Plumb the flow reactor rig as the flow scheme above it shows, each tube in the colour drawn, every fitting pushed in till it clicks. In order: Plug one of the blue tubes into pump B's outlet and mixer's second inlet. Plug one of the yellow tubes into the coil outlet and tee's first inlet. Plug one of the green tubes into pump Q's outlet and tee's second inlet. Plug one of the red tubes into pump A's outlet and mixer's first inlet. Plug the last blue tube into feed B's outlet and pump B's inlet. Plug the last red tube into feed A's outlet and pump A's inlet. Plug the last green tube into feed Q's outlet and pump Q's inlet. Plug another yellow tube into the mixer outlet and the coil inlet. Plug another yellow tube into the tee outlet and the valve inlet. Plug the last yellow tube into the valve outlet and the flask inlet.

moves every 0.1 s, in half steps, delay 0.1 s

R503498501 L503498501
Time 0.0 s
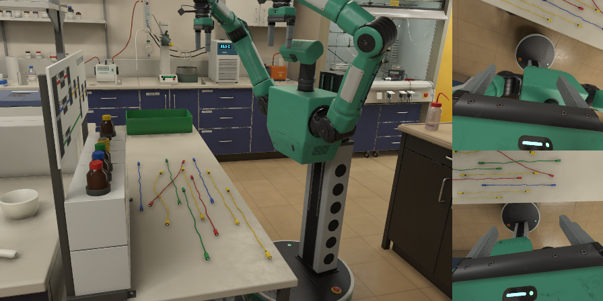C518 R475520651500600500459500591110e512498730 L546511586500600500459499591110e612499537

hold
L498500501501502502500
L490504497501504504500
L481508495503504507500
L471512492502506510500
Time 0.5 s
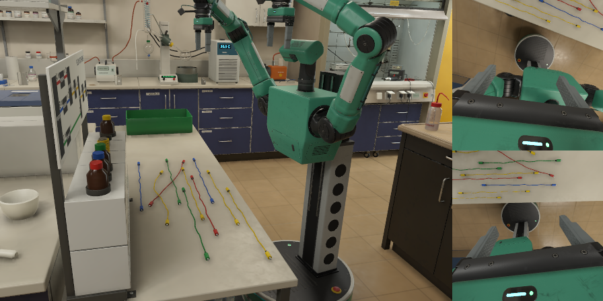C518 R475519651500600500459500591110e512498730 L544512585497600502461497592110e611500536

L464514490503510514500e490510487
L454516488504512516500e491512482
L447518486504514520500e487516477
L440522483502518523500e485520472
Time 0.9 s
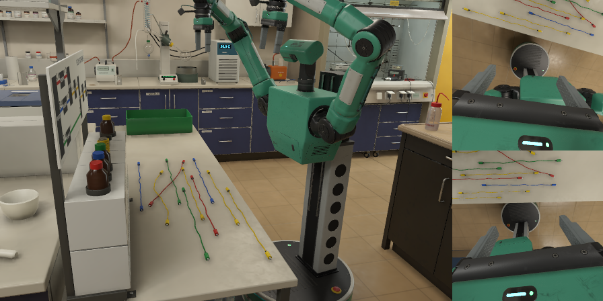C518 R475519651500600500459500591110e512498730 L534516583486599505470491595110e609503532

L432522479502520527500e484524470
L426522475501522530500e483526468
L421522473498524533500e484530465
L416522471496528538500e483534462
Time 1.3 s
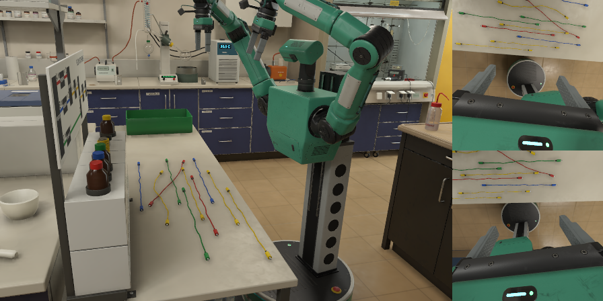C518 R475519651500600500459500591110e512498730 L518521577467594509488487598110e606508525

L411520470493530542500e482538460
L410518467490530545500e482540460
L407516466486532546500e484546459
L409512465481534550500e484550459
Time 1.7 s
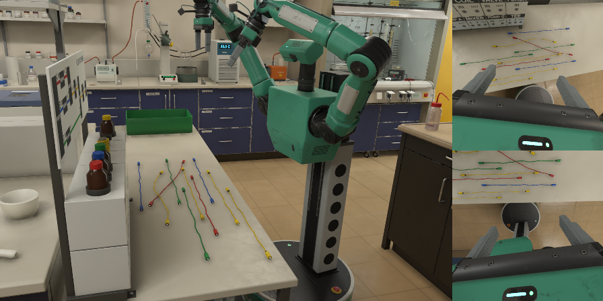C518 R475519651500600500459500591110e512498730 L498525570442580513514495599110e602517517

L413508465476536554500e488552458
L418504466471536557500
L426502469466536561500
L435500472462536562500
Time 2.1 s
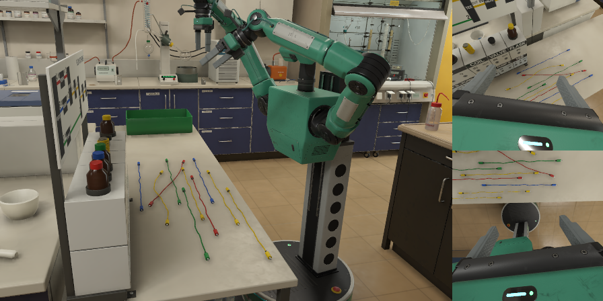C518 R475519651500600500459500591110e512498730 L480527562418555517536525590110e600528508

L447496476456536564500
L460494481449534567500
L477492492446532571500
L492486501442530572500
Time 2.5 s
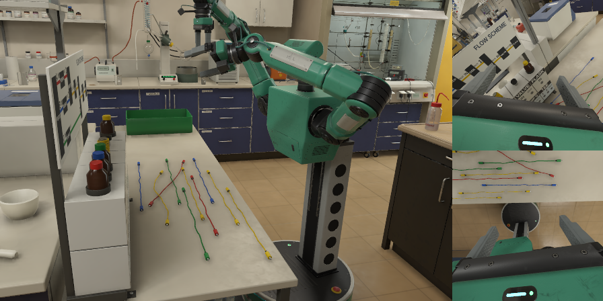C518 R475519651500600500459500591110e512498730 L471526558406519527532571562110e601542500

L504478516437528574500
L513468534436524572500e500530489
L519466553437524570500e495508498
L524468568439524563500
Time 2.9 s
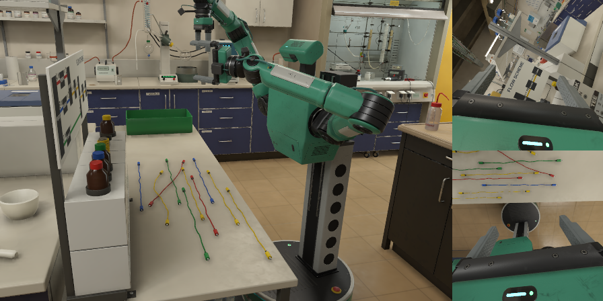C518 R475519651500600500459500591110e512498730 L472522562409490541500597524110e602549497

L531482580437526559500
L537500582436530555500e480496504
L543520582434532552500e483492505
L549540582431534549500e483492505
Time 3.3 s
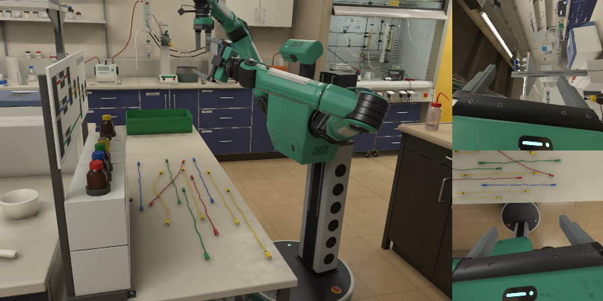C518 R475519651500600500459500591110e512498730 L480521581430481569455587479110e598548498

L551562575431534544500e483494505
L549582565430536540500e481494505
L549596554428538535500e481494505
L547610537426538531500e481494505
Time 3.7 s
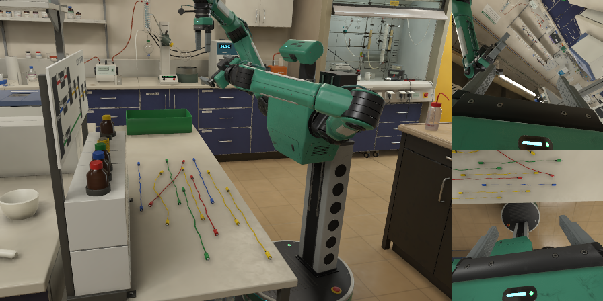C518 R475519651500600500459500591110e512498730 L489535593451500587428556460110e596547499

L543618517425538527500e481494505
L538622498425536523500e481494505
L532624479426536520500e481494505
L526620462427534516500e483492505
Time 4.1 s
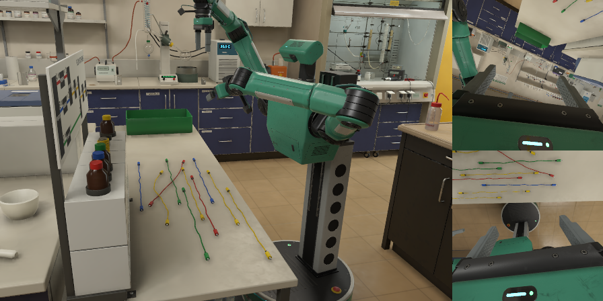C518 R475519651500600500459500591110e513498730 L498560595472541587409518462110e593546500

L521614444425530512500e481492507
L516604431428528509500e483494507
L512592420429526506500e483494507
L506576412431522505500e483494507
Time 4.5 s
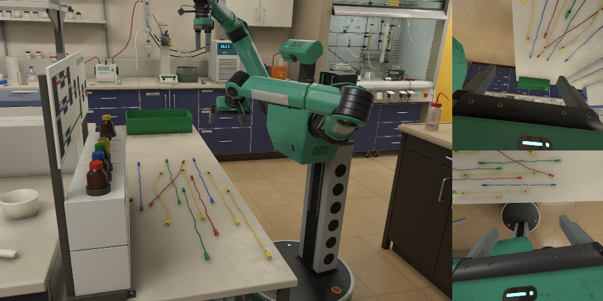C518 R475520651500600500459500591110e513498730 L502586580485582555402493483110e589545501

L503562404432520503500e483494507
L501548403436518501500e483494507
L499534404440514500500e483494507
L498522406442510499500e485496506
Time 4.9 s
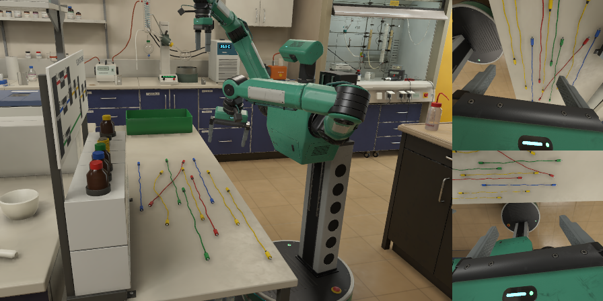C518 R475519651500600500459500591110e513498730 L502597561489598519401488500110e587545502

L497510411445508498500e485496506
L497500415447506497500e485494506
L497492422452504497500e487494505
L498488430456502498500e487496505
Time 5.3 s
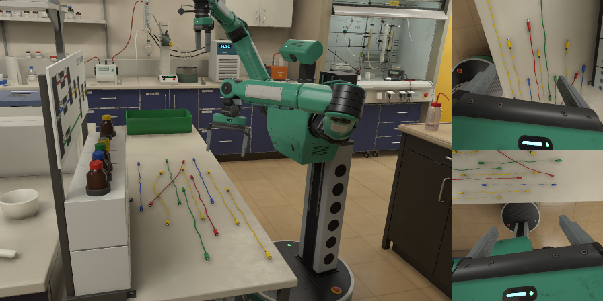C518 R475519651500600500459500591110e513498730 L502599542491598481401492510110e585544503

L499482436459502499500e488500503
L500480444463500499500e490500502
L501478452468500500500e491500504
L500478461472500500500e493500503
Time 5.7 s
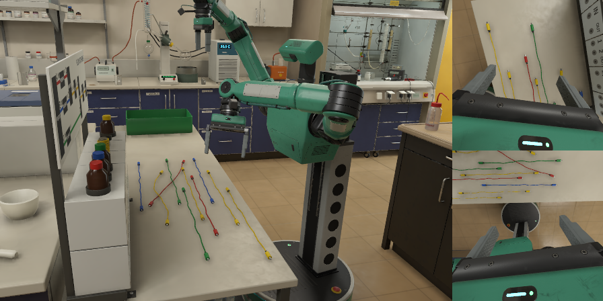C518 R475519651500600500459500591110e512498730 L501596529492589454401497512110e583543503

L500478468474498499500e491498504
L502482473480498499500e491498504
L503484480485498500500e494500502
L503486486487498501500e494500502
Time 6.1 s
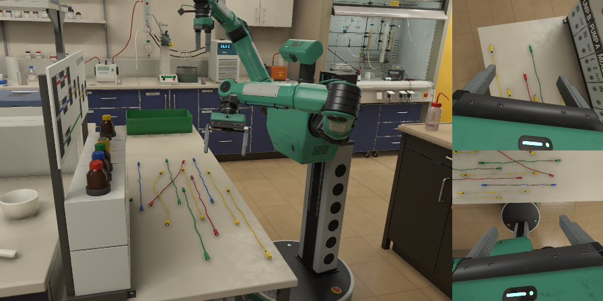C518 R475519651500600500459500591110e513498730 L501592522493580440401499511110e582543503

L502490493491500499500
L501494497496500500500
hold
hold
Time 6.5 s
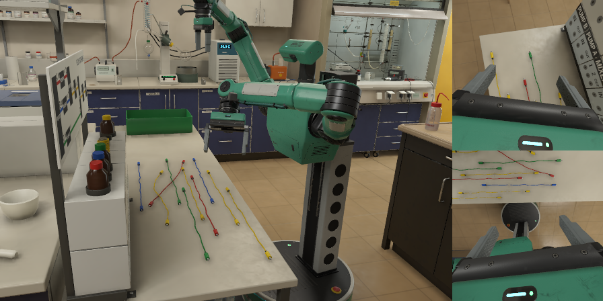C518 R475519651500600500459500591110e513498730 L501590520493577436401500511110e582543504

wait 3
L503496503
hold
L503498503
hold
hold
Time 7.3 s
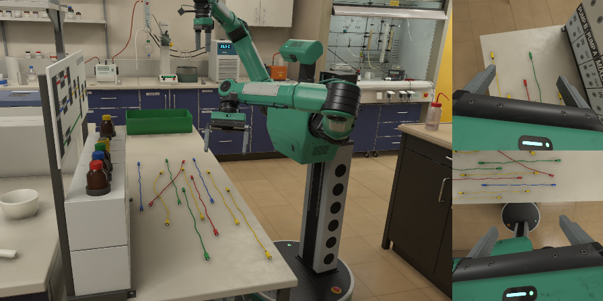C518 R475519651500600500459500591110e513498730 L502590520493577436401500511110e582543504

B501503499
B504512494
B508526488
B512539482
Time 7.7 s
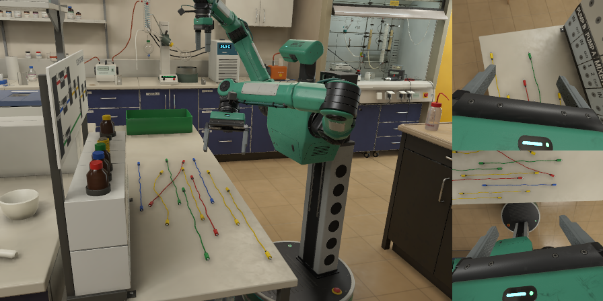C518 R475519650500600499460501592110e513498728 L500589519492576436401500512110e581543502

B516549478
B518555474
B519558473
B519556474
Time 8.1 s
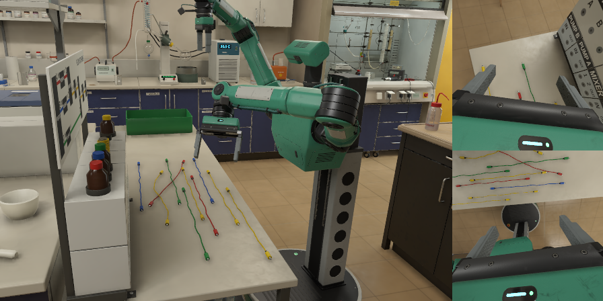C518 R477520633500600500467500594110e522498708 L492590501488577437402500520110e571543477

B517550477
B513540481
B508527487
B504513494
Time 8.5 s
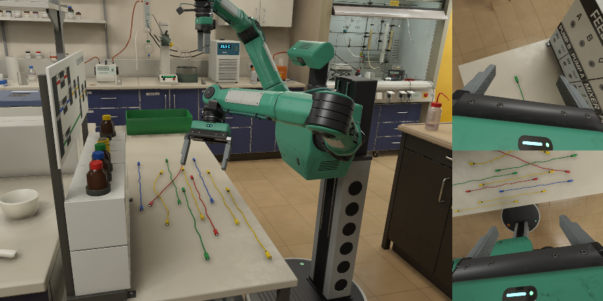C518 R478520621500600500472500596110e526498697 L485591489484577438403500525110e564543463

hold
hold
hold
hold
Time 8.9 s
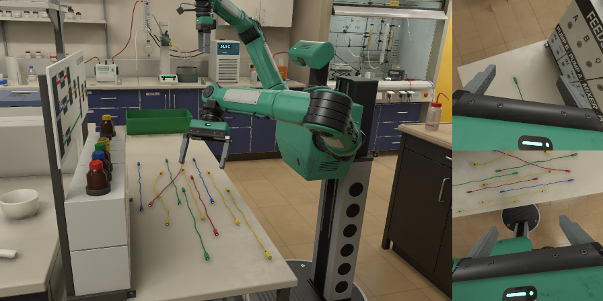C518 R478519622500600500473500596110e527498695 L485590489484576438403500526110e562542460

hold
hold
hold
hold
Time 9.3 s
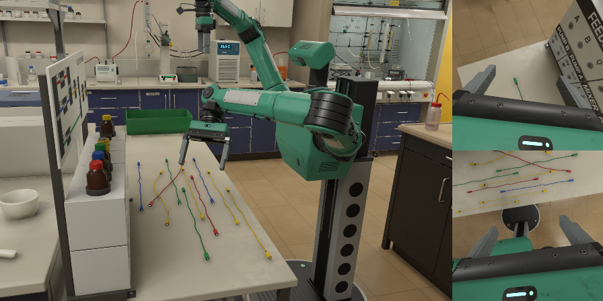C518 R478519621500600500473500596110e527498694 L485590488484577438403500525110e562543460

hold
hold
R488518509499506503460e478518515 L494508511500500500460e488488513
R474542521498514507460e466530533 L482518524500500500460e475476525
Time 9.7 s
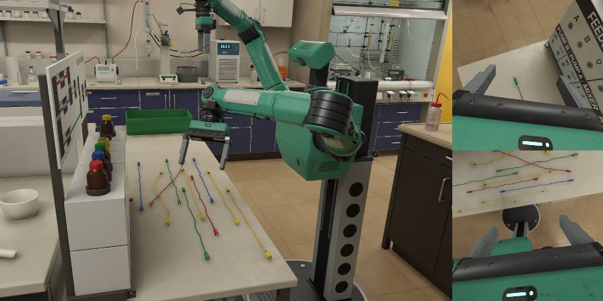C518 R478520621500600500473500596110e527498694 L485590488484577438403500525106e562543460

R456566535497522510460e458542547 L469526540500500500460e459482531
R447578540498526512460e464544551 L463532547500502500460
R445586541499528513462e462552551 L461538550
R446586538500530515500e471548546 L461538550
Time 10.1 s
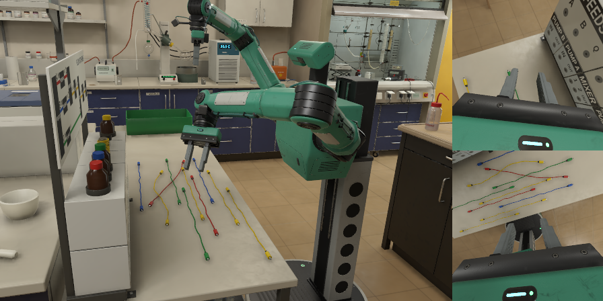C518 R468534628492600499489500599034e520506703 L478597496484577438403501526033e554539466

R448586538500530517500e471548541 L461538550
R449586539502532516500e470548538 L461538550
R446586538501530514500e471544531 L461538550
R444586539501530514500e467550526 L461540548
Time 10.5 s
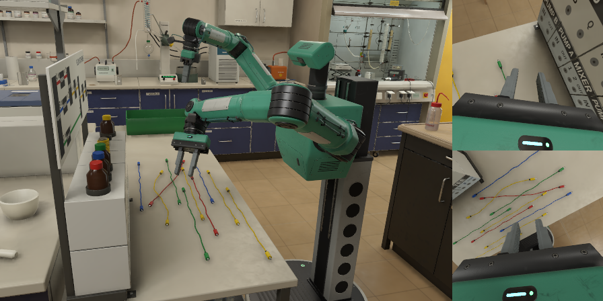C518 R454555637480598503515500599028e512518714 L468606508484577438403501526033e539542476

R446586538503530514500e468548521 L461538548501502502500
R446586538505528513500e475536512 L463538547
R446582536506526515500e477530507 L464536546500502500500
R444584539505526513500e467546509 L466536544
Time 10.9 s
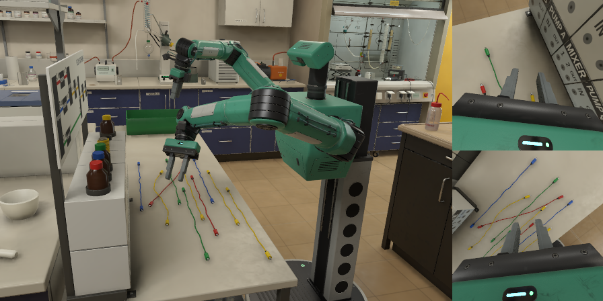C518 R444572644473596510533499594028e508525718 L460614517483576438404500527033e530545483

R444582539505526513500e464548506 L465534542
R443584540507526512500e462550502 L464536544
R444582537507526512500e460550496 L464536544501502502500
R444582537507526512500e462548491 L466536544
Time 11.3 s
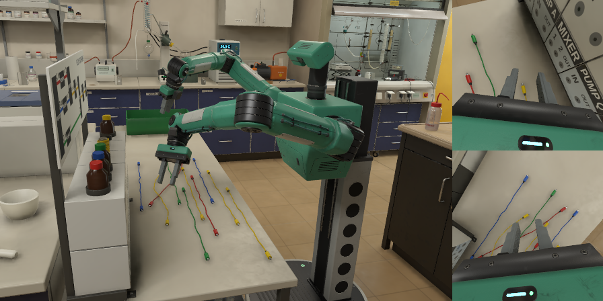C518 R431590652468593519550500586028e502535719 L452622526483576438404500527033e521550493

R446582536509526512500e459554488 L465534542
R446582536509528512500 L464536544
R446584538508528510500 L462536545500502500500
R446582536509526512500e459546473 L464538544
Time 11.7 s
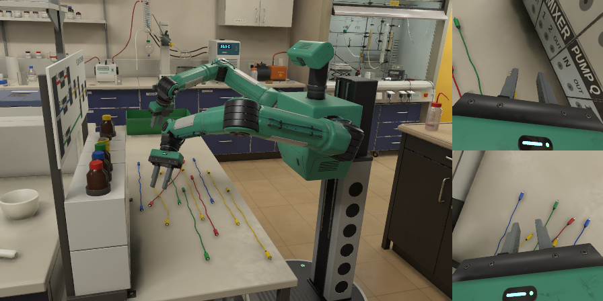C518 R418608660466589531567500574028e494545718 L444630536482576438404500528033e513556503

R447582536511526511500e456558470 L464536544
R447582536511528511500 L464536544
R447582536512528508500 L464538544
R447580536512526508500e458556452 L464536544
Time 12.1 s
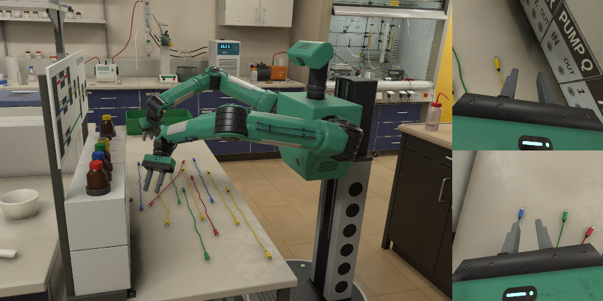C518 R404629669469583546582499557028e484558710 L434639547482576438404500528033e506566518

R449578533512526508500e457570450 L464534544501502502500
R452574532511524506500 L467532541e484552553
R464556523509520505500 L476524531
R476536516506512504500 L486516518
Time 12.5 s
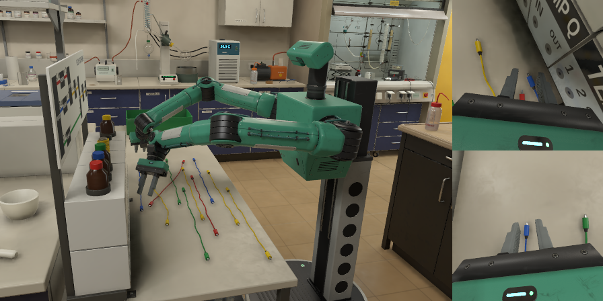C518 R395644676474578557590499543028e478568703 L427645555481576438404500529033e503572527

R491514506503506503500 L495504509
L501500504500502500500
hold
hold
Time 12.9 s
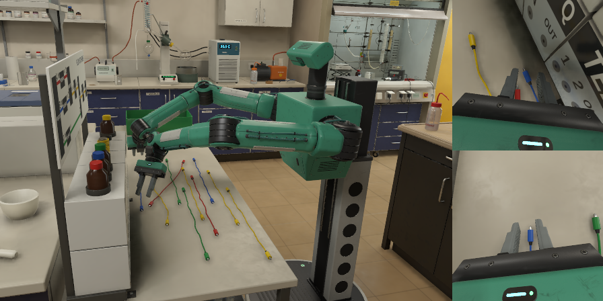C518 R393647677476577560592500538028e475572698 L425647557481576438405500530033e502576531

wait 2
L503498497
R503494497 L502498495
L502498495
hold
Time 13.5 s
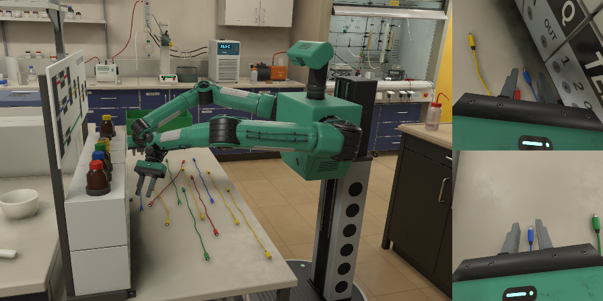C518 R392647677475577559592500539028e475571698 L425647556481576438405500530033e502576531

R504496499
hold
R505506496500498500500 L501506497
R509526486500494500500 L497526497500498500500
R510542481500492500500 L496544495
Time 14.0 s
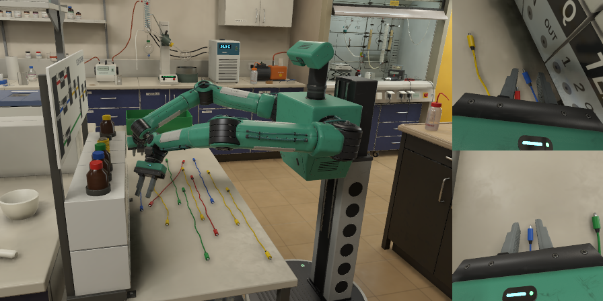C518 R393648676475577559592500540028e475571698 L425648556481576438404500530033e502576531

R508546486 L497548497
R504538494 L497540497
R504522499 L490522497501500502500
R504510500 L490510495
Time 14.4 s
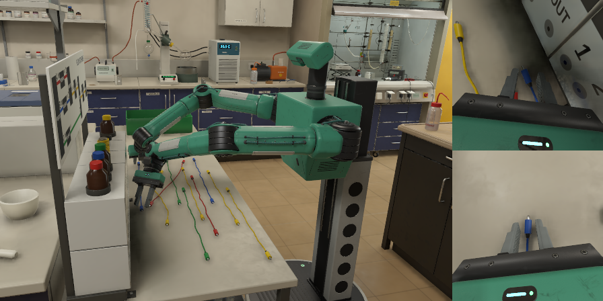C518 R394658674473577558591500542028e474576697 L423658556482576438404500529033e501583534

R504504500 L494504496
R502504499 L499504498
R502506499 L502508499
R502506499 L504508499
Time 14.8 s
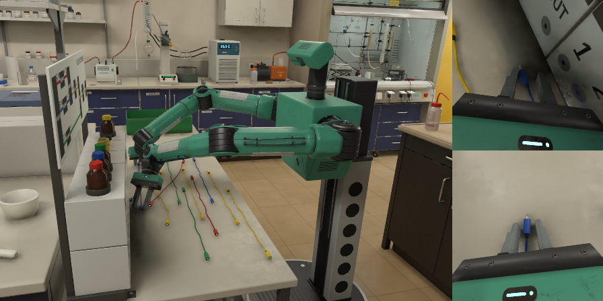C518 R394659674473577558591500542028e474577697 L422659555481576438404500529033e501585535

hold
hold
R502506499500500500472 L504508499502500499467
hold
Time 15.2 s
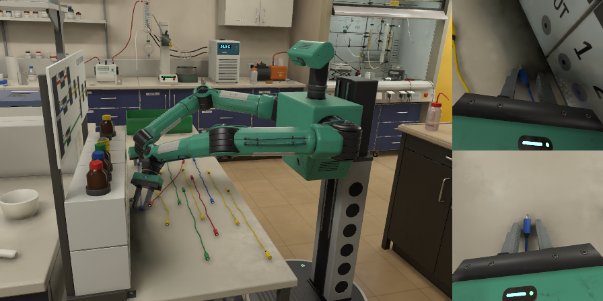C518 R394659674473576558591500542026e474577696 L422659555481576438404500529032e501585535

hold
hold
hold
hold
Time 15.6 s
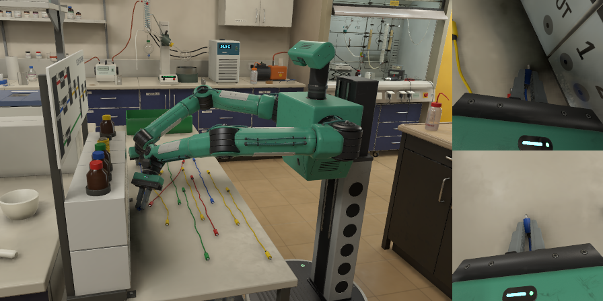C518 R394659674473576559591500542011e474577696 L423659555482576438404500529011e501585535

hold
hold
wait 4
L499500498500500500510
L499496498500500500508
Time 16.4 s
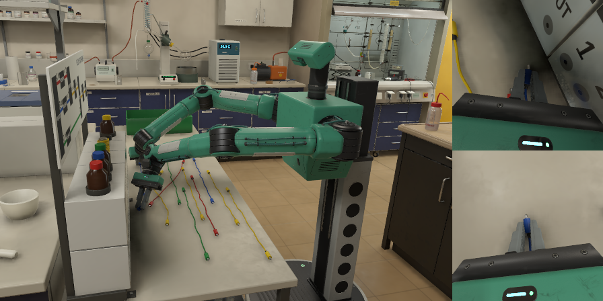C518 R394659674473576559591500542011e474577696 L422659555482576438404500529015e501585535

L500492500
L503490503
L503496503
L503502501
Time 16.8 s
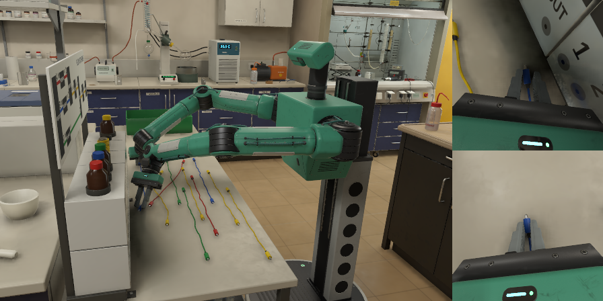C518 R394659674473576559591500542011e474577696 L422658556482576438404500529019e501584535

L500506500
L500506500
L502504499
hold
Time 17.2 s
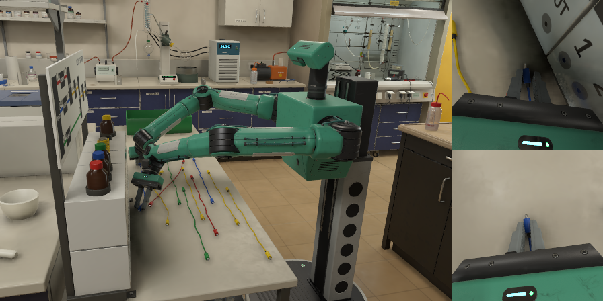C518 R394659674473576559591500542011e474577696 L422659556481576438404500529019e501585536

L502502499502500499481
hold
hold
hold
hold
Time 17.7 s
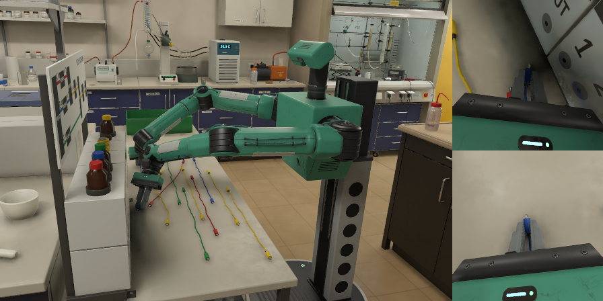C518 R394659674473576559591500542011e474577696 L422659556482577438404500529011e501585536

hold
R503482492499498498500 L502476499
R507456480499494498500 L504450499500504500500
R516424459499490503500 L511420485501508502500
R529410442499484503500 L521406470501514502500
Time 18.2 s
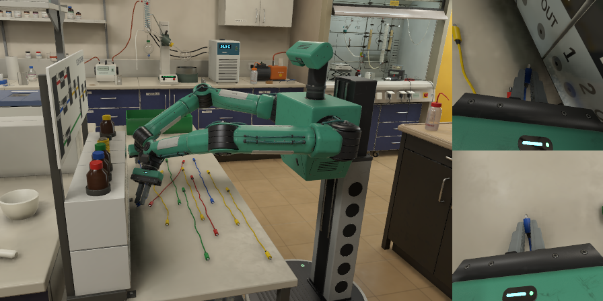C518 R395652670470577557589500546011e475573698 L423651555480577439405500531011e502578531

R533410425499478503500 L527404453500518500500
R535422420499474503500 L529414443500522500500
R535432415497472503500 L529424437500524500500
R536438411497472503500e503462486 L531428432500524500500
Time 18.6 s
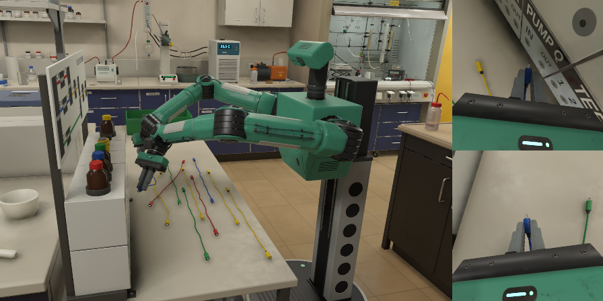C518 R401636656460577551581503559011e477565699 L427634546471577442410499544011e506566518

R538444406497472503500e499466475 L534434427500524500500
R540452400497472503500e496472469 L533440425500522500500
R540462399497474503500e494478462 L533450420500522500500
R539470397497476503500 L531456421500520500500
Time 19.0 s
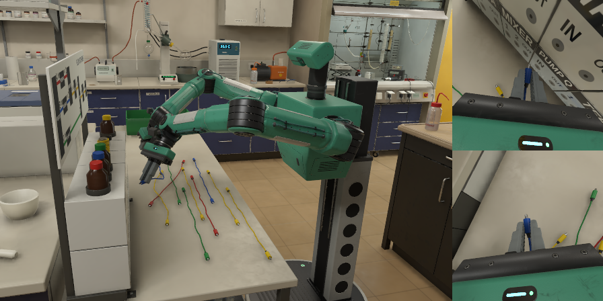C518 R410625633448576538565506576011e477556693 L435620529461577449420499561011e520553493

R540476394496476501500 L530460417500520500500
R539480392498478501500 L530464417500518500500
R539486390498478501500 L530470417500518500500
R539492390496480501500 L528474418498516501500
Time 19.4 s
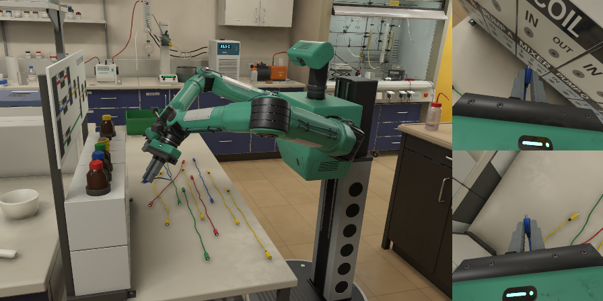C518 R419621610442576528551508585011e475553682 L441613512454577455430499571011e535550476

R537496393496480501500 L527482421498516501500
R537498391496478501500 L528484423500516500500
R534502390496478501500e494502425 L527492425500516500500
R532506391496478501500 L525500428500516500500e562514454
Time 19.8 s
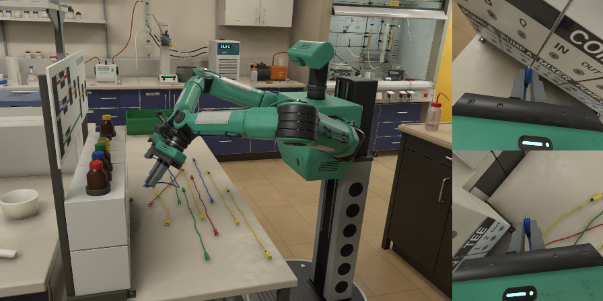C518 R425620590438576518540510591011e473553671 L446610497450577460438500578011e546551466

R530510391496476501500 L522510431500518500500
R529512394494474502500 L521516434500518500500
R527516395494472502500 L521526438498518501500
R527522393494470502500 L520532441498518501500
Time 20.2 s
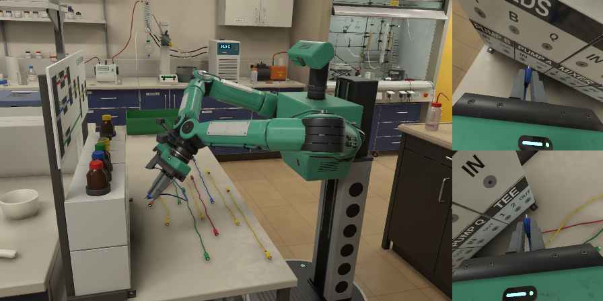C518 R432623567435576505523513596011e473554656 L450613482445577467448500586011e559555456

R525526394494470502500 L517542446500516500500
R522528392496470500500 L516550448500516500500
R519532394496468500500 L513556452498518501500
R514536394494468500500 L508560456498518501500e525528486
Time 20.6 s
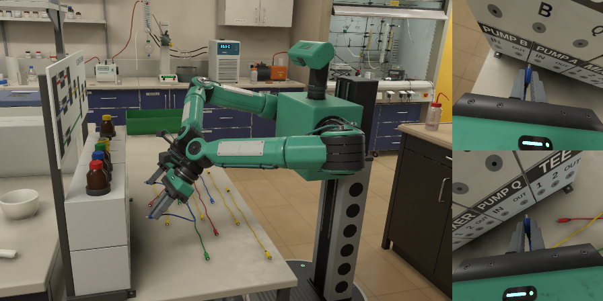C518 R437629543436576489501516599011e474560641 L454623470441577474460500592011e570562450

R509540396494470500500 L502562461500516500500e512526491
R506542399496472500500 L495562465500514500500e500524496
R497538415496478500500 L487554477501512502500
R490534431496484500500 L480544486500510500500
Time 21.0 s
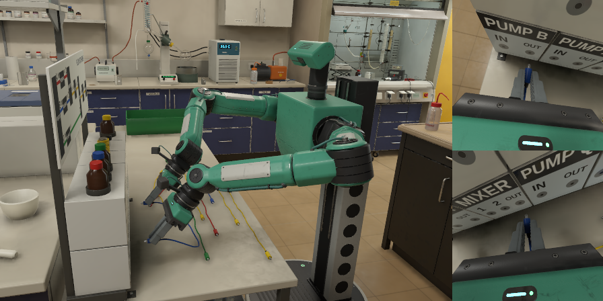C518 R438638521440575473481519596011e476569627 L454637461439577481471500596011e574568447

R485528450 L476532499
R483522468498496501500 L476522505
R490512485 L487510505
L495500504
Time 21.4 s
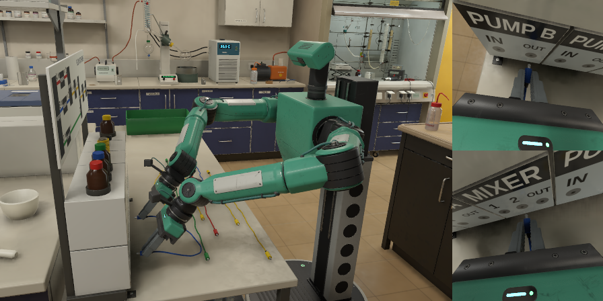C518 R435644510442575468475521595011e479578618 L448644460438577483474500597011e568571449

R501496504
hold
hold
hold
R501498504 L501496504
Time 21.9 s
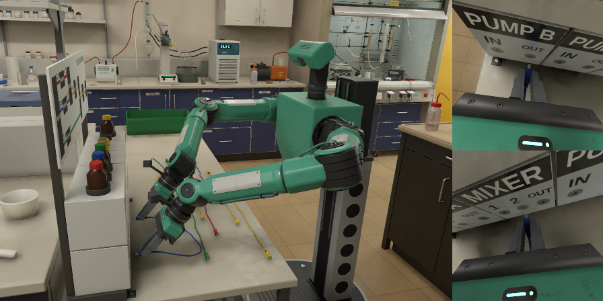C518 R435644510442575468475521595011e479578618 L448644460438577483474500597011e568571449

R500498506 L502496506
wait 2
L501498504
hold
R500496500500498500500 L498498501500502500500
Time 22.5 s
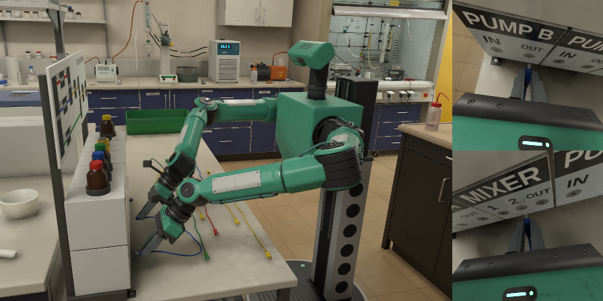C518 R435644511442575468475521595011e479578618 L448644461438577483474500597011e568571449

R496492495500496500500 L492498497
R493492492500496500500 L487498494
R491494495 L486498497
R488496498 L487498499
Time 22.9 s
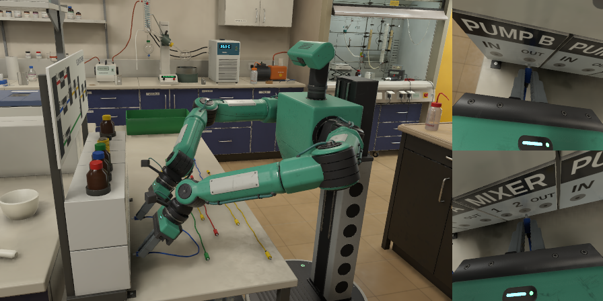C518 R433643509442575467473521594011e480578617 L446644460438577484475500597011e566571450

R489496500 L487498499
R487496499 L487498499
R484498498499500503500 L486496497499500503500
R480498497 L480498497
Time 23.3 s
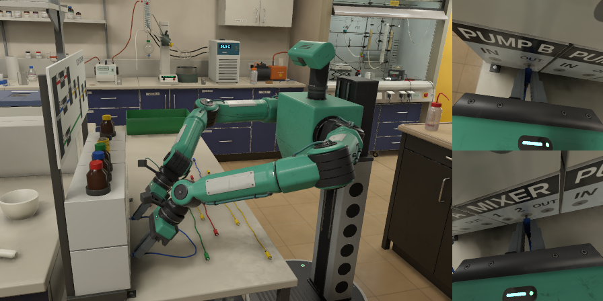C518 R432643509443575467473520594011e480579616 L444644459439577484475500597011e564571450

R473500496498500505500 L475498497500500504500
R470500495 L473498496
R465500494 L470498495498500507500
R465500492497500508500 L473498496
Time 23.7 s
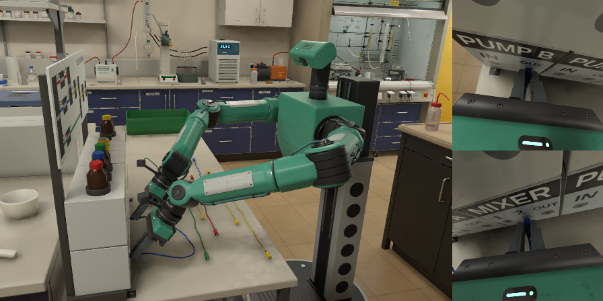C518 R430643508443575468473520594011e481580614 L442644459439577484474500597011e561572452

R470500495 L472498494
hold
hold
R475500497 L477498496
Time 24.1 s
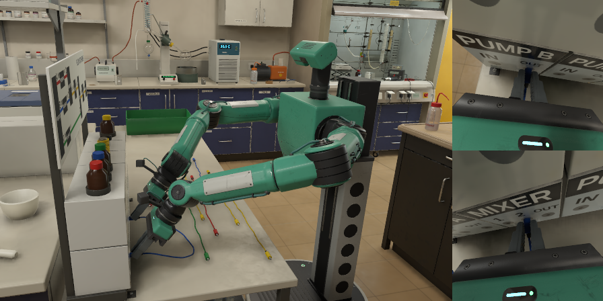C518 R430643508442575468473520594011e481581614 L442644459439578484474500597011e561572452

R485500500497500503500 L487498499498502505500
R494498502 L496498501
R500498504498500501500 L501498504499500503500
R502498506 L504496505e500496500
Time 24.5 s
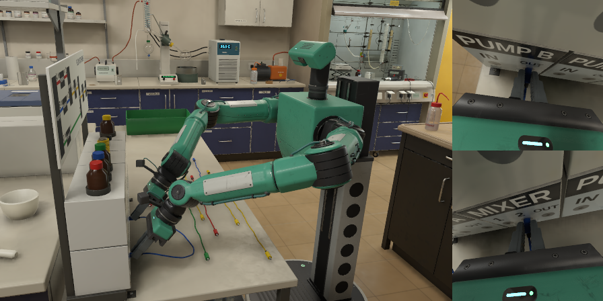C518 R430643508442574467473520594011e480580615 L442644459439577484474500597011e562572451

R502498506
L501496504500502500500
hold
hold
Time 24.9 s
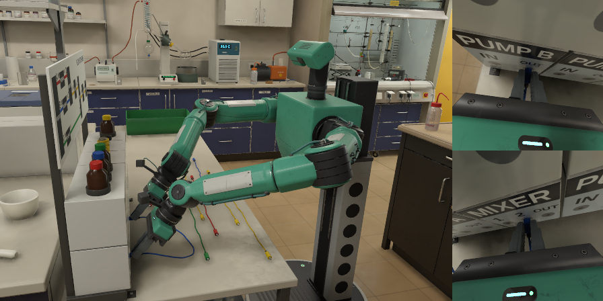C518 R430643508442574467472521594011e480579616 L442644459439577484475500597011e563571451

R502498506500502500513 L502496506500500500513
hold
hold
R503498503500500500500 L503498501
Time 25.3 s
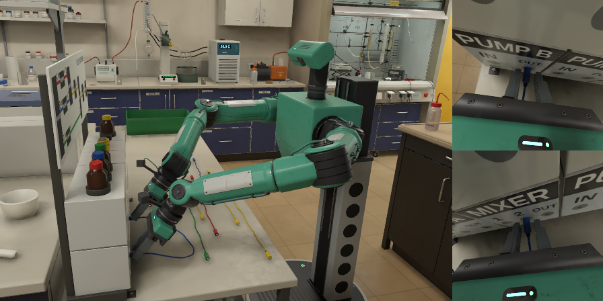C518 R430643509442574467473521594024e480579616 L443644459439577484475500597024e563571451

R503498501
hold
R506492504 L506492504
R518482512 L519480510
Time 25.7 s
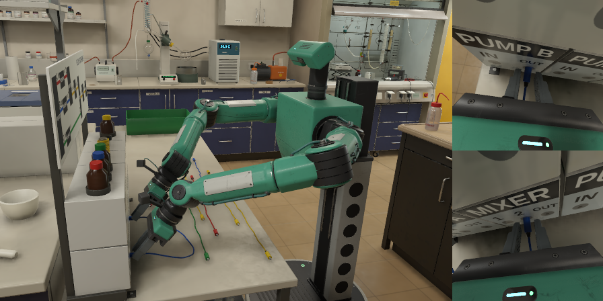C518 R431643509442575467473521594024e480578616 L443644459439577484475500597024e563571451

R530468527500504500504 L534466517500498500504
R541458549502512499500 L548456524500492500500
R541456566503520501500 L550450534500486500500
R528464582503530501500 L541456544500480500500
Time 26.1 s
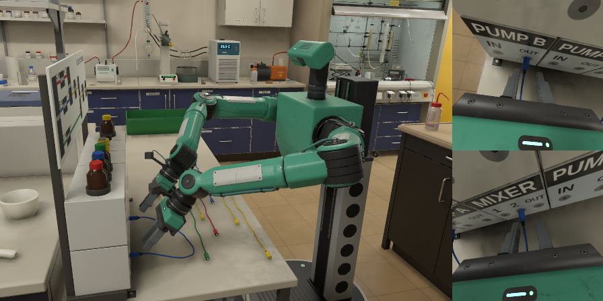C518 R437637516440575471478520596028e478573621 L450637463439577482471500596028e569569449

R512478590504536500500 L527466547500476500500
R499490591506538500500 L514476546500476500500
R494498588506538500500 L509484544500476500500e465482516
R492500589504538499500 L506488547500476500500e455478522
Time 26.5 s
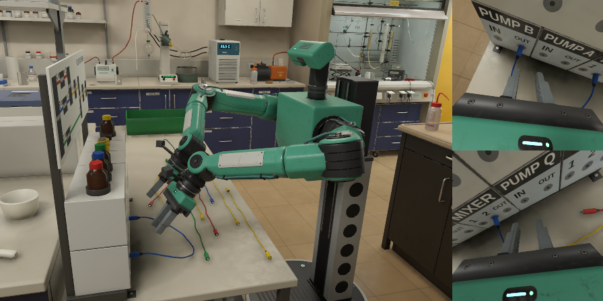C518 R439633533435575489503517599028e476565629 L455631472443577472456500590028e569566449

R492502594504538499500 L504490550500474500500e451484523
R490506596504538499500 L503492551500474500500
R491510598506538498500 L503498552499476498500
R490510601506538498500 L501502553499476498500
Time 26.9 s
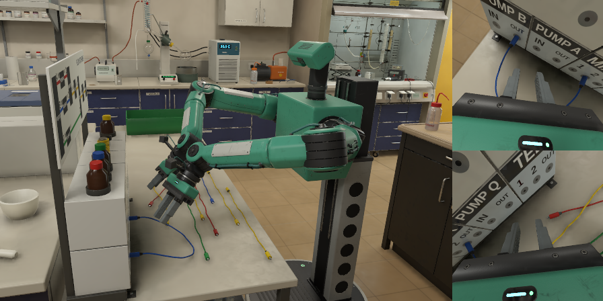C518 R436634553435576509530514594028e474564636 L456629482449577461440500580028e560562454

R490512605506538498500 L499504558500474500500
R490516607504536499500 L497508559500474500500
R491518609504536499500 L497510559500476500500
R492518611504538499500 L497514559500476500500
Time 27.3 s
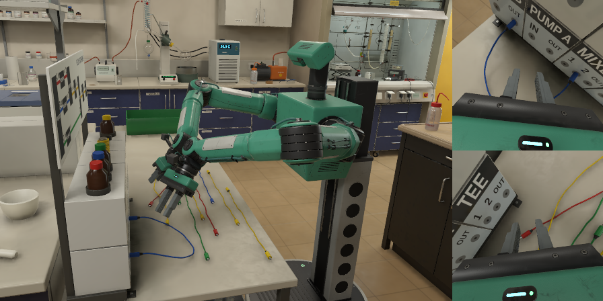C518 R434637575441576528554511583028e472564646 L455631493457577452426500567028e548561461

R492516611505538496500e493506548 L497518559500474500500
R492516611505538496500 L494522556500474500500
R491514609503538497500 L493524554500474500500
R492514611503538497500 L494530552502474499500e439516558
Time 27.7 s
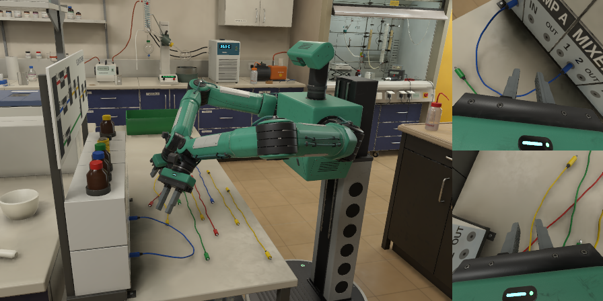C518 R431641598454576545575507565028e470565657 L454635505466576445415500552028e535562471

R491510609503536497500 L494532552500472500500e442520559
R493510608503536497500 L494532550500472500500
R493510608503538497500 L496530549500474500500
R495508607500538496500 L497526548500474500500
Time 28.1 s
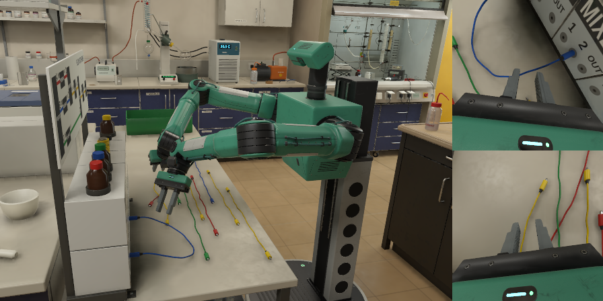C518 R429644621470576557590504543028e470567671 L452642516478577440406500533028e523566482

R495506603500536496500 L500522549500474500500
R497504598503534497500 L502514549500476500500
R499504584501530497500 L505510541500478500500
R501500564501524497500 L505504530500484500500
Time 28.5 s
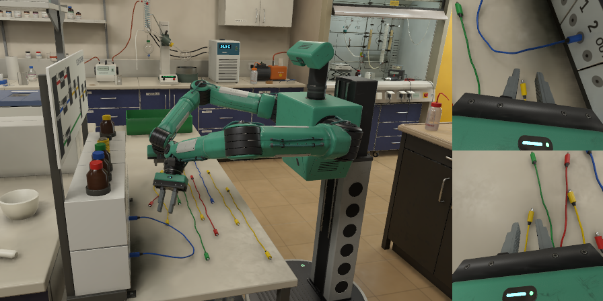C518 R428646642488576563598501518028e472569685 L452647526490576436401500516028e515572493

R503498540501516497500 L505502519500490500500
R502498516
hold
hold
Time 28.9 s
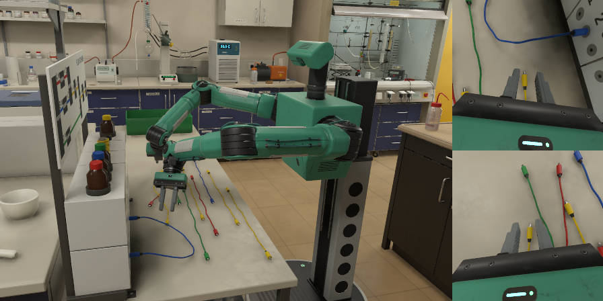C518 R427646650495577564600499508028e473570691 L452648530494576436400500509028e512573498

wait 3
R503496497 L501498497
R505496496
hold
hold
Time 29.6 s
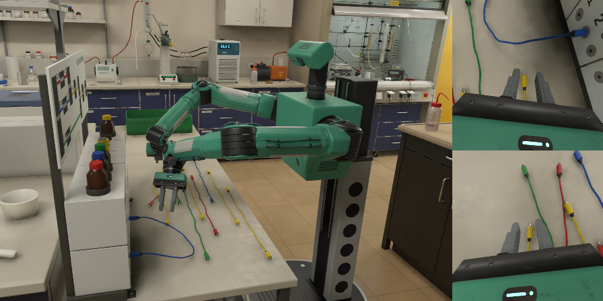C518 R428646649495576564600499509028e473570690 L452647529494576436400500509028e512573498

hold
R500518494500502500500 L506514504500498500500
R499538487501504502500 L507530508500496500500
R499552487 L505544507
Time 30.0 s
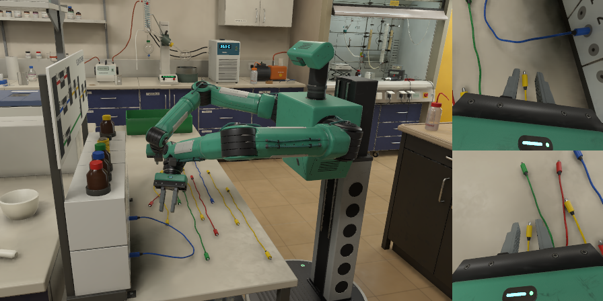C518 R427650648496576564600500507028e472573688 L453651530495576436400500508028e511575499

R502550493 L503548503
R502540499 L503542503
R503526501 L503526501
R502512499 L502512499
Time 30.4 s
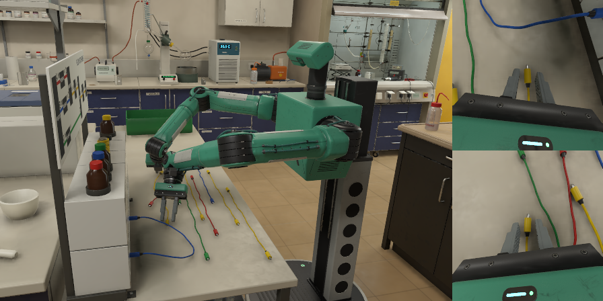C518 R427658647496576565600500507028e471577686 L453659531495576436400500508028e510580500

hold
hold
R504502499499500498472 L502502499502500499472
Re500496494
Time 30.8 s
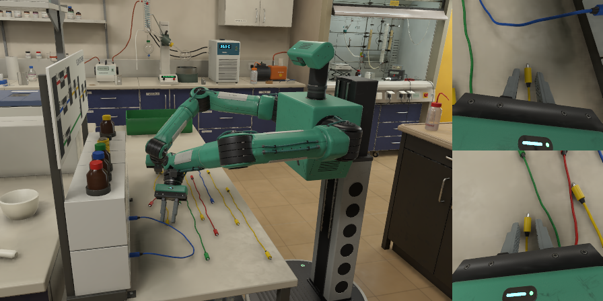C518 R427659647496576565600500507028e471578686 L453659531495576435400500508028e510581501

hold
L501500497501500502500
hold
hold
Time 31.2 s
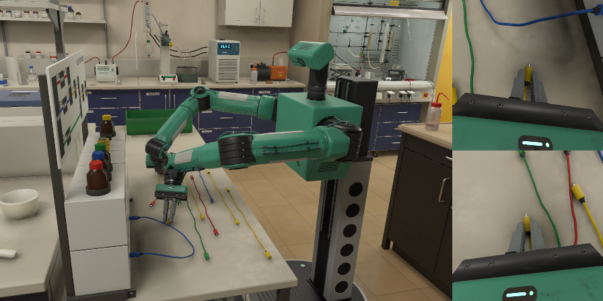C518 R427659647496576565600500507011e471577685 L453659531495577436400500507011e510581500

hold
R500478494498494501500 L501474502500504500500
R497454486498488501500 L502448506500508500500
R490432480500476500500 L505426507501516502500
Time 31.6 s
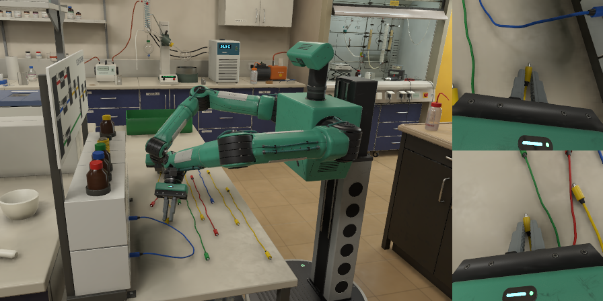C518 R426655646493577564599500511011e471574686 L452655531494577436401500510011e511578499

R486428475502466499500 L510424503500522500500
R483432472500462500500 L511428500500524500500
R482440471500462500500 L508436499500526500500
R482448466500460500500 L507440497500526500500
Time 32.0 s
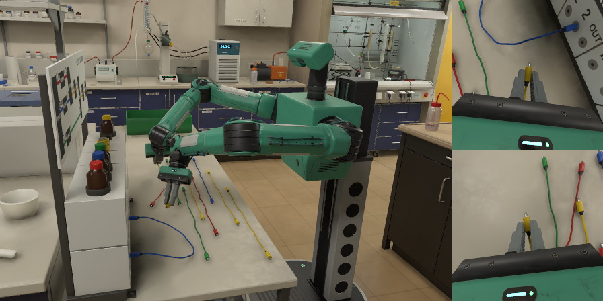C518 R423643641479577561594500533011e472567686 L454641532484577438403500525011e514570496

R486454458500460500500 L506442493500526500500
R490460448500462500500 L507446491500524500500
R493466438500460500500 L506448489498526501500
R499474425500460500500 L505448485498526501500
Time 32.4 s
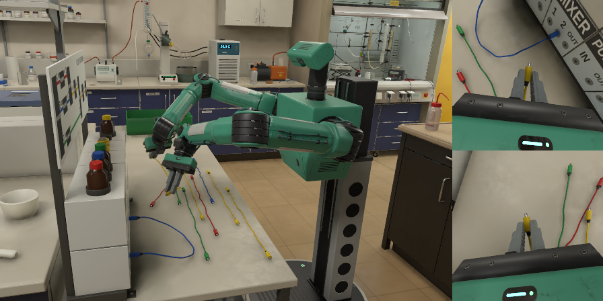C518 R420633630460577551578499562011e473560684 L455629530471577443411500545011e521560488

R502478418500460500500 L502450482500526500500
R507484409500460500500 L501454480500526500500
R510490406500460500500 L500458478501528502500
R513496407498462501500 L498462479501528502500e537480464
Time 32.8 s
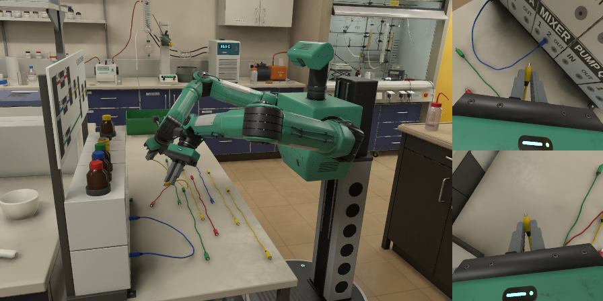C518 R421630611447576538557499582011e473558676 L455619527460577449421500562011e529554480

R512500409498460501500 L494462479500528500500
R513504418500460500500 L491468482500528500500
R514508421500460500500 L487472484500530500500
R516510425498460501500 L485476482500530500500
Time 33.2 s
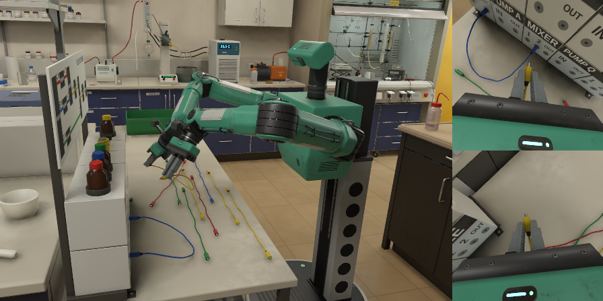C518 R423631595440576523534499594011e472558670 L453613523452577458434500575011e535552475

R516514431498460501500 L483478483500528500500
R518516435500460500500 L479480485499528503500
R516520436500460500500 L475482486499530503500
R510522434500460500500 L469488486501530502500
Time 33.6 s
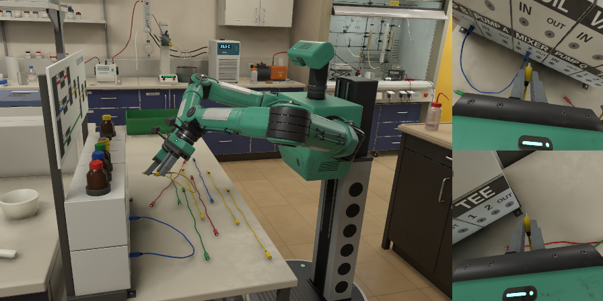C518 R427634580435576504506499600011e471560665 L449609519444576469452500588011e541552469

R506524429498462501500e496516469 L465494488500530500500
R500526429498468501500 L459504495500526500500
R493528434500474500500 L456512498500520500500
R486524448500484500500 L458518503500512500500
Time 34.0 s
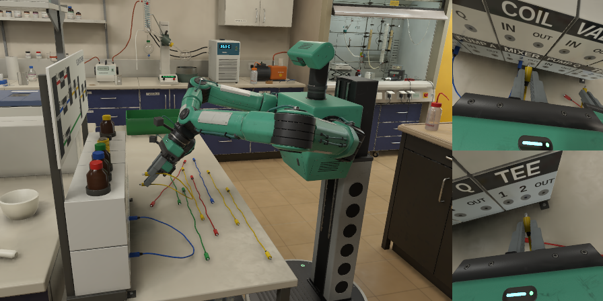C518 R427640563437576487478499598011e470564657 L439610517439577482472500596011e543556466

R484518463500492500500 L466516507
R489508483 L483510507
R499500496498498501500
hold
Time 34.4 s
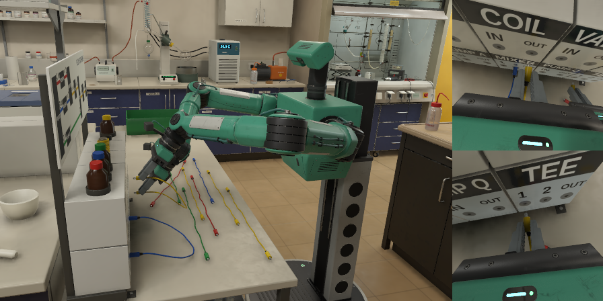C518 R424643558437576484475499597011e470567653 L434613517438577483474500597011e540558468

hold
hold
hold
R500498504 L501498504
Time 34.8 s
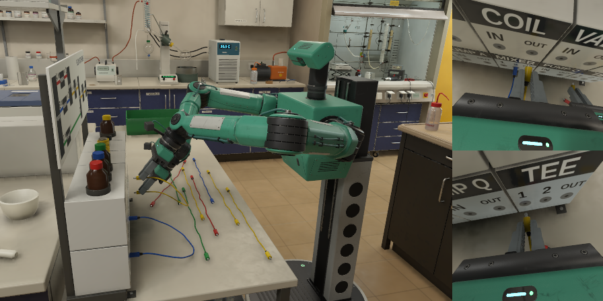C518 R424643558437576483474500597011e470567653 L435612517438577483474500597011e540558468

R500498504
L501498504
hold
L501498502
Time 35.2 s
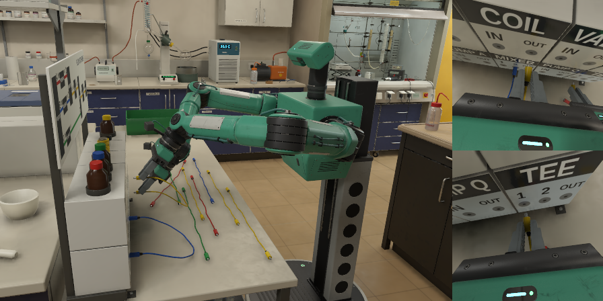C518 R424643558437576483474500597011e470567654 L434613517438577483474500597011e540558468

hold
R498498501 L496496501
R488498498500498500500 L487496499501502502500
R482498498 L480496497
R482498498500498500500 L482498498
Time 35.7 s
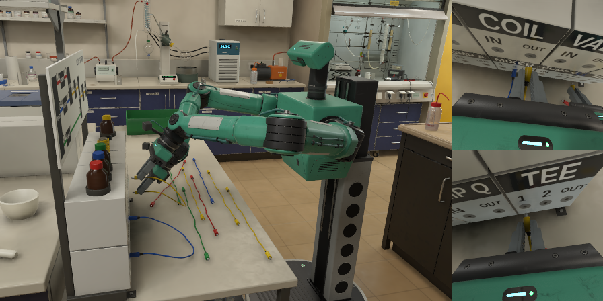C518 R422643558437576483474500596011e470567653 L432612517438577484475499597011e539558468

R486496497 L485498500
R488496498 L487498499498500501500
R488498498 L487496499e489496511
R482498498499500503500 L483496496499500503500
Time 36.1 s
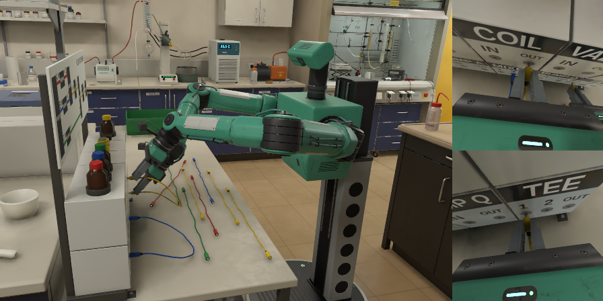C518 R420643557438576483473500596011e470568652 L429612516438577484475500597011e537558470

R477498496 L476498494
R474500495500500504500 L472498494498500507500
R470500495 L469498493
R467500493 L465498492
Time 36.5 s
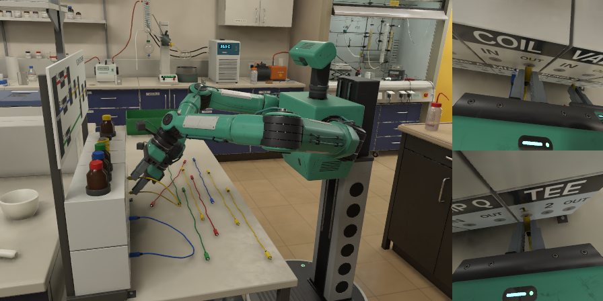C518 R418643556438576483473499596011e470569651 L429612516438577483474500597011e536558471

R470500495496500506500 L467498492499500509500
hold
hold
hold
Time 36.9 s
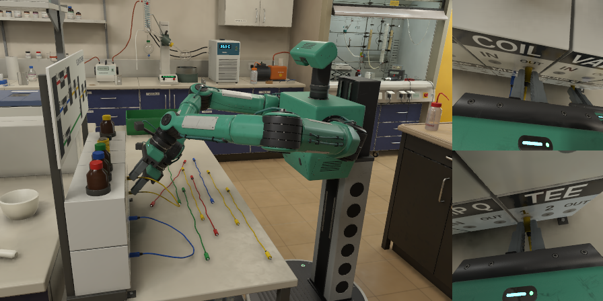C518 R418643556438576483473499596011e470570651 L427612516438577483474500597011e535559472

R477500496498500505500 L477498496498500507500
R487500499 L488498498500500504500
R496500501499500503500 L496498501
R501500504498500501500 L503498503499502503500
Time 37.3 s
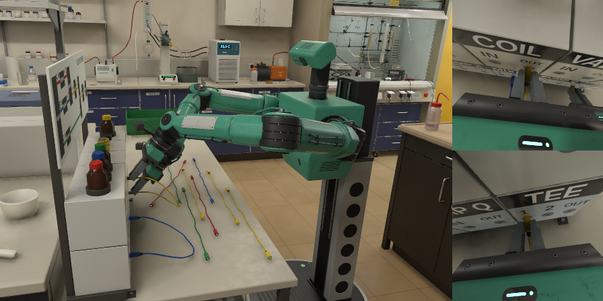C518 R418643556438576483473499596011e470569651 L427612516438577483474500597011e536558471

R503500503 L503498503
R503500503500500500500 L503498503
L503498503500500500500
hold
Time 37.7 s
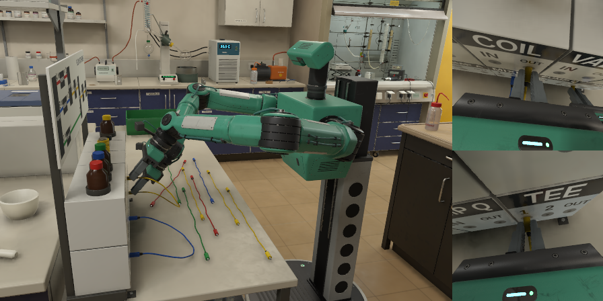C518 R418643556437576483473500596011e470568652 L427612516438576483474500597011e536558470

hold
R503500503500500500513 L503498503500500500513
hold
hold
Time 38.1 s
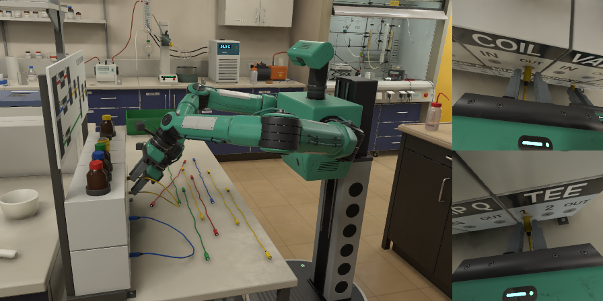C518 R418643556437576483473500596024e470568652 L428612516438576483474500597024e536558470

hold
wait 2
R507490506 L510490505
R518480514500502500500 L525480509
R527470535500508500504 L542468514500492500504
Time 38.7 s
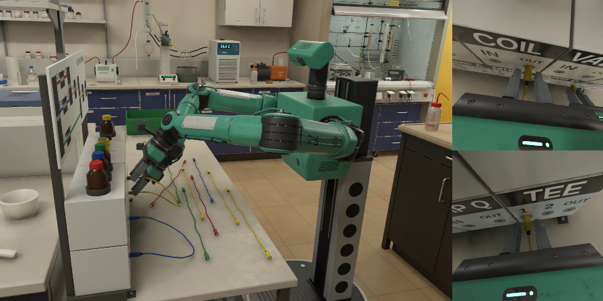C518 R419642557438576483473500596024e470567653 L429611516438577483474500597024e538557470

R527464563500516500500 L555464519500482500500
R515466587500524500500 L554470524500472500500
R498474604500530500500 L544482524500466500500
R488484612500534500500 L535494525499462498500
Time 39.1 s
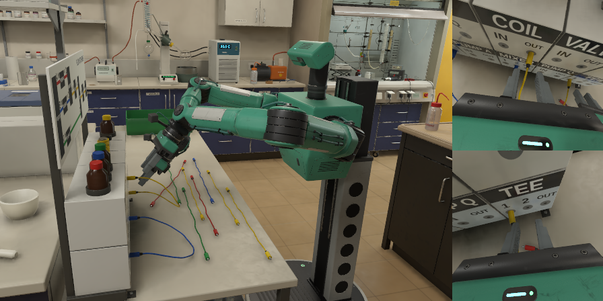C518 R423636568436576490483499599028e471562661 L438606519440576476463500593028e539553470

R485490615500536500500 L532502526499462498500e469480540
R489494614500536500500e507492557 L529506531500462500500
R494496612500538500500e509492555 L530510538500462500500
R499502612500538500500e509500555 L530518544501462497500
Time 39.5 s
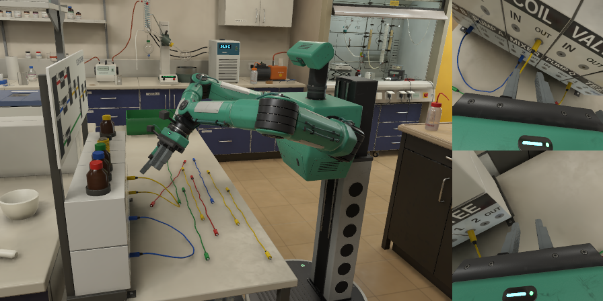C518 R420634592435576506509500600028e472560675 L445606525449576461439500579028e534549477

R501508613500538500500e510502552 L528524549501462497500
R505510612500536500500e512502553 L526528556500462500500
R510512612502538499500e512506553 L526534561500460500500
R514514613502538499500 L522540560500462500500
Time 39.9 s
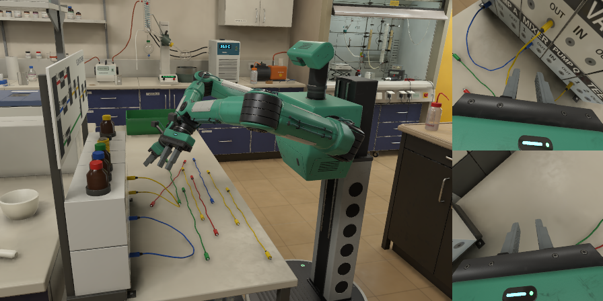C518 R419636616439576523536500593028e474559688 L450611535462577448419500559028e524548489

R514516613500538500500 L518548557499462498500
R514518613500536500500 L513554555500462500500e455516582
R514518613502536499500 L510560554500462500500e458518585
R514516613502536499500 L507562551500462500500e462526584
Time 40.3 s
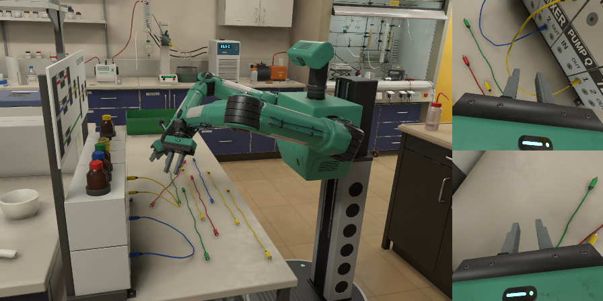C518 R422640643449577540562500579028e479562704 L454622549480576439405500531028e511553510

R515518610500538500500 L504570548502462499500e466534582
R514516608500536500500 L503570546502462499500e468546577
R515514610502536499500 L507564546502462499500e472556567
R514510608502536499500 L511556545500462500500
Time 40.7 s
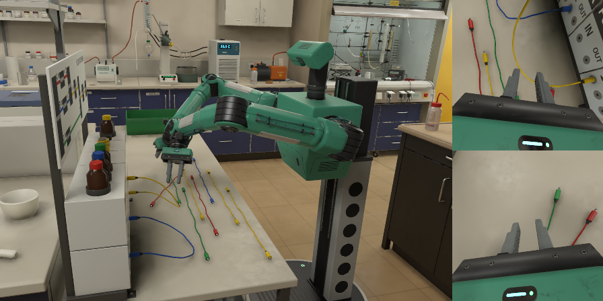C518 R424644664460577550579500562028e484564713 L454635558496576436400500506028e506559522

R513508604501534502500 L515548544500464500500
R511504588501528502500 L516536537500470500500
R508502565500522500500 L515522526501478502500
R506498536500514500500 L510510513501486502500
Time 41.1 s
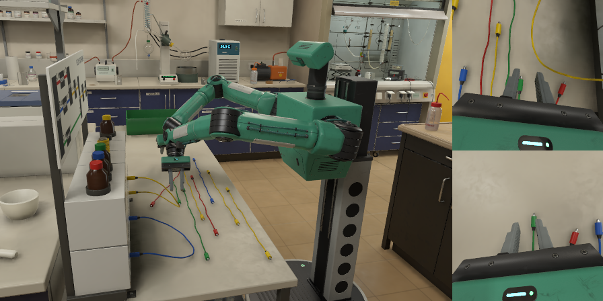C518 R426646687475577559592500540028e491568725 L457646568514576437402500478028e502571534

R504496516 L506504504
R503496501
hold
hold
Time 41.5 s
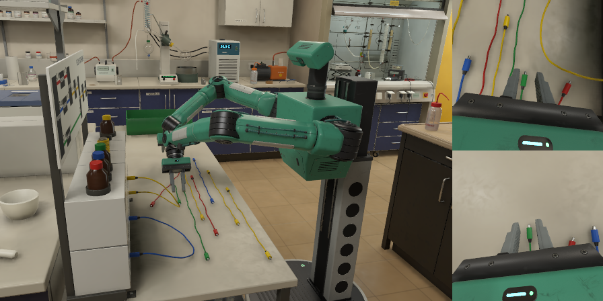C518 R426646691477577560593500536028e492568726 L457647570516576438403500474028e502572535

hold
hold
R502496495 L502498495
R504496494
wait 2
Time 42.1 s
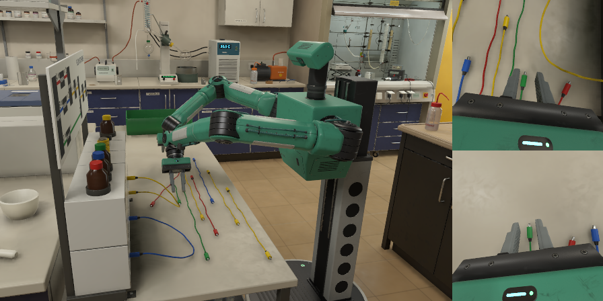C518 R426646690477577560593500536028e492568726 L457647569516576438403500474028e502572535

hold
R502504495500494500500 L505502502502502499495
R503514492500488500500 L506510504
R503528492500488500500e496526501 L506524504500502500500
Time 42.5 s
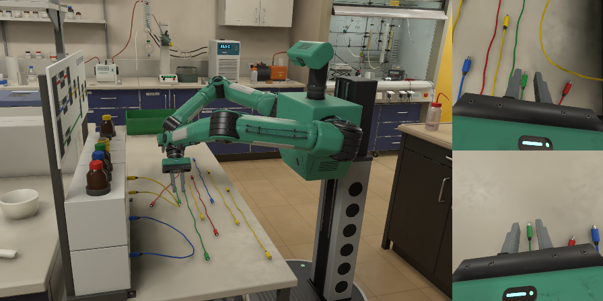C518 R427648689475577559592500540028e492569726 L458648570516577438403500475023e502572535

R502540493500490500500e493532498 L503538503
R501544497 L503542503500502500500
R501538497 L503538501
R504528499 L504530499
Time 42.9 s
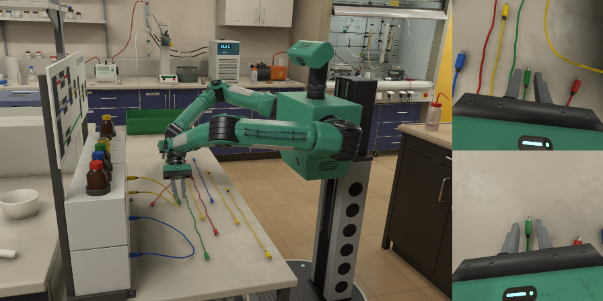C518 R426657689473577558590499543028e491574726 L458657571515576437403500476023e501577537

R504518499501498502500 L504522499
R502508499 L502510499
hold
hold
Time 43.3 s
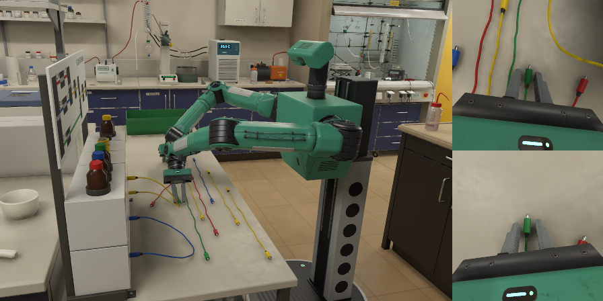C518 R427659689471576558590500544028e490575725 L458659570515576437403500476023e501579537

R501502497499500498472 L502502499500500500477
hold
hold
hold
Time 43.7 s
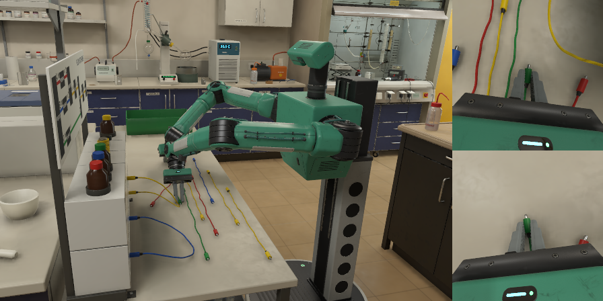C518 R426659688471576558590500544011e490575725 L458659571515576437403500476011e501579538

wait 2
R503478492500498500500 L503478501501504502500
R502454482498494501500 L501452504501508504500
R495428465496486506500 L505418507500516504500
R491420454495476509500 L507396508500524506500
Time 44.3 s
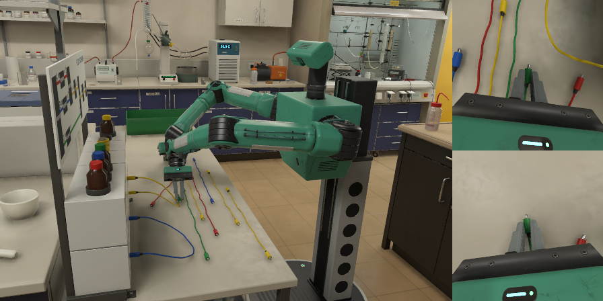C518 R426655687470577557589501546011e491574726 L458655571513577437402499479011e501576536

R483424446495470510500 L509388507499532509500
R480434443494468511500 L508392503499536509500e527392492
R480444437492466512500e504478500 L504400499499536509500e531396490
R484448431489466511500 L497404493499536509500e533416474
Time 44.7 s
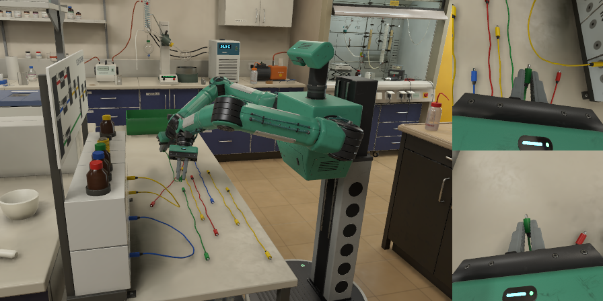C518 R422638675452576544575510565011e493567727 L459631573491576436400493505011e507551532

R488456421490466508500 L488416481501538508500e531438460
R491464411490466508500 L481424473502538510500
R494470403488468509500 L473432465504536509500
R498476396488468507500 L465438460504536509500
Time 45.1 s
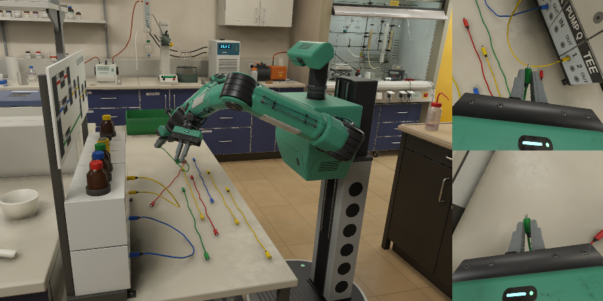C518 R419630658439575525556520580011e492565725 L456613569469576442406486531011e514538522

R503484392490470506500e472490462 L458448454504536509500e527488427
R506488388490472506500e470490456 L456458448504536509500e525504421
R507492386490470506500e469496454 L456472448506536509500
R509498387489470504500e471506458 L458486454506536509500
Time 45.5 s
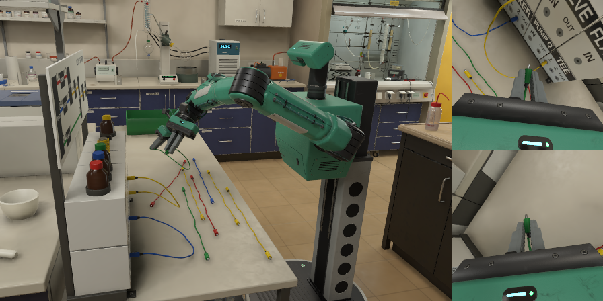C518 R420627635432573505537528588011e486563716 L447604559451575455418480554011e521537505

R510502389486470503500e472506455 L462502463506536509500
R510508389486468503500 L467518470506536509500
R513512390486466503500 L472536477507538506500
R515518391486466501500 L476556483507538506500
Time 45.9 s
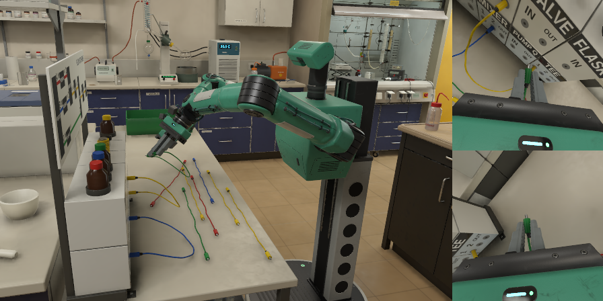C518 R422628611432571482515537592011e480565707 L438605552438573473437473573011e525543492

R515524395486466501500 L482576492509536505500
R515530395486464501500e475528454 L484592498509536505500
R510534395487466499500 L481600497509536505500
R504536400487470499500 L480600493509534505500
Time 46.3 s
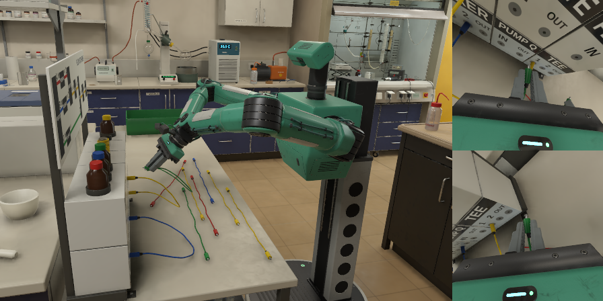C518 R425634589439568459492546588011e475571697 L434623550431572495459467585011e526556482

R495536412489476500500 L475588486508526503500e496564480
R489532427493482498500 L474570482505516502500e494546491
R484522448496490500500 L476548483503510501500
R484516465498496501500 L481532484
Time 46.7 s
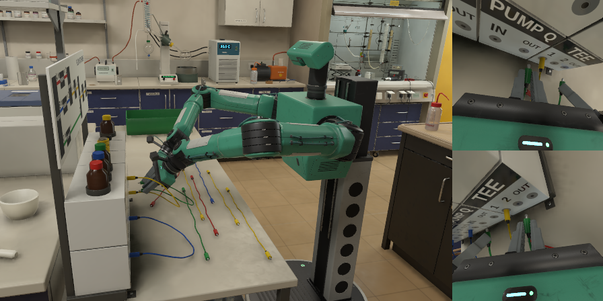C518 R423641572447566446480552583011e472576689 L429639548430571509474463589011e526565479

R492508484 L487514490
R498502494
L503498501
hold
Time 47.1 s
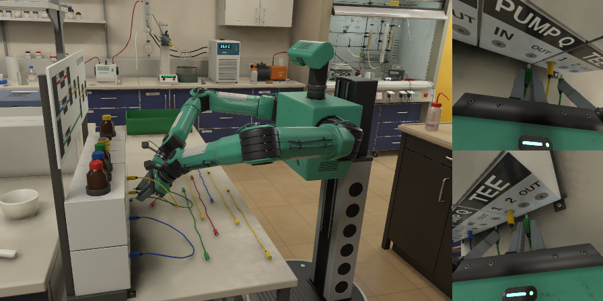C518 R421643567448565445478553582011e471578684 L426644545430571511476462590011e525569479

hold
R503498501
R503498503 L501498502
L501498504
R501498504
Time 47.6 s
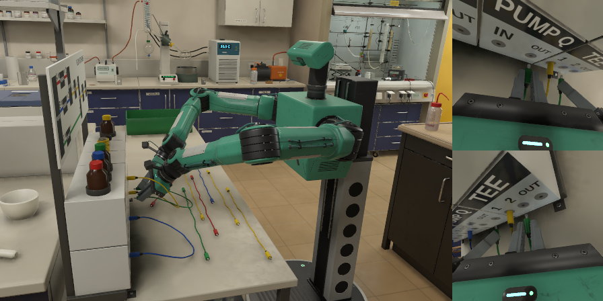C518 R421643567448565445478553582011e471578684 L426644546430571511476462590011e525569479

hold
hold
hold
R494494496498498501500 L492498497
R486492491499496503500 L485500495
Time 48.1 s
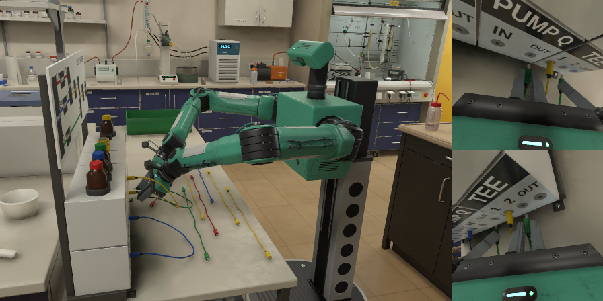C518 R421643568448565445478553582011e471578684 L426644546430571511476462590011e525569479

R482494492 L483500496
R485496495 L485498495
R488498496 L487496494499500503500
R488498496 L488498498
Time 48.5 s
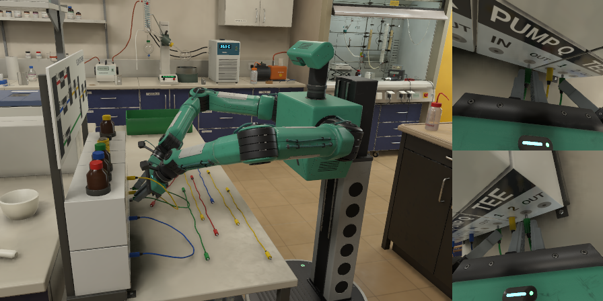C518 R417643566448564443476553582011e470577683 L422644545430571511476462590011e524569481

R486498497 L486498497
R481498495499502503500 L481498495499498503500
R474498495 L476498494500498504500
R471498492498504505500 L471498492
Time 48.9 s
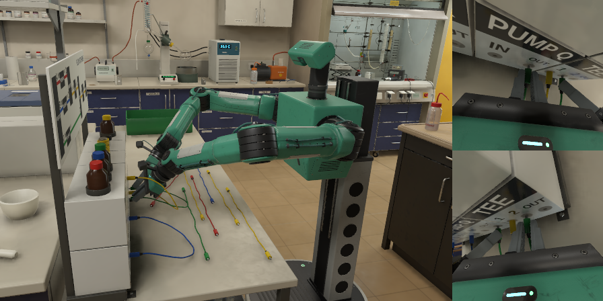C518 R416642566449565444477553582011e470577681 L421644544430571511476463590011e523569482

R467500492 L467500492500498506500
R464500490e497502482 L464500490
L464500490
R471498492498502507500
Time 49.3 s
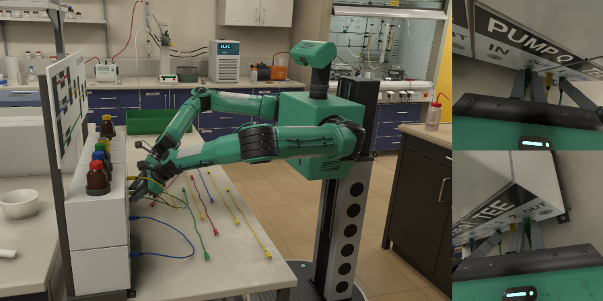C518 R415643565448565444477553582011e470577679 L420644544430570511476463590011e522570483

hold
R474498493 L474500493
R483498496498502505500 L483500494
R493498498499502503500 L495498498500500504500
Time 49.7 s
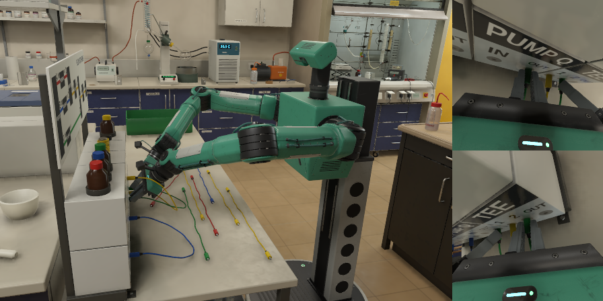C518 R415643565448565444477552582011e470576679 L419644544430571511476463590011e522570483

R500498500 L499498498499500503500
R504498500498500501500 L504498500500500500500
L504498500
R503498501500500500500
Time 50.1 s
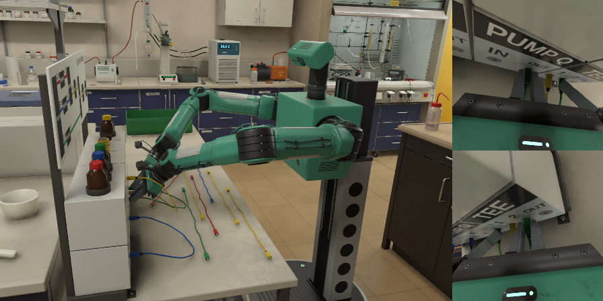C518 R415643565448564443476553582011e470576680 L419644544430570511477462590011e523570481

hold
hold
hold
hold
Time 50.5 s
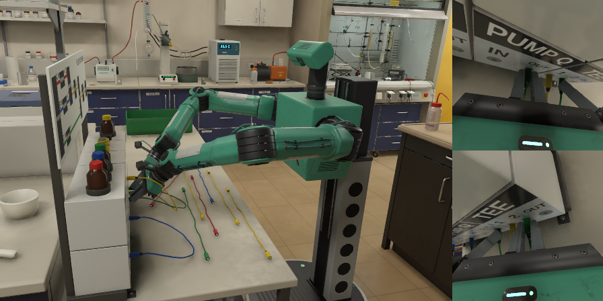C518 R415643565448564443476553581011e470576681 L419644544430570511477462590011e523570481

R507498502
hold
hold
R509498501500500500513 L506498500500500500513
hold
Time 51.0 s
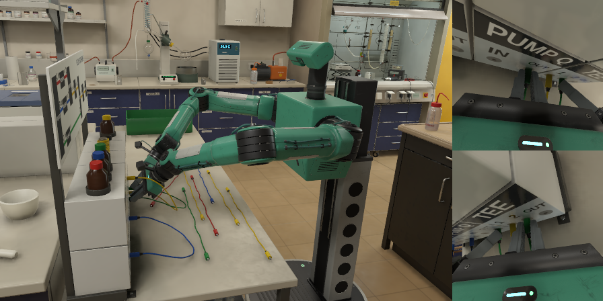C518 R415643565448564443476553582011e470576681 L419644544430570511477462590011e523570481

hold
hold
hold
R500498500
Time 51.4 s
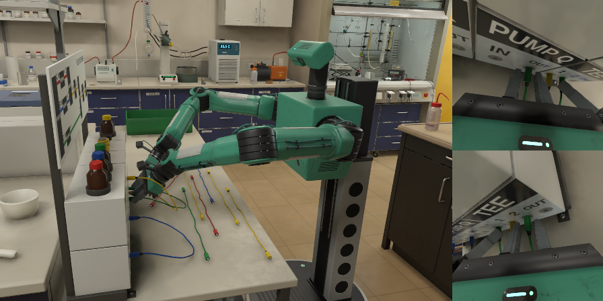C518 R415643565448564443476553582024e470577681 L420644544430570511477462590024e523570481

R507492508 L507494502
R520482518500502500500 L516486502500498500500
R530470538503508501504 L524470506498496501504e504476500
R538462558505516502500 L527456513497492499500e502468506
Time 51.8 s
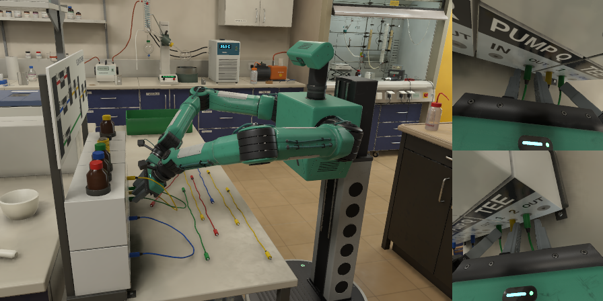C518 R419640569447564445478552582028e471575686 L422642544429570510475463589028e524567480

R536460574507524502500 L523448521495490498500e497466514
R528466582511530500500 L515446526495486498500e489466526
R518472583513534499500 L507446529495484498500
R512480581513538499500 L502450532494482496500
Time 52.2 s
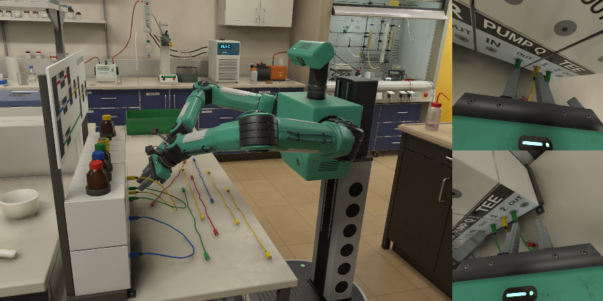C518 R424633586437567462495546589028e475570695 L425631549430571501466466588028e523560484

R511484582513538499500e510480520 L502456532492484497500
R511486584513536499500e510476515 L501466530492484497500
R512488586512536497500 L505474528495482498500
R512492592512538497500 L507482529495482498500
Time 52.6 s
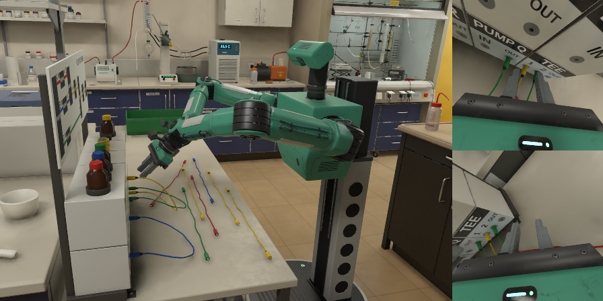C518 R426630604430570485520539590028e477565700 L425623556432573489455471584028e519554494

R515498597511538496500 L510492531494482496500
R514502602511536496500 L512502530494482496500
R517506603511536496500 L515512528494480496500
R520508606510536494500e519498531 L517518526494480496500
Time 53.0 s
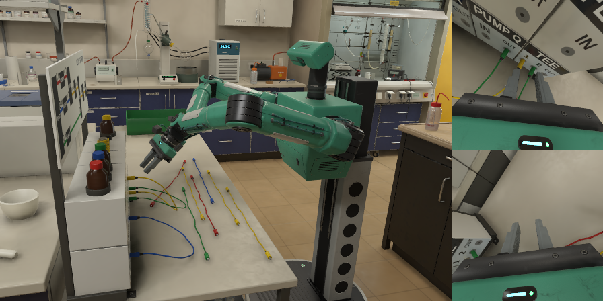C518 R429631625432572509544531584028e481565708 L427623562437574476443476578028e514552504

R522512601510536494500 L518520523494480496500
R524514594510536492500 L517522521493478494500
R528518588510538492500 L514524520495476493500
R530520583510536492500 L514524518495476493500
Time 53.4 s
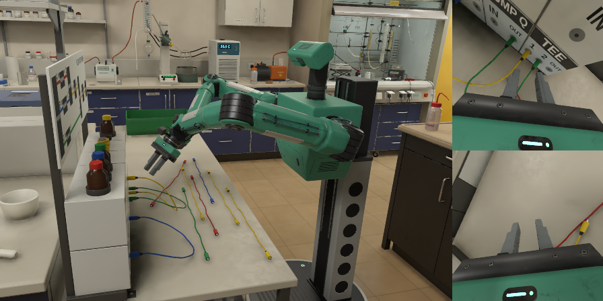C518 R433634646441574531567523571028e485566715 L430628567445575464430482569028e509554515

R532524576509536490500 L514524514493476492500
R534524570509536490500 L514524514493474492500
R535526568507536491500e507508512 L512522515494474491500
R535524568507536491500 L511520513496474491500
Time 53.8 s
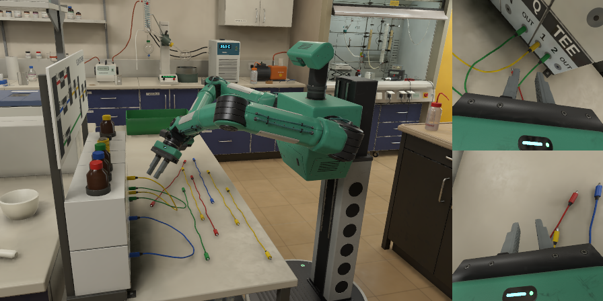C518 R439639660455576547582515555028e487568719 L432633570455576452419488557028e506557523

R536520570506536489500 L511518513497476493500
R537518572505536490500 L512514515495476493500
R533516573503536490500 L513510516494476491500
R531512574503534490500 L513506516497478493500
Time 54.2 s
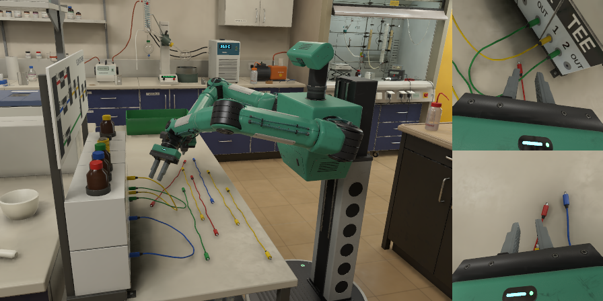C518 R446644675475576559595507532028e490570724 L434637574470576443409495541028e504563533

R525506563503528490500 L512502515498482494500
R518500547503522492500 L508500510499488496500
R512498525500512496500 L507498506501494497500
R506498510
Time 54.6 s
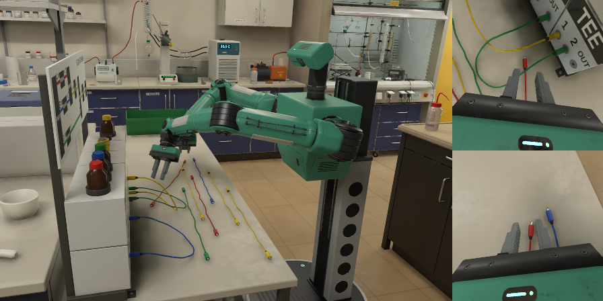C518 R450645687491577564599500513028e495573730 L436638577480576439405499531028e503566541

R503498501500502500500 L504496499500498500500
L502498499
hold
hold
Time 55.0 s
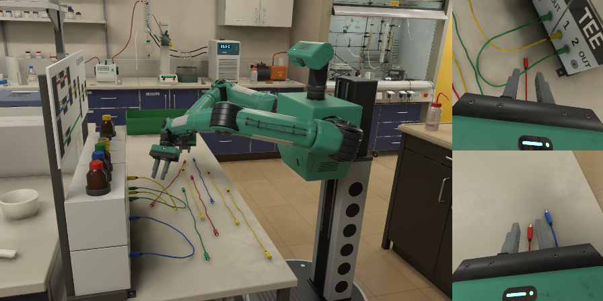C518 R450646688493577564599500512028e496573731 L436638577481577439404500530028e503567542

hold
hold
R501496497 L503496497
R500496496
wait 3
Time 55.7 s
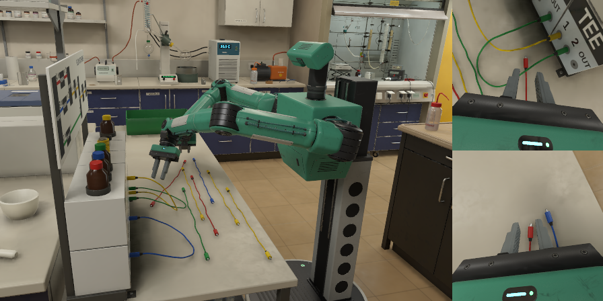C518 R450645688492577564599500512028e495573731 L436637577481577439404500530028e503567541

R504518494
R504540488
R502552488
R502552493e482516481
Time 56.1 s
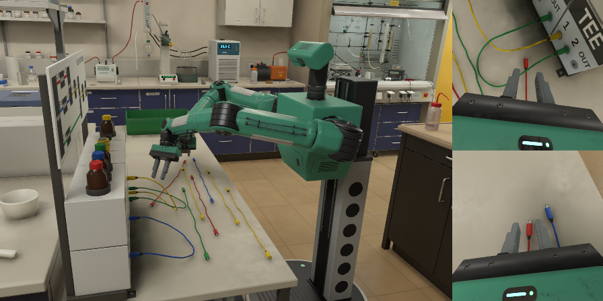C518 R450651686493577564599500512028e494575729 L436637577481577439404500530028e503567541

R504542499e485510482
R504528499e489508487
R504512499e496508495
hold
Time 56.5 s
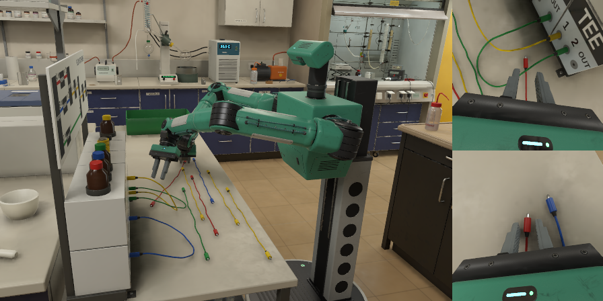C518 R450659686492577564599500512028e491577727 L436637577481577439404500530028e502566542

R502502499500500500472
hold
hold
hold
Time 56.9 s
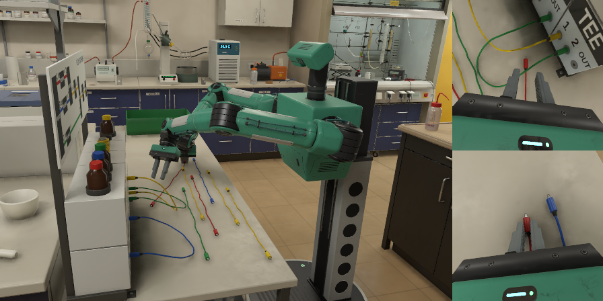C518 R450659686492576564599500512011e491577726 L436637577481577439404500530028e503567542

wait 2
R505486507 L502504499
R506470515 L501510502
R505466530 L500516506
R509474546 L501520508
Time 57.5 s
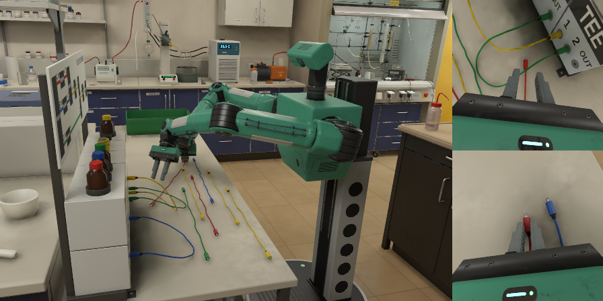C518 R450657687492577564599500512011e493576728 L436639577481577439404500530028e502568542

R512486558 L501526508
R512494558 L499528509
R508498548 L499526509
R507496534 L501522508
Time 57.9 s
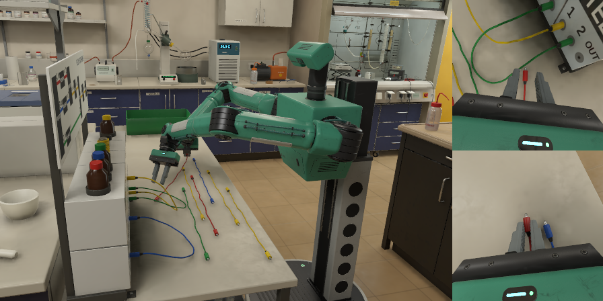C518 R452654698492577564599500512011e501576737 L435644579481577439404500530028e502571545

R505496517 L501512504
hold
R502498499
hold
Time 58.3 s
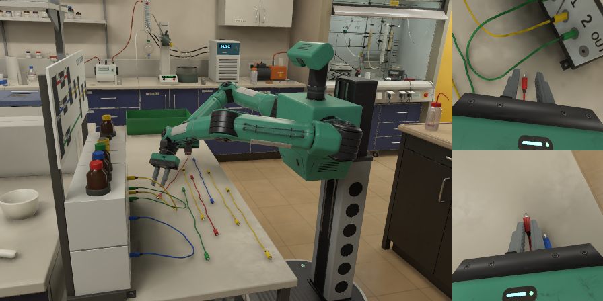C518 R452654703492577564599500512011e505577740 L435647580481577439404500530028e502574546

hold
hold
L507514506500506500500
L509530512500510500500
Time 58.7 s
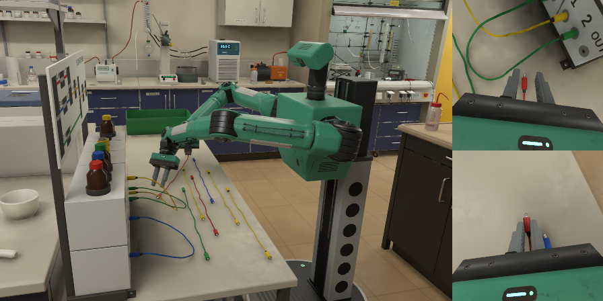C518 R452654703492577564599500512011e505577740 L435648581480577439405500531028e502574546

L507544512500508500500
L504548505500504500500
L503542501
L504526499
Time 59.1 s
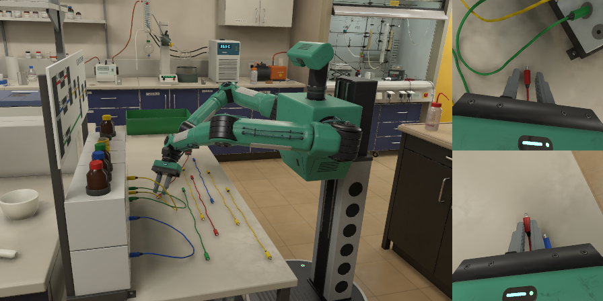C518 R452654703492577564599500512011e505577740 L436657583478577440406500535028e501578548

L504512499
hold
hold
L504504499500500500472
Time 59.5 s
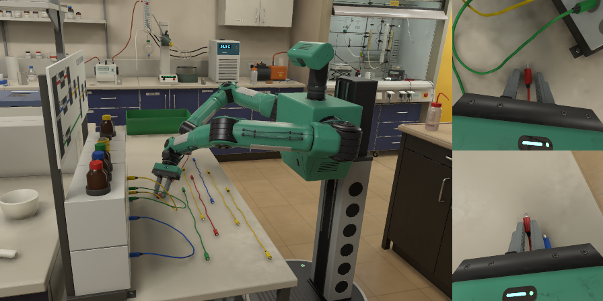C518 R452654703492577564599500512011e505577740 L436659583477576439406500535028e501581548

hold
hold
hold
hold
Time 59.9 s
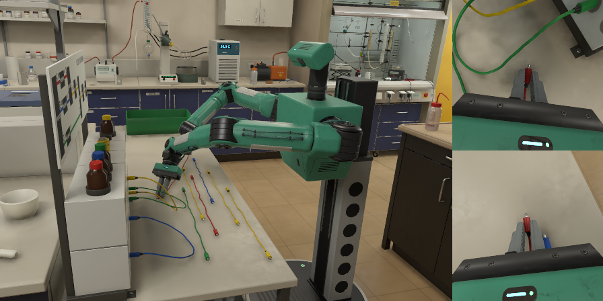C518 R452654703492577564599500512011e505577740 L436659582478576439406500535011e501581549

hold
hold
hold
R502482495 L501478502
R501462487500498500500 L502450506503502501500
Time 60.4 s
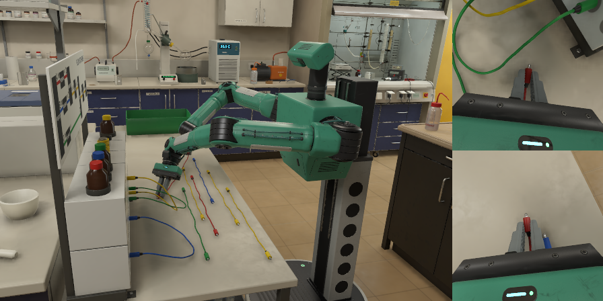C518 R452653703492577564599500512011e505577740 L436658583478576439406500535011e501580549

R500440472500494500500e492476490 L503416503503506501500
R501428454501488497500 L507396497500508500500
R500424434501480497500 L506394483500514500500
R498430419501472497500 L507406469500518500500
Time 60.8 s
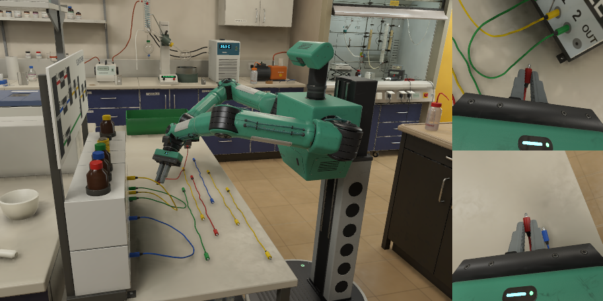C518 R452639694488577563598499521011e502571738 L436639582473577442409500541011e503566543

R498438406500466496500 L506422455500522500500
R499448399502464495500 L507436448500522500500
R500458395502464495500e452462437 L512448442498522501500
R499462393501466497500e452462433 L516454438498520501500
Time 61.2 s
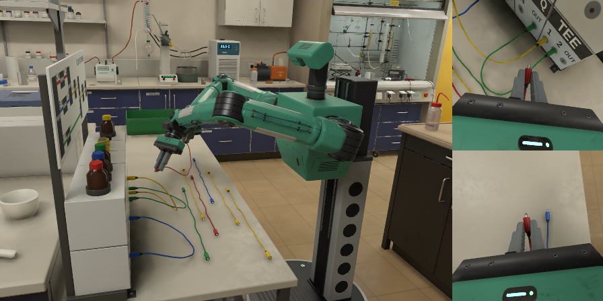C518 R452629676476576560591496542011e496567730 L437626574465577446416500553011e505556532

R500468390501466497500e454448421 L521460434500520500500
R501474388501468497500e456450416 L524464430500518500500
R501478388503470497500e459460411 L526470430500516500500
R500480386503468497500 L528472429500514500500
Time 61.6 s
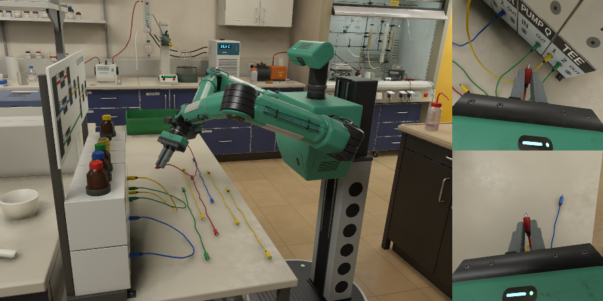C518 R451623650463576553576492565011e484555709 L442618558457576452425500566011e514546510

R499484389501470497500 L530476428500514500500
R501486388501470497500e475460403 L532478427500514500500
R501486388501470497500e481456398 L530480428500512500500
R502484383502470499500e483472401 L529482426500512500500
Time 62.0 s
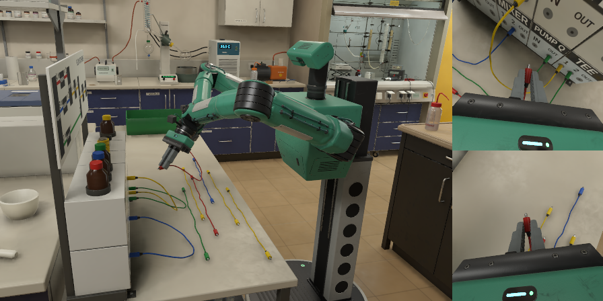C518 R451620626453576545560489580011e479547689 L448613543452576456432500574011e524542494

R501488388502470499500e484492410 L527486427498514501500
R499486389504470499500 L524488430500514500500
R501486388504470499500 L523490433500514500500e557500437
R503486387502470499500 L521492432500514500500
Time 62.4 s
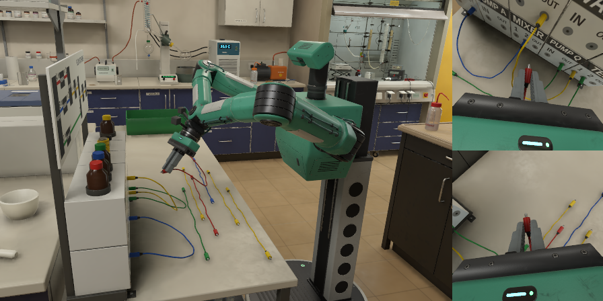C518 R451617602445576536541486590011e476545670 L453611528448576462440500580011e536542479

R502486390502470499500 L519494433498516501500
R500484390502470499500 L518498435498516501500
R502484390502470499500 L515502434500516500500
R502484390502468499500 L513502435500518500500
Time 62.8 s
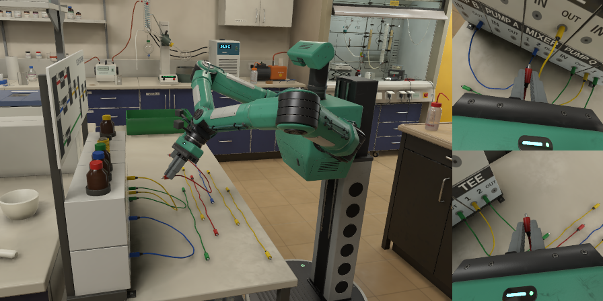C518 R451615581440575526523484596011e476545657 L457611515444576467449500586011e546544469

R503482392504468500500 L514500437500518500500e561520453
R502482390503468501500 L515496438499518503500e561518459
R502480390503468501500 L513490439499516503500
R501478394502470499500 L513486441500516500500
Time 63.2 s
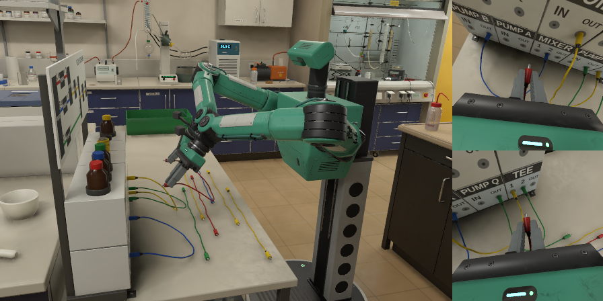C518 R452611557435575514500482598011e479545641 L459611501440576475461500592011e560548458

R501476399502470499500e514518437 L514482443500516500500
R501476405503472501500e513522441 L516478447500516500500
R501478426503478501500 L512480459498512501500
R503484452501484502500 L509484475498508501500
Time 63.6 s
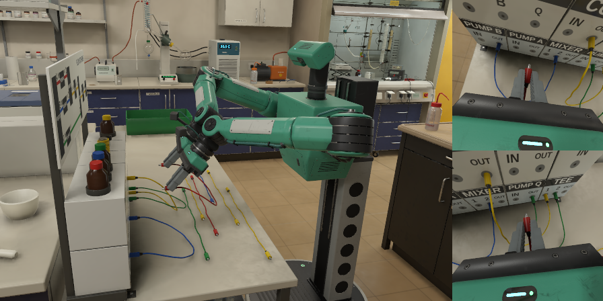C518 R452606534434575502478479595011e483548625 L462608488437576482473500596011e576553451

R501492480 L505490490
R499496498
L501496504500500500500
hold
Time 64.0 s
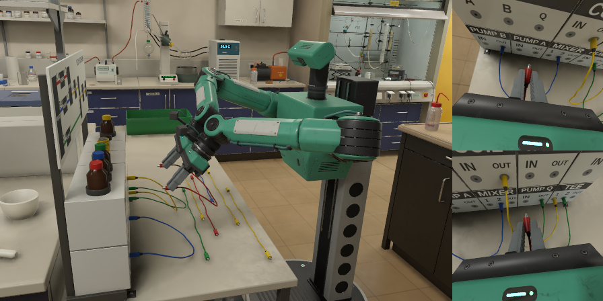C518 R452606531433575499475479594011e484548623 L463607486437576483474500597011e577554450

L503498501
hold
L501498504
R500498506 L500498506
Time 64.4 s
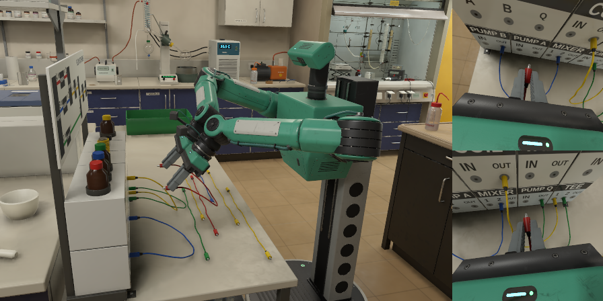C518 R452606531433575499475479594011e484548623 L463607486437576483474500597011e578554450

hold
R502498506
hold
hold
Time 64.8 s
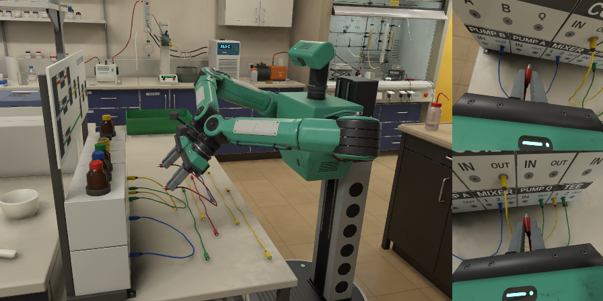C518 R452606531433575499475479594011e483548624 L463607487437576483474500597011e577554450

hold
B500503500
B500513500
B500528500
B500541500
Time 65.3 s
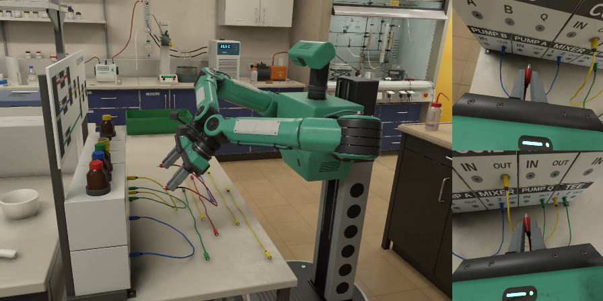C518 R453605529433575499475479595011e484548622 L463606485437576483474501597011e578554448

B500548501
B501547501
B501537501
B500521500
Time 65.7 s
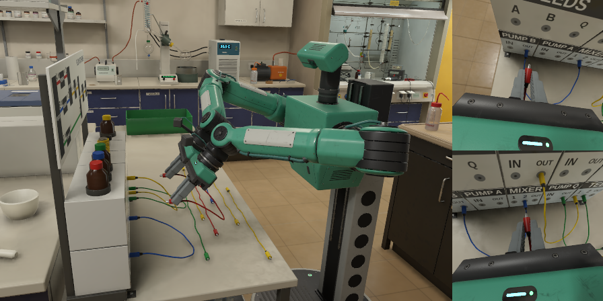C518 R459606508433574500475478594011e489548603 L469607463437576484474499597011e583554430

hold
hold
hold
hold
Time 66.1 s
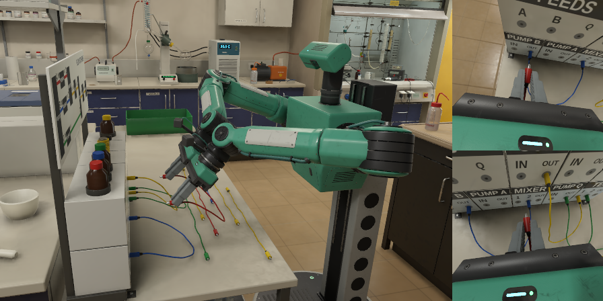C518 R458605508433575499475479595011e490548600 L469606463437576483474500597011e584554425

hold
hold
hold
hold
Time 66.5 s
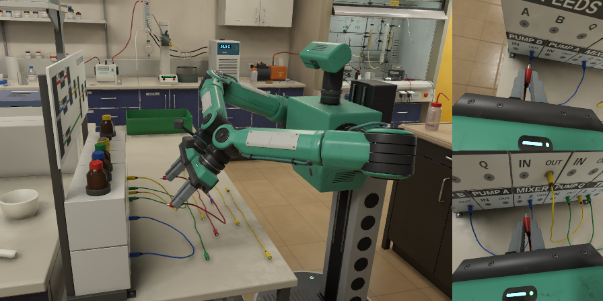C518 R459606506433574499475479594011e490548598 L470607461437576483474500597011e584554425

L501498504
hold
L503498501
hold
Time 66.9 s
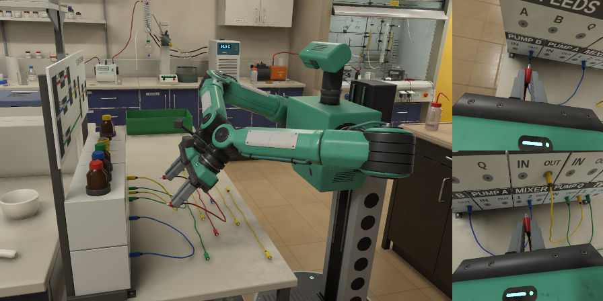C518 R459606506433575499475479594011e490548599 L469607462437576483474500597011e584554425

hold
R488520503 L492514501
R474544499 L481536497
R460572496 L468564491
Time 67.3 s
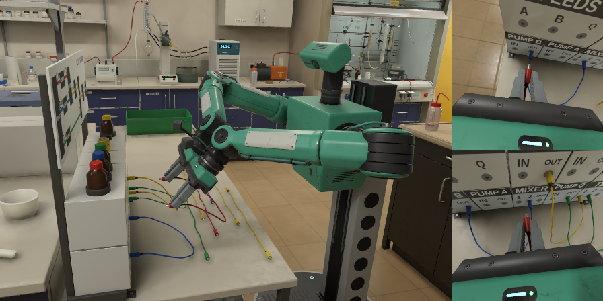C518 R456610506433575499475479594011e489551598 L468611461437576483474500597011e582555425

R454588497 L461578489
R456600498 L464580490e456522509
R464600497 L474572495
R468584491 L485554500
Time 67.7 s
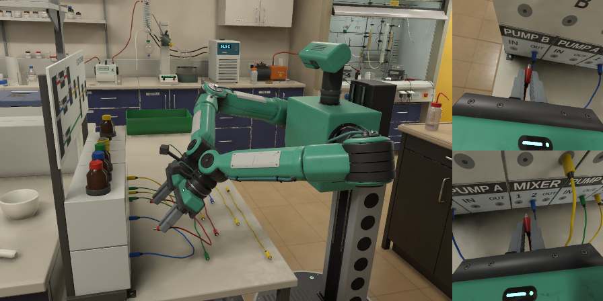C518 R447631504434575499475479595011e487563595 L460627459437576483474500597011e574560426

R466566485 L491538499
R468544485 L494522500
R473530487 L496514500
R485514495
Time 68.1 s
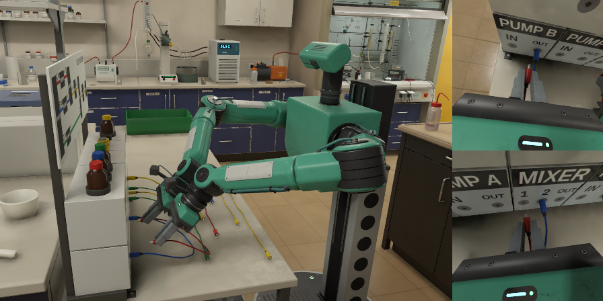C518 R440642501433575499475479595011e488573590 L458634458437576483474500597011e571563427

hold
L501496504
hold
hold
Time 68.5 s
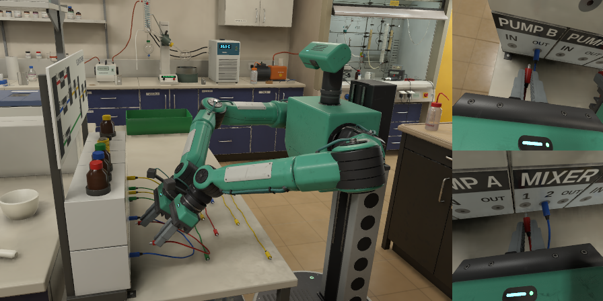C518 R439643501433575499475479595011e488573590 L458634458437576483474500597011e571563427

hold
R492500501500498500500
R483500500500496500500
R480500499
R485498500
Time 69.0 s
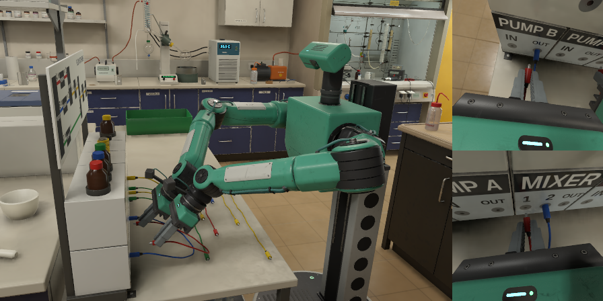C518 R437643500434575498473479594011e488574590 L458634458437576483474500597011e571563427

R488498498
R488498498
R485498500499498503500
R478498498
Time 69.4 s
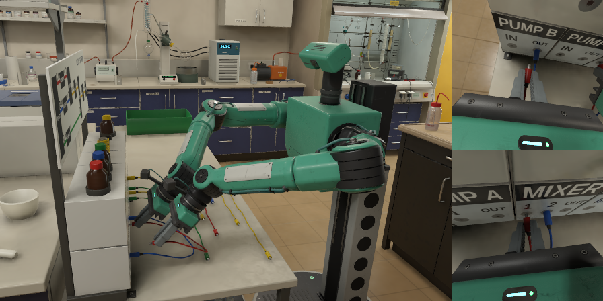C518 R435643500434575498474479594011e488575589 L458634458437576483474500597011e571563427

R471498496498498505500
R471500496 L498502501
R468500495498498507500
R470500495
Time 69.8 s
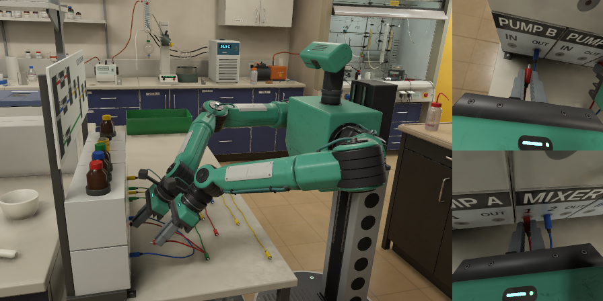C518 R433643499433575498473478594011e489576588 L458634458437576483474500597011e571563427

hold
R471500496
R480500499496498506500
R492498501495498504500
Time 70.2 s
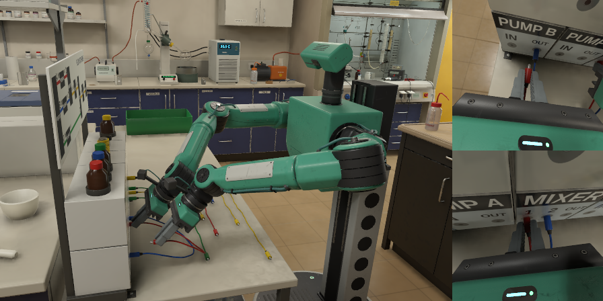C518 R433643499434575499473478594011e489577587 L459634458437576483474500597011e571563427

R499498503497500503500
R503498503498500501500
R503498503
hold
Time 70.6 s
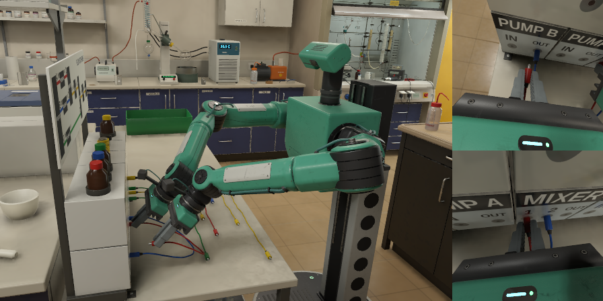C518 R433643499433575498473478594011e488575588 L458634458437576483474500597011e571563427

hold
hold
R503498503500500500513
hold
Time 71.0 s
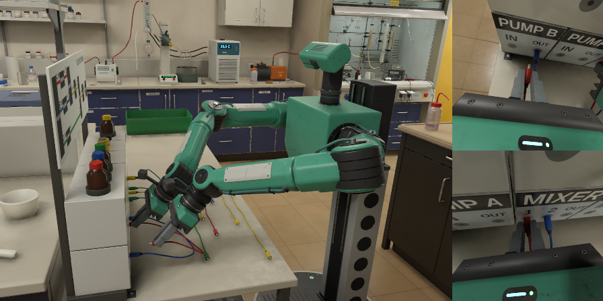C518 R433643499433574498473479594011e488575588 L458634458437576483474500597011e571563427

hold
hold
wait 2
R503496503
R517484504 L498498507
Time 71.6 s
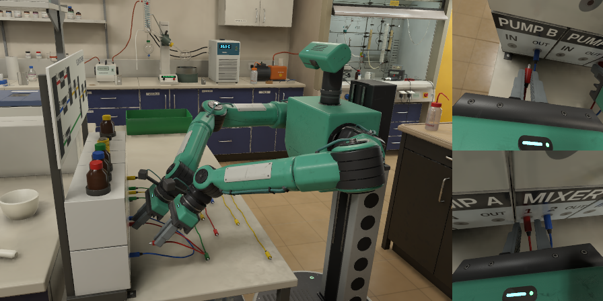C518 R433643499433574498473478594024e488575589 L458634458437576483474500597011e571563427

R530470505 L497500514
R545450510498500501500 L494502522
R554434517 L493502526
R554418522 L491502527
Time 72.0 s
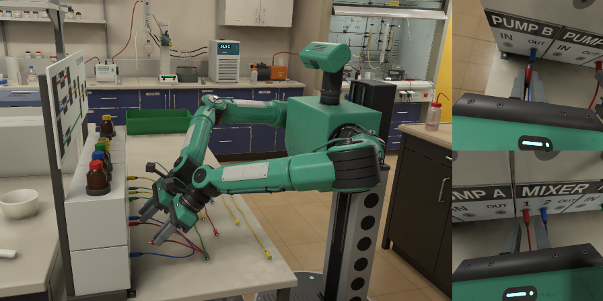C518 R440636501433574497473479594024e488570591 L457635461437576483474500597011e569563428

R546412529 L492500529
R538408537 L492500533
R527410547 L491498542
R517422564 L487496559e456492526
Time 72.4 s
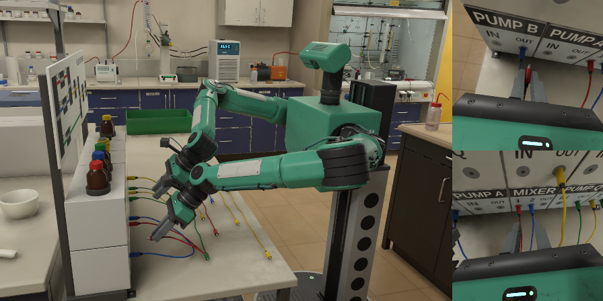C518 R449616508433574497473479594024e487553601 L454635468437576483474500597011e563563431

R507442577 L480496575e443490535
R491478581 L474504581e436496540
R479508577 L472516577
R476520565 L467528558
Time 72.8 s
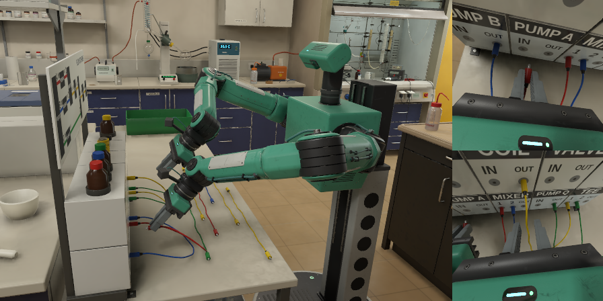C518 R449609522433574497473479594024e485547613 L450636482437576483474500597011e554561436

R483514554 L463534538
R495500541 L467532519
R503490529 L475524508
R506488515 L486512503
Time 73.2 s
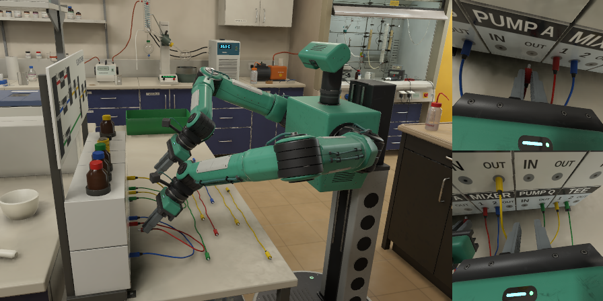C518 R445611532433574497473479594024e482548624 L442643489437576483474500597011e544565443

R505494507
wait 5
L501496502
hold
hold
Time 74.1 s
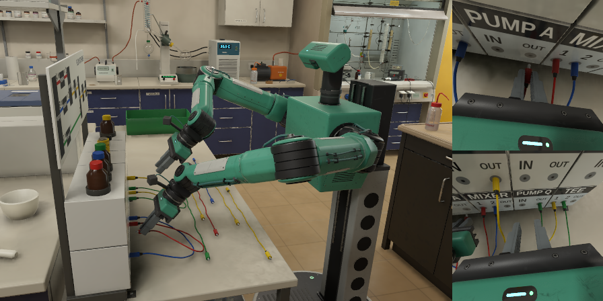C518 R446610534433574498473479594024e483547626 L441644489437576483474500597011e542566444

hold
L494496500
L486496497501500497500
L486496497
L487498499500500500500
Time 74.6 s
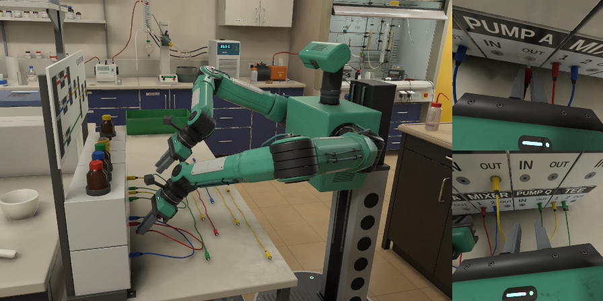C518 R446610534433574498473479594024e483547626 L438644488438577483474500597011e541566445

L489498500
L488498498
L486498497499500503500
L483498496
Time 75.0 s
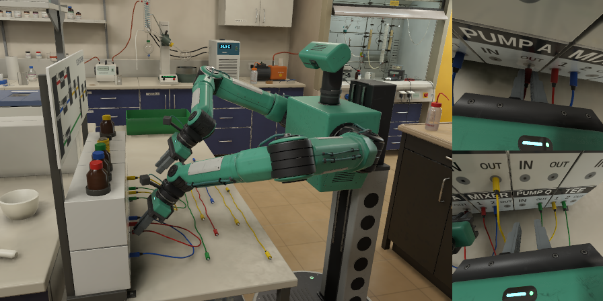C518 R446610534433574498473479594024e483547626 L436644487438576483474500597011e540567446

L478496494500500504500
L474496493
L471496492498500507500
L471496492
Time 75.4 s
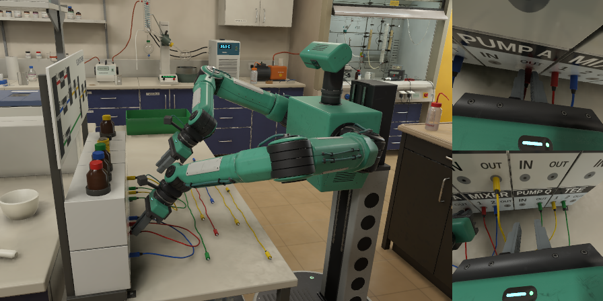C518 R446610534433574498473479594024e483547626 L434644487438577484474500597011e539567447

hold
hold
L485496495
L496496500498500505500
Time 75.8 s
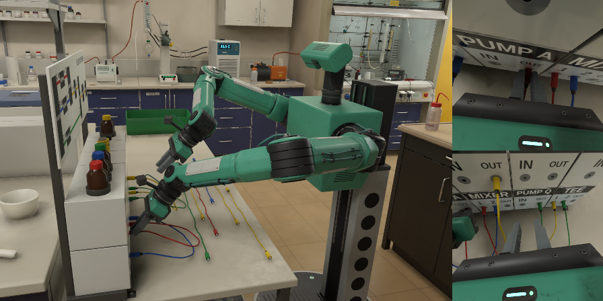C518 R446610534433574498473479594024e483547626 L434644487438577484474500597011e539567447

L503496501499500503500
L505496502e499494503
L506496504e499494503
Le497498503
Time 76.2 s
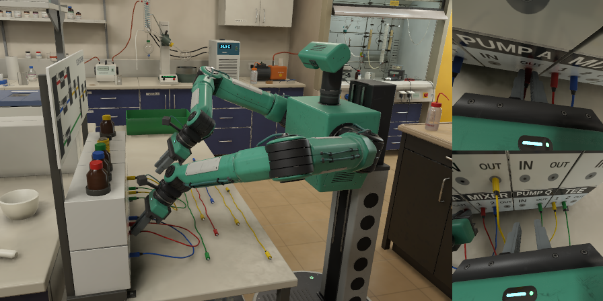C518 R445611534433574498473479594024e482547626 L434644487437576483474500597011e539566447

L506496504500500500500
hold
hold
L506496504500500500513
hold
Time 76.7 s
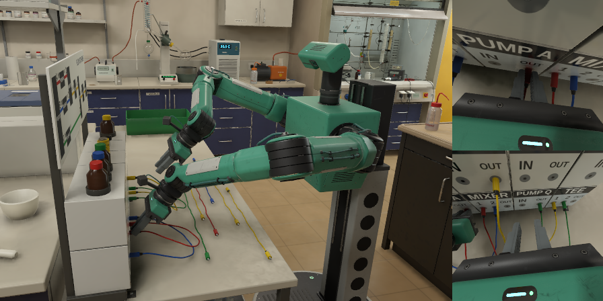C518 R446611534433574498473479594024e483547626 L435644487437576483474500597023e539566447

hold
hold
hold
hold
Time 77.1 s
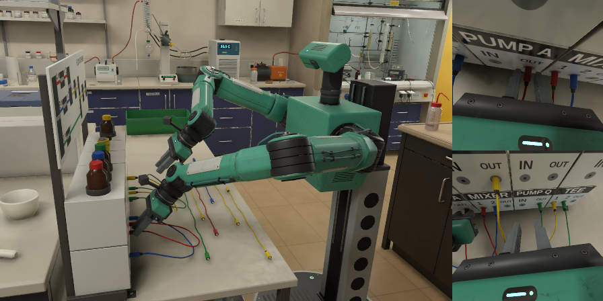C518 R446610534433574498473479594024e483547626 L435644487437576483474500597024e540566447

R502498506500500500504 L505496502
R504502522500506500500 L515486505
R505506545497512499500 L527476509500500500512
R507512572496518500500 L543464517500498500500
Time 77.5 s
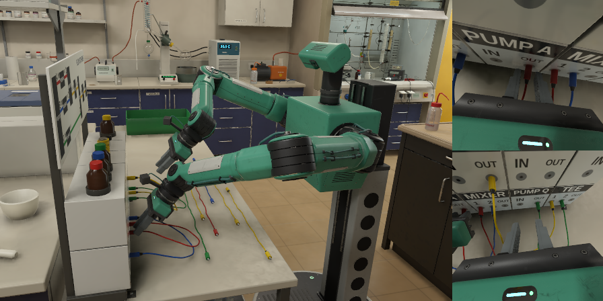C518 R446611536433574500476479595028e482547627 L437642488437576483474500597024e540565446

R509516593496522500500 L556458523499494498500
R509520606496526500500 L562458532499490498500
R508522613497528499500 L564462537500486500500
R509524615497530499500 L562468542500484500500
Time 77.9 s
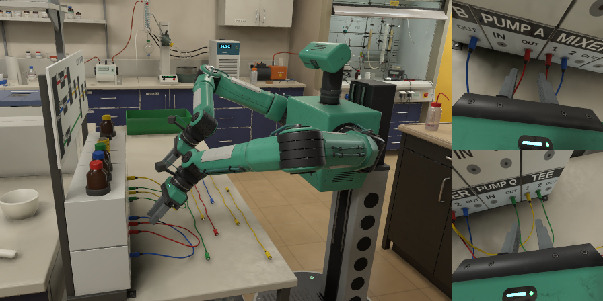C518 R447616559434575510494482598028e482548643 L450633494439576479468500595036e545559443

R509522615496530500500 L559474546499480498500
R509522615496530500500 L554482550499478498500
R509522617496530501500 L553488554500476500500
R510522614496528501500 L553494559500476500500
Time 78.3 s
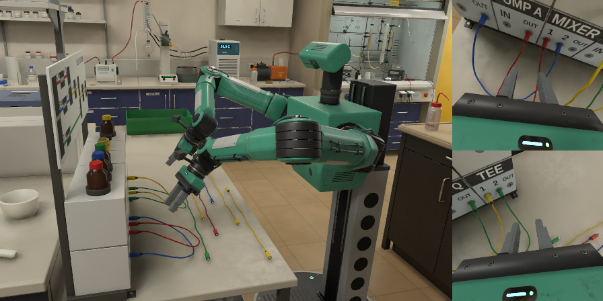C518 R449620580437575520513485598028e482550656 L460630502442576471456500590036e543556446

R510520614498528501500 L552498561500478500500e458486551
R512520613498528501500 L549506565499478498500
R514520613496528501500 L548512567499478498500
R517520614496528501500e532518582 L546518572500478500500
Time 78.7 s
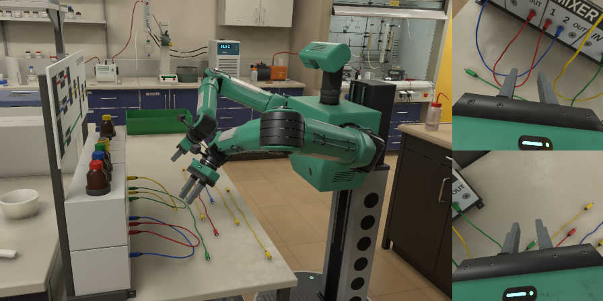C518 R451625604442575530533488594028e486553674 L471630516448576462441500581036e535553456

R517520614496528501500e538518580 L543522576500480500500
R516520612496528501500 L538524575500480500500
R515522610498528501500 L533526573502478499500
R515522610498526501500 L527526573502476499500
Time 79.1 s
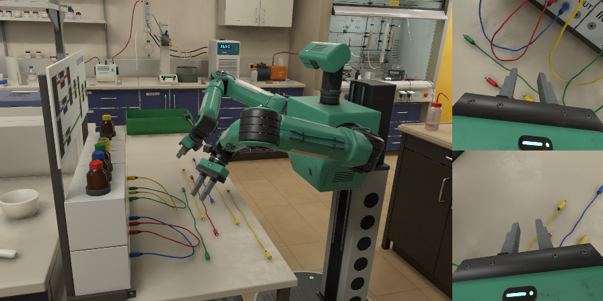C518 R454630631449576540554492584028e497559696 L479636534455576453428500569036e521557476

R515524610499528503500 L520526572499476498500
R516524612497530503500 L515526571499476498500
R517526609497530503500e560532567 L513526570500474500500e469518592
R517526609497528503500 L513524570502474499500e476504598
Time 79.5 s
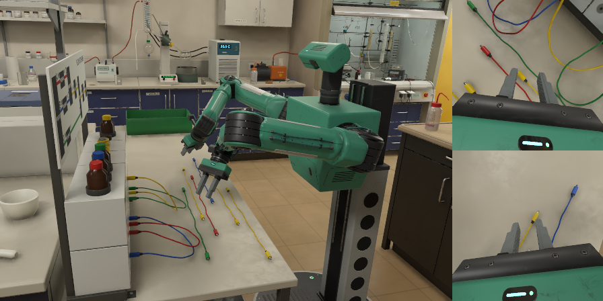C518 R456636655457577548570495571028e510567713 L482641549465576446416500555036e513563494

R515524610499528503500e567548562 L513522570502476499500e481514593
R515524610499530503500 L514520568500476500500e484528579
R515524610500530504500 L519518565500476500500
R515522604500528504500 L524510561501478502500
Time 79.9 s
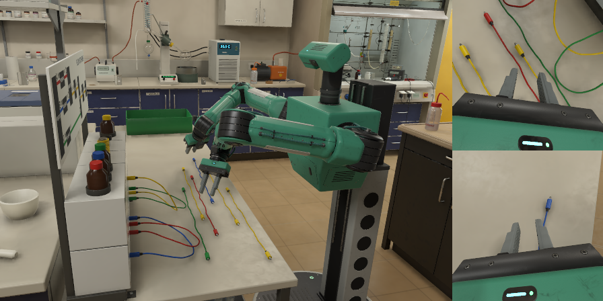C518 R458642679466576555584498555028e525576725 L485646564475576440408500539036e509567512

R516520597499524503500 L526508556501480502500
R512514575499520503500 L523504542502486499500
R508508553499514503500 L519502527502490499500
R504502526 L511500511
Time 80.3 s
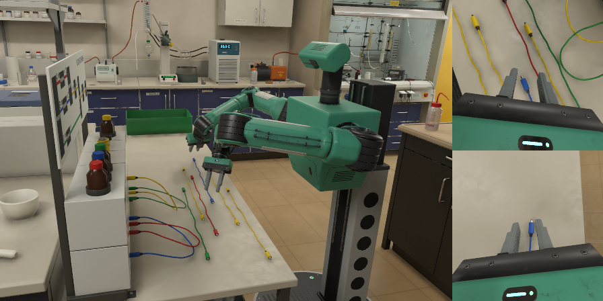C518 R460646695473577558591500543028e535581730 L489647573482576438404500529036e509570521

hold
L502498499500500500500
hold
hold
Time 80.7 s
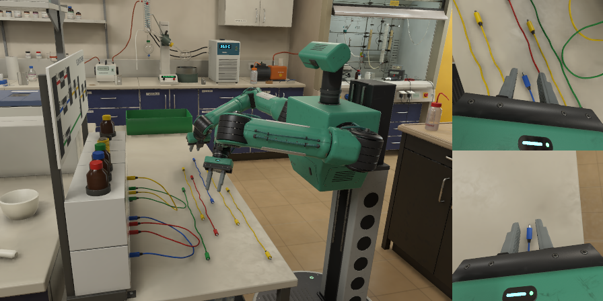C518 R460646697474577558591500541028e537582731 L490647574482576438404500527036e509571522

hold
R503498497 L503498497
R502498495 L502500495
R502496495
L501498497
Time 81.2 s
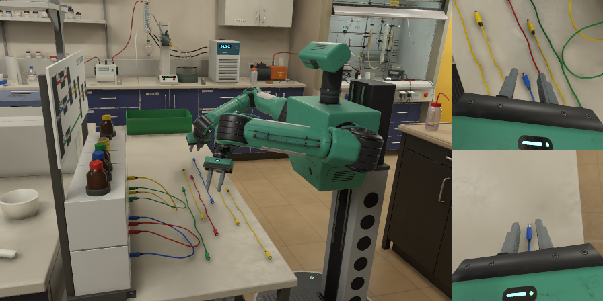C518 R461646696474577558591500541028e537582731 L490648574482576438404500527036e509571522

hold
hold
R503500497 L502500499500492500487e502490516
R502502495 L503500501500482500500e504480522
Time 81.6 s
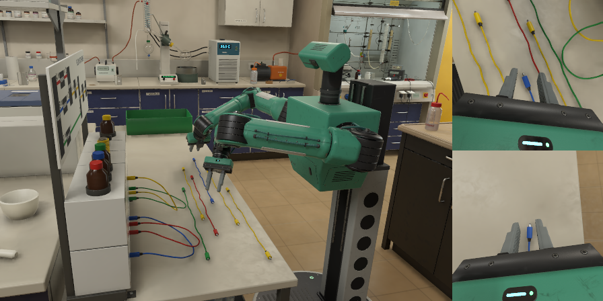C518 R461646696474577558591500541028e537582731 L490648574484576438403500525036e509570523

R502504495 L501502504500472500500
R502506495 L501504504500466500500
R503508492 L501506502500462500500
R503510492 L501508502500462500500
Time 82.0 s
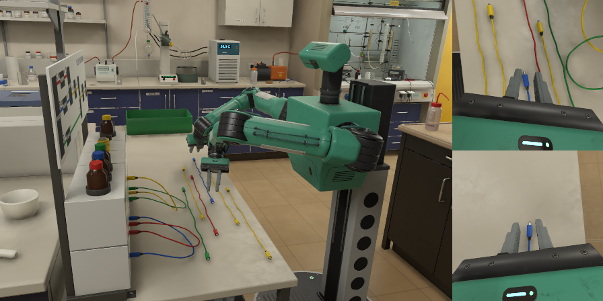C518 R461648695474577558591500541028e536582730 L489649575496576435400500505023e509570526

R504514494 L501512502500468500500
R503518497 L501518504500474500500
R503532497 L503530501500480500500
R503542497 L502542499501486502500
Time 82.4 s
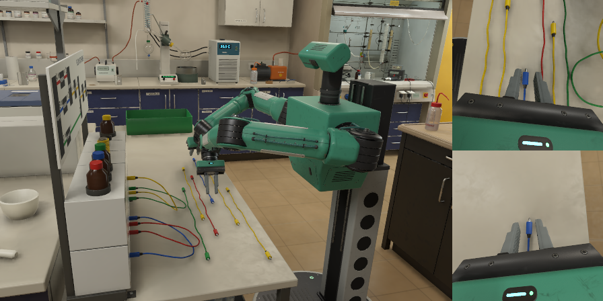C518 R461653694474577558591500541028e533582729 L489653576512576436402500481023e508577528

R501540497e484512493 L502540499501492502500e500522504
R502526499 L502528499e500520511
R504514500501500502500 L502514499
L502504499500500500500
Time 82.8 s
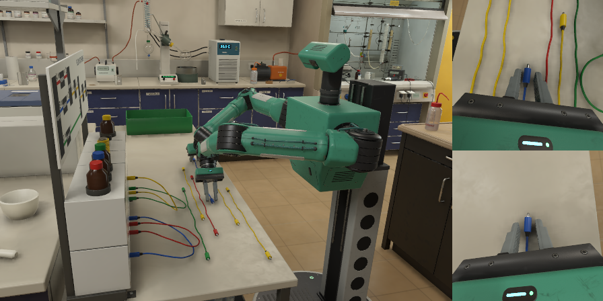C518 R461659694473577559591500541028e532584729 L489659576514576437402499478023e508581529

hold
R502502499499500498472 L502502499500500500477
hold
hold
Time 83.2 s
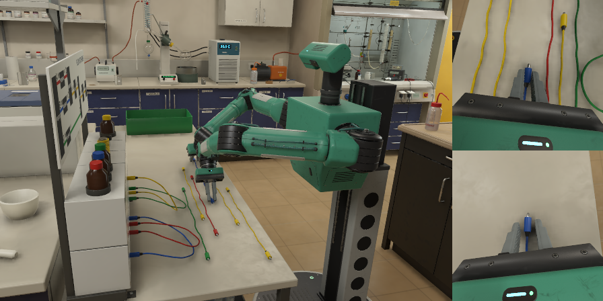C518 R461659694473576559591500541015e531584728 L489659576514576437403500478011e508581529

hold
hold
hold
R506478493 L501496497
R506450483500498500500 L500488496
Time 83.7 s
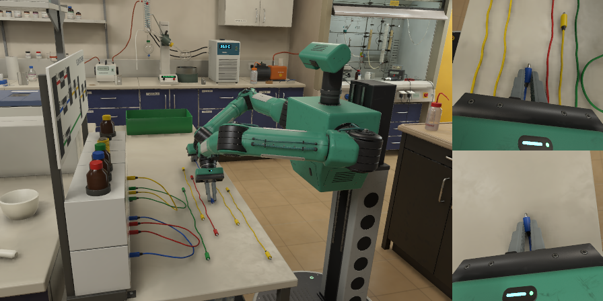C518 R461659694473576559591500541011e531584728 L489659576514576437403500478011e508581529

R501420465499494503500 L501474487501504502500
R500404451499490503500 L501464476501508502500
R496404435498486505500 L500460461501510502500
R491414422497482508500 L500458451500512500500
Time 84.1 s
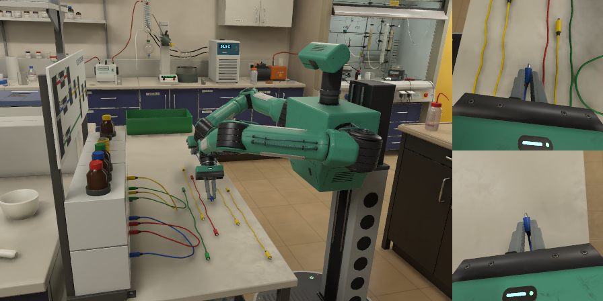C518 R461642686469577556589502546011e531582728 L489654572511577437402499481011e508576524

R489424412497478508500e462470479 L500456440498514501500e507434457
R487434406495474509500 L500456434499516503500e511424457
R485442403493472509500 L501454426500518504500e514432443
R483448397491470510500 L502456422501520502500e517442433
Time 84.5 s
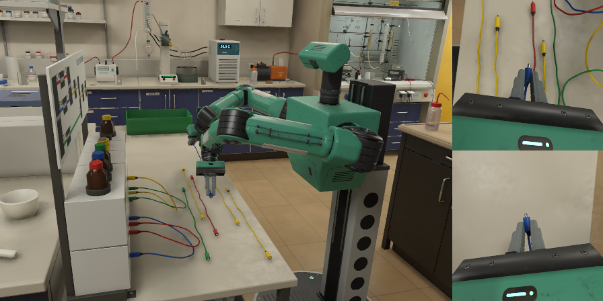C518 R458627667455576547579509561011e523575723 L489645560503576435400497492011e510561512

R482454393491470510500 L500458418499520503500e526426440
R484458393490470508500 L498460417499520503500e531428443
R486462392492470507500 L498460417499520503500e533442431
R485464390492472507500 L496464418501520502500e533458425
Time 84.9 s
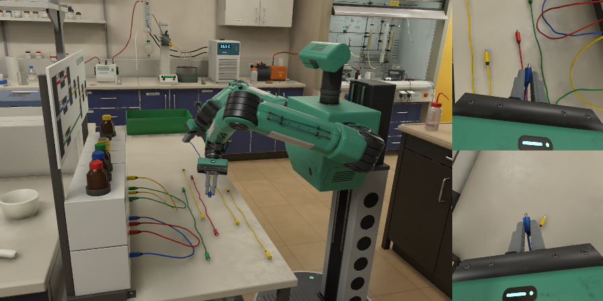C518 R455618645442575531563518575011e513569715 L488637542492576436400496508011e517547498

R487468389492474507500 L495468416500522504500
R488470389491474506500 L493472417500522504500
R491472390491476504500 L491474417500522504500e538492412
R490474388491478504500 L489476418501522502500
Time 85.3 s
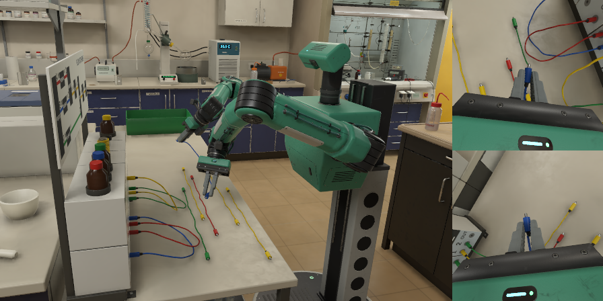C518 R452612622434574515547524585011e501564703 L487630525480576438403493523011e525541481

R492476387491480506500 L488480419501522502500
R493476384493480505500 L485482418500522504500
R494478386493480503500e456478421 L485484418500522504500
R496480386493482503500 L486486420501524504500
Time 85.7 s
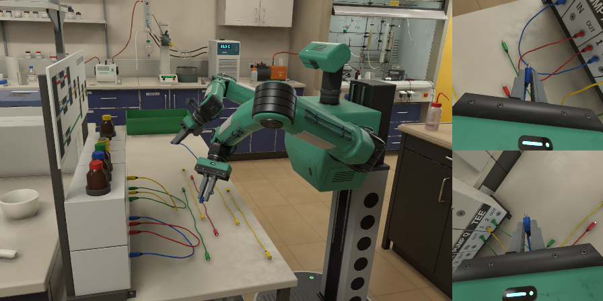C518 R450608601431573503535530589011e494561692 L484627510470576442407492537011e533540468

R499482387493484503500 L484490420501524504500
R499484387494484502500 L483492423501524504500
R500488386494484502500 L481494424501524504500
R501488388493484503500 L482496427501524504500e565540425
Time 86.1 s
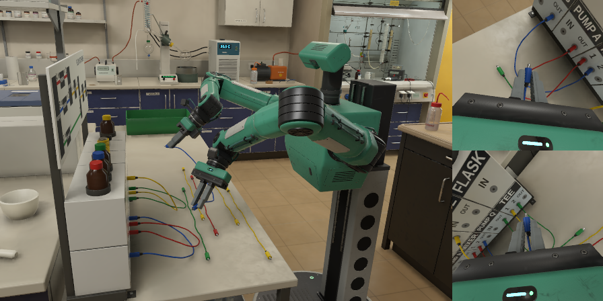C518 R449604577431572491524534591011e485557674 L480625493459576449416489553011e547540451

R503488387493484503500e478494416 L481498430501524504500e565546430
R503488387492482501500 L482502432501524504500e563548437
R505490386492482501500 L481504435501524504500e560552444
R507492388492484501500 L480504437501524504500e561560446
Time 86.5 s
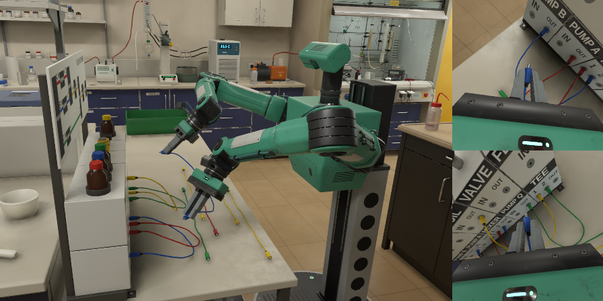C518 R449602552432570480512539591011e480556657 L476625478449576459426487567011e561548437

R508494389494484500500 L479506442501524504500e556552457
R510492389494482500500 L479510446501526504500e551536467
R512494388492482501500 L478512450501526504500
R513496390492482501500 L477514453503524503500
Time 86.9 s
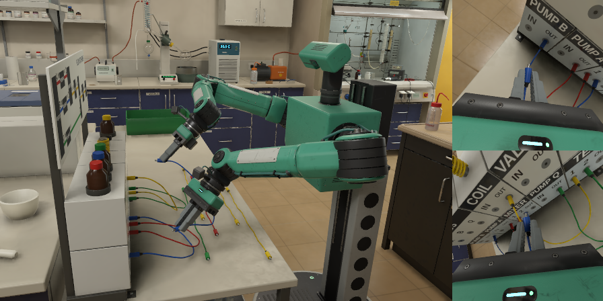C518 R451601525436569467500543590011e478558634 L471628463440575471442484580011e576560426

R511500392492482501500 L476516456503524503500e529536482
R511502392492482501500 L477518458503526503500e526542483
R508506389492484501500 L473522459503524503500
R504510389494484500500 L470524462501522502500
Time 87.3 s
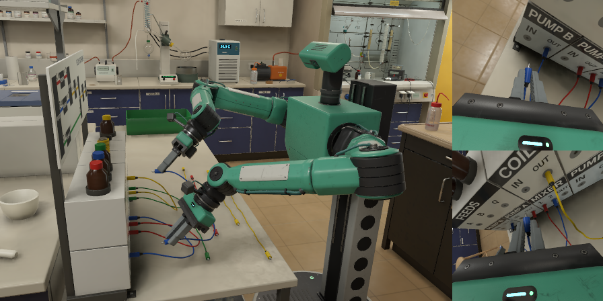C518 R453601504440567457490547587011e479560621 L466632455436575483456482588011e581566423

R496518392493484498500 L468526467501520502500
R490526397493486498500 L466528473501520502500
R481530413496490500500 L466528479503514501500
R479532431496494501500 L468524489501510502500
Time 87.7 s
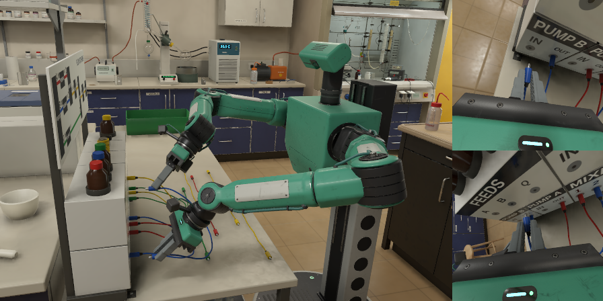C518 R453605480446566448481551584011e483567603 L459638447433574495470480593011e580569423

R477528453 L473520498
R480522471498498501500 L479514502500502500500
R489512487 L491506504
hold
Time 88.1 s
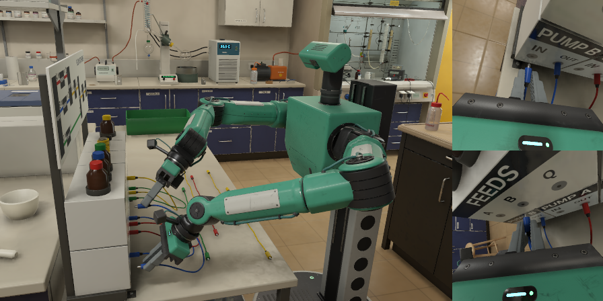C518 R448612467448565445478553582011e487573591 L452644445433574499475479595011e574570424

hold
hold
hold
hold
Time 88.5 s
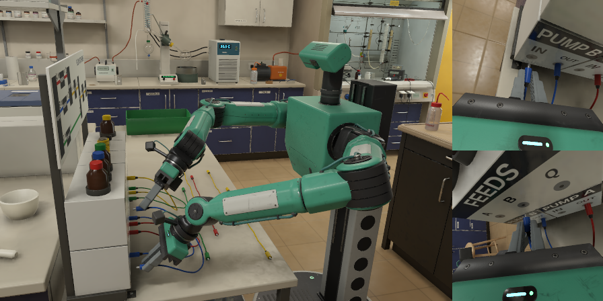C518 R448612467448565445478553582011e487573591 L453644445433574498475479595011e574570424

R500498506 L501498504
R501498508 L500496506
R500498506
hold
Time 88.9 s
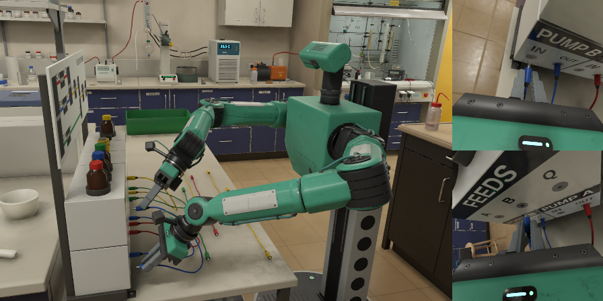C518 R448612468448565445478553582011e487573591 L452643445433574498475479595011e574570424

hold
R496492500 L494502502
R490488497499498503500 L487504501
R488490496 L485502500499502498500
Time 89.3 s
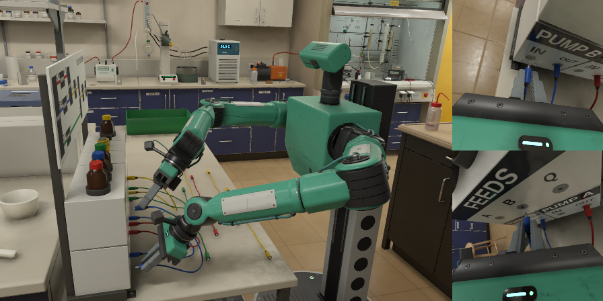C518 R447612467448565445478553582011e487573591 L451644445433574499475479595011e574571424

R487494499 L487500499
R489496500 L487498501500500500500
R489496500 L487498499e480500508
R487498499 L487496499e482494509
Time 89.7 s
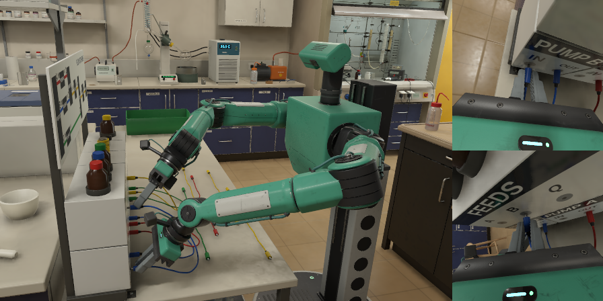C518 R444611466448564444477553582011e488574590 L448645445434575499475479595011e570570426

R480498497499500503500 L481496497499498503500
R474500495498502505500 L476498494498498505500
R470500495 L474498493
R467500493498502505500 L469498493
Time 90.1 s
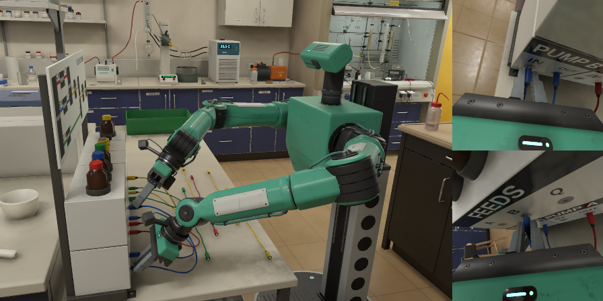C518 R443611466447564445477552582011e489575588 L447644444433575499475480595011e568570427

R465500492 L469498493498498507500
R472500494 L472498494498498507500
R472500494496502506500
hold
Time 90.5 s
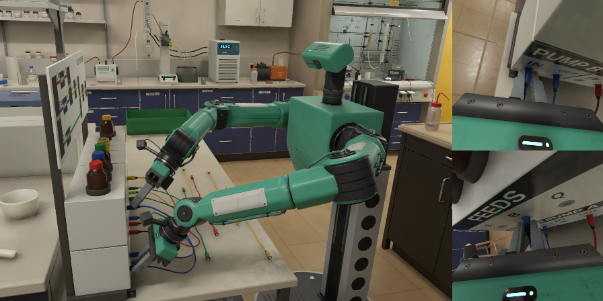C518 R442611466448565445477552582011e489575587 L446644444434575498475480595011e566570428

R474500495 L474500493
R482500498 L483498496498500507500
R494498500497500503500 L493498498500500504500
R499498503498500501500 L500498500499500503500
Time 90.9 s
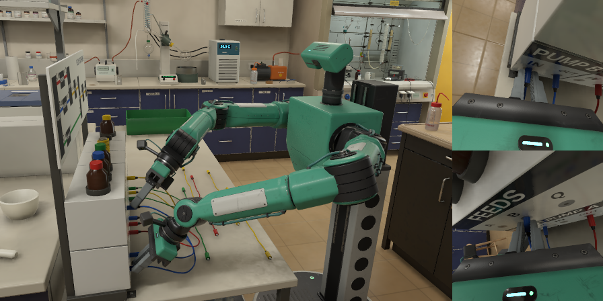C518 R442611466447564444477552582011e489575588 L446644444434575499475479595011e567570427

R501498504 L503498503
R502498506500500500500 L503498503500500500500
hold
hold
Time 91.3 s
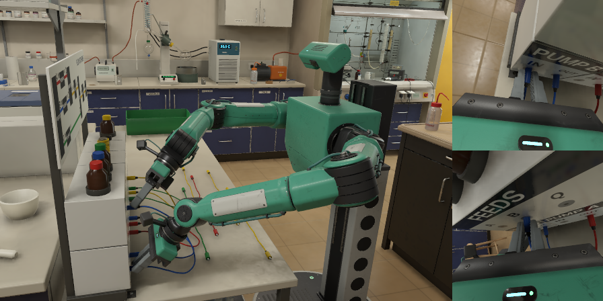C518 R442611466448564444477553582011e488574589 L446644444434575499475479595011e568570427

hold
R501498504500500500513 L503498503500500500513
hold
hold
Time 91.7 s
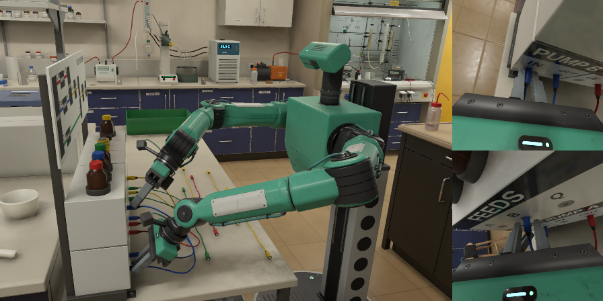C518 R442611466448564444476553582024e488574589 L447645444434575499475479595024e569570427

hold
hold
R503498503
R511492511 L507492502
R521482522500502500500 L516484502
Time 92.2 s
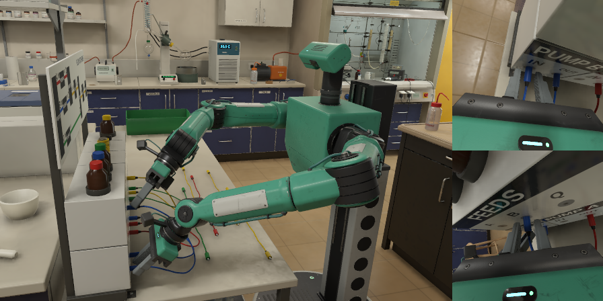C518 R442611466448564444476553582024e488574589 L447644444434575499475479595024e569570427

R532470543501506502504 L528472500498496501504
R542466568505512502500 L542458497498492501500
R540472590507520502500 L548448490497486499500
R533482605511528500500 L549440483497480499500
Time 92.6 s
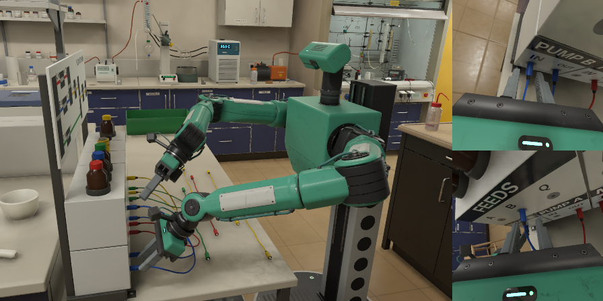C518 R448607474445565447480551584028e485568597 L452640443434575497472480594028e575568424

R522496616513532499500 L549442483497476499500
R514508619513534499500 L549450487497474497500e530482495
R512514618513534499500 L548460503497472497500e519480499
R510518619514532499500 L549468520495472498500
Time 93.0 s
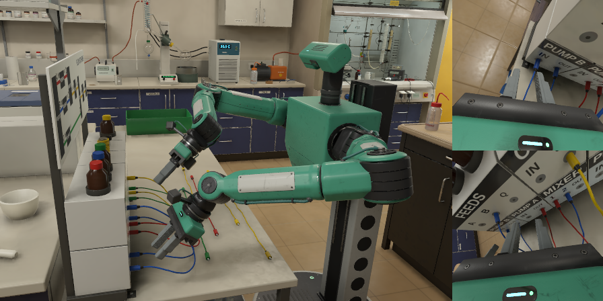C518 R453606500434568468501543590028e481560612 L464627440436575482455482587028e585564422

R510524619514530497500 L551476532495472498500
R511528616512528497500 L552482540497472497500
R511530616510526498500 L554490550499472496500
R511530616509524496500 L553492559497474497500
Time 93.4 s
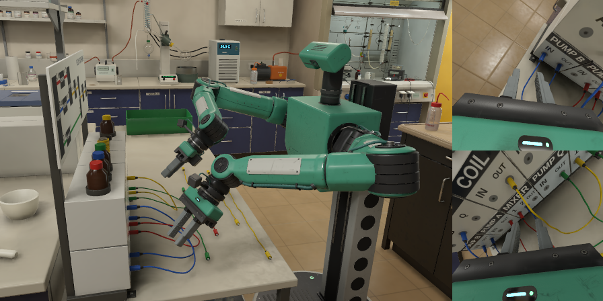C518 R455610521431570486518536591028e480558621 L473623445442575469439485578028e587562422

R510532614509524496500 L553496563497474497500e466480513
R510534614509526496500 L552500566499472496500e454474520
R511536616511526496500 L548506567498472494500
R510534614510524494500 L542512569498474494500
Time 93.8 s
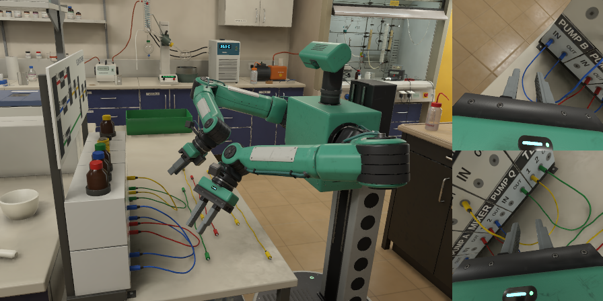C518 R457617545431572502534530589028e478559634 L484622458450575457425487565028e581558425

R510534612509524494500 L537516572499474496500
R510536614509526494500 L531520574499472496500
R510538614509526494500 L524526577498472494500
R510536612509526494500e507500557 L515536578498472494500
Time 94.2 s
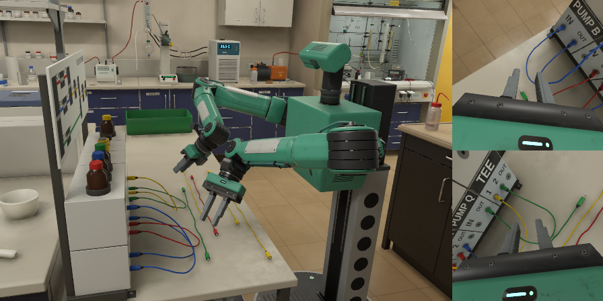C518 R459626571436574521553522582028e478563651 L492626474464576446412491546028e561555434

R512536611510528492500e512486551 L507542579499472496500
R512534611510530492500e512494553 L498548578500472496500
R512534611508530493500 L495552579500472496500
R511534610507528491500 L494550578500472496500e411534580
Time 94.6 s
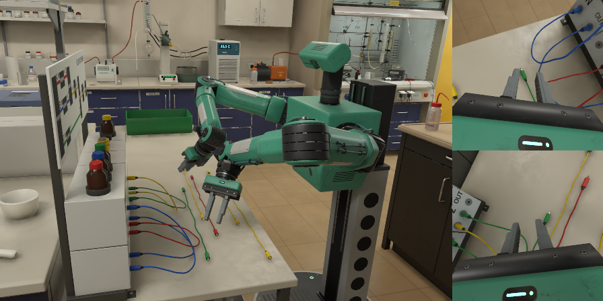C518 R460633592445575536567515572028e480561660 L493634489476576440405494530028e544557445

R513534611507528491500 L499544575500472496500e424530579
R513530611507528491500 L504538571500472496500e434518579
R514526608507528491500 L510530563500474496500e448506574
R516524606505526491500 L516522556500474496500e459502565
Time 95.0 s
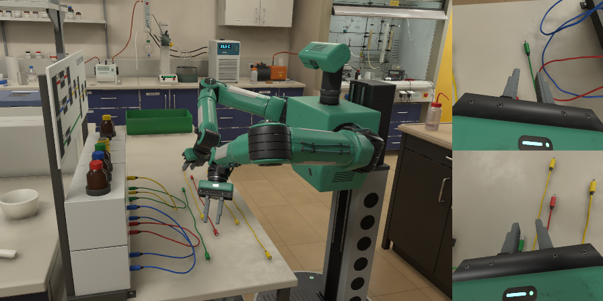C518 R462641618460576551583506555028e485566679 L492645506494576436400498507028e525562466

R514522591505522491500 L518514547501478497500e471498552
R511514567504518494500 L515506533501484497500e481492540
R506504538503510497500 L510500515502490499500e491488525
L508500503500496500500e495498510
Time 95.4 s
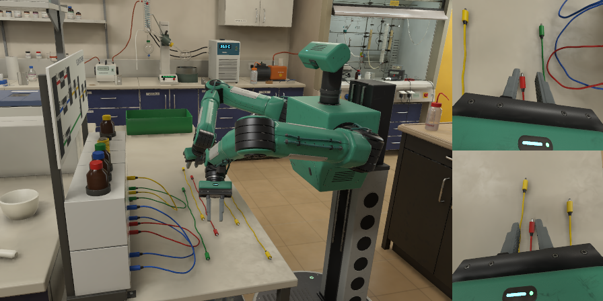C518 R464645635472577558590500543028e490568689 L495648515504576435400499493028e521561474

R503498501
hold
hold
hold
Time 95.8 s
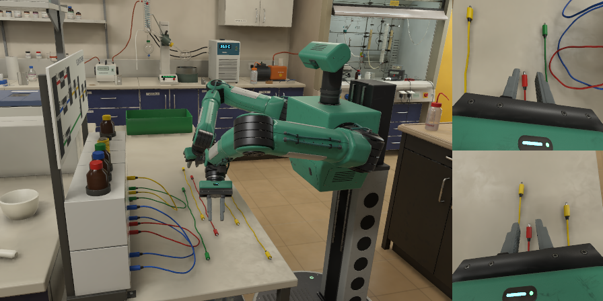C518 R465645637473576559591500542028e491569690 L495648516505576435400500492028e520561475

hold
R502496495 L503500497
R504496494
hold
hold
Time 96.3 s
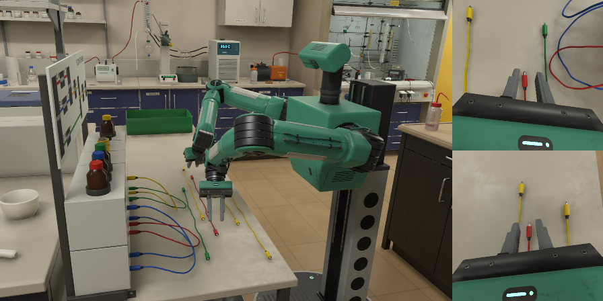C518 R465645636473576559591500542028e490569690 L495648515505576436400500492028e520561474

hold
R500520494 L503512501
R500542489500498500500 L502528506
R501554491 L502542506
R502554495 L503548503
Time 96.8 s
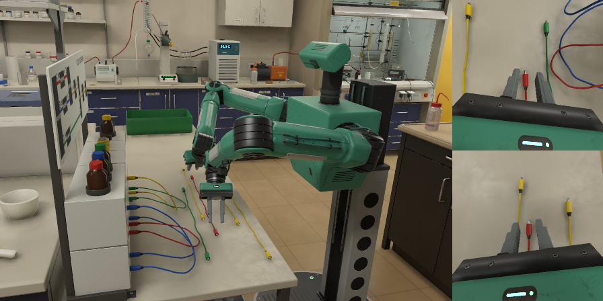C518 R465650635473576559590500543028e489571688 L496651516505576435400500492028e520563475

R502542499 L504540499
R502526499 L502528499
R504512499 L502514499
hold
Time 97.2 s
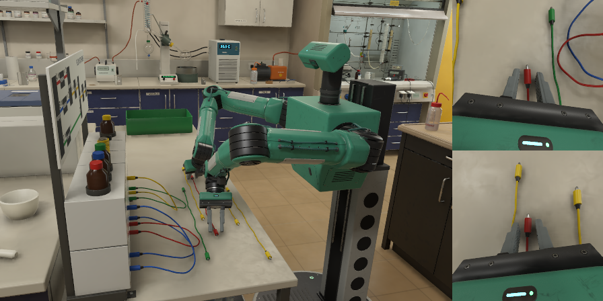C518 R464659635473576559590499543028e487576686 L496659516505576435400500492028e518568477

hold
R504504499499498498472 L502504499502500499472
hold
hold
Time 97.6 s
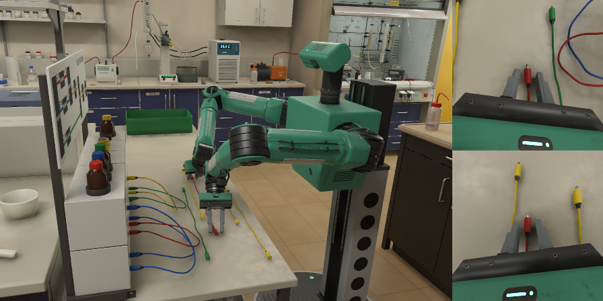C518 R464659635472576559590500543024e487576685 L496659516506576435400500492020e518569477

hold
hold
hold
R503480492498500501500 L497478499501504502500
R505452479498496501500 L496450495501508502500
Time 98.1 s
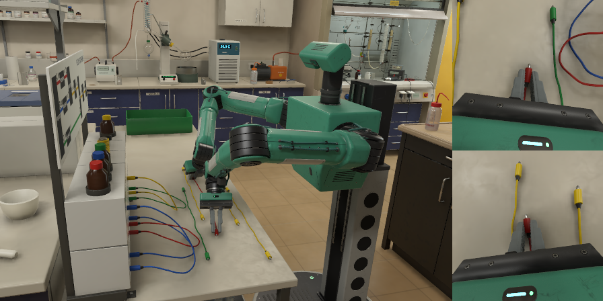C518 R464659634472576558590500544011e487575685 L496659517505576435400500492011e518568477

R502424456496488506500 L496416484501514502500
R502412439495480510500e494452472 L496400469500522500500
R499414425494474513500 L493396455500530500500
R497420415491468514500 L490400446498536501500e561424446
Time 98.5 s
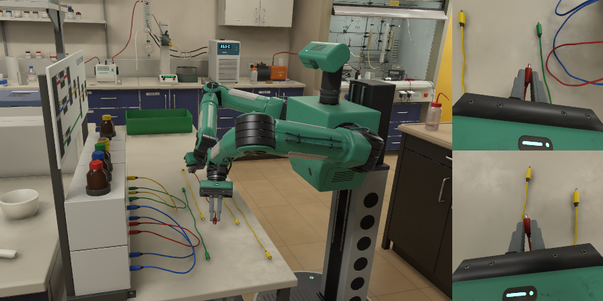C518 R464644625462576552585506553011e486566681 L494642512496577436400500505011e526554469

R495430410490468513500 L489408440498538501500
R496436407490468513500 L489416438498536501500
R497444400488468513500 L486428437500534500500
R500452395487470511500 L482438438500532500500
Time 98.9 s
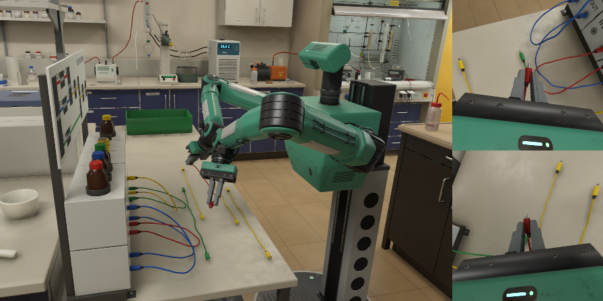C518 R463629605444575536569518570011e484559673 L491623500479576439405499532011e541542455

R501458392488472509500 L481448441498530501500
R501462392488474509500e487478434 L482454443498528501500
R503466392488476509500 L483462445498526501500
R504470391490476506500 L481466445498524501500e559500458
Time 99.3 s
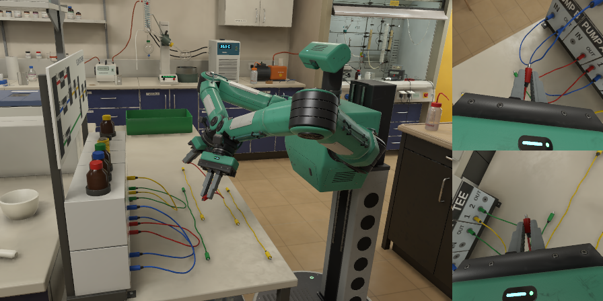C518 R463622586435573520554527580011e482556663 L488614489468576444413500549011e553540446

R504474389490478506500 L479470446499522503500e556504461
R504476389490478506500 L477472447501522502500e553510464
R504480389489478504500 L478476449500522500500
R504482389489478504500 L478478449500522500500
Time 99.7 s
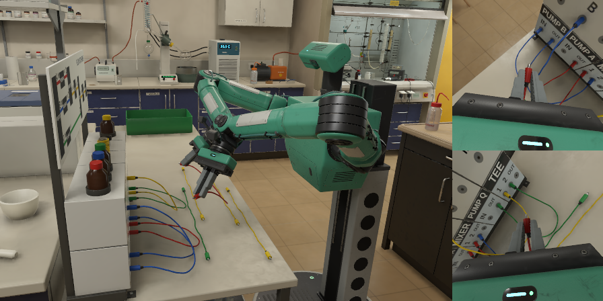C518 R464616562430571503539535585011e480553647 L483608477459576450422500563011e565541438

R501486388487478505500 L477480451498522501500
R498492391487476505500 L475482454499522503500
R496500390486474503500 L474486456499524503500
R494506391486474503500 L474488456500524500500
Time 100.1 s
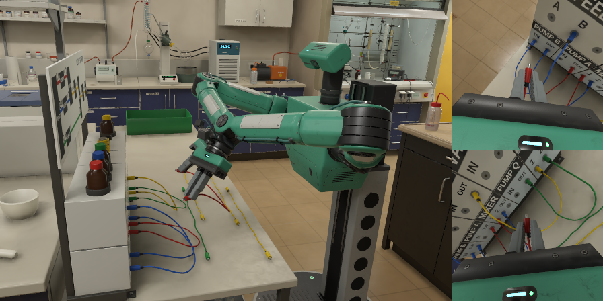C518 R464614535429568484522544587011e479556630 L477604465450576458435500576011e577546430

R490514392484474504500 L473492459500524500500
R486524394484472502500 L470494462498524501500
R483534395484470502500 L468500467498524501500
R478544401484470502500 L468504472501524502500e508514493
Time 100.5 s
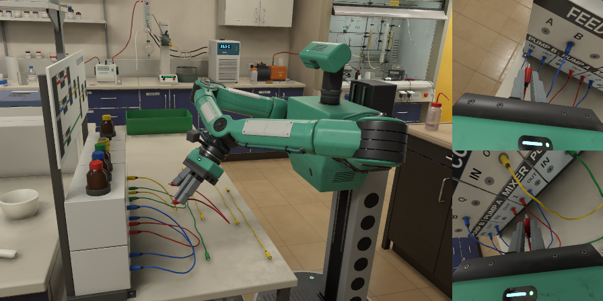C518 R462617514432565466507552585011e479561622 L472603457444576466448500586011e581550427

R474552407485472500500 L467508476501524502500
R471558410485474500500 L466510479498522501500
R466560414487476499500 L462518485498520501500
R462562420488478498500 L458520491500518500500
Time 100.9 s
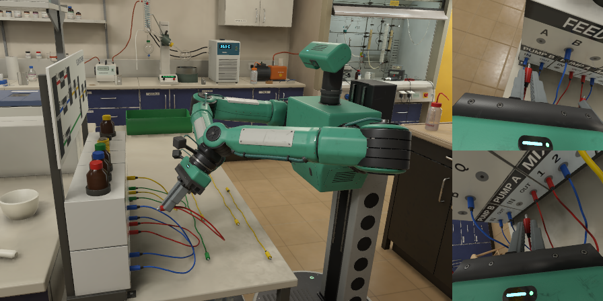C518 R457629490442560444489562578011e479577610 L463606450439576477466500594011e581554426

R462556435491484499500 L458520497500512500500
R463552450494490500500 L461520505500508500500
R468540467496494500500 L469516510
R475530480 L478512509501502502500
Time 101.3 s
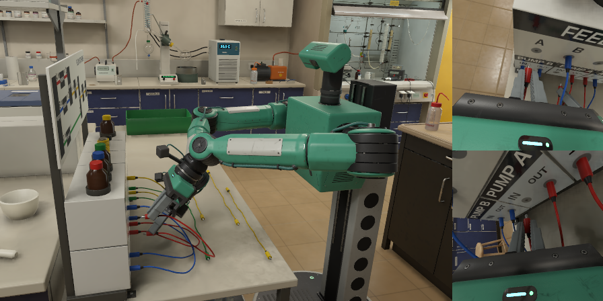C518 R449640476449557435482566573011e482587602 L454611449438576483474500596011e575555428

R486514492 L488506507
R497506499
hold
hold
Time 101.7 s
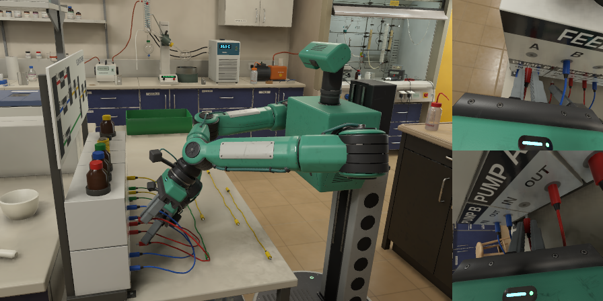C518 R446644474450557435481567572011e482589600 L452612450437576484474500597011e573556428

hold
hold
R500498506 L501496504
L502496506
R500496506
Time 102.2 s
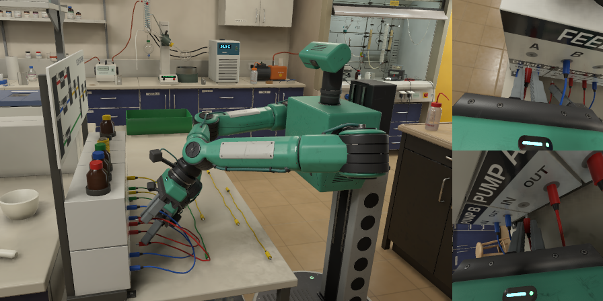C518 R446644474450557435481567572011e482589601 L452612450437576484474500597011e573556428

hold
hold
R503498501
R498496501500498500500e503492490 L496498501
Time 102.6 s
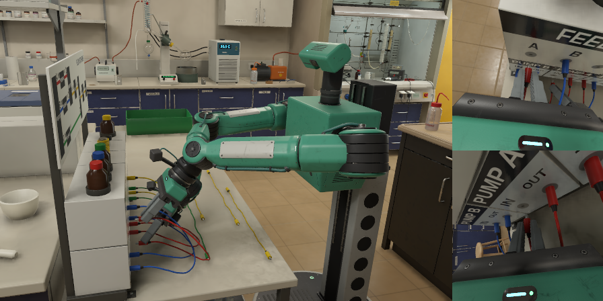C518 R446643474450557435481567572011e482589601 L452612450437576484474500597011e573555428

R491494499 L487498501499500498500
R486490497500498500500 L482498498
R486494497 L482498498
R487496499 L486498497
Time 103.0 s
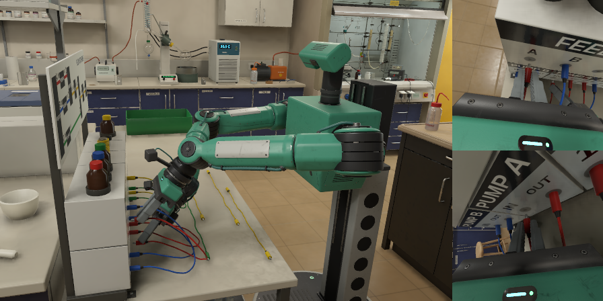C518 R443643473451557434480567572011e483587599 L448612450438576483474500597011e570555429

R487498501 L488498498
R487498499499500503500 L487498499
R484498498 L483496500499500503500e482498509
R480498497499502503500 L480496497e482498509
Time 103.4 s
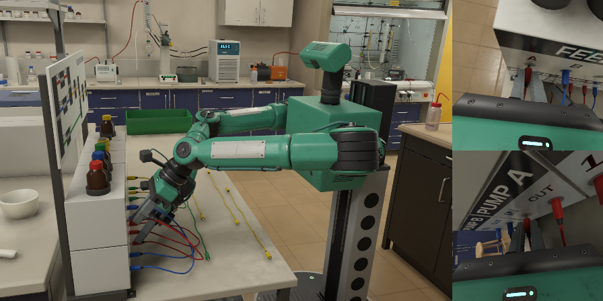C518 R441643473451557434480567572011e483587598 L447612449438577483474500597011e568555431

R473498496 L474498495500500504500e482500509
R467498493498504505500 L470498495498500507500
R465500492 L467498493
R465498492 L469498493
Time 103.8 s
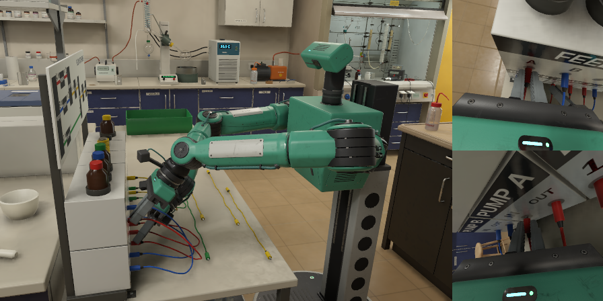C518 R441643473450557435480566572011e484588597 L445612449438577483474500597011e566555432

hold
hold
hold
R477498496 L476498494
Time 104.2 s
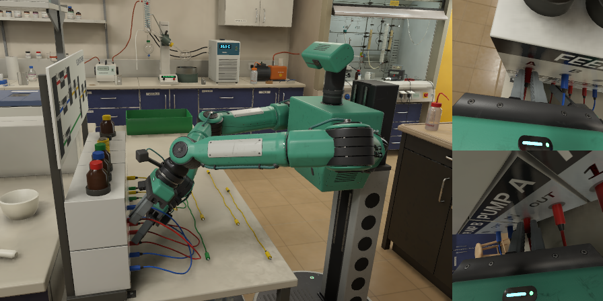C518 R440643472450557435480566572011e484588596 L445612449439577483474500597011e565555432

R487498499497502503500 L488498498498500507500
R496498501499500503500 L496498501500500504500
R501498504498500501500 L501498502
R504498505 L503498503499502503500
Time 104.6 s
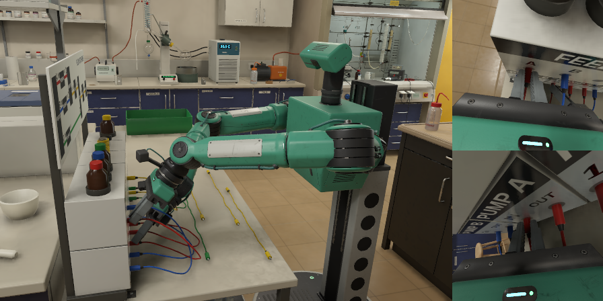C518 R440643472451556434480567572011e483588598 L445612449438577483474500596011e566555431

R504498505500500500500
hold
L503498503500500500500
hold
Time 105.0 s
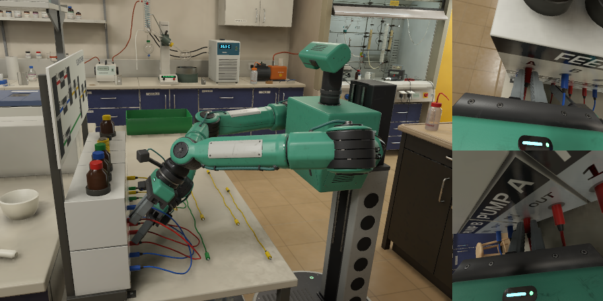C518 R440643472451556434480567572011e483587598 L445612449438576483474500597011e567555431

hold
R504498505500500500513 L504498505500500500513
hold
L503496503
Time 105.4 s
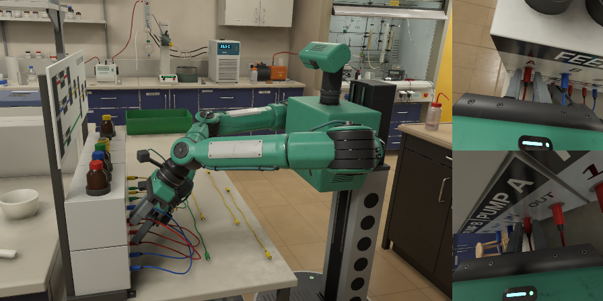C518 R440643473451556434480567572024e483587599 L445613449438576483474500597024e568555431

hold
hold
hold
R507492508 L509492505
R519482521500502500500 L524478508500498500500
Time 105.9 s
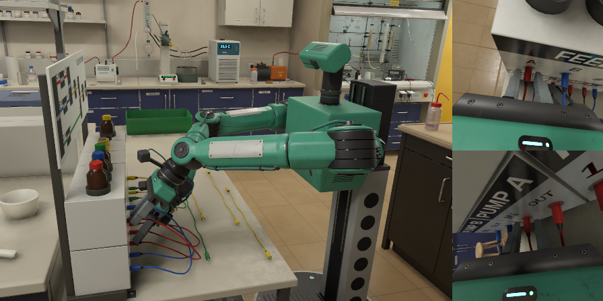C518 R440643473451556434480567572024e483587598 L445613449438576483474500597024e568555431

R530468538503506501504 L541464512500494500504
R542452557504514500500 L556452517500488500500
R549440571509520501500 L563448518500482500500
R550432579512526502500 L567448517500476500500e532472498
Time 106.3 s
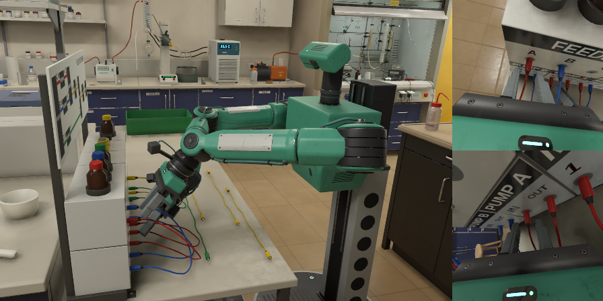C518 R446637480447557437483565574028e480583605 L453606451438576481470500595028e573553429

R549432582513532501500 L562452516500472500500
R547432587515536500500 L560456517499468498500
R542438591517536500500e508430514 L557464525499468498500
R534444596518536497500 L556472534500466500500
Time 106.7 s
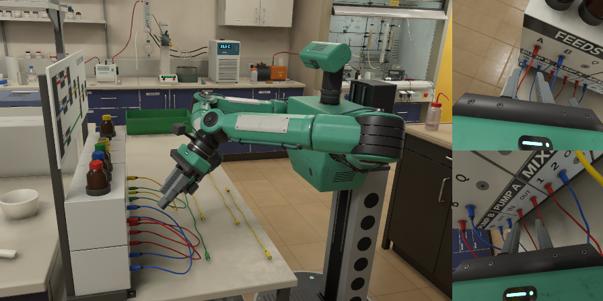C518 R457622499434562459502557582028e480565613 L468595454444576467449500586028e580545429

R526458606518536497500 L558482548500464500500
R517474614516538496500 L559492563499464498500e475462525
R506490618515536494500 L558504576501464497500e460458535
R497504619515534494500 L558516587501466497500e448462542
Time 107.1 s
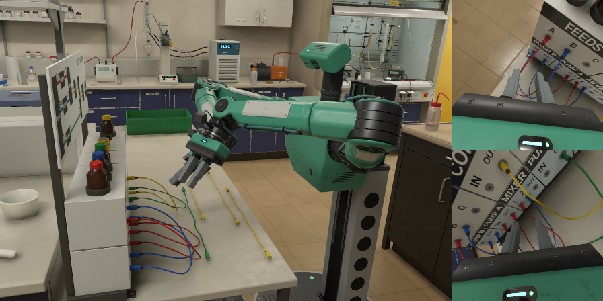C518 R461615521428567484525547585028e480557620 L480593465454576454429500570028e576538434

R490518618515532494500 L554524593500468500500e438466550
R483530614513530495500 L550530594500468500500e428470556
R482536612512528493500 L544538590502468499500e421478561
R482540612512530491500 L538548582501470497500e419488562
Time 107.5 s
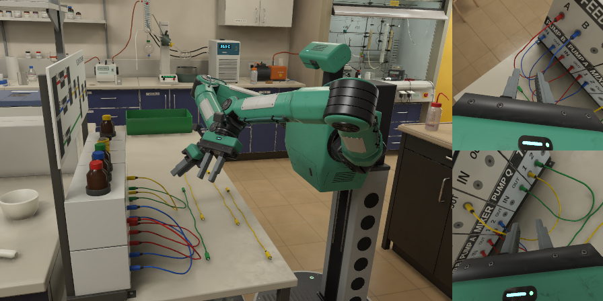C518 R459618542429570504542538582028e479556629 L489597482465576445416499554028e566533442

R487544608512532491500 L529560564501470497500e421504557
R488546601513534490500 L515570539502470499500e428520546
R495548590513536489500e496516523 L502580510500470500500
R500548577513536489500e500500506 L488586481500472500500
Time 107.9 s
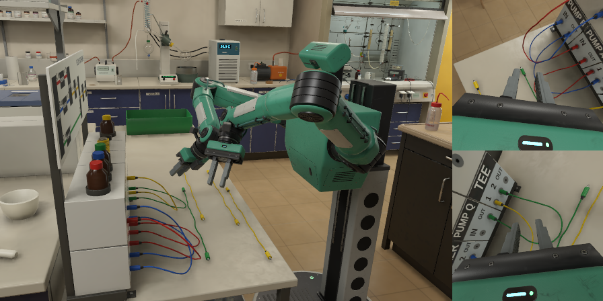C518 R455627565437573525562528573028e477560639 L495609495478576439406500534028e550532454

R506546564510536487500e499506503 L478590459502476499500
R509544557510536487500e496518500 L471590447503478501500
R511540556510536487500e499506496 L472586444501478502500
R513536561508536486500e500502504 L478578455500478500500
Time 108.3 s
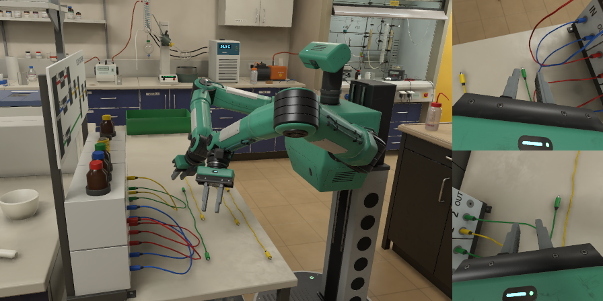C518 R456639581455575548583515553028e477562640 L490631486491577436401500513028e541546454

R514528568505536485500e499512524 L491570465500476500500
R515522576505534485500 L500556483501474502500
R514514570504530488500 L509542494500476500500
R511506556503522490500 L512524504500482500500
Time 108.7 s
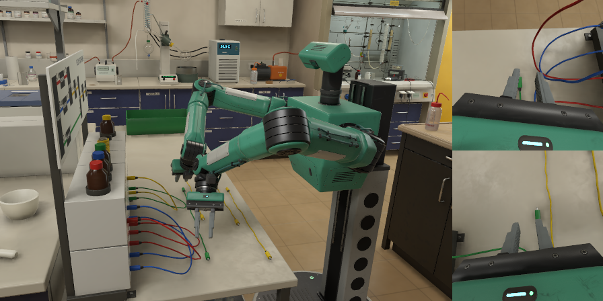C518 R458644593475576559594505533028e477564646 L488644480502577436400500497028e537553454

R508502536502514493500 L511512506500490500500
R505498517 L506504504500496500500
R504498505502502499500
R502498499
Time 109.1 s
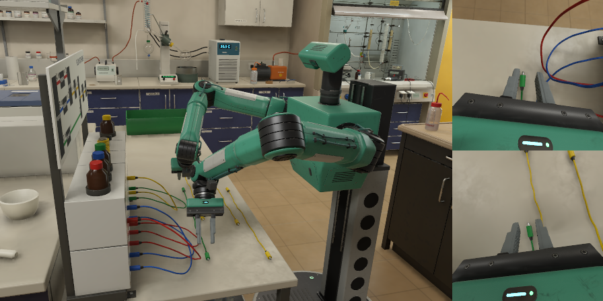C518 R459645602486577563597500522028e477565652 L489648481508576436401500488028e535556455

hold
hold
hold
R504498499
L504498499
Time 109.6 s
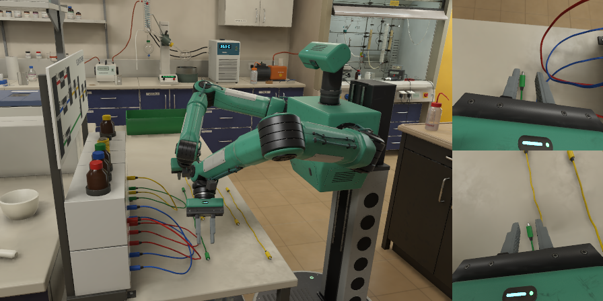C518 R459645601486576563598499522028e477565651 L489648481508576436401500488028e535556455

hold
hold
hold
R501514497498496501495 L505508507500508500500
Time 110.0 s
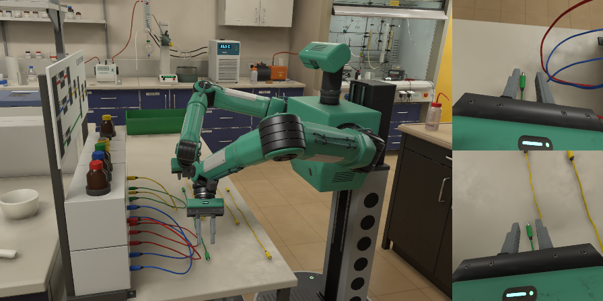C518 R459645601486576563598499522028e477565651 L489648480508576436401500488028e535556454

R500532496500492500500 L508520510500514500500
R499550498500492500500 L510540509500512500500
R499558498 L506552504501508502500
R502552499 L503550503
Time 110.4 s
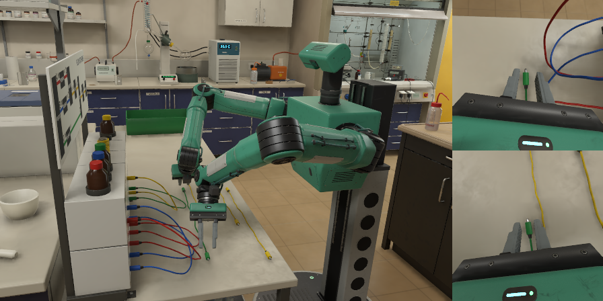C518 R459653600483576562596500526023e477569650 L491654482503577436400500496028e534558455

R503532501 L501532502e491534499
R503514501 L503514501e495526498
hold
hold
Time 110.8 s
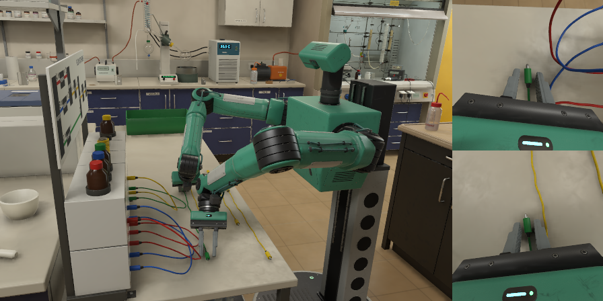C518 R459659600483576562596500526023e476573648 L491659482501576435400499497028e533564455

R503504501500498500477 L502504499500500500472
hold
hold
hold
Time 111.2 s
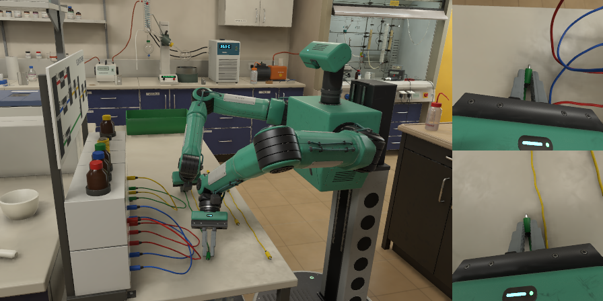C518 R460659600482576562596500527011e476573648 L491659482502576435400500497011e532564455

hold
hold
R498482494498496501500 L497480503501504502500
R496458489498490501500 L494456511501510502500
R493436483499478503500 L492430518500522500500
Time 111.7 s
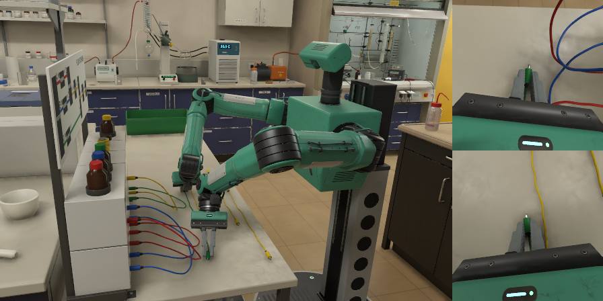C518 R459657599481576562596500529011e476571648 L490657482500576435400499499011e533562454

R494432479500468504500 L492420523500532500500
R489436478498462505500 L490422523500536500500
R487446477498462505500 L487430522498536501500
R485454478498464505500 L486436520498536501500
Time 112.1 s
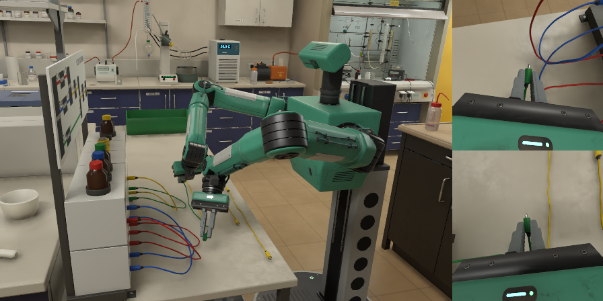C518 R457644595465576554586503551011e478561650 L488642487486577437402499522011e538551453

R486456475497464503500 L486438518500536500500
R486454471497462503500e511464506 L483438517500536500500
R486452465497462503500 L481440516498536501500e528464494
R485452456495462504500 L477440511498536501500e531466490
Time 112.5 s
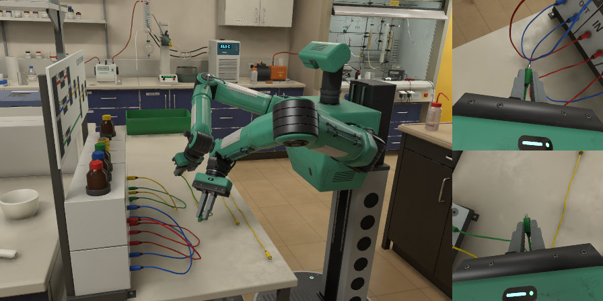C518 R454636590452576543572506569011e480556652 L485631490472576442410500544011e543545452

R484454448495464504500 L472440506500536500500e535474484
R483454434495462504500 L465442503500536500500
R485456422496462501500 L460446496501536502500
R485464422496462501500 L458452493499536503500
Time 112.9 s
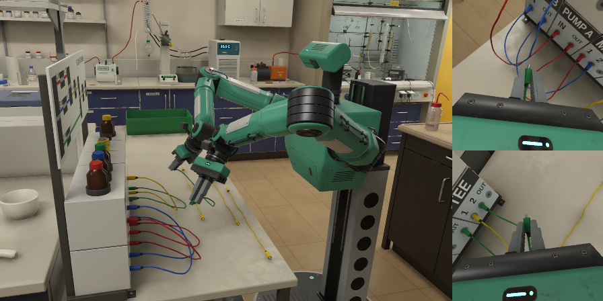C518 R450625577439576523547511588011e482549650 L477617492456576452427500568011e552539448

R486476426494462502500 L457460489499534503500
R489492433494462502500 L458470486500532500500
R491502439494462502500 L458476486500530500500
R493512443494462502500 L459482484498528501500
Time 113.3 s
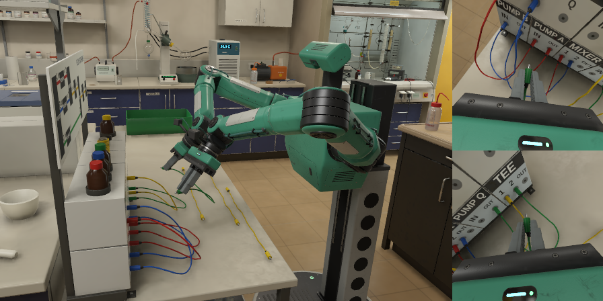C518 R447621563435576506524513596011e481549648 L469610490446576463443500582011e557539444

R494518446494462500500 L459488482499526503500
R489530444494462500500 L456492481501524502500e506514489
R481538441494464500500 L453498484500524500500e498514494
R468552435496466500500 L444504488500522500500e484516502
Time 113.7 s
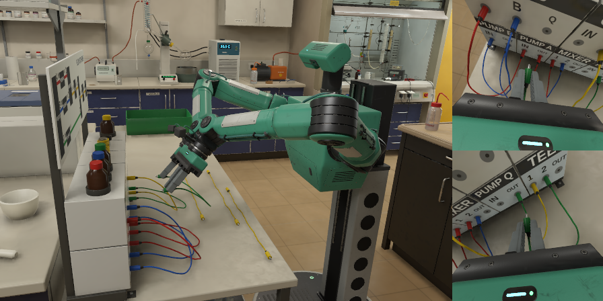C518 R445627549436575482493518598011e479555646 L458608485440576475462500593011e560542440

R458558432496472500500 L440510494501518502500
R456556442496482500500 L446512500501512502500
R459546456497490499500 L459512505
R467534470 L471510507498504501500
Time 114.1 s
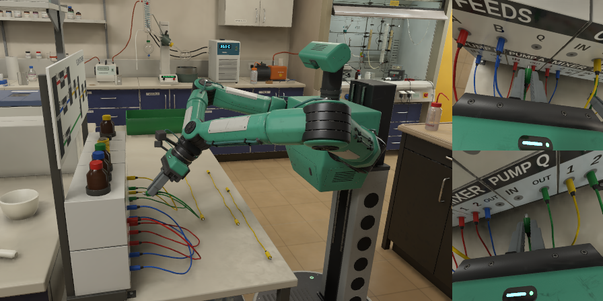C518 R436638535441575470477520595011e476565639 L446611483437576483473500596011e554546442

R477526479500498500500 L480506508
R487512490 L491504506500500500500
L499500503
hold
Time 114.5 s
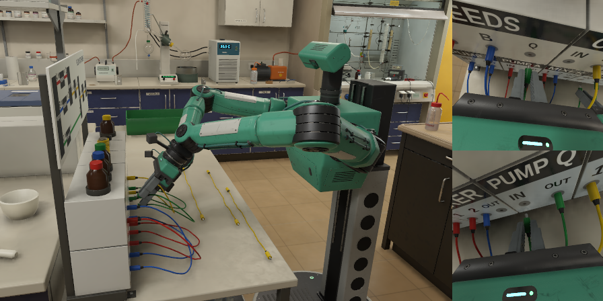C518 R431643531441575469475520595011e476568635 L442612484437576483474500597011e552547443

hold
hold
hold
hold
R491500499499498503500 L493498498
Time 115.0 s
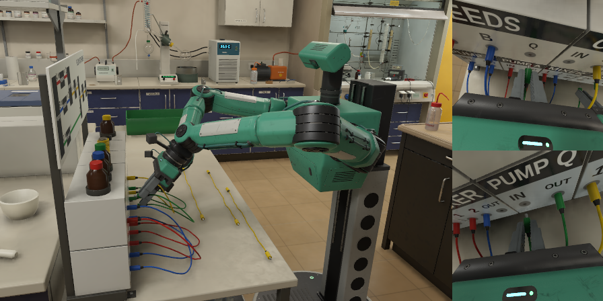C518 R431643531441575469475520595011e476568635 L442612484437576483474500597011e552547443

R480500497499496503500 L483498496
R478500498 L479498495
R482498498 L484498498
R488496498 L487498499
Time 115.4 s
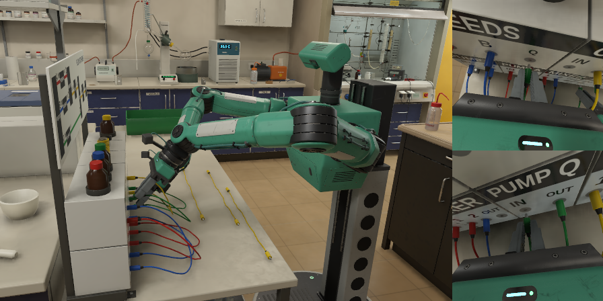C518 R427643531441574467473520594011e476569634 L439612483437576483474500597011e550547445

R488496498 L488498498
R484498498499500503500 L486498497
R478498498 L481498495499500503500
R473498496498500505500 L476498494
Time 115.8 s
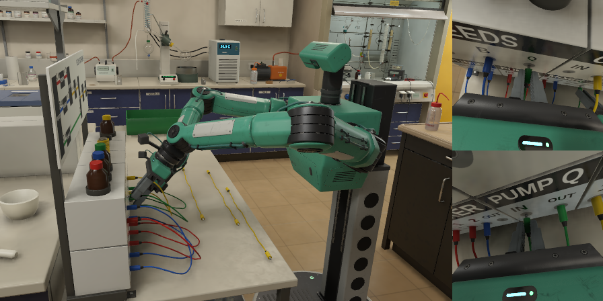C518 R426643530442574467473520594011e476570633 L437612483438576483474500597011e548548446

R470500495 L469498493498500507500
R465502492498502507500 L467498492
R460502492 L464498490
L464498490
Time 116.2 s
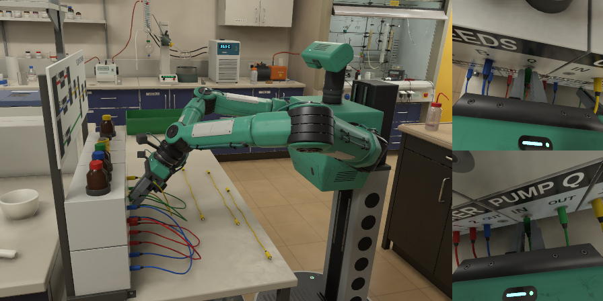C518 R425643530441574468474520594011e476571632 L437612483438577483474500597011e547549447

hold
R465500494497500508500
R470500495 L474498493
R480500497498500505500e501496497 L483498496e501494502
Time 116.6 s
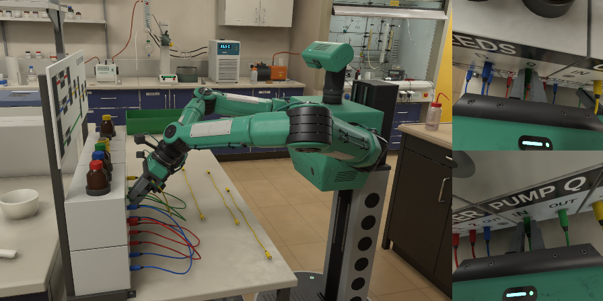C518 R424643529441574468473520594011e476571632 L435612482438577483474500597011e546549447

R492500501497500503500 L493498498500500504500
R499500503498500501500 L500498500
R503500503 L505498502501500502500
hold
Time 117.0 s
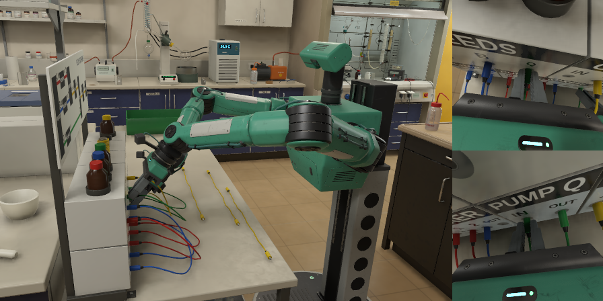C518 R424643530441574467473521594011e476569633 L435612482438576483474500597011e548547446

hold
R501500504500500500513 L503498503500500500513
hold
hold
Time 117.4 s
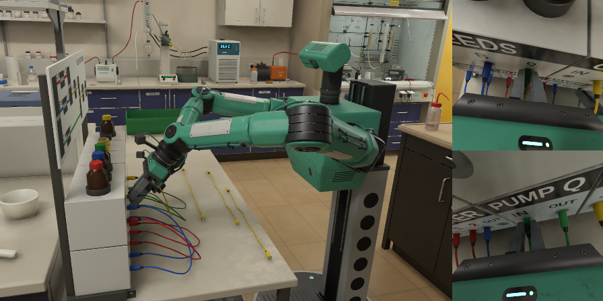C518 R424643530441574467473521594024e476569633 L435612482437576483474500597011e548547446

hold
hold
hold
hold
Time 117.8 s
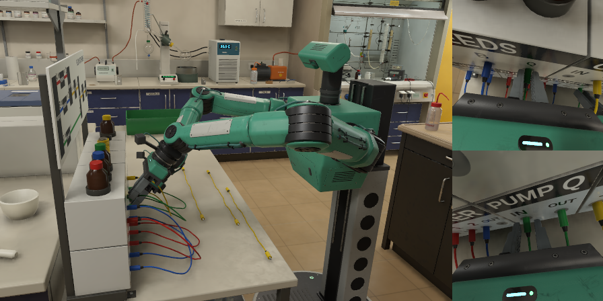C518 R424643530441574467473521594024e476569633 L436612482437576484474500597023e548547446

hold
hold
hold
R503496503 L505496502
R512486508500502500500 L519486505498498501500
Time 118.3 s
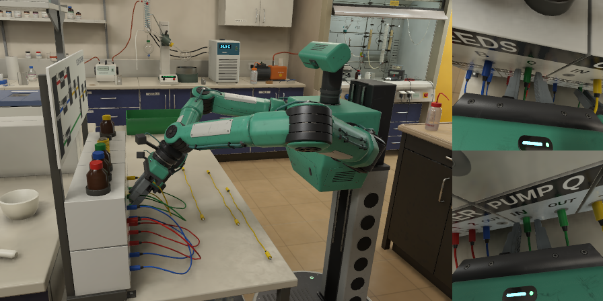C518 R425643530441574467473521594024e476569633 L436612482438576484474500597024e548547446

R519474516500504500504 L534472510498496501504
R528452534501508502500 L555462519500492500500
R534434553503514501500 L568458525500486500500
R531420567504522500500 L569466527500480500500
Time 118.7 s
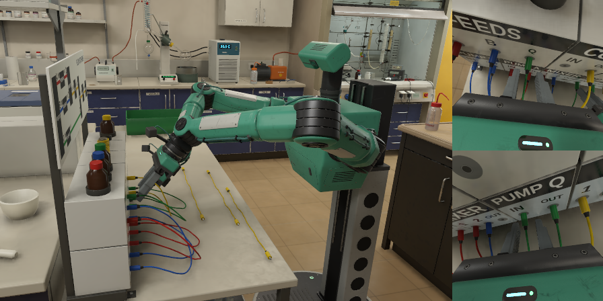C518 R430634536439574471479520596028e477562640 L446606486438576479468500595028e554542444

R525416574504526499500 L561476525500476500500e508470514
R521416580504530499500e521440543 L558486527499472498500
R519424587504532500500 L554492528499470498500
R516438597506534500500 L554498535502468499500
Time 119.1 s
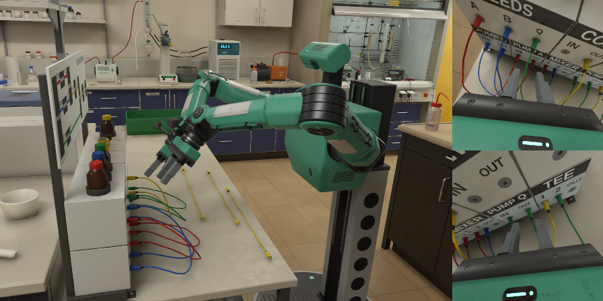C518 R434619550435574484495517598028e480553647 L457602490443576469453500588028e555537446

R516458607506536498500 L557506540502466499500
R515486614506538498500 L556516549499466498500
R514510617506536498500 L551522553499466498500
R510532614506534498500e510506548 L545528553500468500500
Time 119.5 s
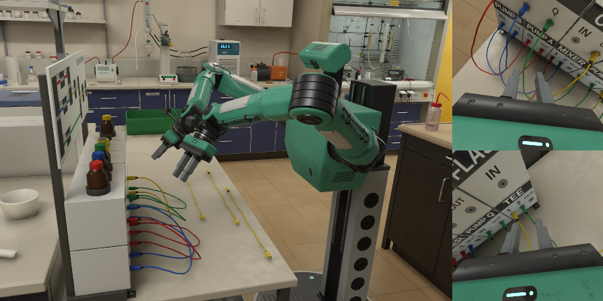C518 R437613573434575504521514597028e484546658 L469604499452576457433500574028e551533453

R511544610506532498500e507514546 L542532552500472500500
R510550603504530499500e506520543 L537534550500474500500
R512554603504530499500 L530538550502472499500
R514554602506530498500 L524542551501472497500
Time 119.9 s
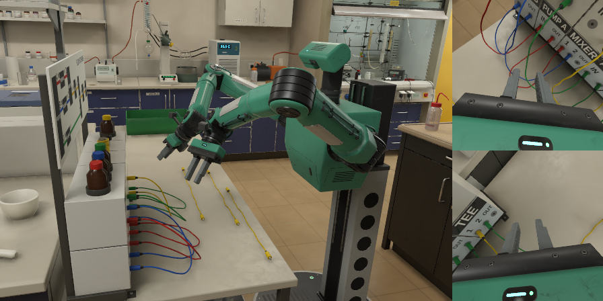C518 R439624598439576522545510589028e487550672 L477612511463576446417499556028e538532467

R516552601506532498500 L520548550499470498500
R519550602503532497500 L513556549500470500500e443528568
R521546603503532497500 L506562547502468499500
R525544606505532496500e516550558 L499570548502466499500
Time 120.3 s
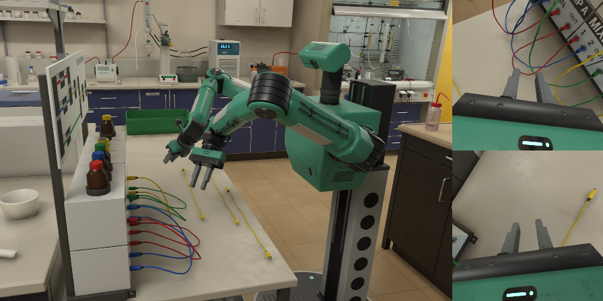C518 R441634618446576536562507578028e489554680 L479622521474576440408500539028e530536477

R526540606505534496500e520556563 L495574547500466500500
R525536606503534497500e526538556 L495572547500466500500
R527528608503536497500 L500566545500466500500
R528520603503534497500 L510558543503466501500
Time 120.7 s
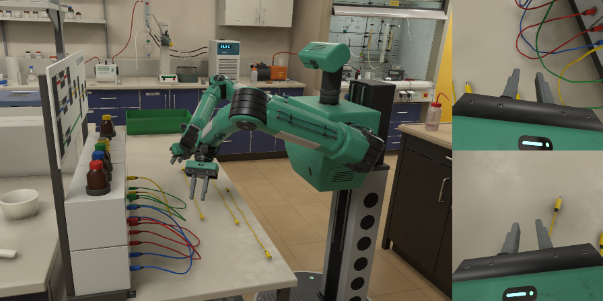C518 R446643643461576551581503558028e496564696 L478640532493576435401500511028e516551495

R525514597503532497500 L517546543503468501500
R522508577503526497500 L518530536500476500500
R515504554503518497500 L516518524500484500500
R508498525 L510508509
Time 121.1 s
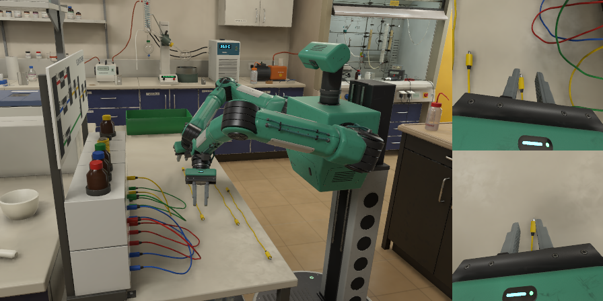C518 R450646659472577558590500543028e502567704 L481647540504576435400500494028e513558501

R504496505
R504496499500500500500 L504498499500500500500
hold
R502500499 L503500501
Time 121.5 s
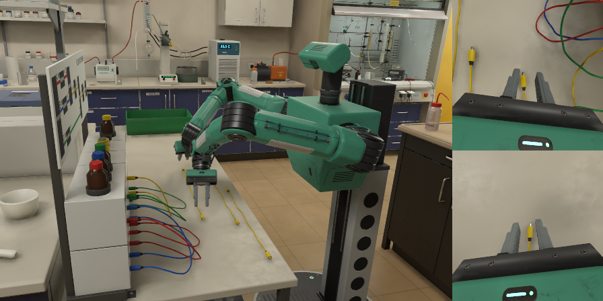C518 R451646661474577559591500541028e503568706 L481648540505576435400500492028e512559502

R502518495500502500500 L503516503
R505538490 L507532506
R505550490500502500500 L506544504
R502548495e485536489 L504548500
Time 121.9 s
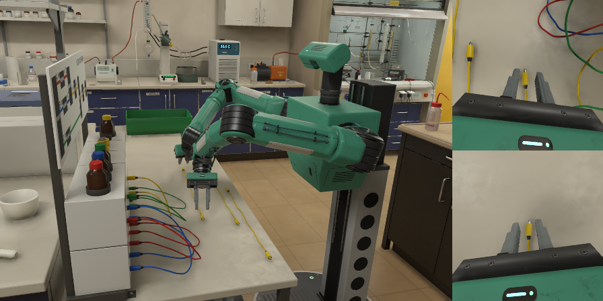C518 R451652660475577559592499540028e502570705 L482652541505576435400500492028e511561503

R504538499e492534497 L502538499
R504526500 L503526501
R504510499501500502500 L504512500
L504504499
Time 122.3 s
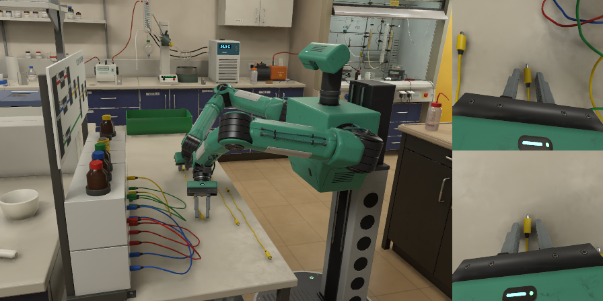C518 R451659660475577559592500539028e500575704 L482659542505576435400500492028e510567505

R502502499500500500472 L504504499502500499472
hold
hold
hold
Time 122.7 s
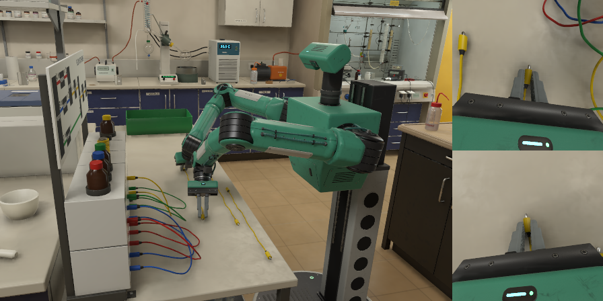C518 R451659660474576560592500539011e499575703 L483659542505576436400500492011e510567505

hold
hold
R501482491500498500500 L498478501501502502500
R499458481498494501500 L495450504501506502500
R499428464497488503500 L494418507500516500500
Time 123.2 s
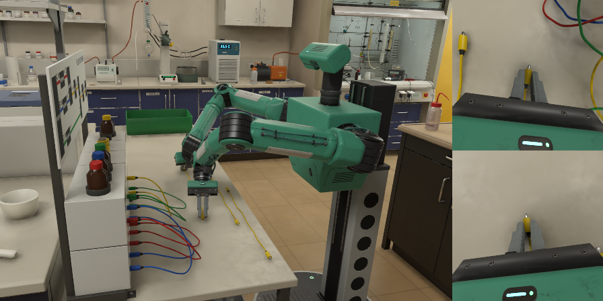C518 R451657659474576559592500540011e500574703 L482657542504576436400500493011e511564504

R497410448497480508500 L496402506500524500500e517430493
R492406436495474510500 L492400501500530500500e520426492
R487412430494470511500 L488406496500536500500
R485420424493468509500 L488416492498538501500
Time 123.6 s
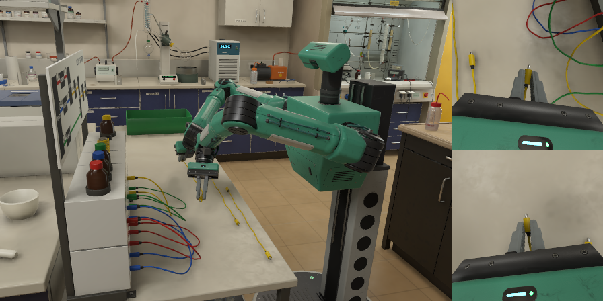C518 R450641650463576553585506552011e500568703 L480640543494577436400500508011e514552503

R486424420493466509500 L487418490498538501500
R487432413491468510500 L489426483500534500500
R486440404491468510500 L490430474500532500500
R486448398492470507500e475468454 L489438466501528502500
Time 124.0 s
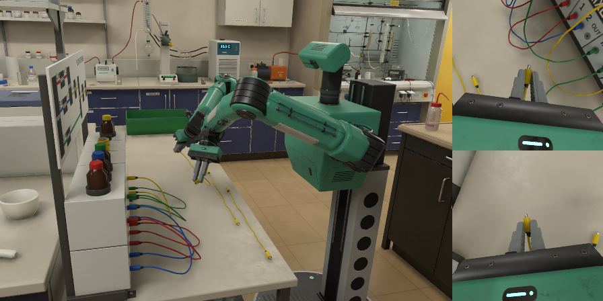C518 R447626633447576538570515570011e499562700 L477623541478576439406500535011e520540496

R487456396492472507500 L489442461501526502500
R487464391490474508500 L490448459500522500500
R488472393491474506500 L491454456498518501500
R489478390491474506500 L490458452498516501500
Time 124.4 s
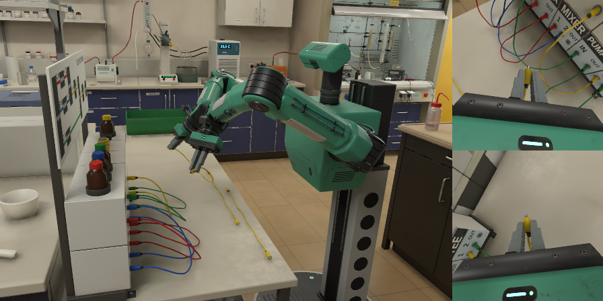C518 R443616608436574519552523582011e492556686 L474610532465576446415500553011e530532483

R490482388491476506500 L490462448500516500500
R493488384491476504500e469494433 L488466447500518500500
R494492386491474504500e474494433 L482472449500520500500
R499498387489472504500 L477476451499522503500
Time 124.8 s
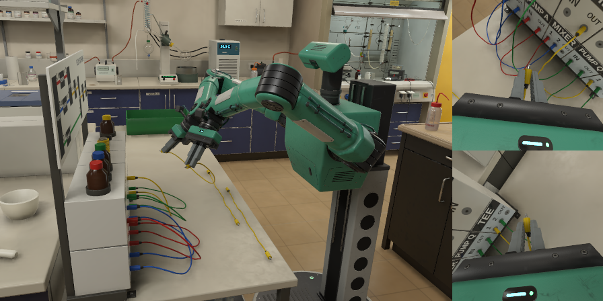C518 R441613588432573505538529588011e487554676 L472603523460576450422500562011e535530474

R501506388487470505500 L473484453501524502500
R504516389486468503500 L465492456500526500500e529512452
R506524390488466503500 L460498458500530500500
R510532393486466501500 L453506463499534503500
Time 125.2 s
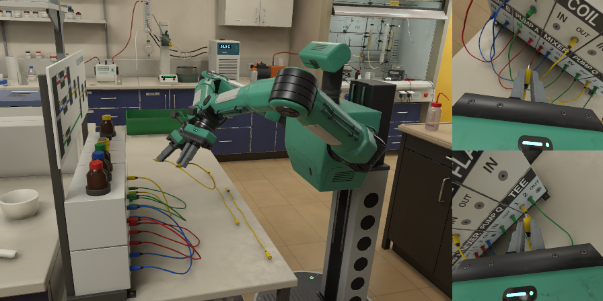C518 R441615561432571482515538591011e481558661 L464600512450576459436500577011e544532461

R512540399486466501500e481540456 L449514464499536503500
R510550399486466501500e481546458 L444520466500536500500
R503556402487466501500e482552455 L442522471500534500500
R490564409488470498500e484560448 L441526480501528502500
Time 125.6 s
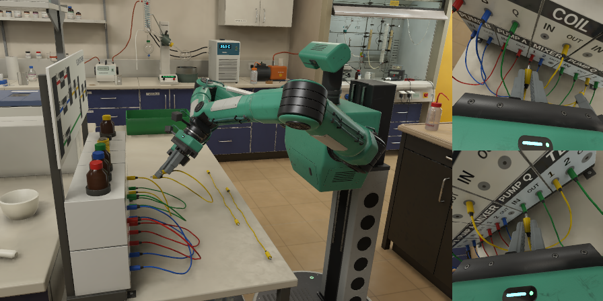C518 R443625539439567459492547588011e477567651 L453603504441576473458500591011e546540452

R478566421490476497500e487560451 L441528487501524502500
R470564439493484498500e491556454 L448526494501518502500
R466554457496490500500e495540459 L460522501500510500500
R470542473 L471514507498504501500
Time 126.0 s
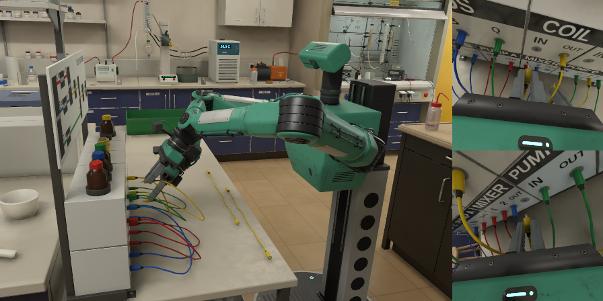C518 R438638523447566446480552583011e475577641 L441610501438576483473500596011e543545452

R475530486 L481512507498502501500
R485516495 L491504506
hold
hold
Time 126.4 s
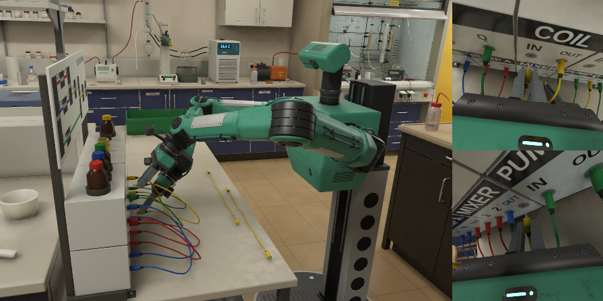C518 R434643519448565445479552582011e475580638 L437612502437576483474501597011e540547453

hold
hold
hold
hold
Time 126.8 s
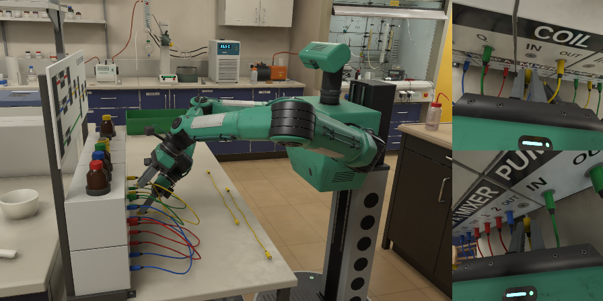C518 R434644519448565445479552582011e475580638 L437612502437576483474501597011e540547454

hold
R494494500499498503500 L491498499
R487490499499496503500 L482498498502500499500
R484492498 L481500497
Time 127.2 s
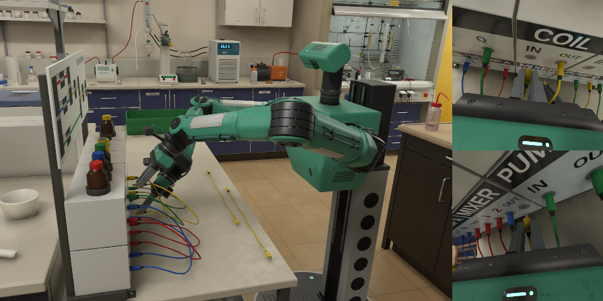C518 R433643519447564444478552582011e475580638 L436612502437576483474501597011e540547454

R486496497 L483498496
R488498496 L488496496
R488498498 L488496498
R484498498499500503500 L487498499499500503500
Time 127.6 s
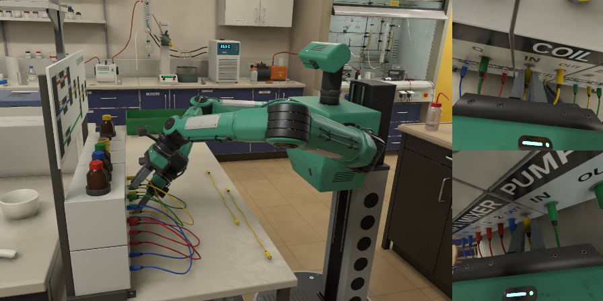C518 R430643518448565444477552582011e475579637 L432612501438577484474500597011e538549455

R477498496 L481498495
R473498496498502505500 L476500492498500505500
R467498493 L469500493
R465498492498504505500 L468498491498500507500
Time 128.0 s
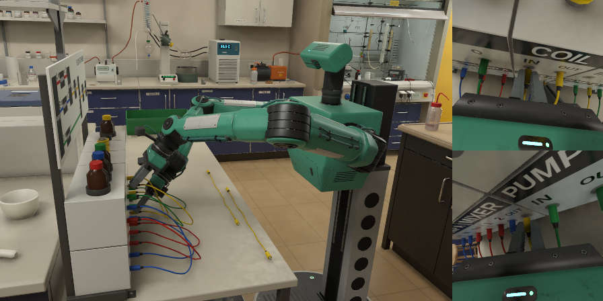C518 R429642518449564444476552582011e475580636 L431612501438577483474501597011e537549456

R460500492 L464498490499500509500
hold
hold
R468498495
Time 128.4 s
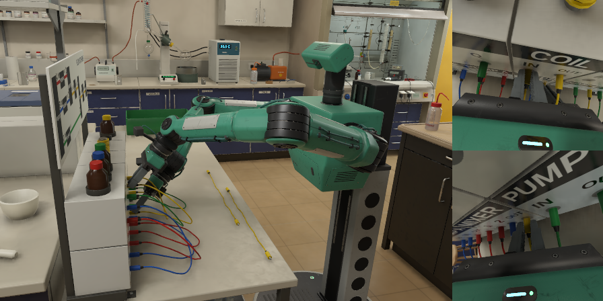C518 R427643517448565444477553582011e475580635 L430612501438577483474500597011e536550457

R473498496
R482498498 L483498496500500506500
R492498501500502504500 L493498498500500504500
R499496503499502503500 L500498500
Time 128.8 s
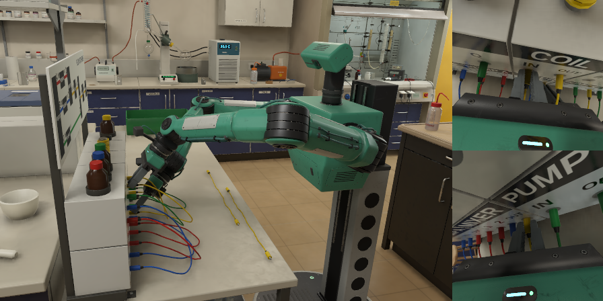C518 R427643517448564444476552582011e475580635 L430612501438577483474500597011e536550456

R502496506500500500500 L504498500499500503500
R502496506 L505498502
hold
L503498503500500500500
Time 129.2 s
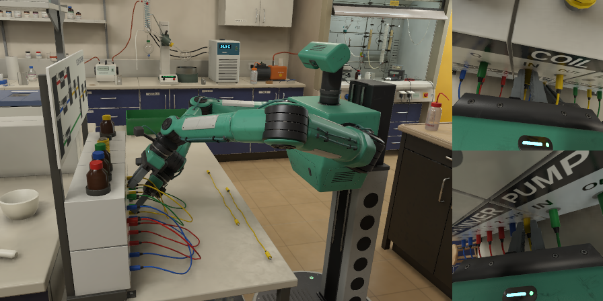C518 R427643517449564443476553582011e475580636 L430612501437576483474500597011e537549455

hold
hold
R504496505500502500513 L505498502500500500513
hold
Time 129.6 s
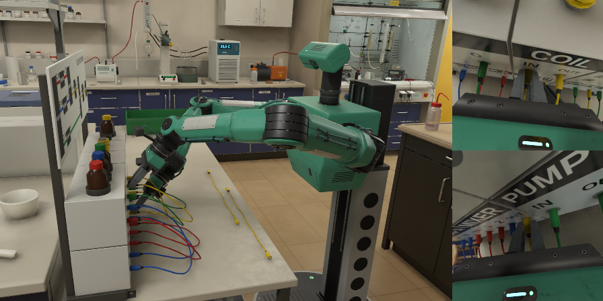C518 R427643517449564443476553582011e475580636 L430612501437576483474500597011e537549455

hold
hold
R501500502
hold
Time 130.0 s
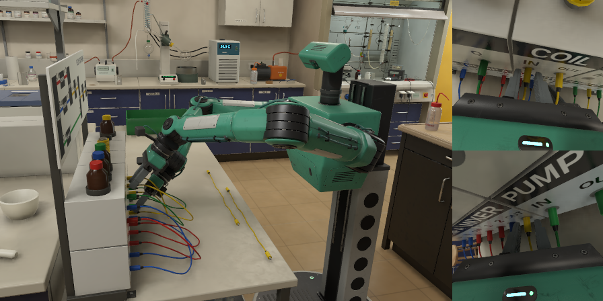C518 R428642518448564444477553582024e475580637 L431612501437576483474500597024e538549455

R503498503 L503496501
R515486511 L514488503
R528474523501500502504 L526478507500498500504
R541460538501502502500 L543468511500494500500e516474498
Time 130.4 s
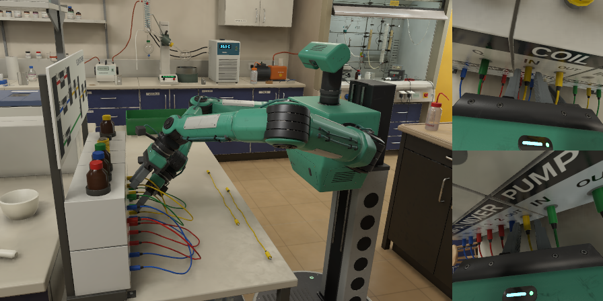C518 R430640520448564444476552582028e475578640 L433610501438576483474500596026e539548455

R550450551500504500500 L556464512500490500500
R555440564502508499500e508460559 L568466510500484500500
R556440571504510500500e512452558 L574470508500478500500
R549440575505514502500e515452554 L575476505499470498500
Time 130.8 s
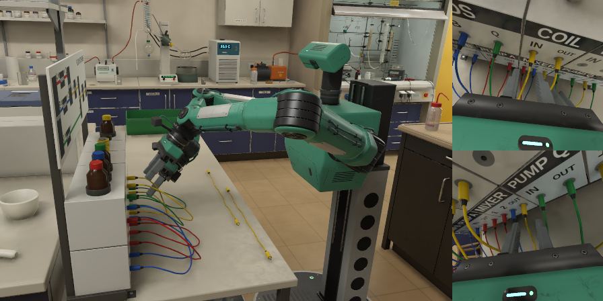C518 R441629533445565448480551584028e477570652 L446604503439576476463500593028e545540453

R544446584507518502500 L577486504499466498500
R537460593509524501500 L576494509500464500500
R531476602511528500500 L577502515500464500500
R527496608513532499500 L571508522499466498500
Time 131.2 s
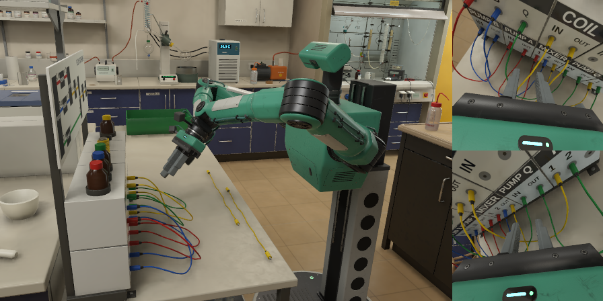C518 R449621552437567461494546589028e481563664 L462602505447576462441499581028e546535456

R523514607514534499500e514488535 L563512525499470498500
R518526607514534499500e512492532 L558516527501474497500
R516534607516536496500 L556520527502474499500
R516538606516536496500 L552524529500476500500
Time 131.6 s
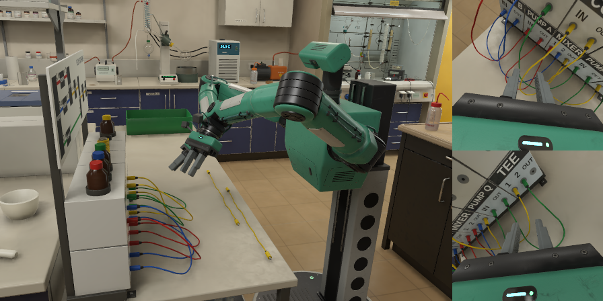C518 R452624572431570481513538592028e483561671 L473605510455576453427500569028e544533460

R515540604514536497500 L548526530500476500500e472496539
R519540604513536495500 L548532530499476498500
R523536603514536492500 L548538529499474498500
R530536604514538492500e511512528 L550548528500472500500
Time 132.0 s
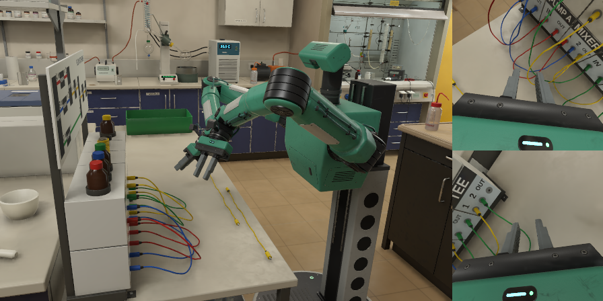C518 R456634597433573509541527587028e486565680 L485612517466576445415500553028e537532469

R533532601512536493500e514510529 L549552526502470499500
R541528598512536493500 L547560527502470499500
R545524598512536491500 L545568527500468500500
R549522597511536489500 L547576527500466500500
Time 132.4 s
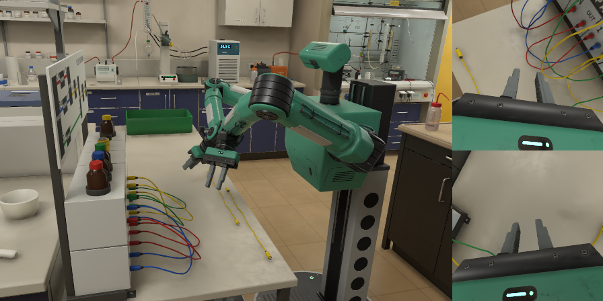C518 R464640618442575531563517576028e489567688 L494625523479576439405499532028e528539478

R551518598511534489500 L549576526502466499500
R553516597511534489500 L551570525502466499500
R553514597509534490500 L553564524500466500500e466546535
R548510595509532490500 L552552523500468500500e474540532
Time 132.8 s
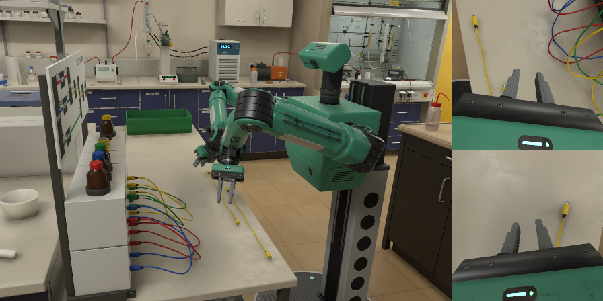C518 R473644636456576547579508561028e494570696 L503639528492576436401499511028e521547484

R543506588507530491500 L551542521500470500500e479536523
R533502569505524491500 L543528516502478499500
R523500547504516494500 L532516509502484499500
R511498522 L519506503
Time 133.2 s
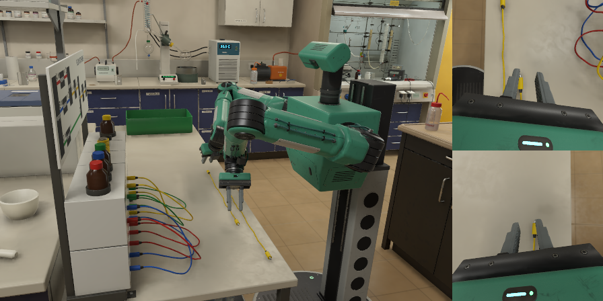C518 R481645654472576558590500544028e505573709 L513647532505576436400499491028e516555490

R504498505
R502498499500500500500
hold
hold
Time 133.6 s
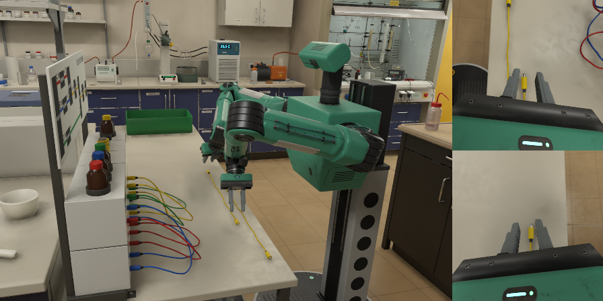C518 R481646655473576558590500543028e506574710 L513648532506577436401500490028e516555490

hold
R503496497
R502496495 L501500497
hold
hold
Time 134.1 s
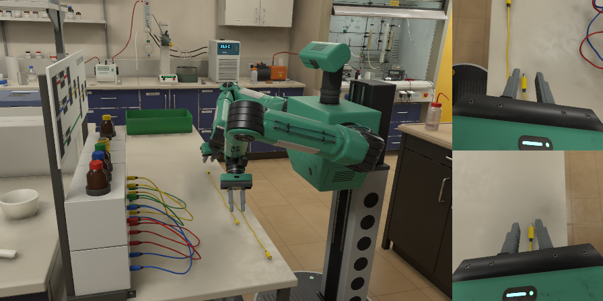C518 R481645654472576558590500543028e506574710 L513648532506577436401500490028e516555490

hold
R506518493e487498490 L503514507500502500500
R511540489 L505530513500504500500
R509554490 L504544511
R507554495 L502550506
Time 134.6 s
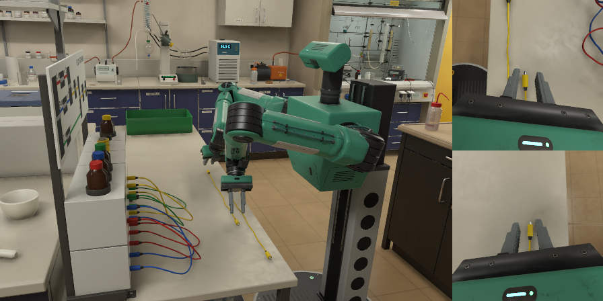C518 R482649653472576558590500543028e503574708 L513651534505576436400500491028e515558492

R503542497 L503542501
R502526499 L502526499
R504512499 L502512499
L502504499
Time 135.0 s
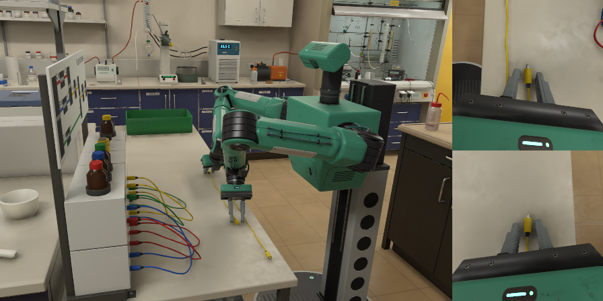C518 R482659653473576558590500543028e501578705 L513659535505576436400500492028e512564494

hold
R502502499499498498472 L502504499500500500472
hold
hold
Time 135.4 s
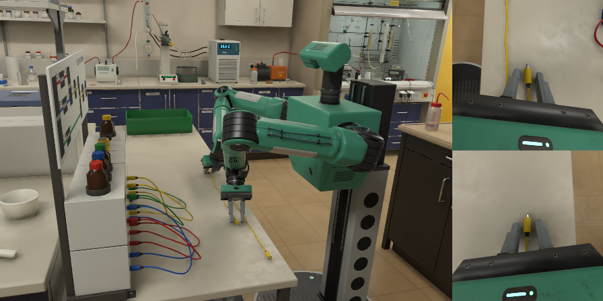C518 R482659653472576558590500544018e500578705 L514659535505576435400500492012e512564495

L501504497503500501500
hold
hold
R500476494500498500500 L496480501501502502500
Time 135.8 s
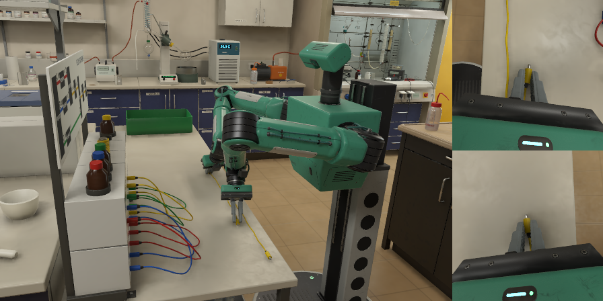C518 R482659653472576558590500544011e500578705 L514659535505576435400500492011e512564495

R492450484500492500500 L491450504501508502500
R474424472500482500500 L484416502500520500500
R458414463500472500500 L478398498500530500500
R445418459500464500500e503454497 L470398495500536500500
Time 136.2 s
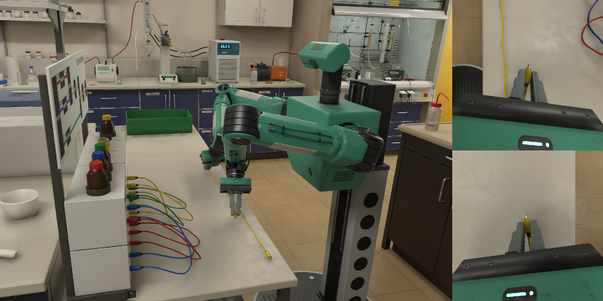C518 R478648649467577555585500552011e501572705 L511647536498576436400500502011e516553492

R439432459500462500500e502458495 L465406492500538500500
R433444455500462500500 L457414493498538501500
R433454449500462500500 L448418493498538501500e536444477
R431464439501460502500 L435424493498540501500
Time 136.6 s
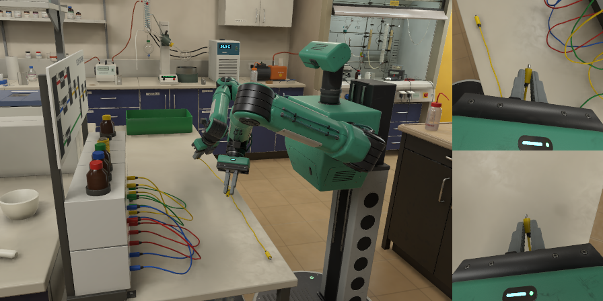C518 R466636641455577546571499571011e502566704 L503630534483576438403500526011e521543488

R428474432501460502500 L422430494501540502500
R426486420500460500500e470482456 L410438495501540502500
R425498413500462500500e464484447 L401448494501540502500
R428506410498462501500 L396456493499540503500
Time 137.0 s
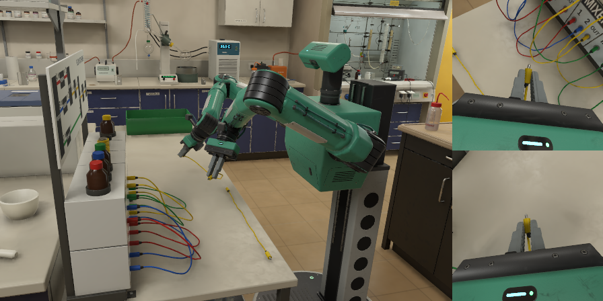C518 R449630625443576529544499590011e495561695 L485614533464576446416500555011e529534481

R435510412498460501500 L399464494499540503500
R446512418498460501500 L405474494498540501500
R452514420500460500500 L409480493500540500500
R459516424500460500500 L417486492501540502500e503516475
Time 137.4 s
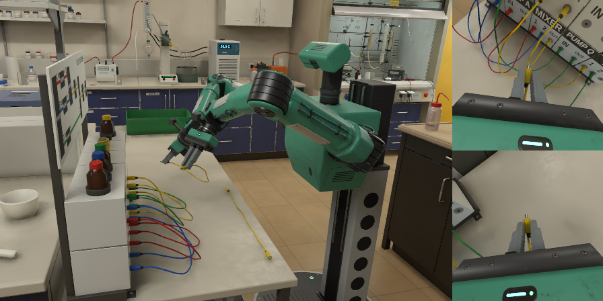C518 R436633607437577512518499598011e489562686 L463607532451576458436501577011e530536476

R465518428498460501500 L421492490501540502500e503518475
R467522427498460501500 L420502493501540502500
R463524422498462501500 L416508494501538502500
R462526425500470500500 L421516496501532502500
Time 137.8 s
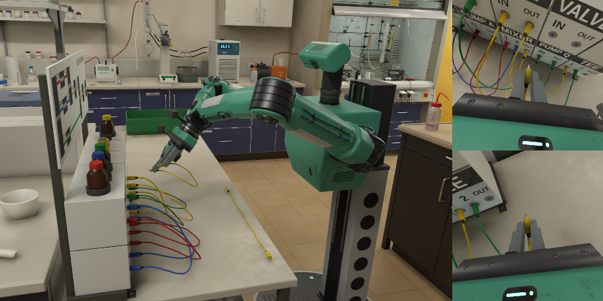C518 R428636593436576495492499600011e486564681 L448606531442576472457501590011e531539472

R465526432500478500500 L431522499501524502500
R473522448500488500500 L448524505501514502500
R481516462e484508459 L464520508
R490508480498498501500 L483512507
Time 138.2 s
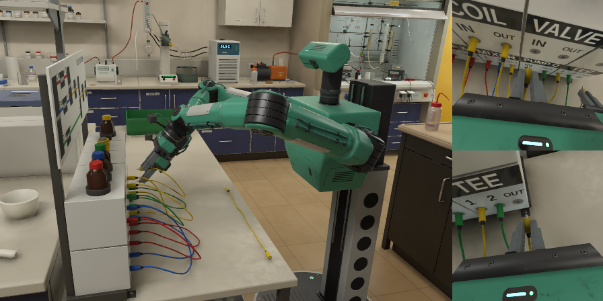C518 R420642578438577485475499597011e481567669 L431611530437576483474500597011e526547473

L496504501500500500500
hold
hold
hold
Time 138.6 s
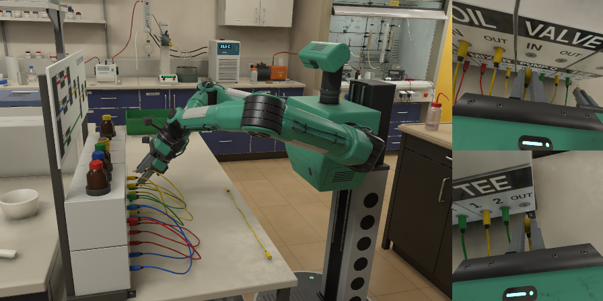C518 R419643576437576483474500597011e481568668 L430612531437576483474500597011e525548473

hold
R492498497 L493498498
R483498494501498502500 L483500496
R481500495 L481500495
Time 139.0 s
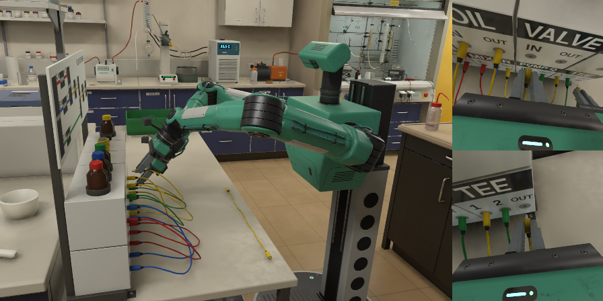C518 R417643576437576483474500597011e481568668 L429612531437576483474500597011e525548474

R483500496 L483500494
R488496496 L488496496
R490496495 L490496495
R487496494 L487496494
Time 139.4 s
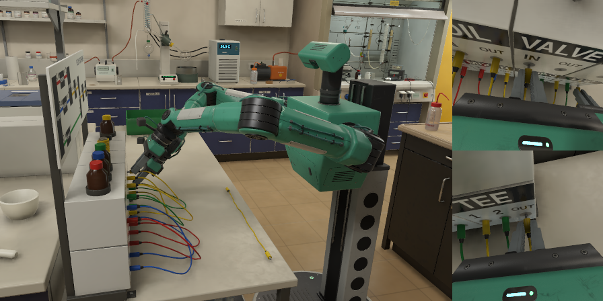C518 R414643575437576483474500596011e480568666 L425612530437576483474501597011e524549475

R480498493499500503500 L482498492500500504500
R474500493500500504500 L476498492
R472500494 L470500490
R467500493498500507500 L467500492500500506500
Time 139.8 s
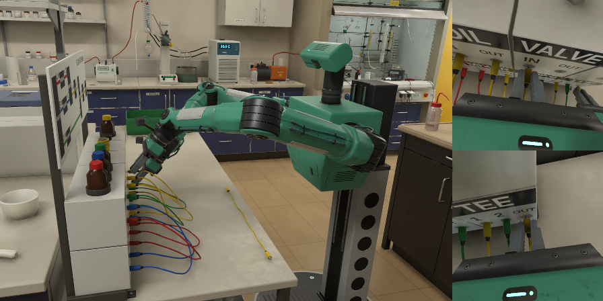C518 R413643574438576484474499596011e480569665 L424612530438576483474501597011e523551476

R465500492 L463500489499500509500
R469500493
hold
hold
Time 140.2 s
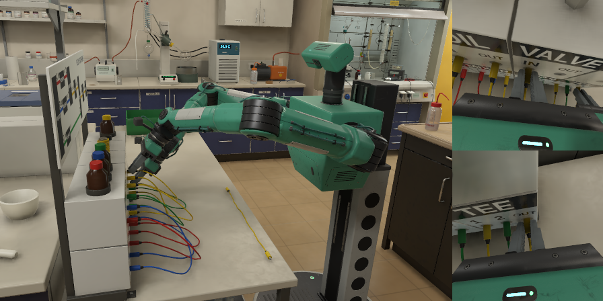C518 R412643574437576484473499596011e479569663 L423612529438576482474501597011e522552477

hold
R481500497498500505500 L483500494500500506500
R493500498497500503500 L494500496500500504500
R500500500 L501500497501500502500
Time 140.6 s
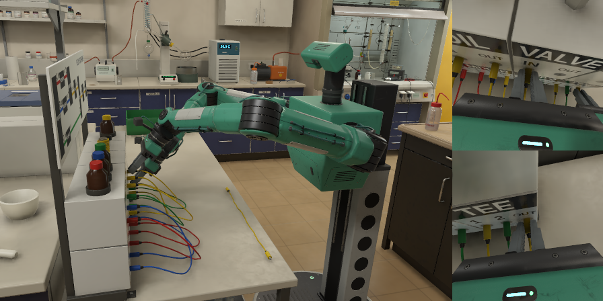C518 R412643574437576483473499596011e479569664 L423612529438576483474501597011e522551477

R504500500500500500500 L504498500
L504498500
hold
hold
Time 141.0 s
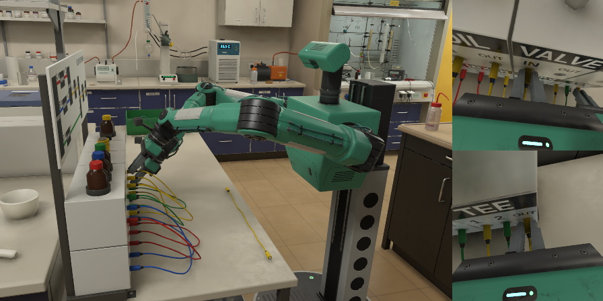C518 R412643574437576483473499596011e479569665 L423612529437576483474500597011e523550476

R503500501500500500513 L504498500500500500513
hold
hold
L504498499
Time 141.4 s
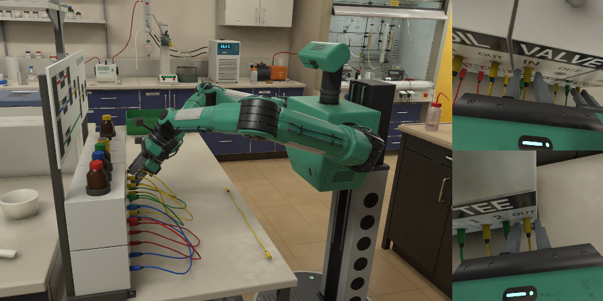C518 R412643574437576483473499596024e479569665 L423612530437576483474500597024e523550476

R504496499
hold
R509492501 L511492500
R519484505 L527480504
R532472509500506500504 L552470506500494500504
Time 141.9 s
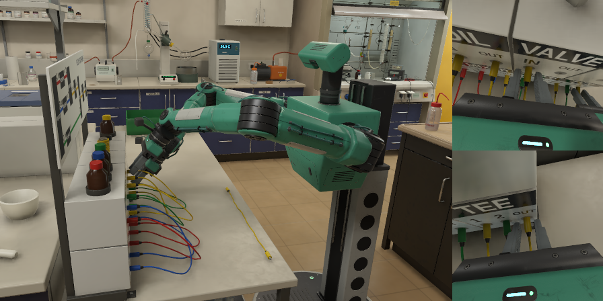C518 R413643575437576483473499596024e480569666 L424612530437576483474500597024e524550475

R546460514500512500500 L576466502500486500500e523462489
R552456518500518500500e508472510 L591474497500476500500e525458492
R552458523500524500500e508472503 L598490487500468500500
R549468522500530500500e504476494 L597506479499462498500
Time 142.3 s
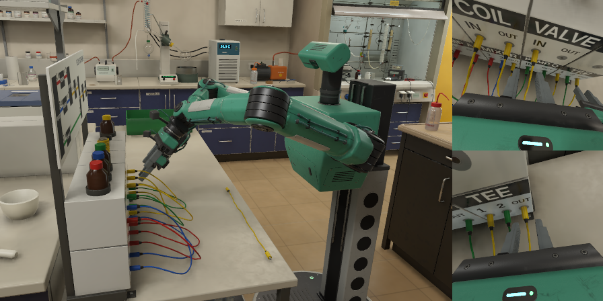C518 R422635578436576489483500599028e482562670 L441606530439576475462500593028e530540472

R547476520500532500500 L590516473501460497500
R549484520500530500500 L585522471502460499500
R558492522500532500500 L588528466500460500500
R572502524500534500500 L590534460499460498500
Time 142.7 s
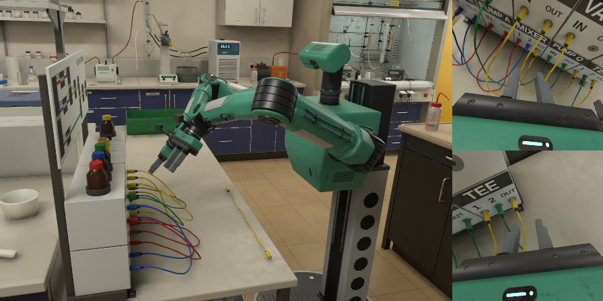C518 R433630583435576504506500600028e483559668 L459610525449576460438499578028e533538471

R580510524500534500500 L588536457499460498500
R591520524502534499500 L591542452501458497500
R598526526502536499500 L592546449501460497500e506510478
R602530524500536500500 L592548445500460500500
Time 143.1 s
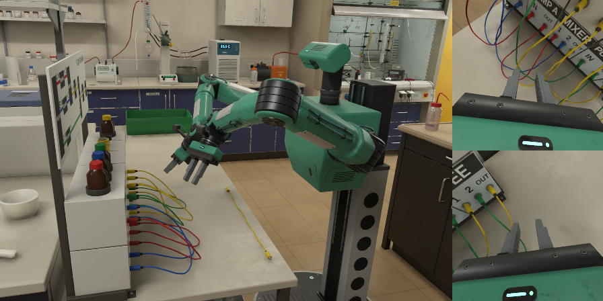C518 R450633589438576520530500595028e481560665 L478618516463576447418499557028e534539466

R602530524500536500500 L592548445500460500500
R598530526500536500500e487522462 L590550445499460498500
R593526524500536500500e491502454 L590550445499460498500
R588524521499536498500e495480444 L591550447500460500500
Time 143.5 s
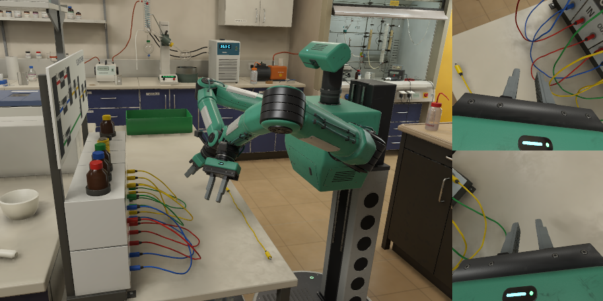C518 R470640594445576535554501584028e479563657 L497628504479576439405499532028e537544460

R583520521501538497500e497472443 L591550447502460499500
R582516522502538499500e496490450 L592548449502460499500
R582516522500536500500e498492456 L592548451499460498500
R580512522499534498500e500490461 L589542454499462498500
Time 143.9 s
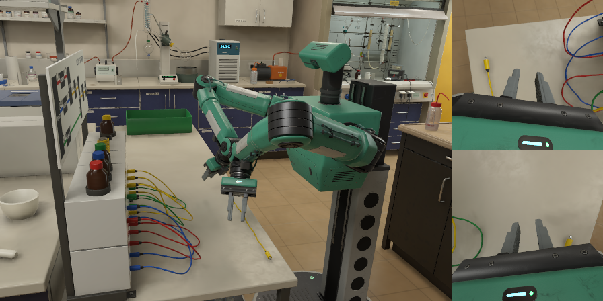C518 R486643599455576547572500569028e478559649 L514638494495577436400499507028e540549453

R578508523499534498500e498500473 L589538459500462500500
R567506519500530500500e494512485 L577528466500468500500
R549504515500522500500e496514491 L558520477500476500500
R530502510500512500500 L536510488500486500500
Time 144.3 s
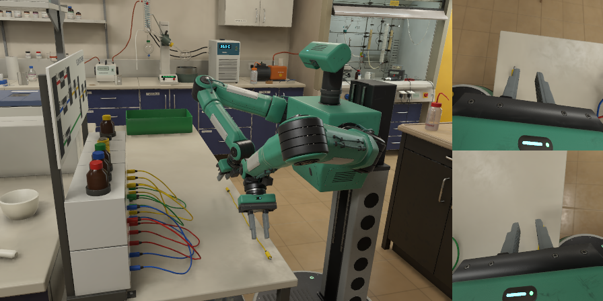C518 R502646603469576557588500548028e478560642 L533646485513577437402499479028e548556443

R513500506 L516502496499494498500
R505500502499502498500
L501498502
hold
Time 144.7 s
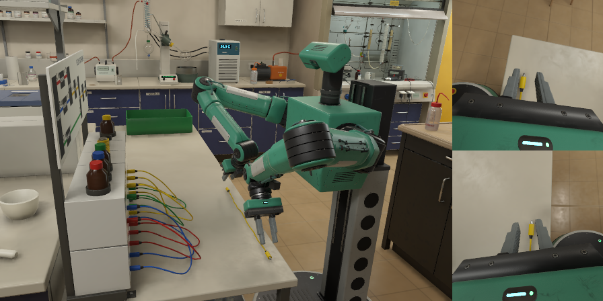C518 R505646604471576558589500545028e478560642 L536647483516576438403500474028e548557442

hold
R501498502
L501498502
R501500502
R501500502
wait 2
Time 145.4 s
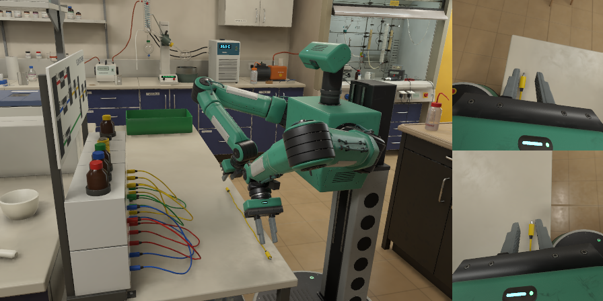C518 R505646605472576558589499545028e478560642 L536647483516576438403500474028e548557442

R504520500500502500500 L504516509500500500495
R508540499501504502500 L507534517
R507552502 L505546513
R505550502 L502548506e475530512
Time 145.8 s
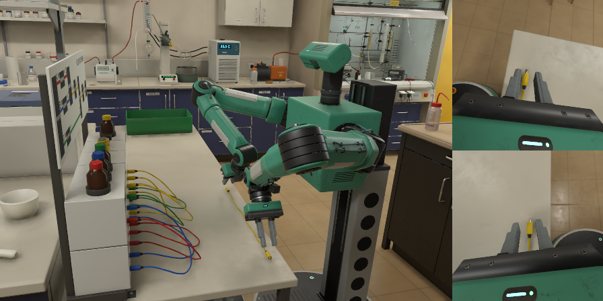C518 R506653604472576559590500543028e476566639 L537654485517576437403500474023e544562444

R503538501 L503538503
R503526501 L503526503
R503514501 L501512502
hold
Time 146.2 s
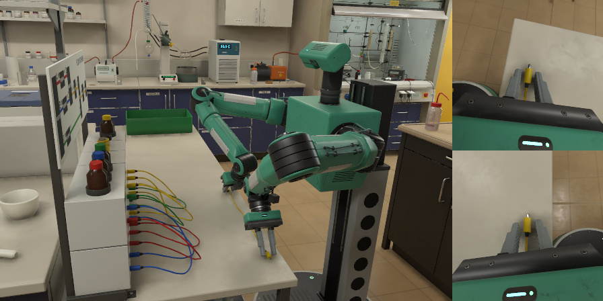C518 R506659604472576559590500543028e476570637 L537659486517576437403500474023e541565445

R503504501497500499472 L501504502501500502477
hold
hold
hold
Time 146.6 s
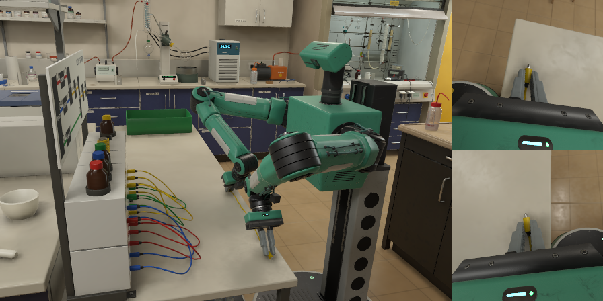C518 R506659604472576558590500543011e476570638 L537659486517576437403500474011e541565445

hold
hold
R494478496498498501500 L491480504501502502500
R486452492499494503500 L481454507501506504500
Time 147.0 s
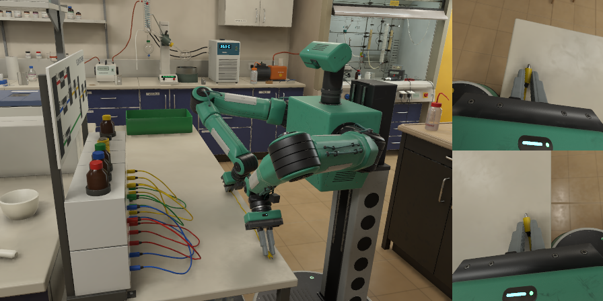C518 R506658604472576558590500544011e476569638 L536658486516576437403500475011e541564445

R472422494498486505500 L469426514500516504500
R458408497495478509500 L453410518498524507500
R442408499494472511500 L436410519498532507500e510432520
R430418502494468511500 L427420518498536507500e512438519
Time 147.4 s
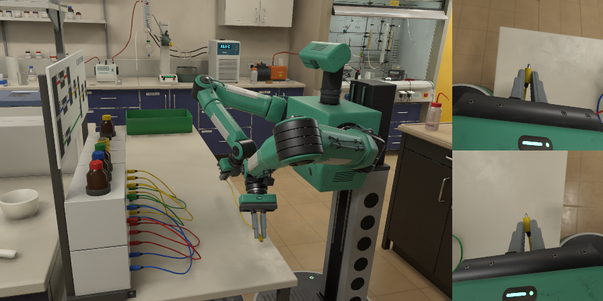C518 R499643603462577552584505554011e478559644 L528644489505577436401496487011e543556446

R425428499494466511500e531440574 L422428520497536510500
R424436493491466510500e531452574 L420434527500536511500
R424442487489466511500e531466567 L420440536500538511500
R424450481489466511500 L418446543502538510500
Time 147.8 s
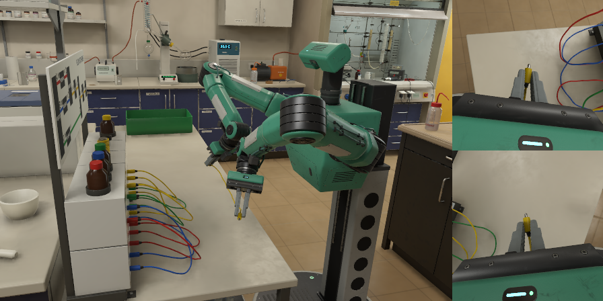C518 R483628602446576536568514572011e484546658 L512629493484576437401490514011e545544450

R421460473491468510500 L416452550502538510500
R420466467490468508500 L417454556504538509500
R424472461488468507500 L419460562504538509500
R427476458488468507500 L417464567504538509500e481488529
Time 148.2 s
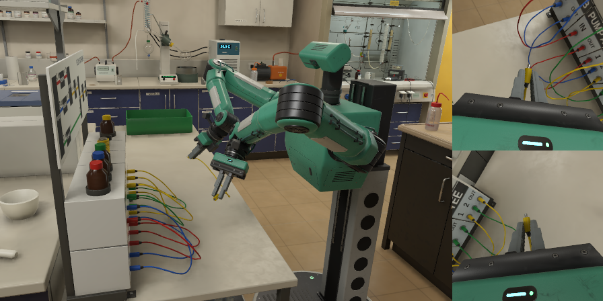C518 R466620595435574516548524585011e489543670 L493619504462575446410484540011e544539455

R430480459490470506500 L417468567504538509500
R433482460487468505500 L417470567506538509500
R440486461486468503500e505518530 L416474565507538508500
R446488465486468503500e506518528 L415478561507538508500
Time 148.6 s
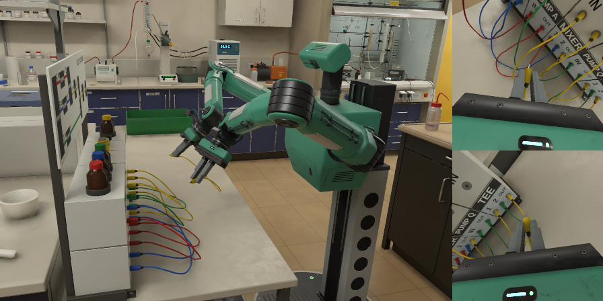C518 R449616586431572491523534591011e491547679 L473612520444574463427477565011e539537461

R450490466486468503500 L416480559507538508500
R455492468487468501500 L418484558507536508500
R458492469487466499500 L415486557509538507500e477522511
R459492471485466500500 L412490556509538507500e475526512
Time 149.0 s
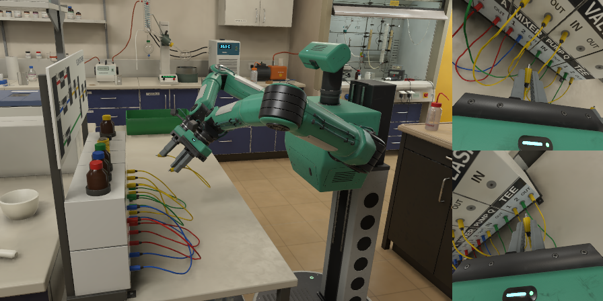C518 R440614579434569472504541591011e492550683 L457609531434573481446471579011e536540464

R456492470485468500500 L409494553509538505500e472532515
R453492467487470499500 L408500549510536505500
R452492465491476499500 L417506539508528503500
R455492468493482498500 L427512528506520504500
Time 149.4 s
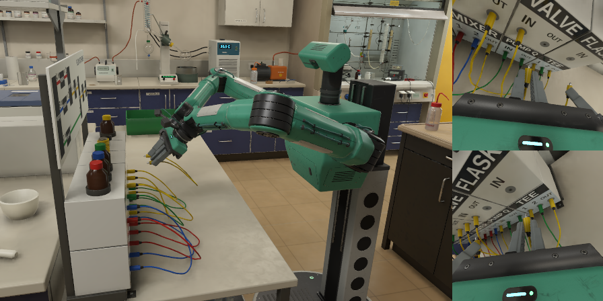C518 R428612572444566449483551585011e491554685 L435608543430571505471465589011e529548468

R464494473496488500500 L445516517505512502500
R470494479e487498473 L462516508
R486496486e491494478 L482510503
R498496494 L497504499500500500500
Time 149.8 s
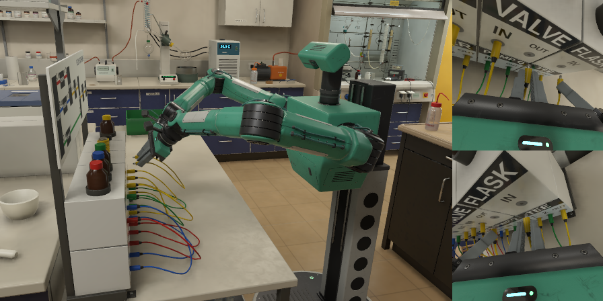C518 R421612568447565445479552582011e489554681 L426611546430570510476463590011e525552471

hold
hold
hold
hold
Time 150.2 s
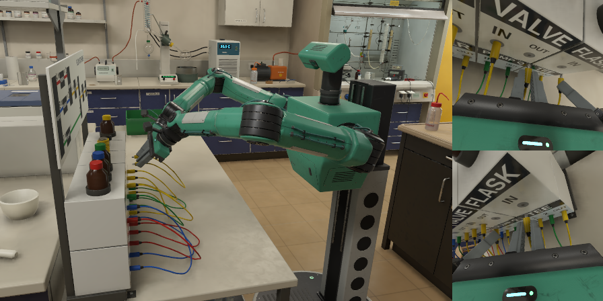C518 R421611568447565445479552582011e489554680 L426612546430570510476463590011e524553472

L503500497
R504498499
L503498497
hold
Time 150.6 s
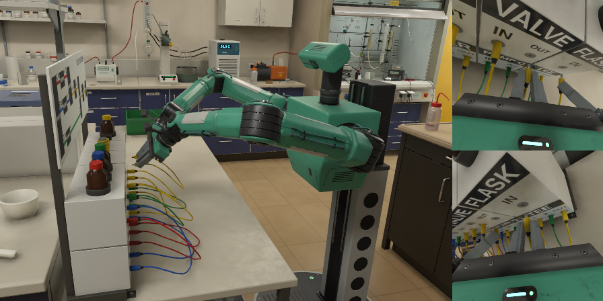C518 R421611568447565445479552582011e489554680 L426612545430570510476463590011e525553472

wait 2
R495496493498498501500 L495500498
R486494491499496503500 L486500497
R484494491 L483500496
R486496492 L485498495
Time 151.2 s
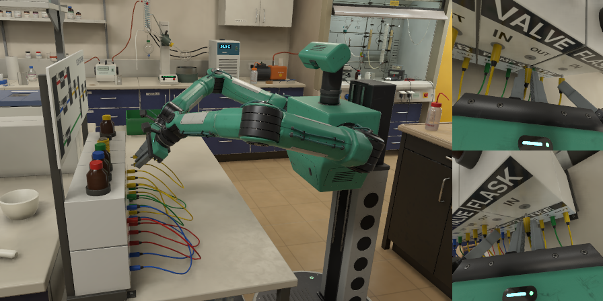C518 R419611566448564444477553582011e488554679 L423612545430570510476463590011e524554473

R489496494 L488498496
R488498496 L488498496
R486498497 L488498496501500502500
R481498495499502503500 L483498494
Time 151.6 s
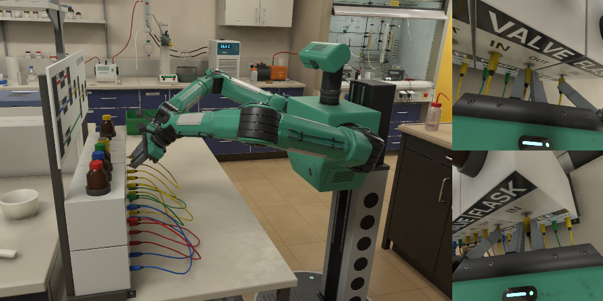C518 R417611566448564444477553582011e488554677 L421612545430571510476463590011e523554473

R476500492 L476500492500498504500
R470500490498502505500 L470500490
R468500489 L468498491
R463500489498502507500 L466498490500500506500
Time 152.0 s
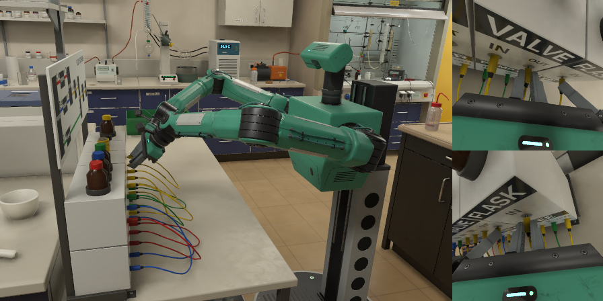C518 R416611566448565444477552582011e487555676 L420612544430571510475463590011e522556475

L466500490
hold
hold
L474498493
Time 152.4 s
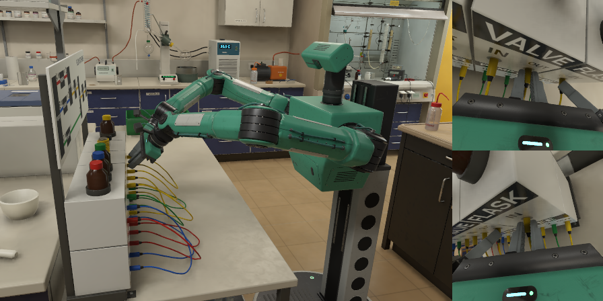C518 R415611565448564444476552582011e486555675 L419612544430571510476463590011e522556475

R484498493497502503500 L483498494
R494498496 L494498496500500504500
R501498497498500501500 L501498497
R506498498 L504498500501500502500
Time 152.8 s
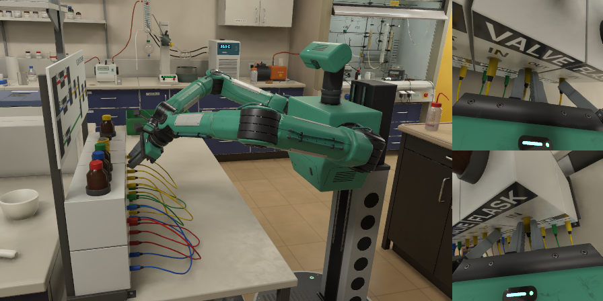C518 R415611565448564444476552582011e487555676 L419612544430571511476463590011e522556474

R506498498 L506498500
hold
hold
R506498498500500500513 L504498500500500500513
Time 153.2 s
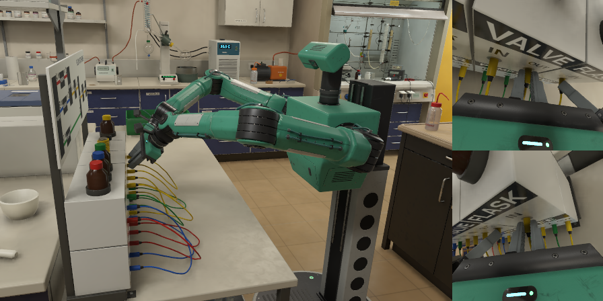C518 R415611565448564444476553582011e487555677 L419612544430570511476463590011e522555473

hold
hold
hold
hold
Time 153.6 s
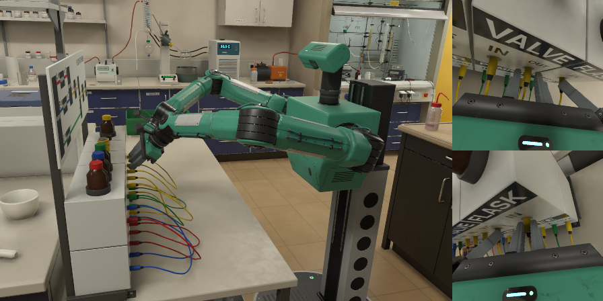C518 R415611565448564444476553582021e487555677 L419612544430570511476463590024e523555473

hold
hold
hold
R509492505 L512492497e503490501
R523482515 L529480497498500501500e510478494
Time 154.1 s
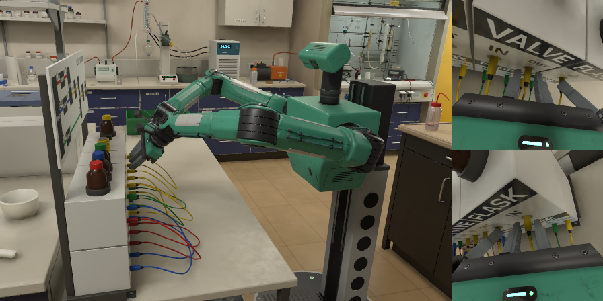C518 R415611565448564444476553582024e487555677 L419612544430570511476463590024e523555473

R541470527507500502500 L548466496493500498500
R553466535514500503500e525466525 L562458495488500496500
R560466539524500506526 L576458485483500494526
R567472540531502507500 L586466473478500494500
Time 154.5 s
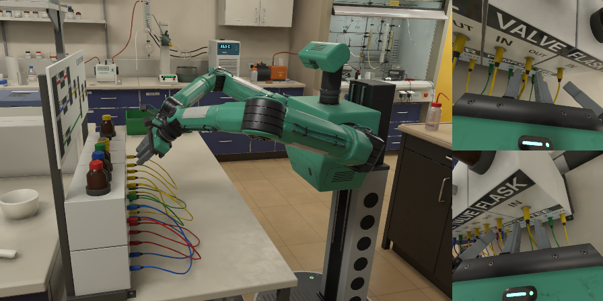C518 R424605572447567448476547585024e493548684 L430605543431572506476469592024e529545470

R572476541538502509500 L596478460476500494500
R572480541538502509500 L599486451478500494500
R570480541537500507500e526450496 L597490447477500492500
R573482542537502507500 L597492445476500492500
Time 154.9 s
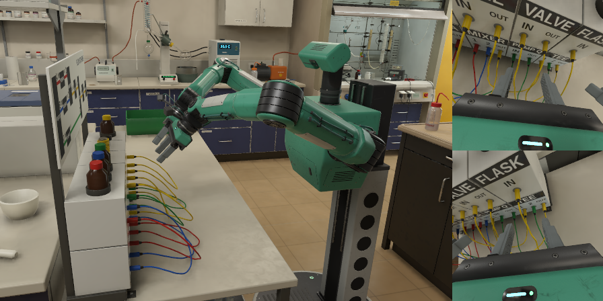C518 R436601580442573464474525593050e497541686 L447601537434575496475483595050e536538465

R564482537533502507500 L583492455478500494500
R550484528524500506500 L563492469485500495500e532474488
R528490517514500503500 L537494484490498495500e516482498
R512496508 L517496493e504494500
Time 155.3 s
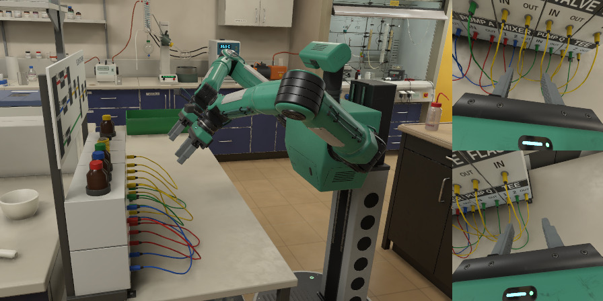C518 R449598588438576481474503597050e503533686 L464599527437576485475498597050e545531460

hold
R502498499502500499500
hold
hold
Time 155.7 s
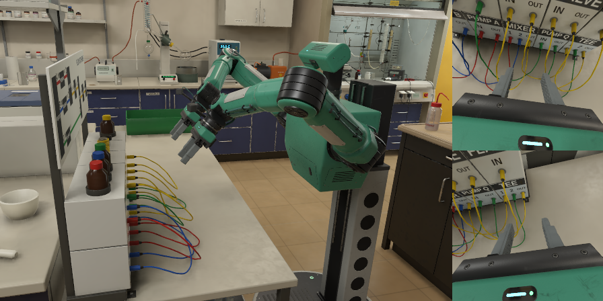C518 R450598589438577484474499597050e504532686 L466599527438576483474500597050e546530460

hold
hold
hold
hold
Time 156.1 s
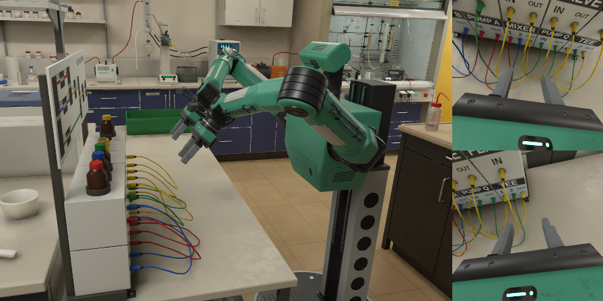C518 R450598589438577484474499597050e504532686 L466599527438576483474500597050e546530460

L503498501
hold
hold
hold
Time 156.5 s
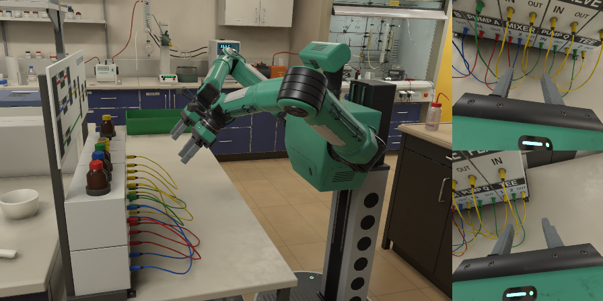C518 R450598589438577484474499597050e504532686 L466599527438576483474500597050e546530460

done
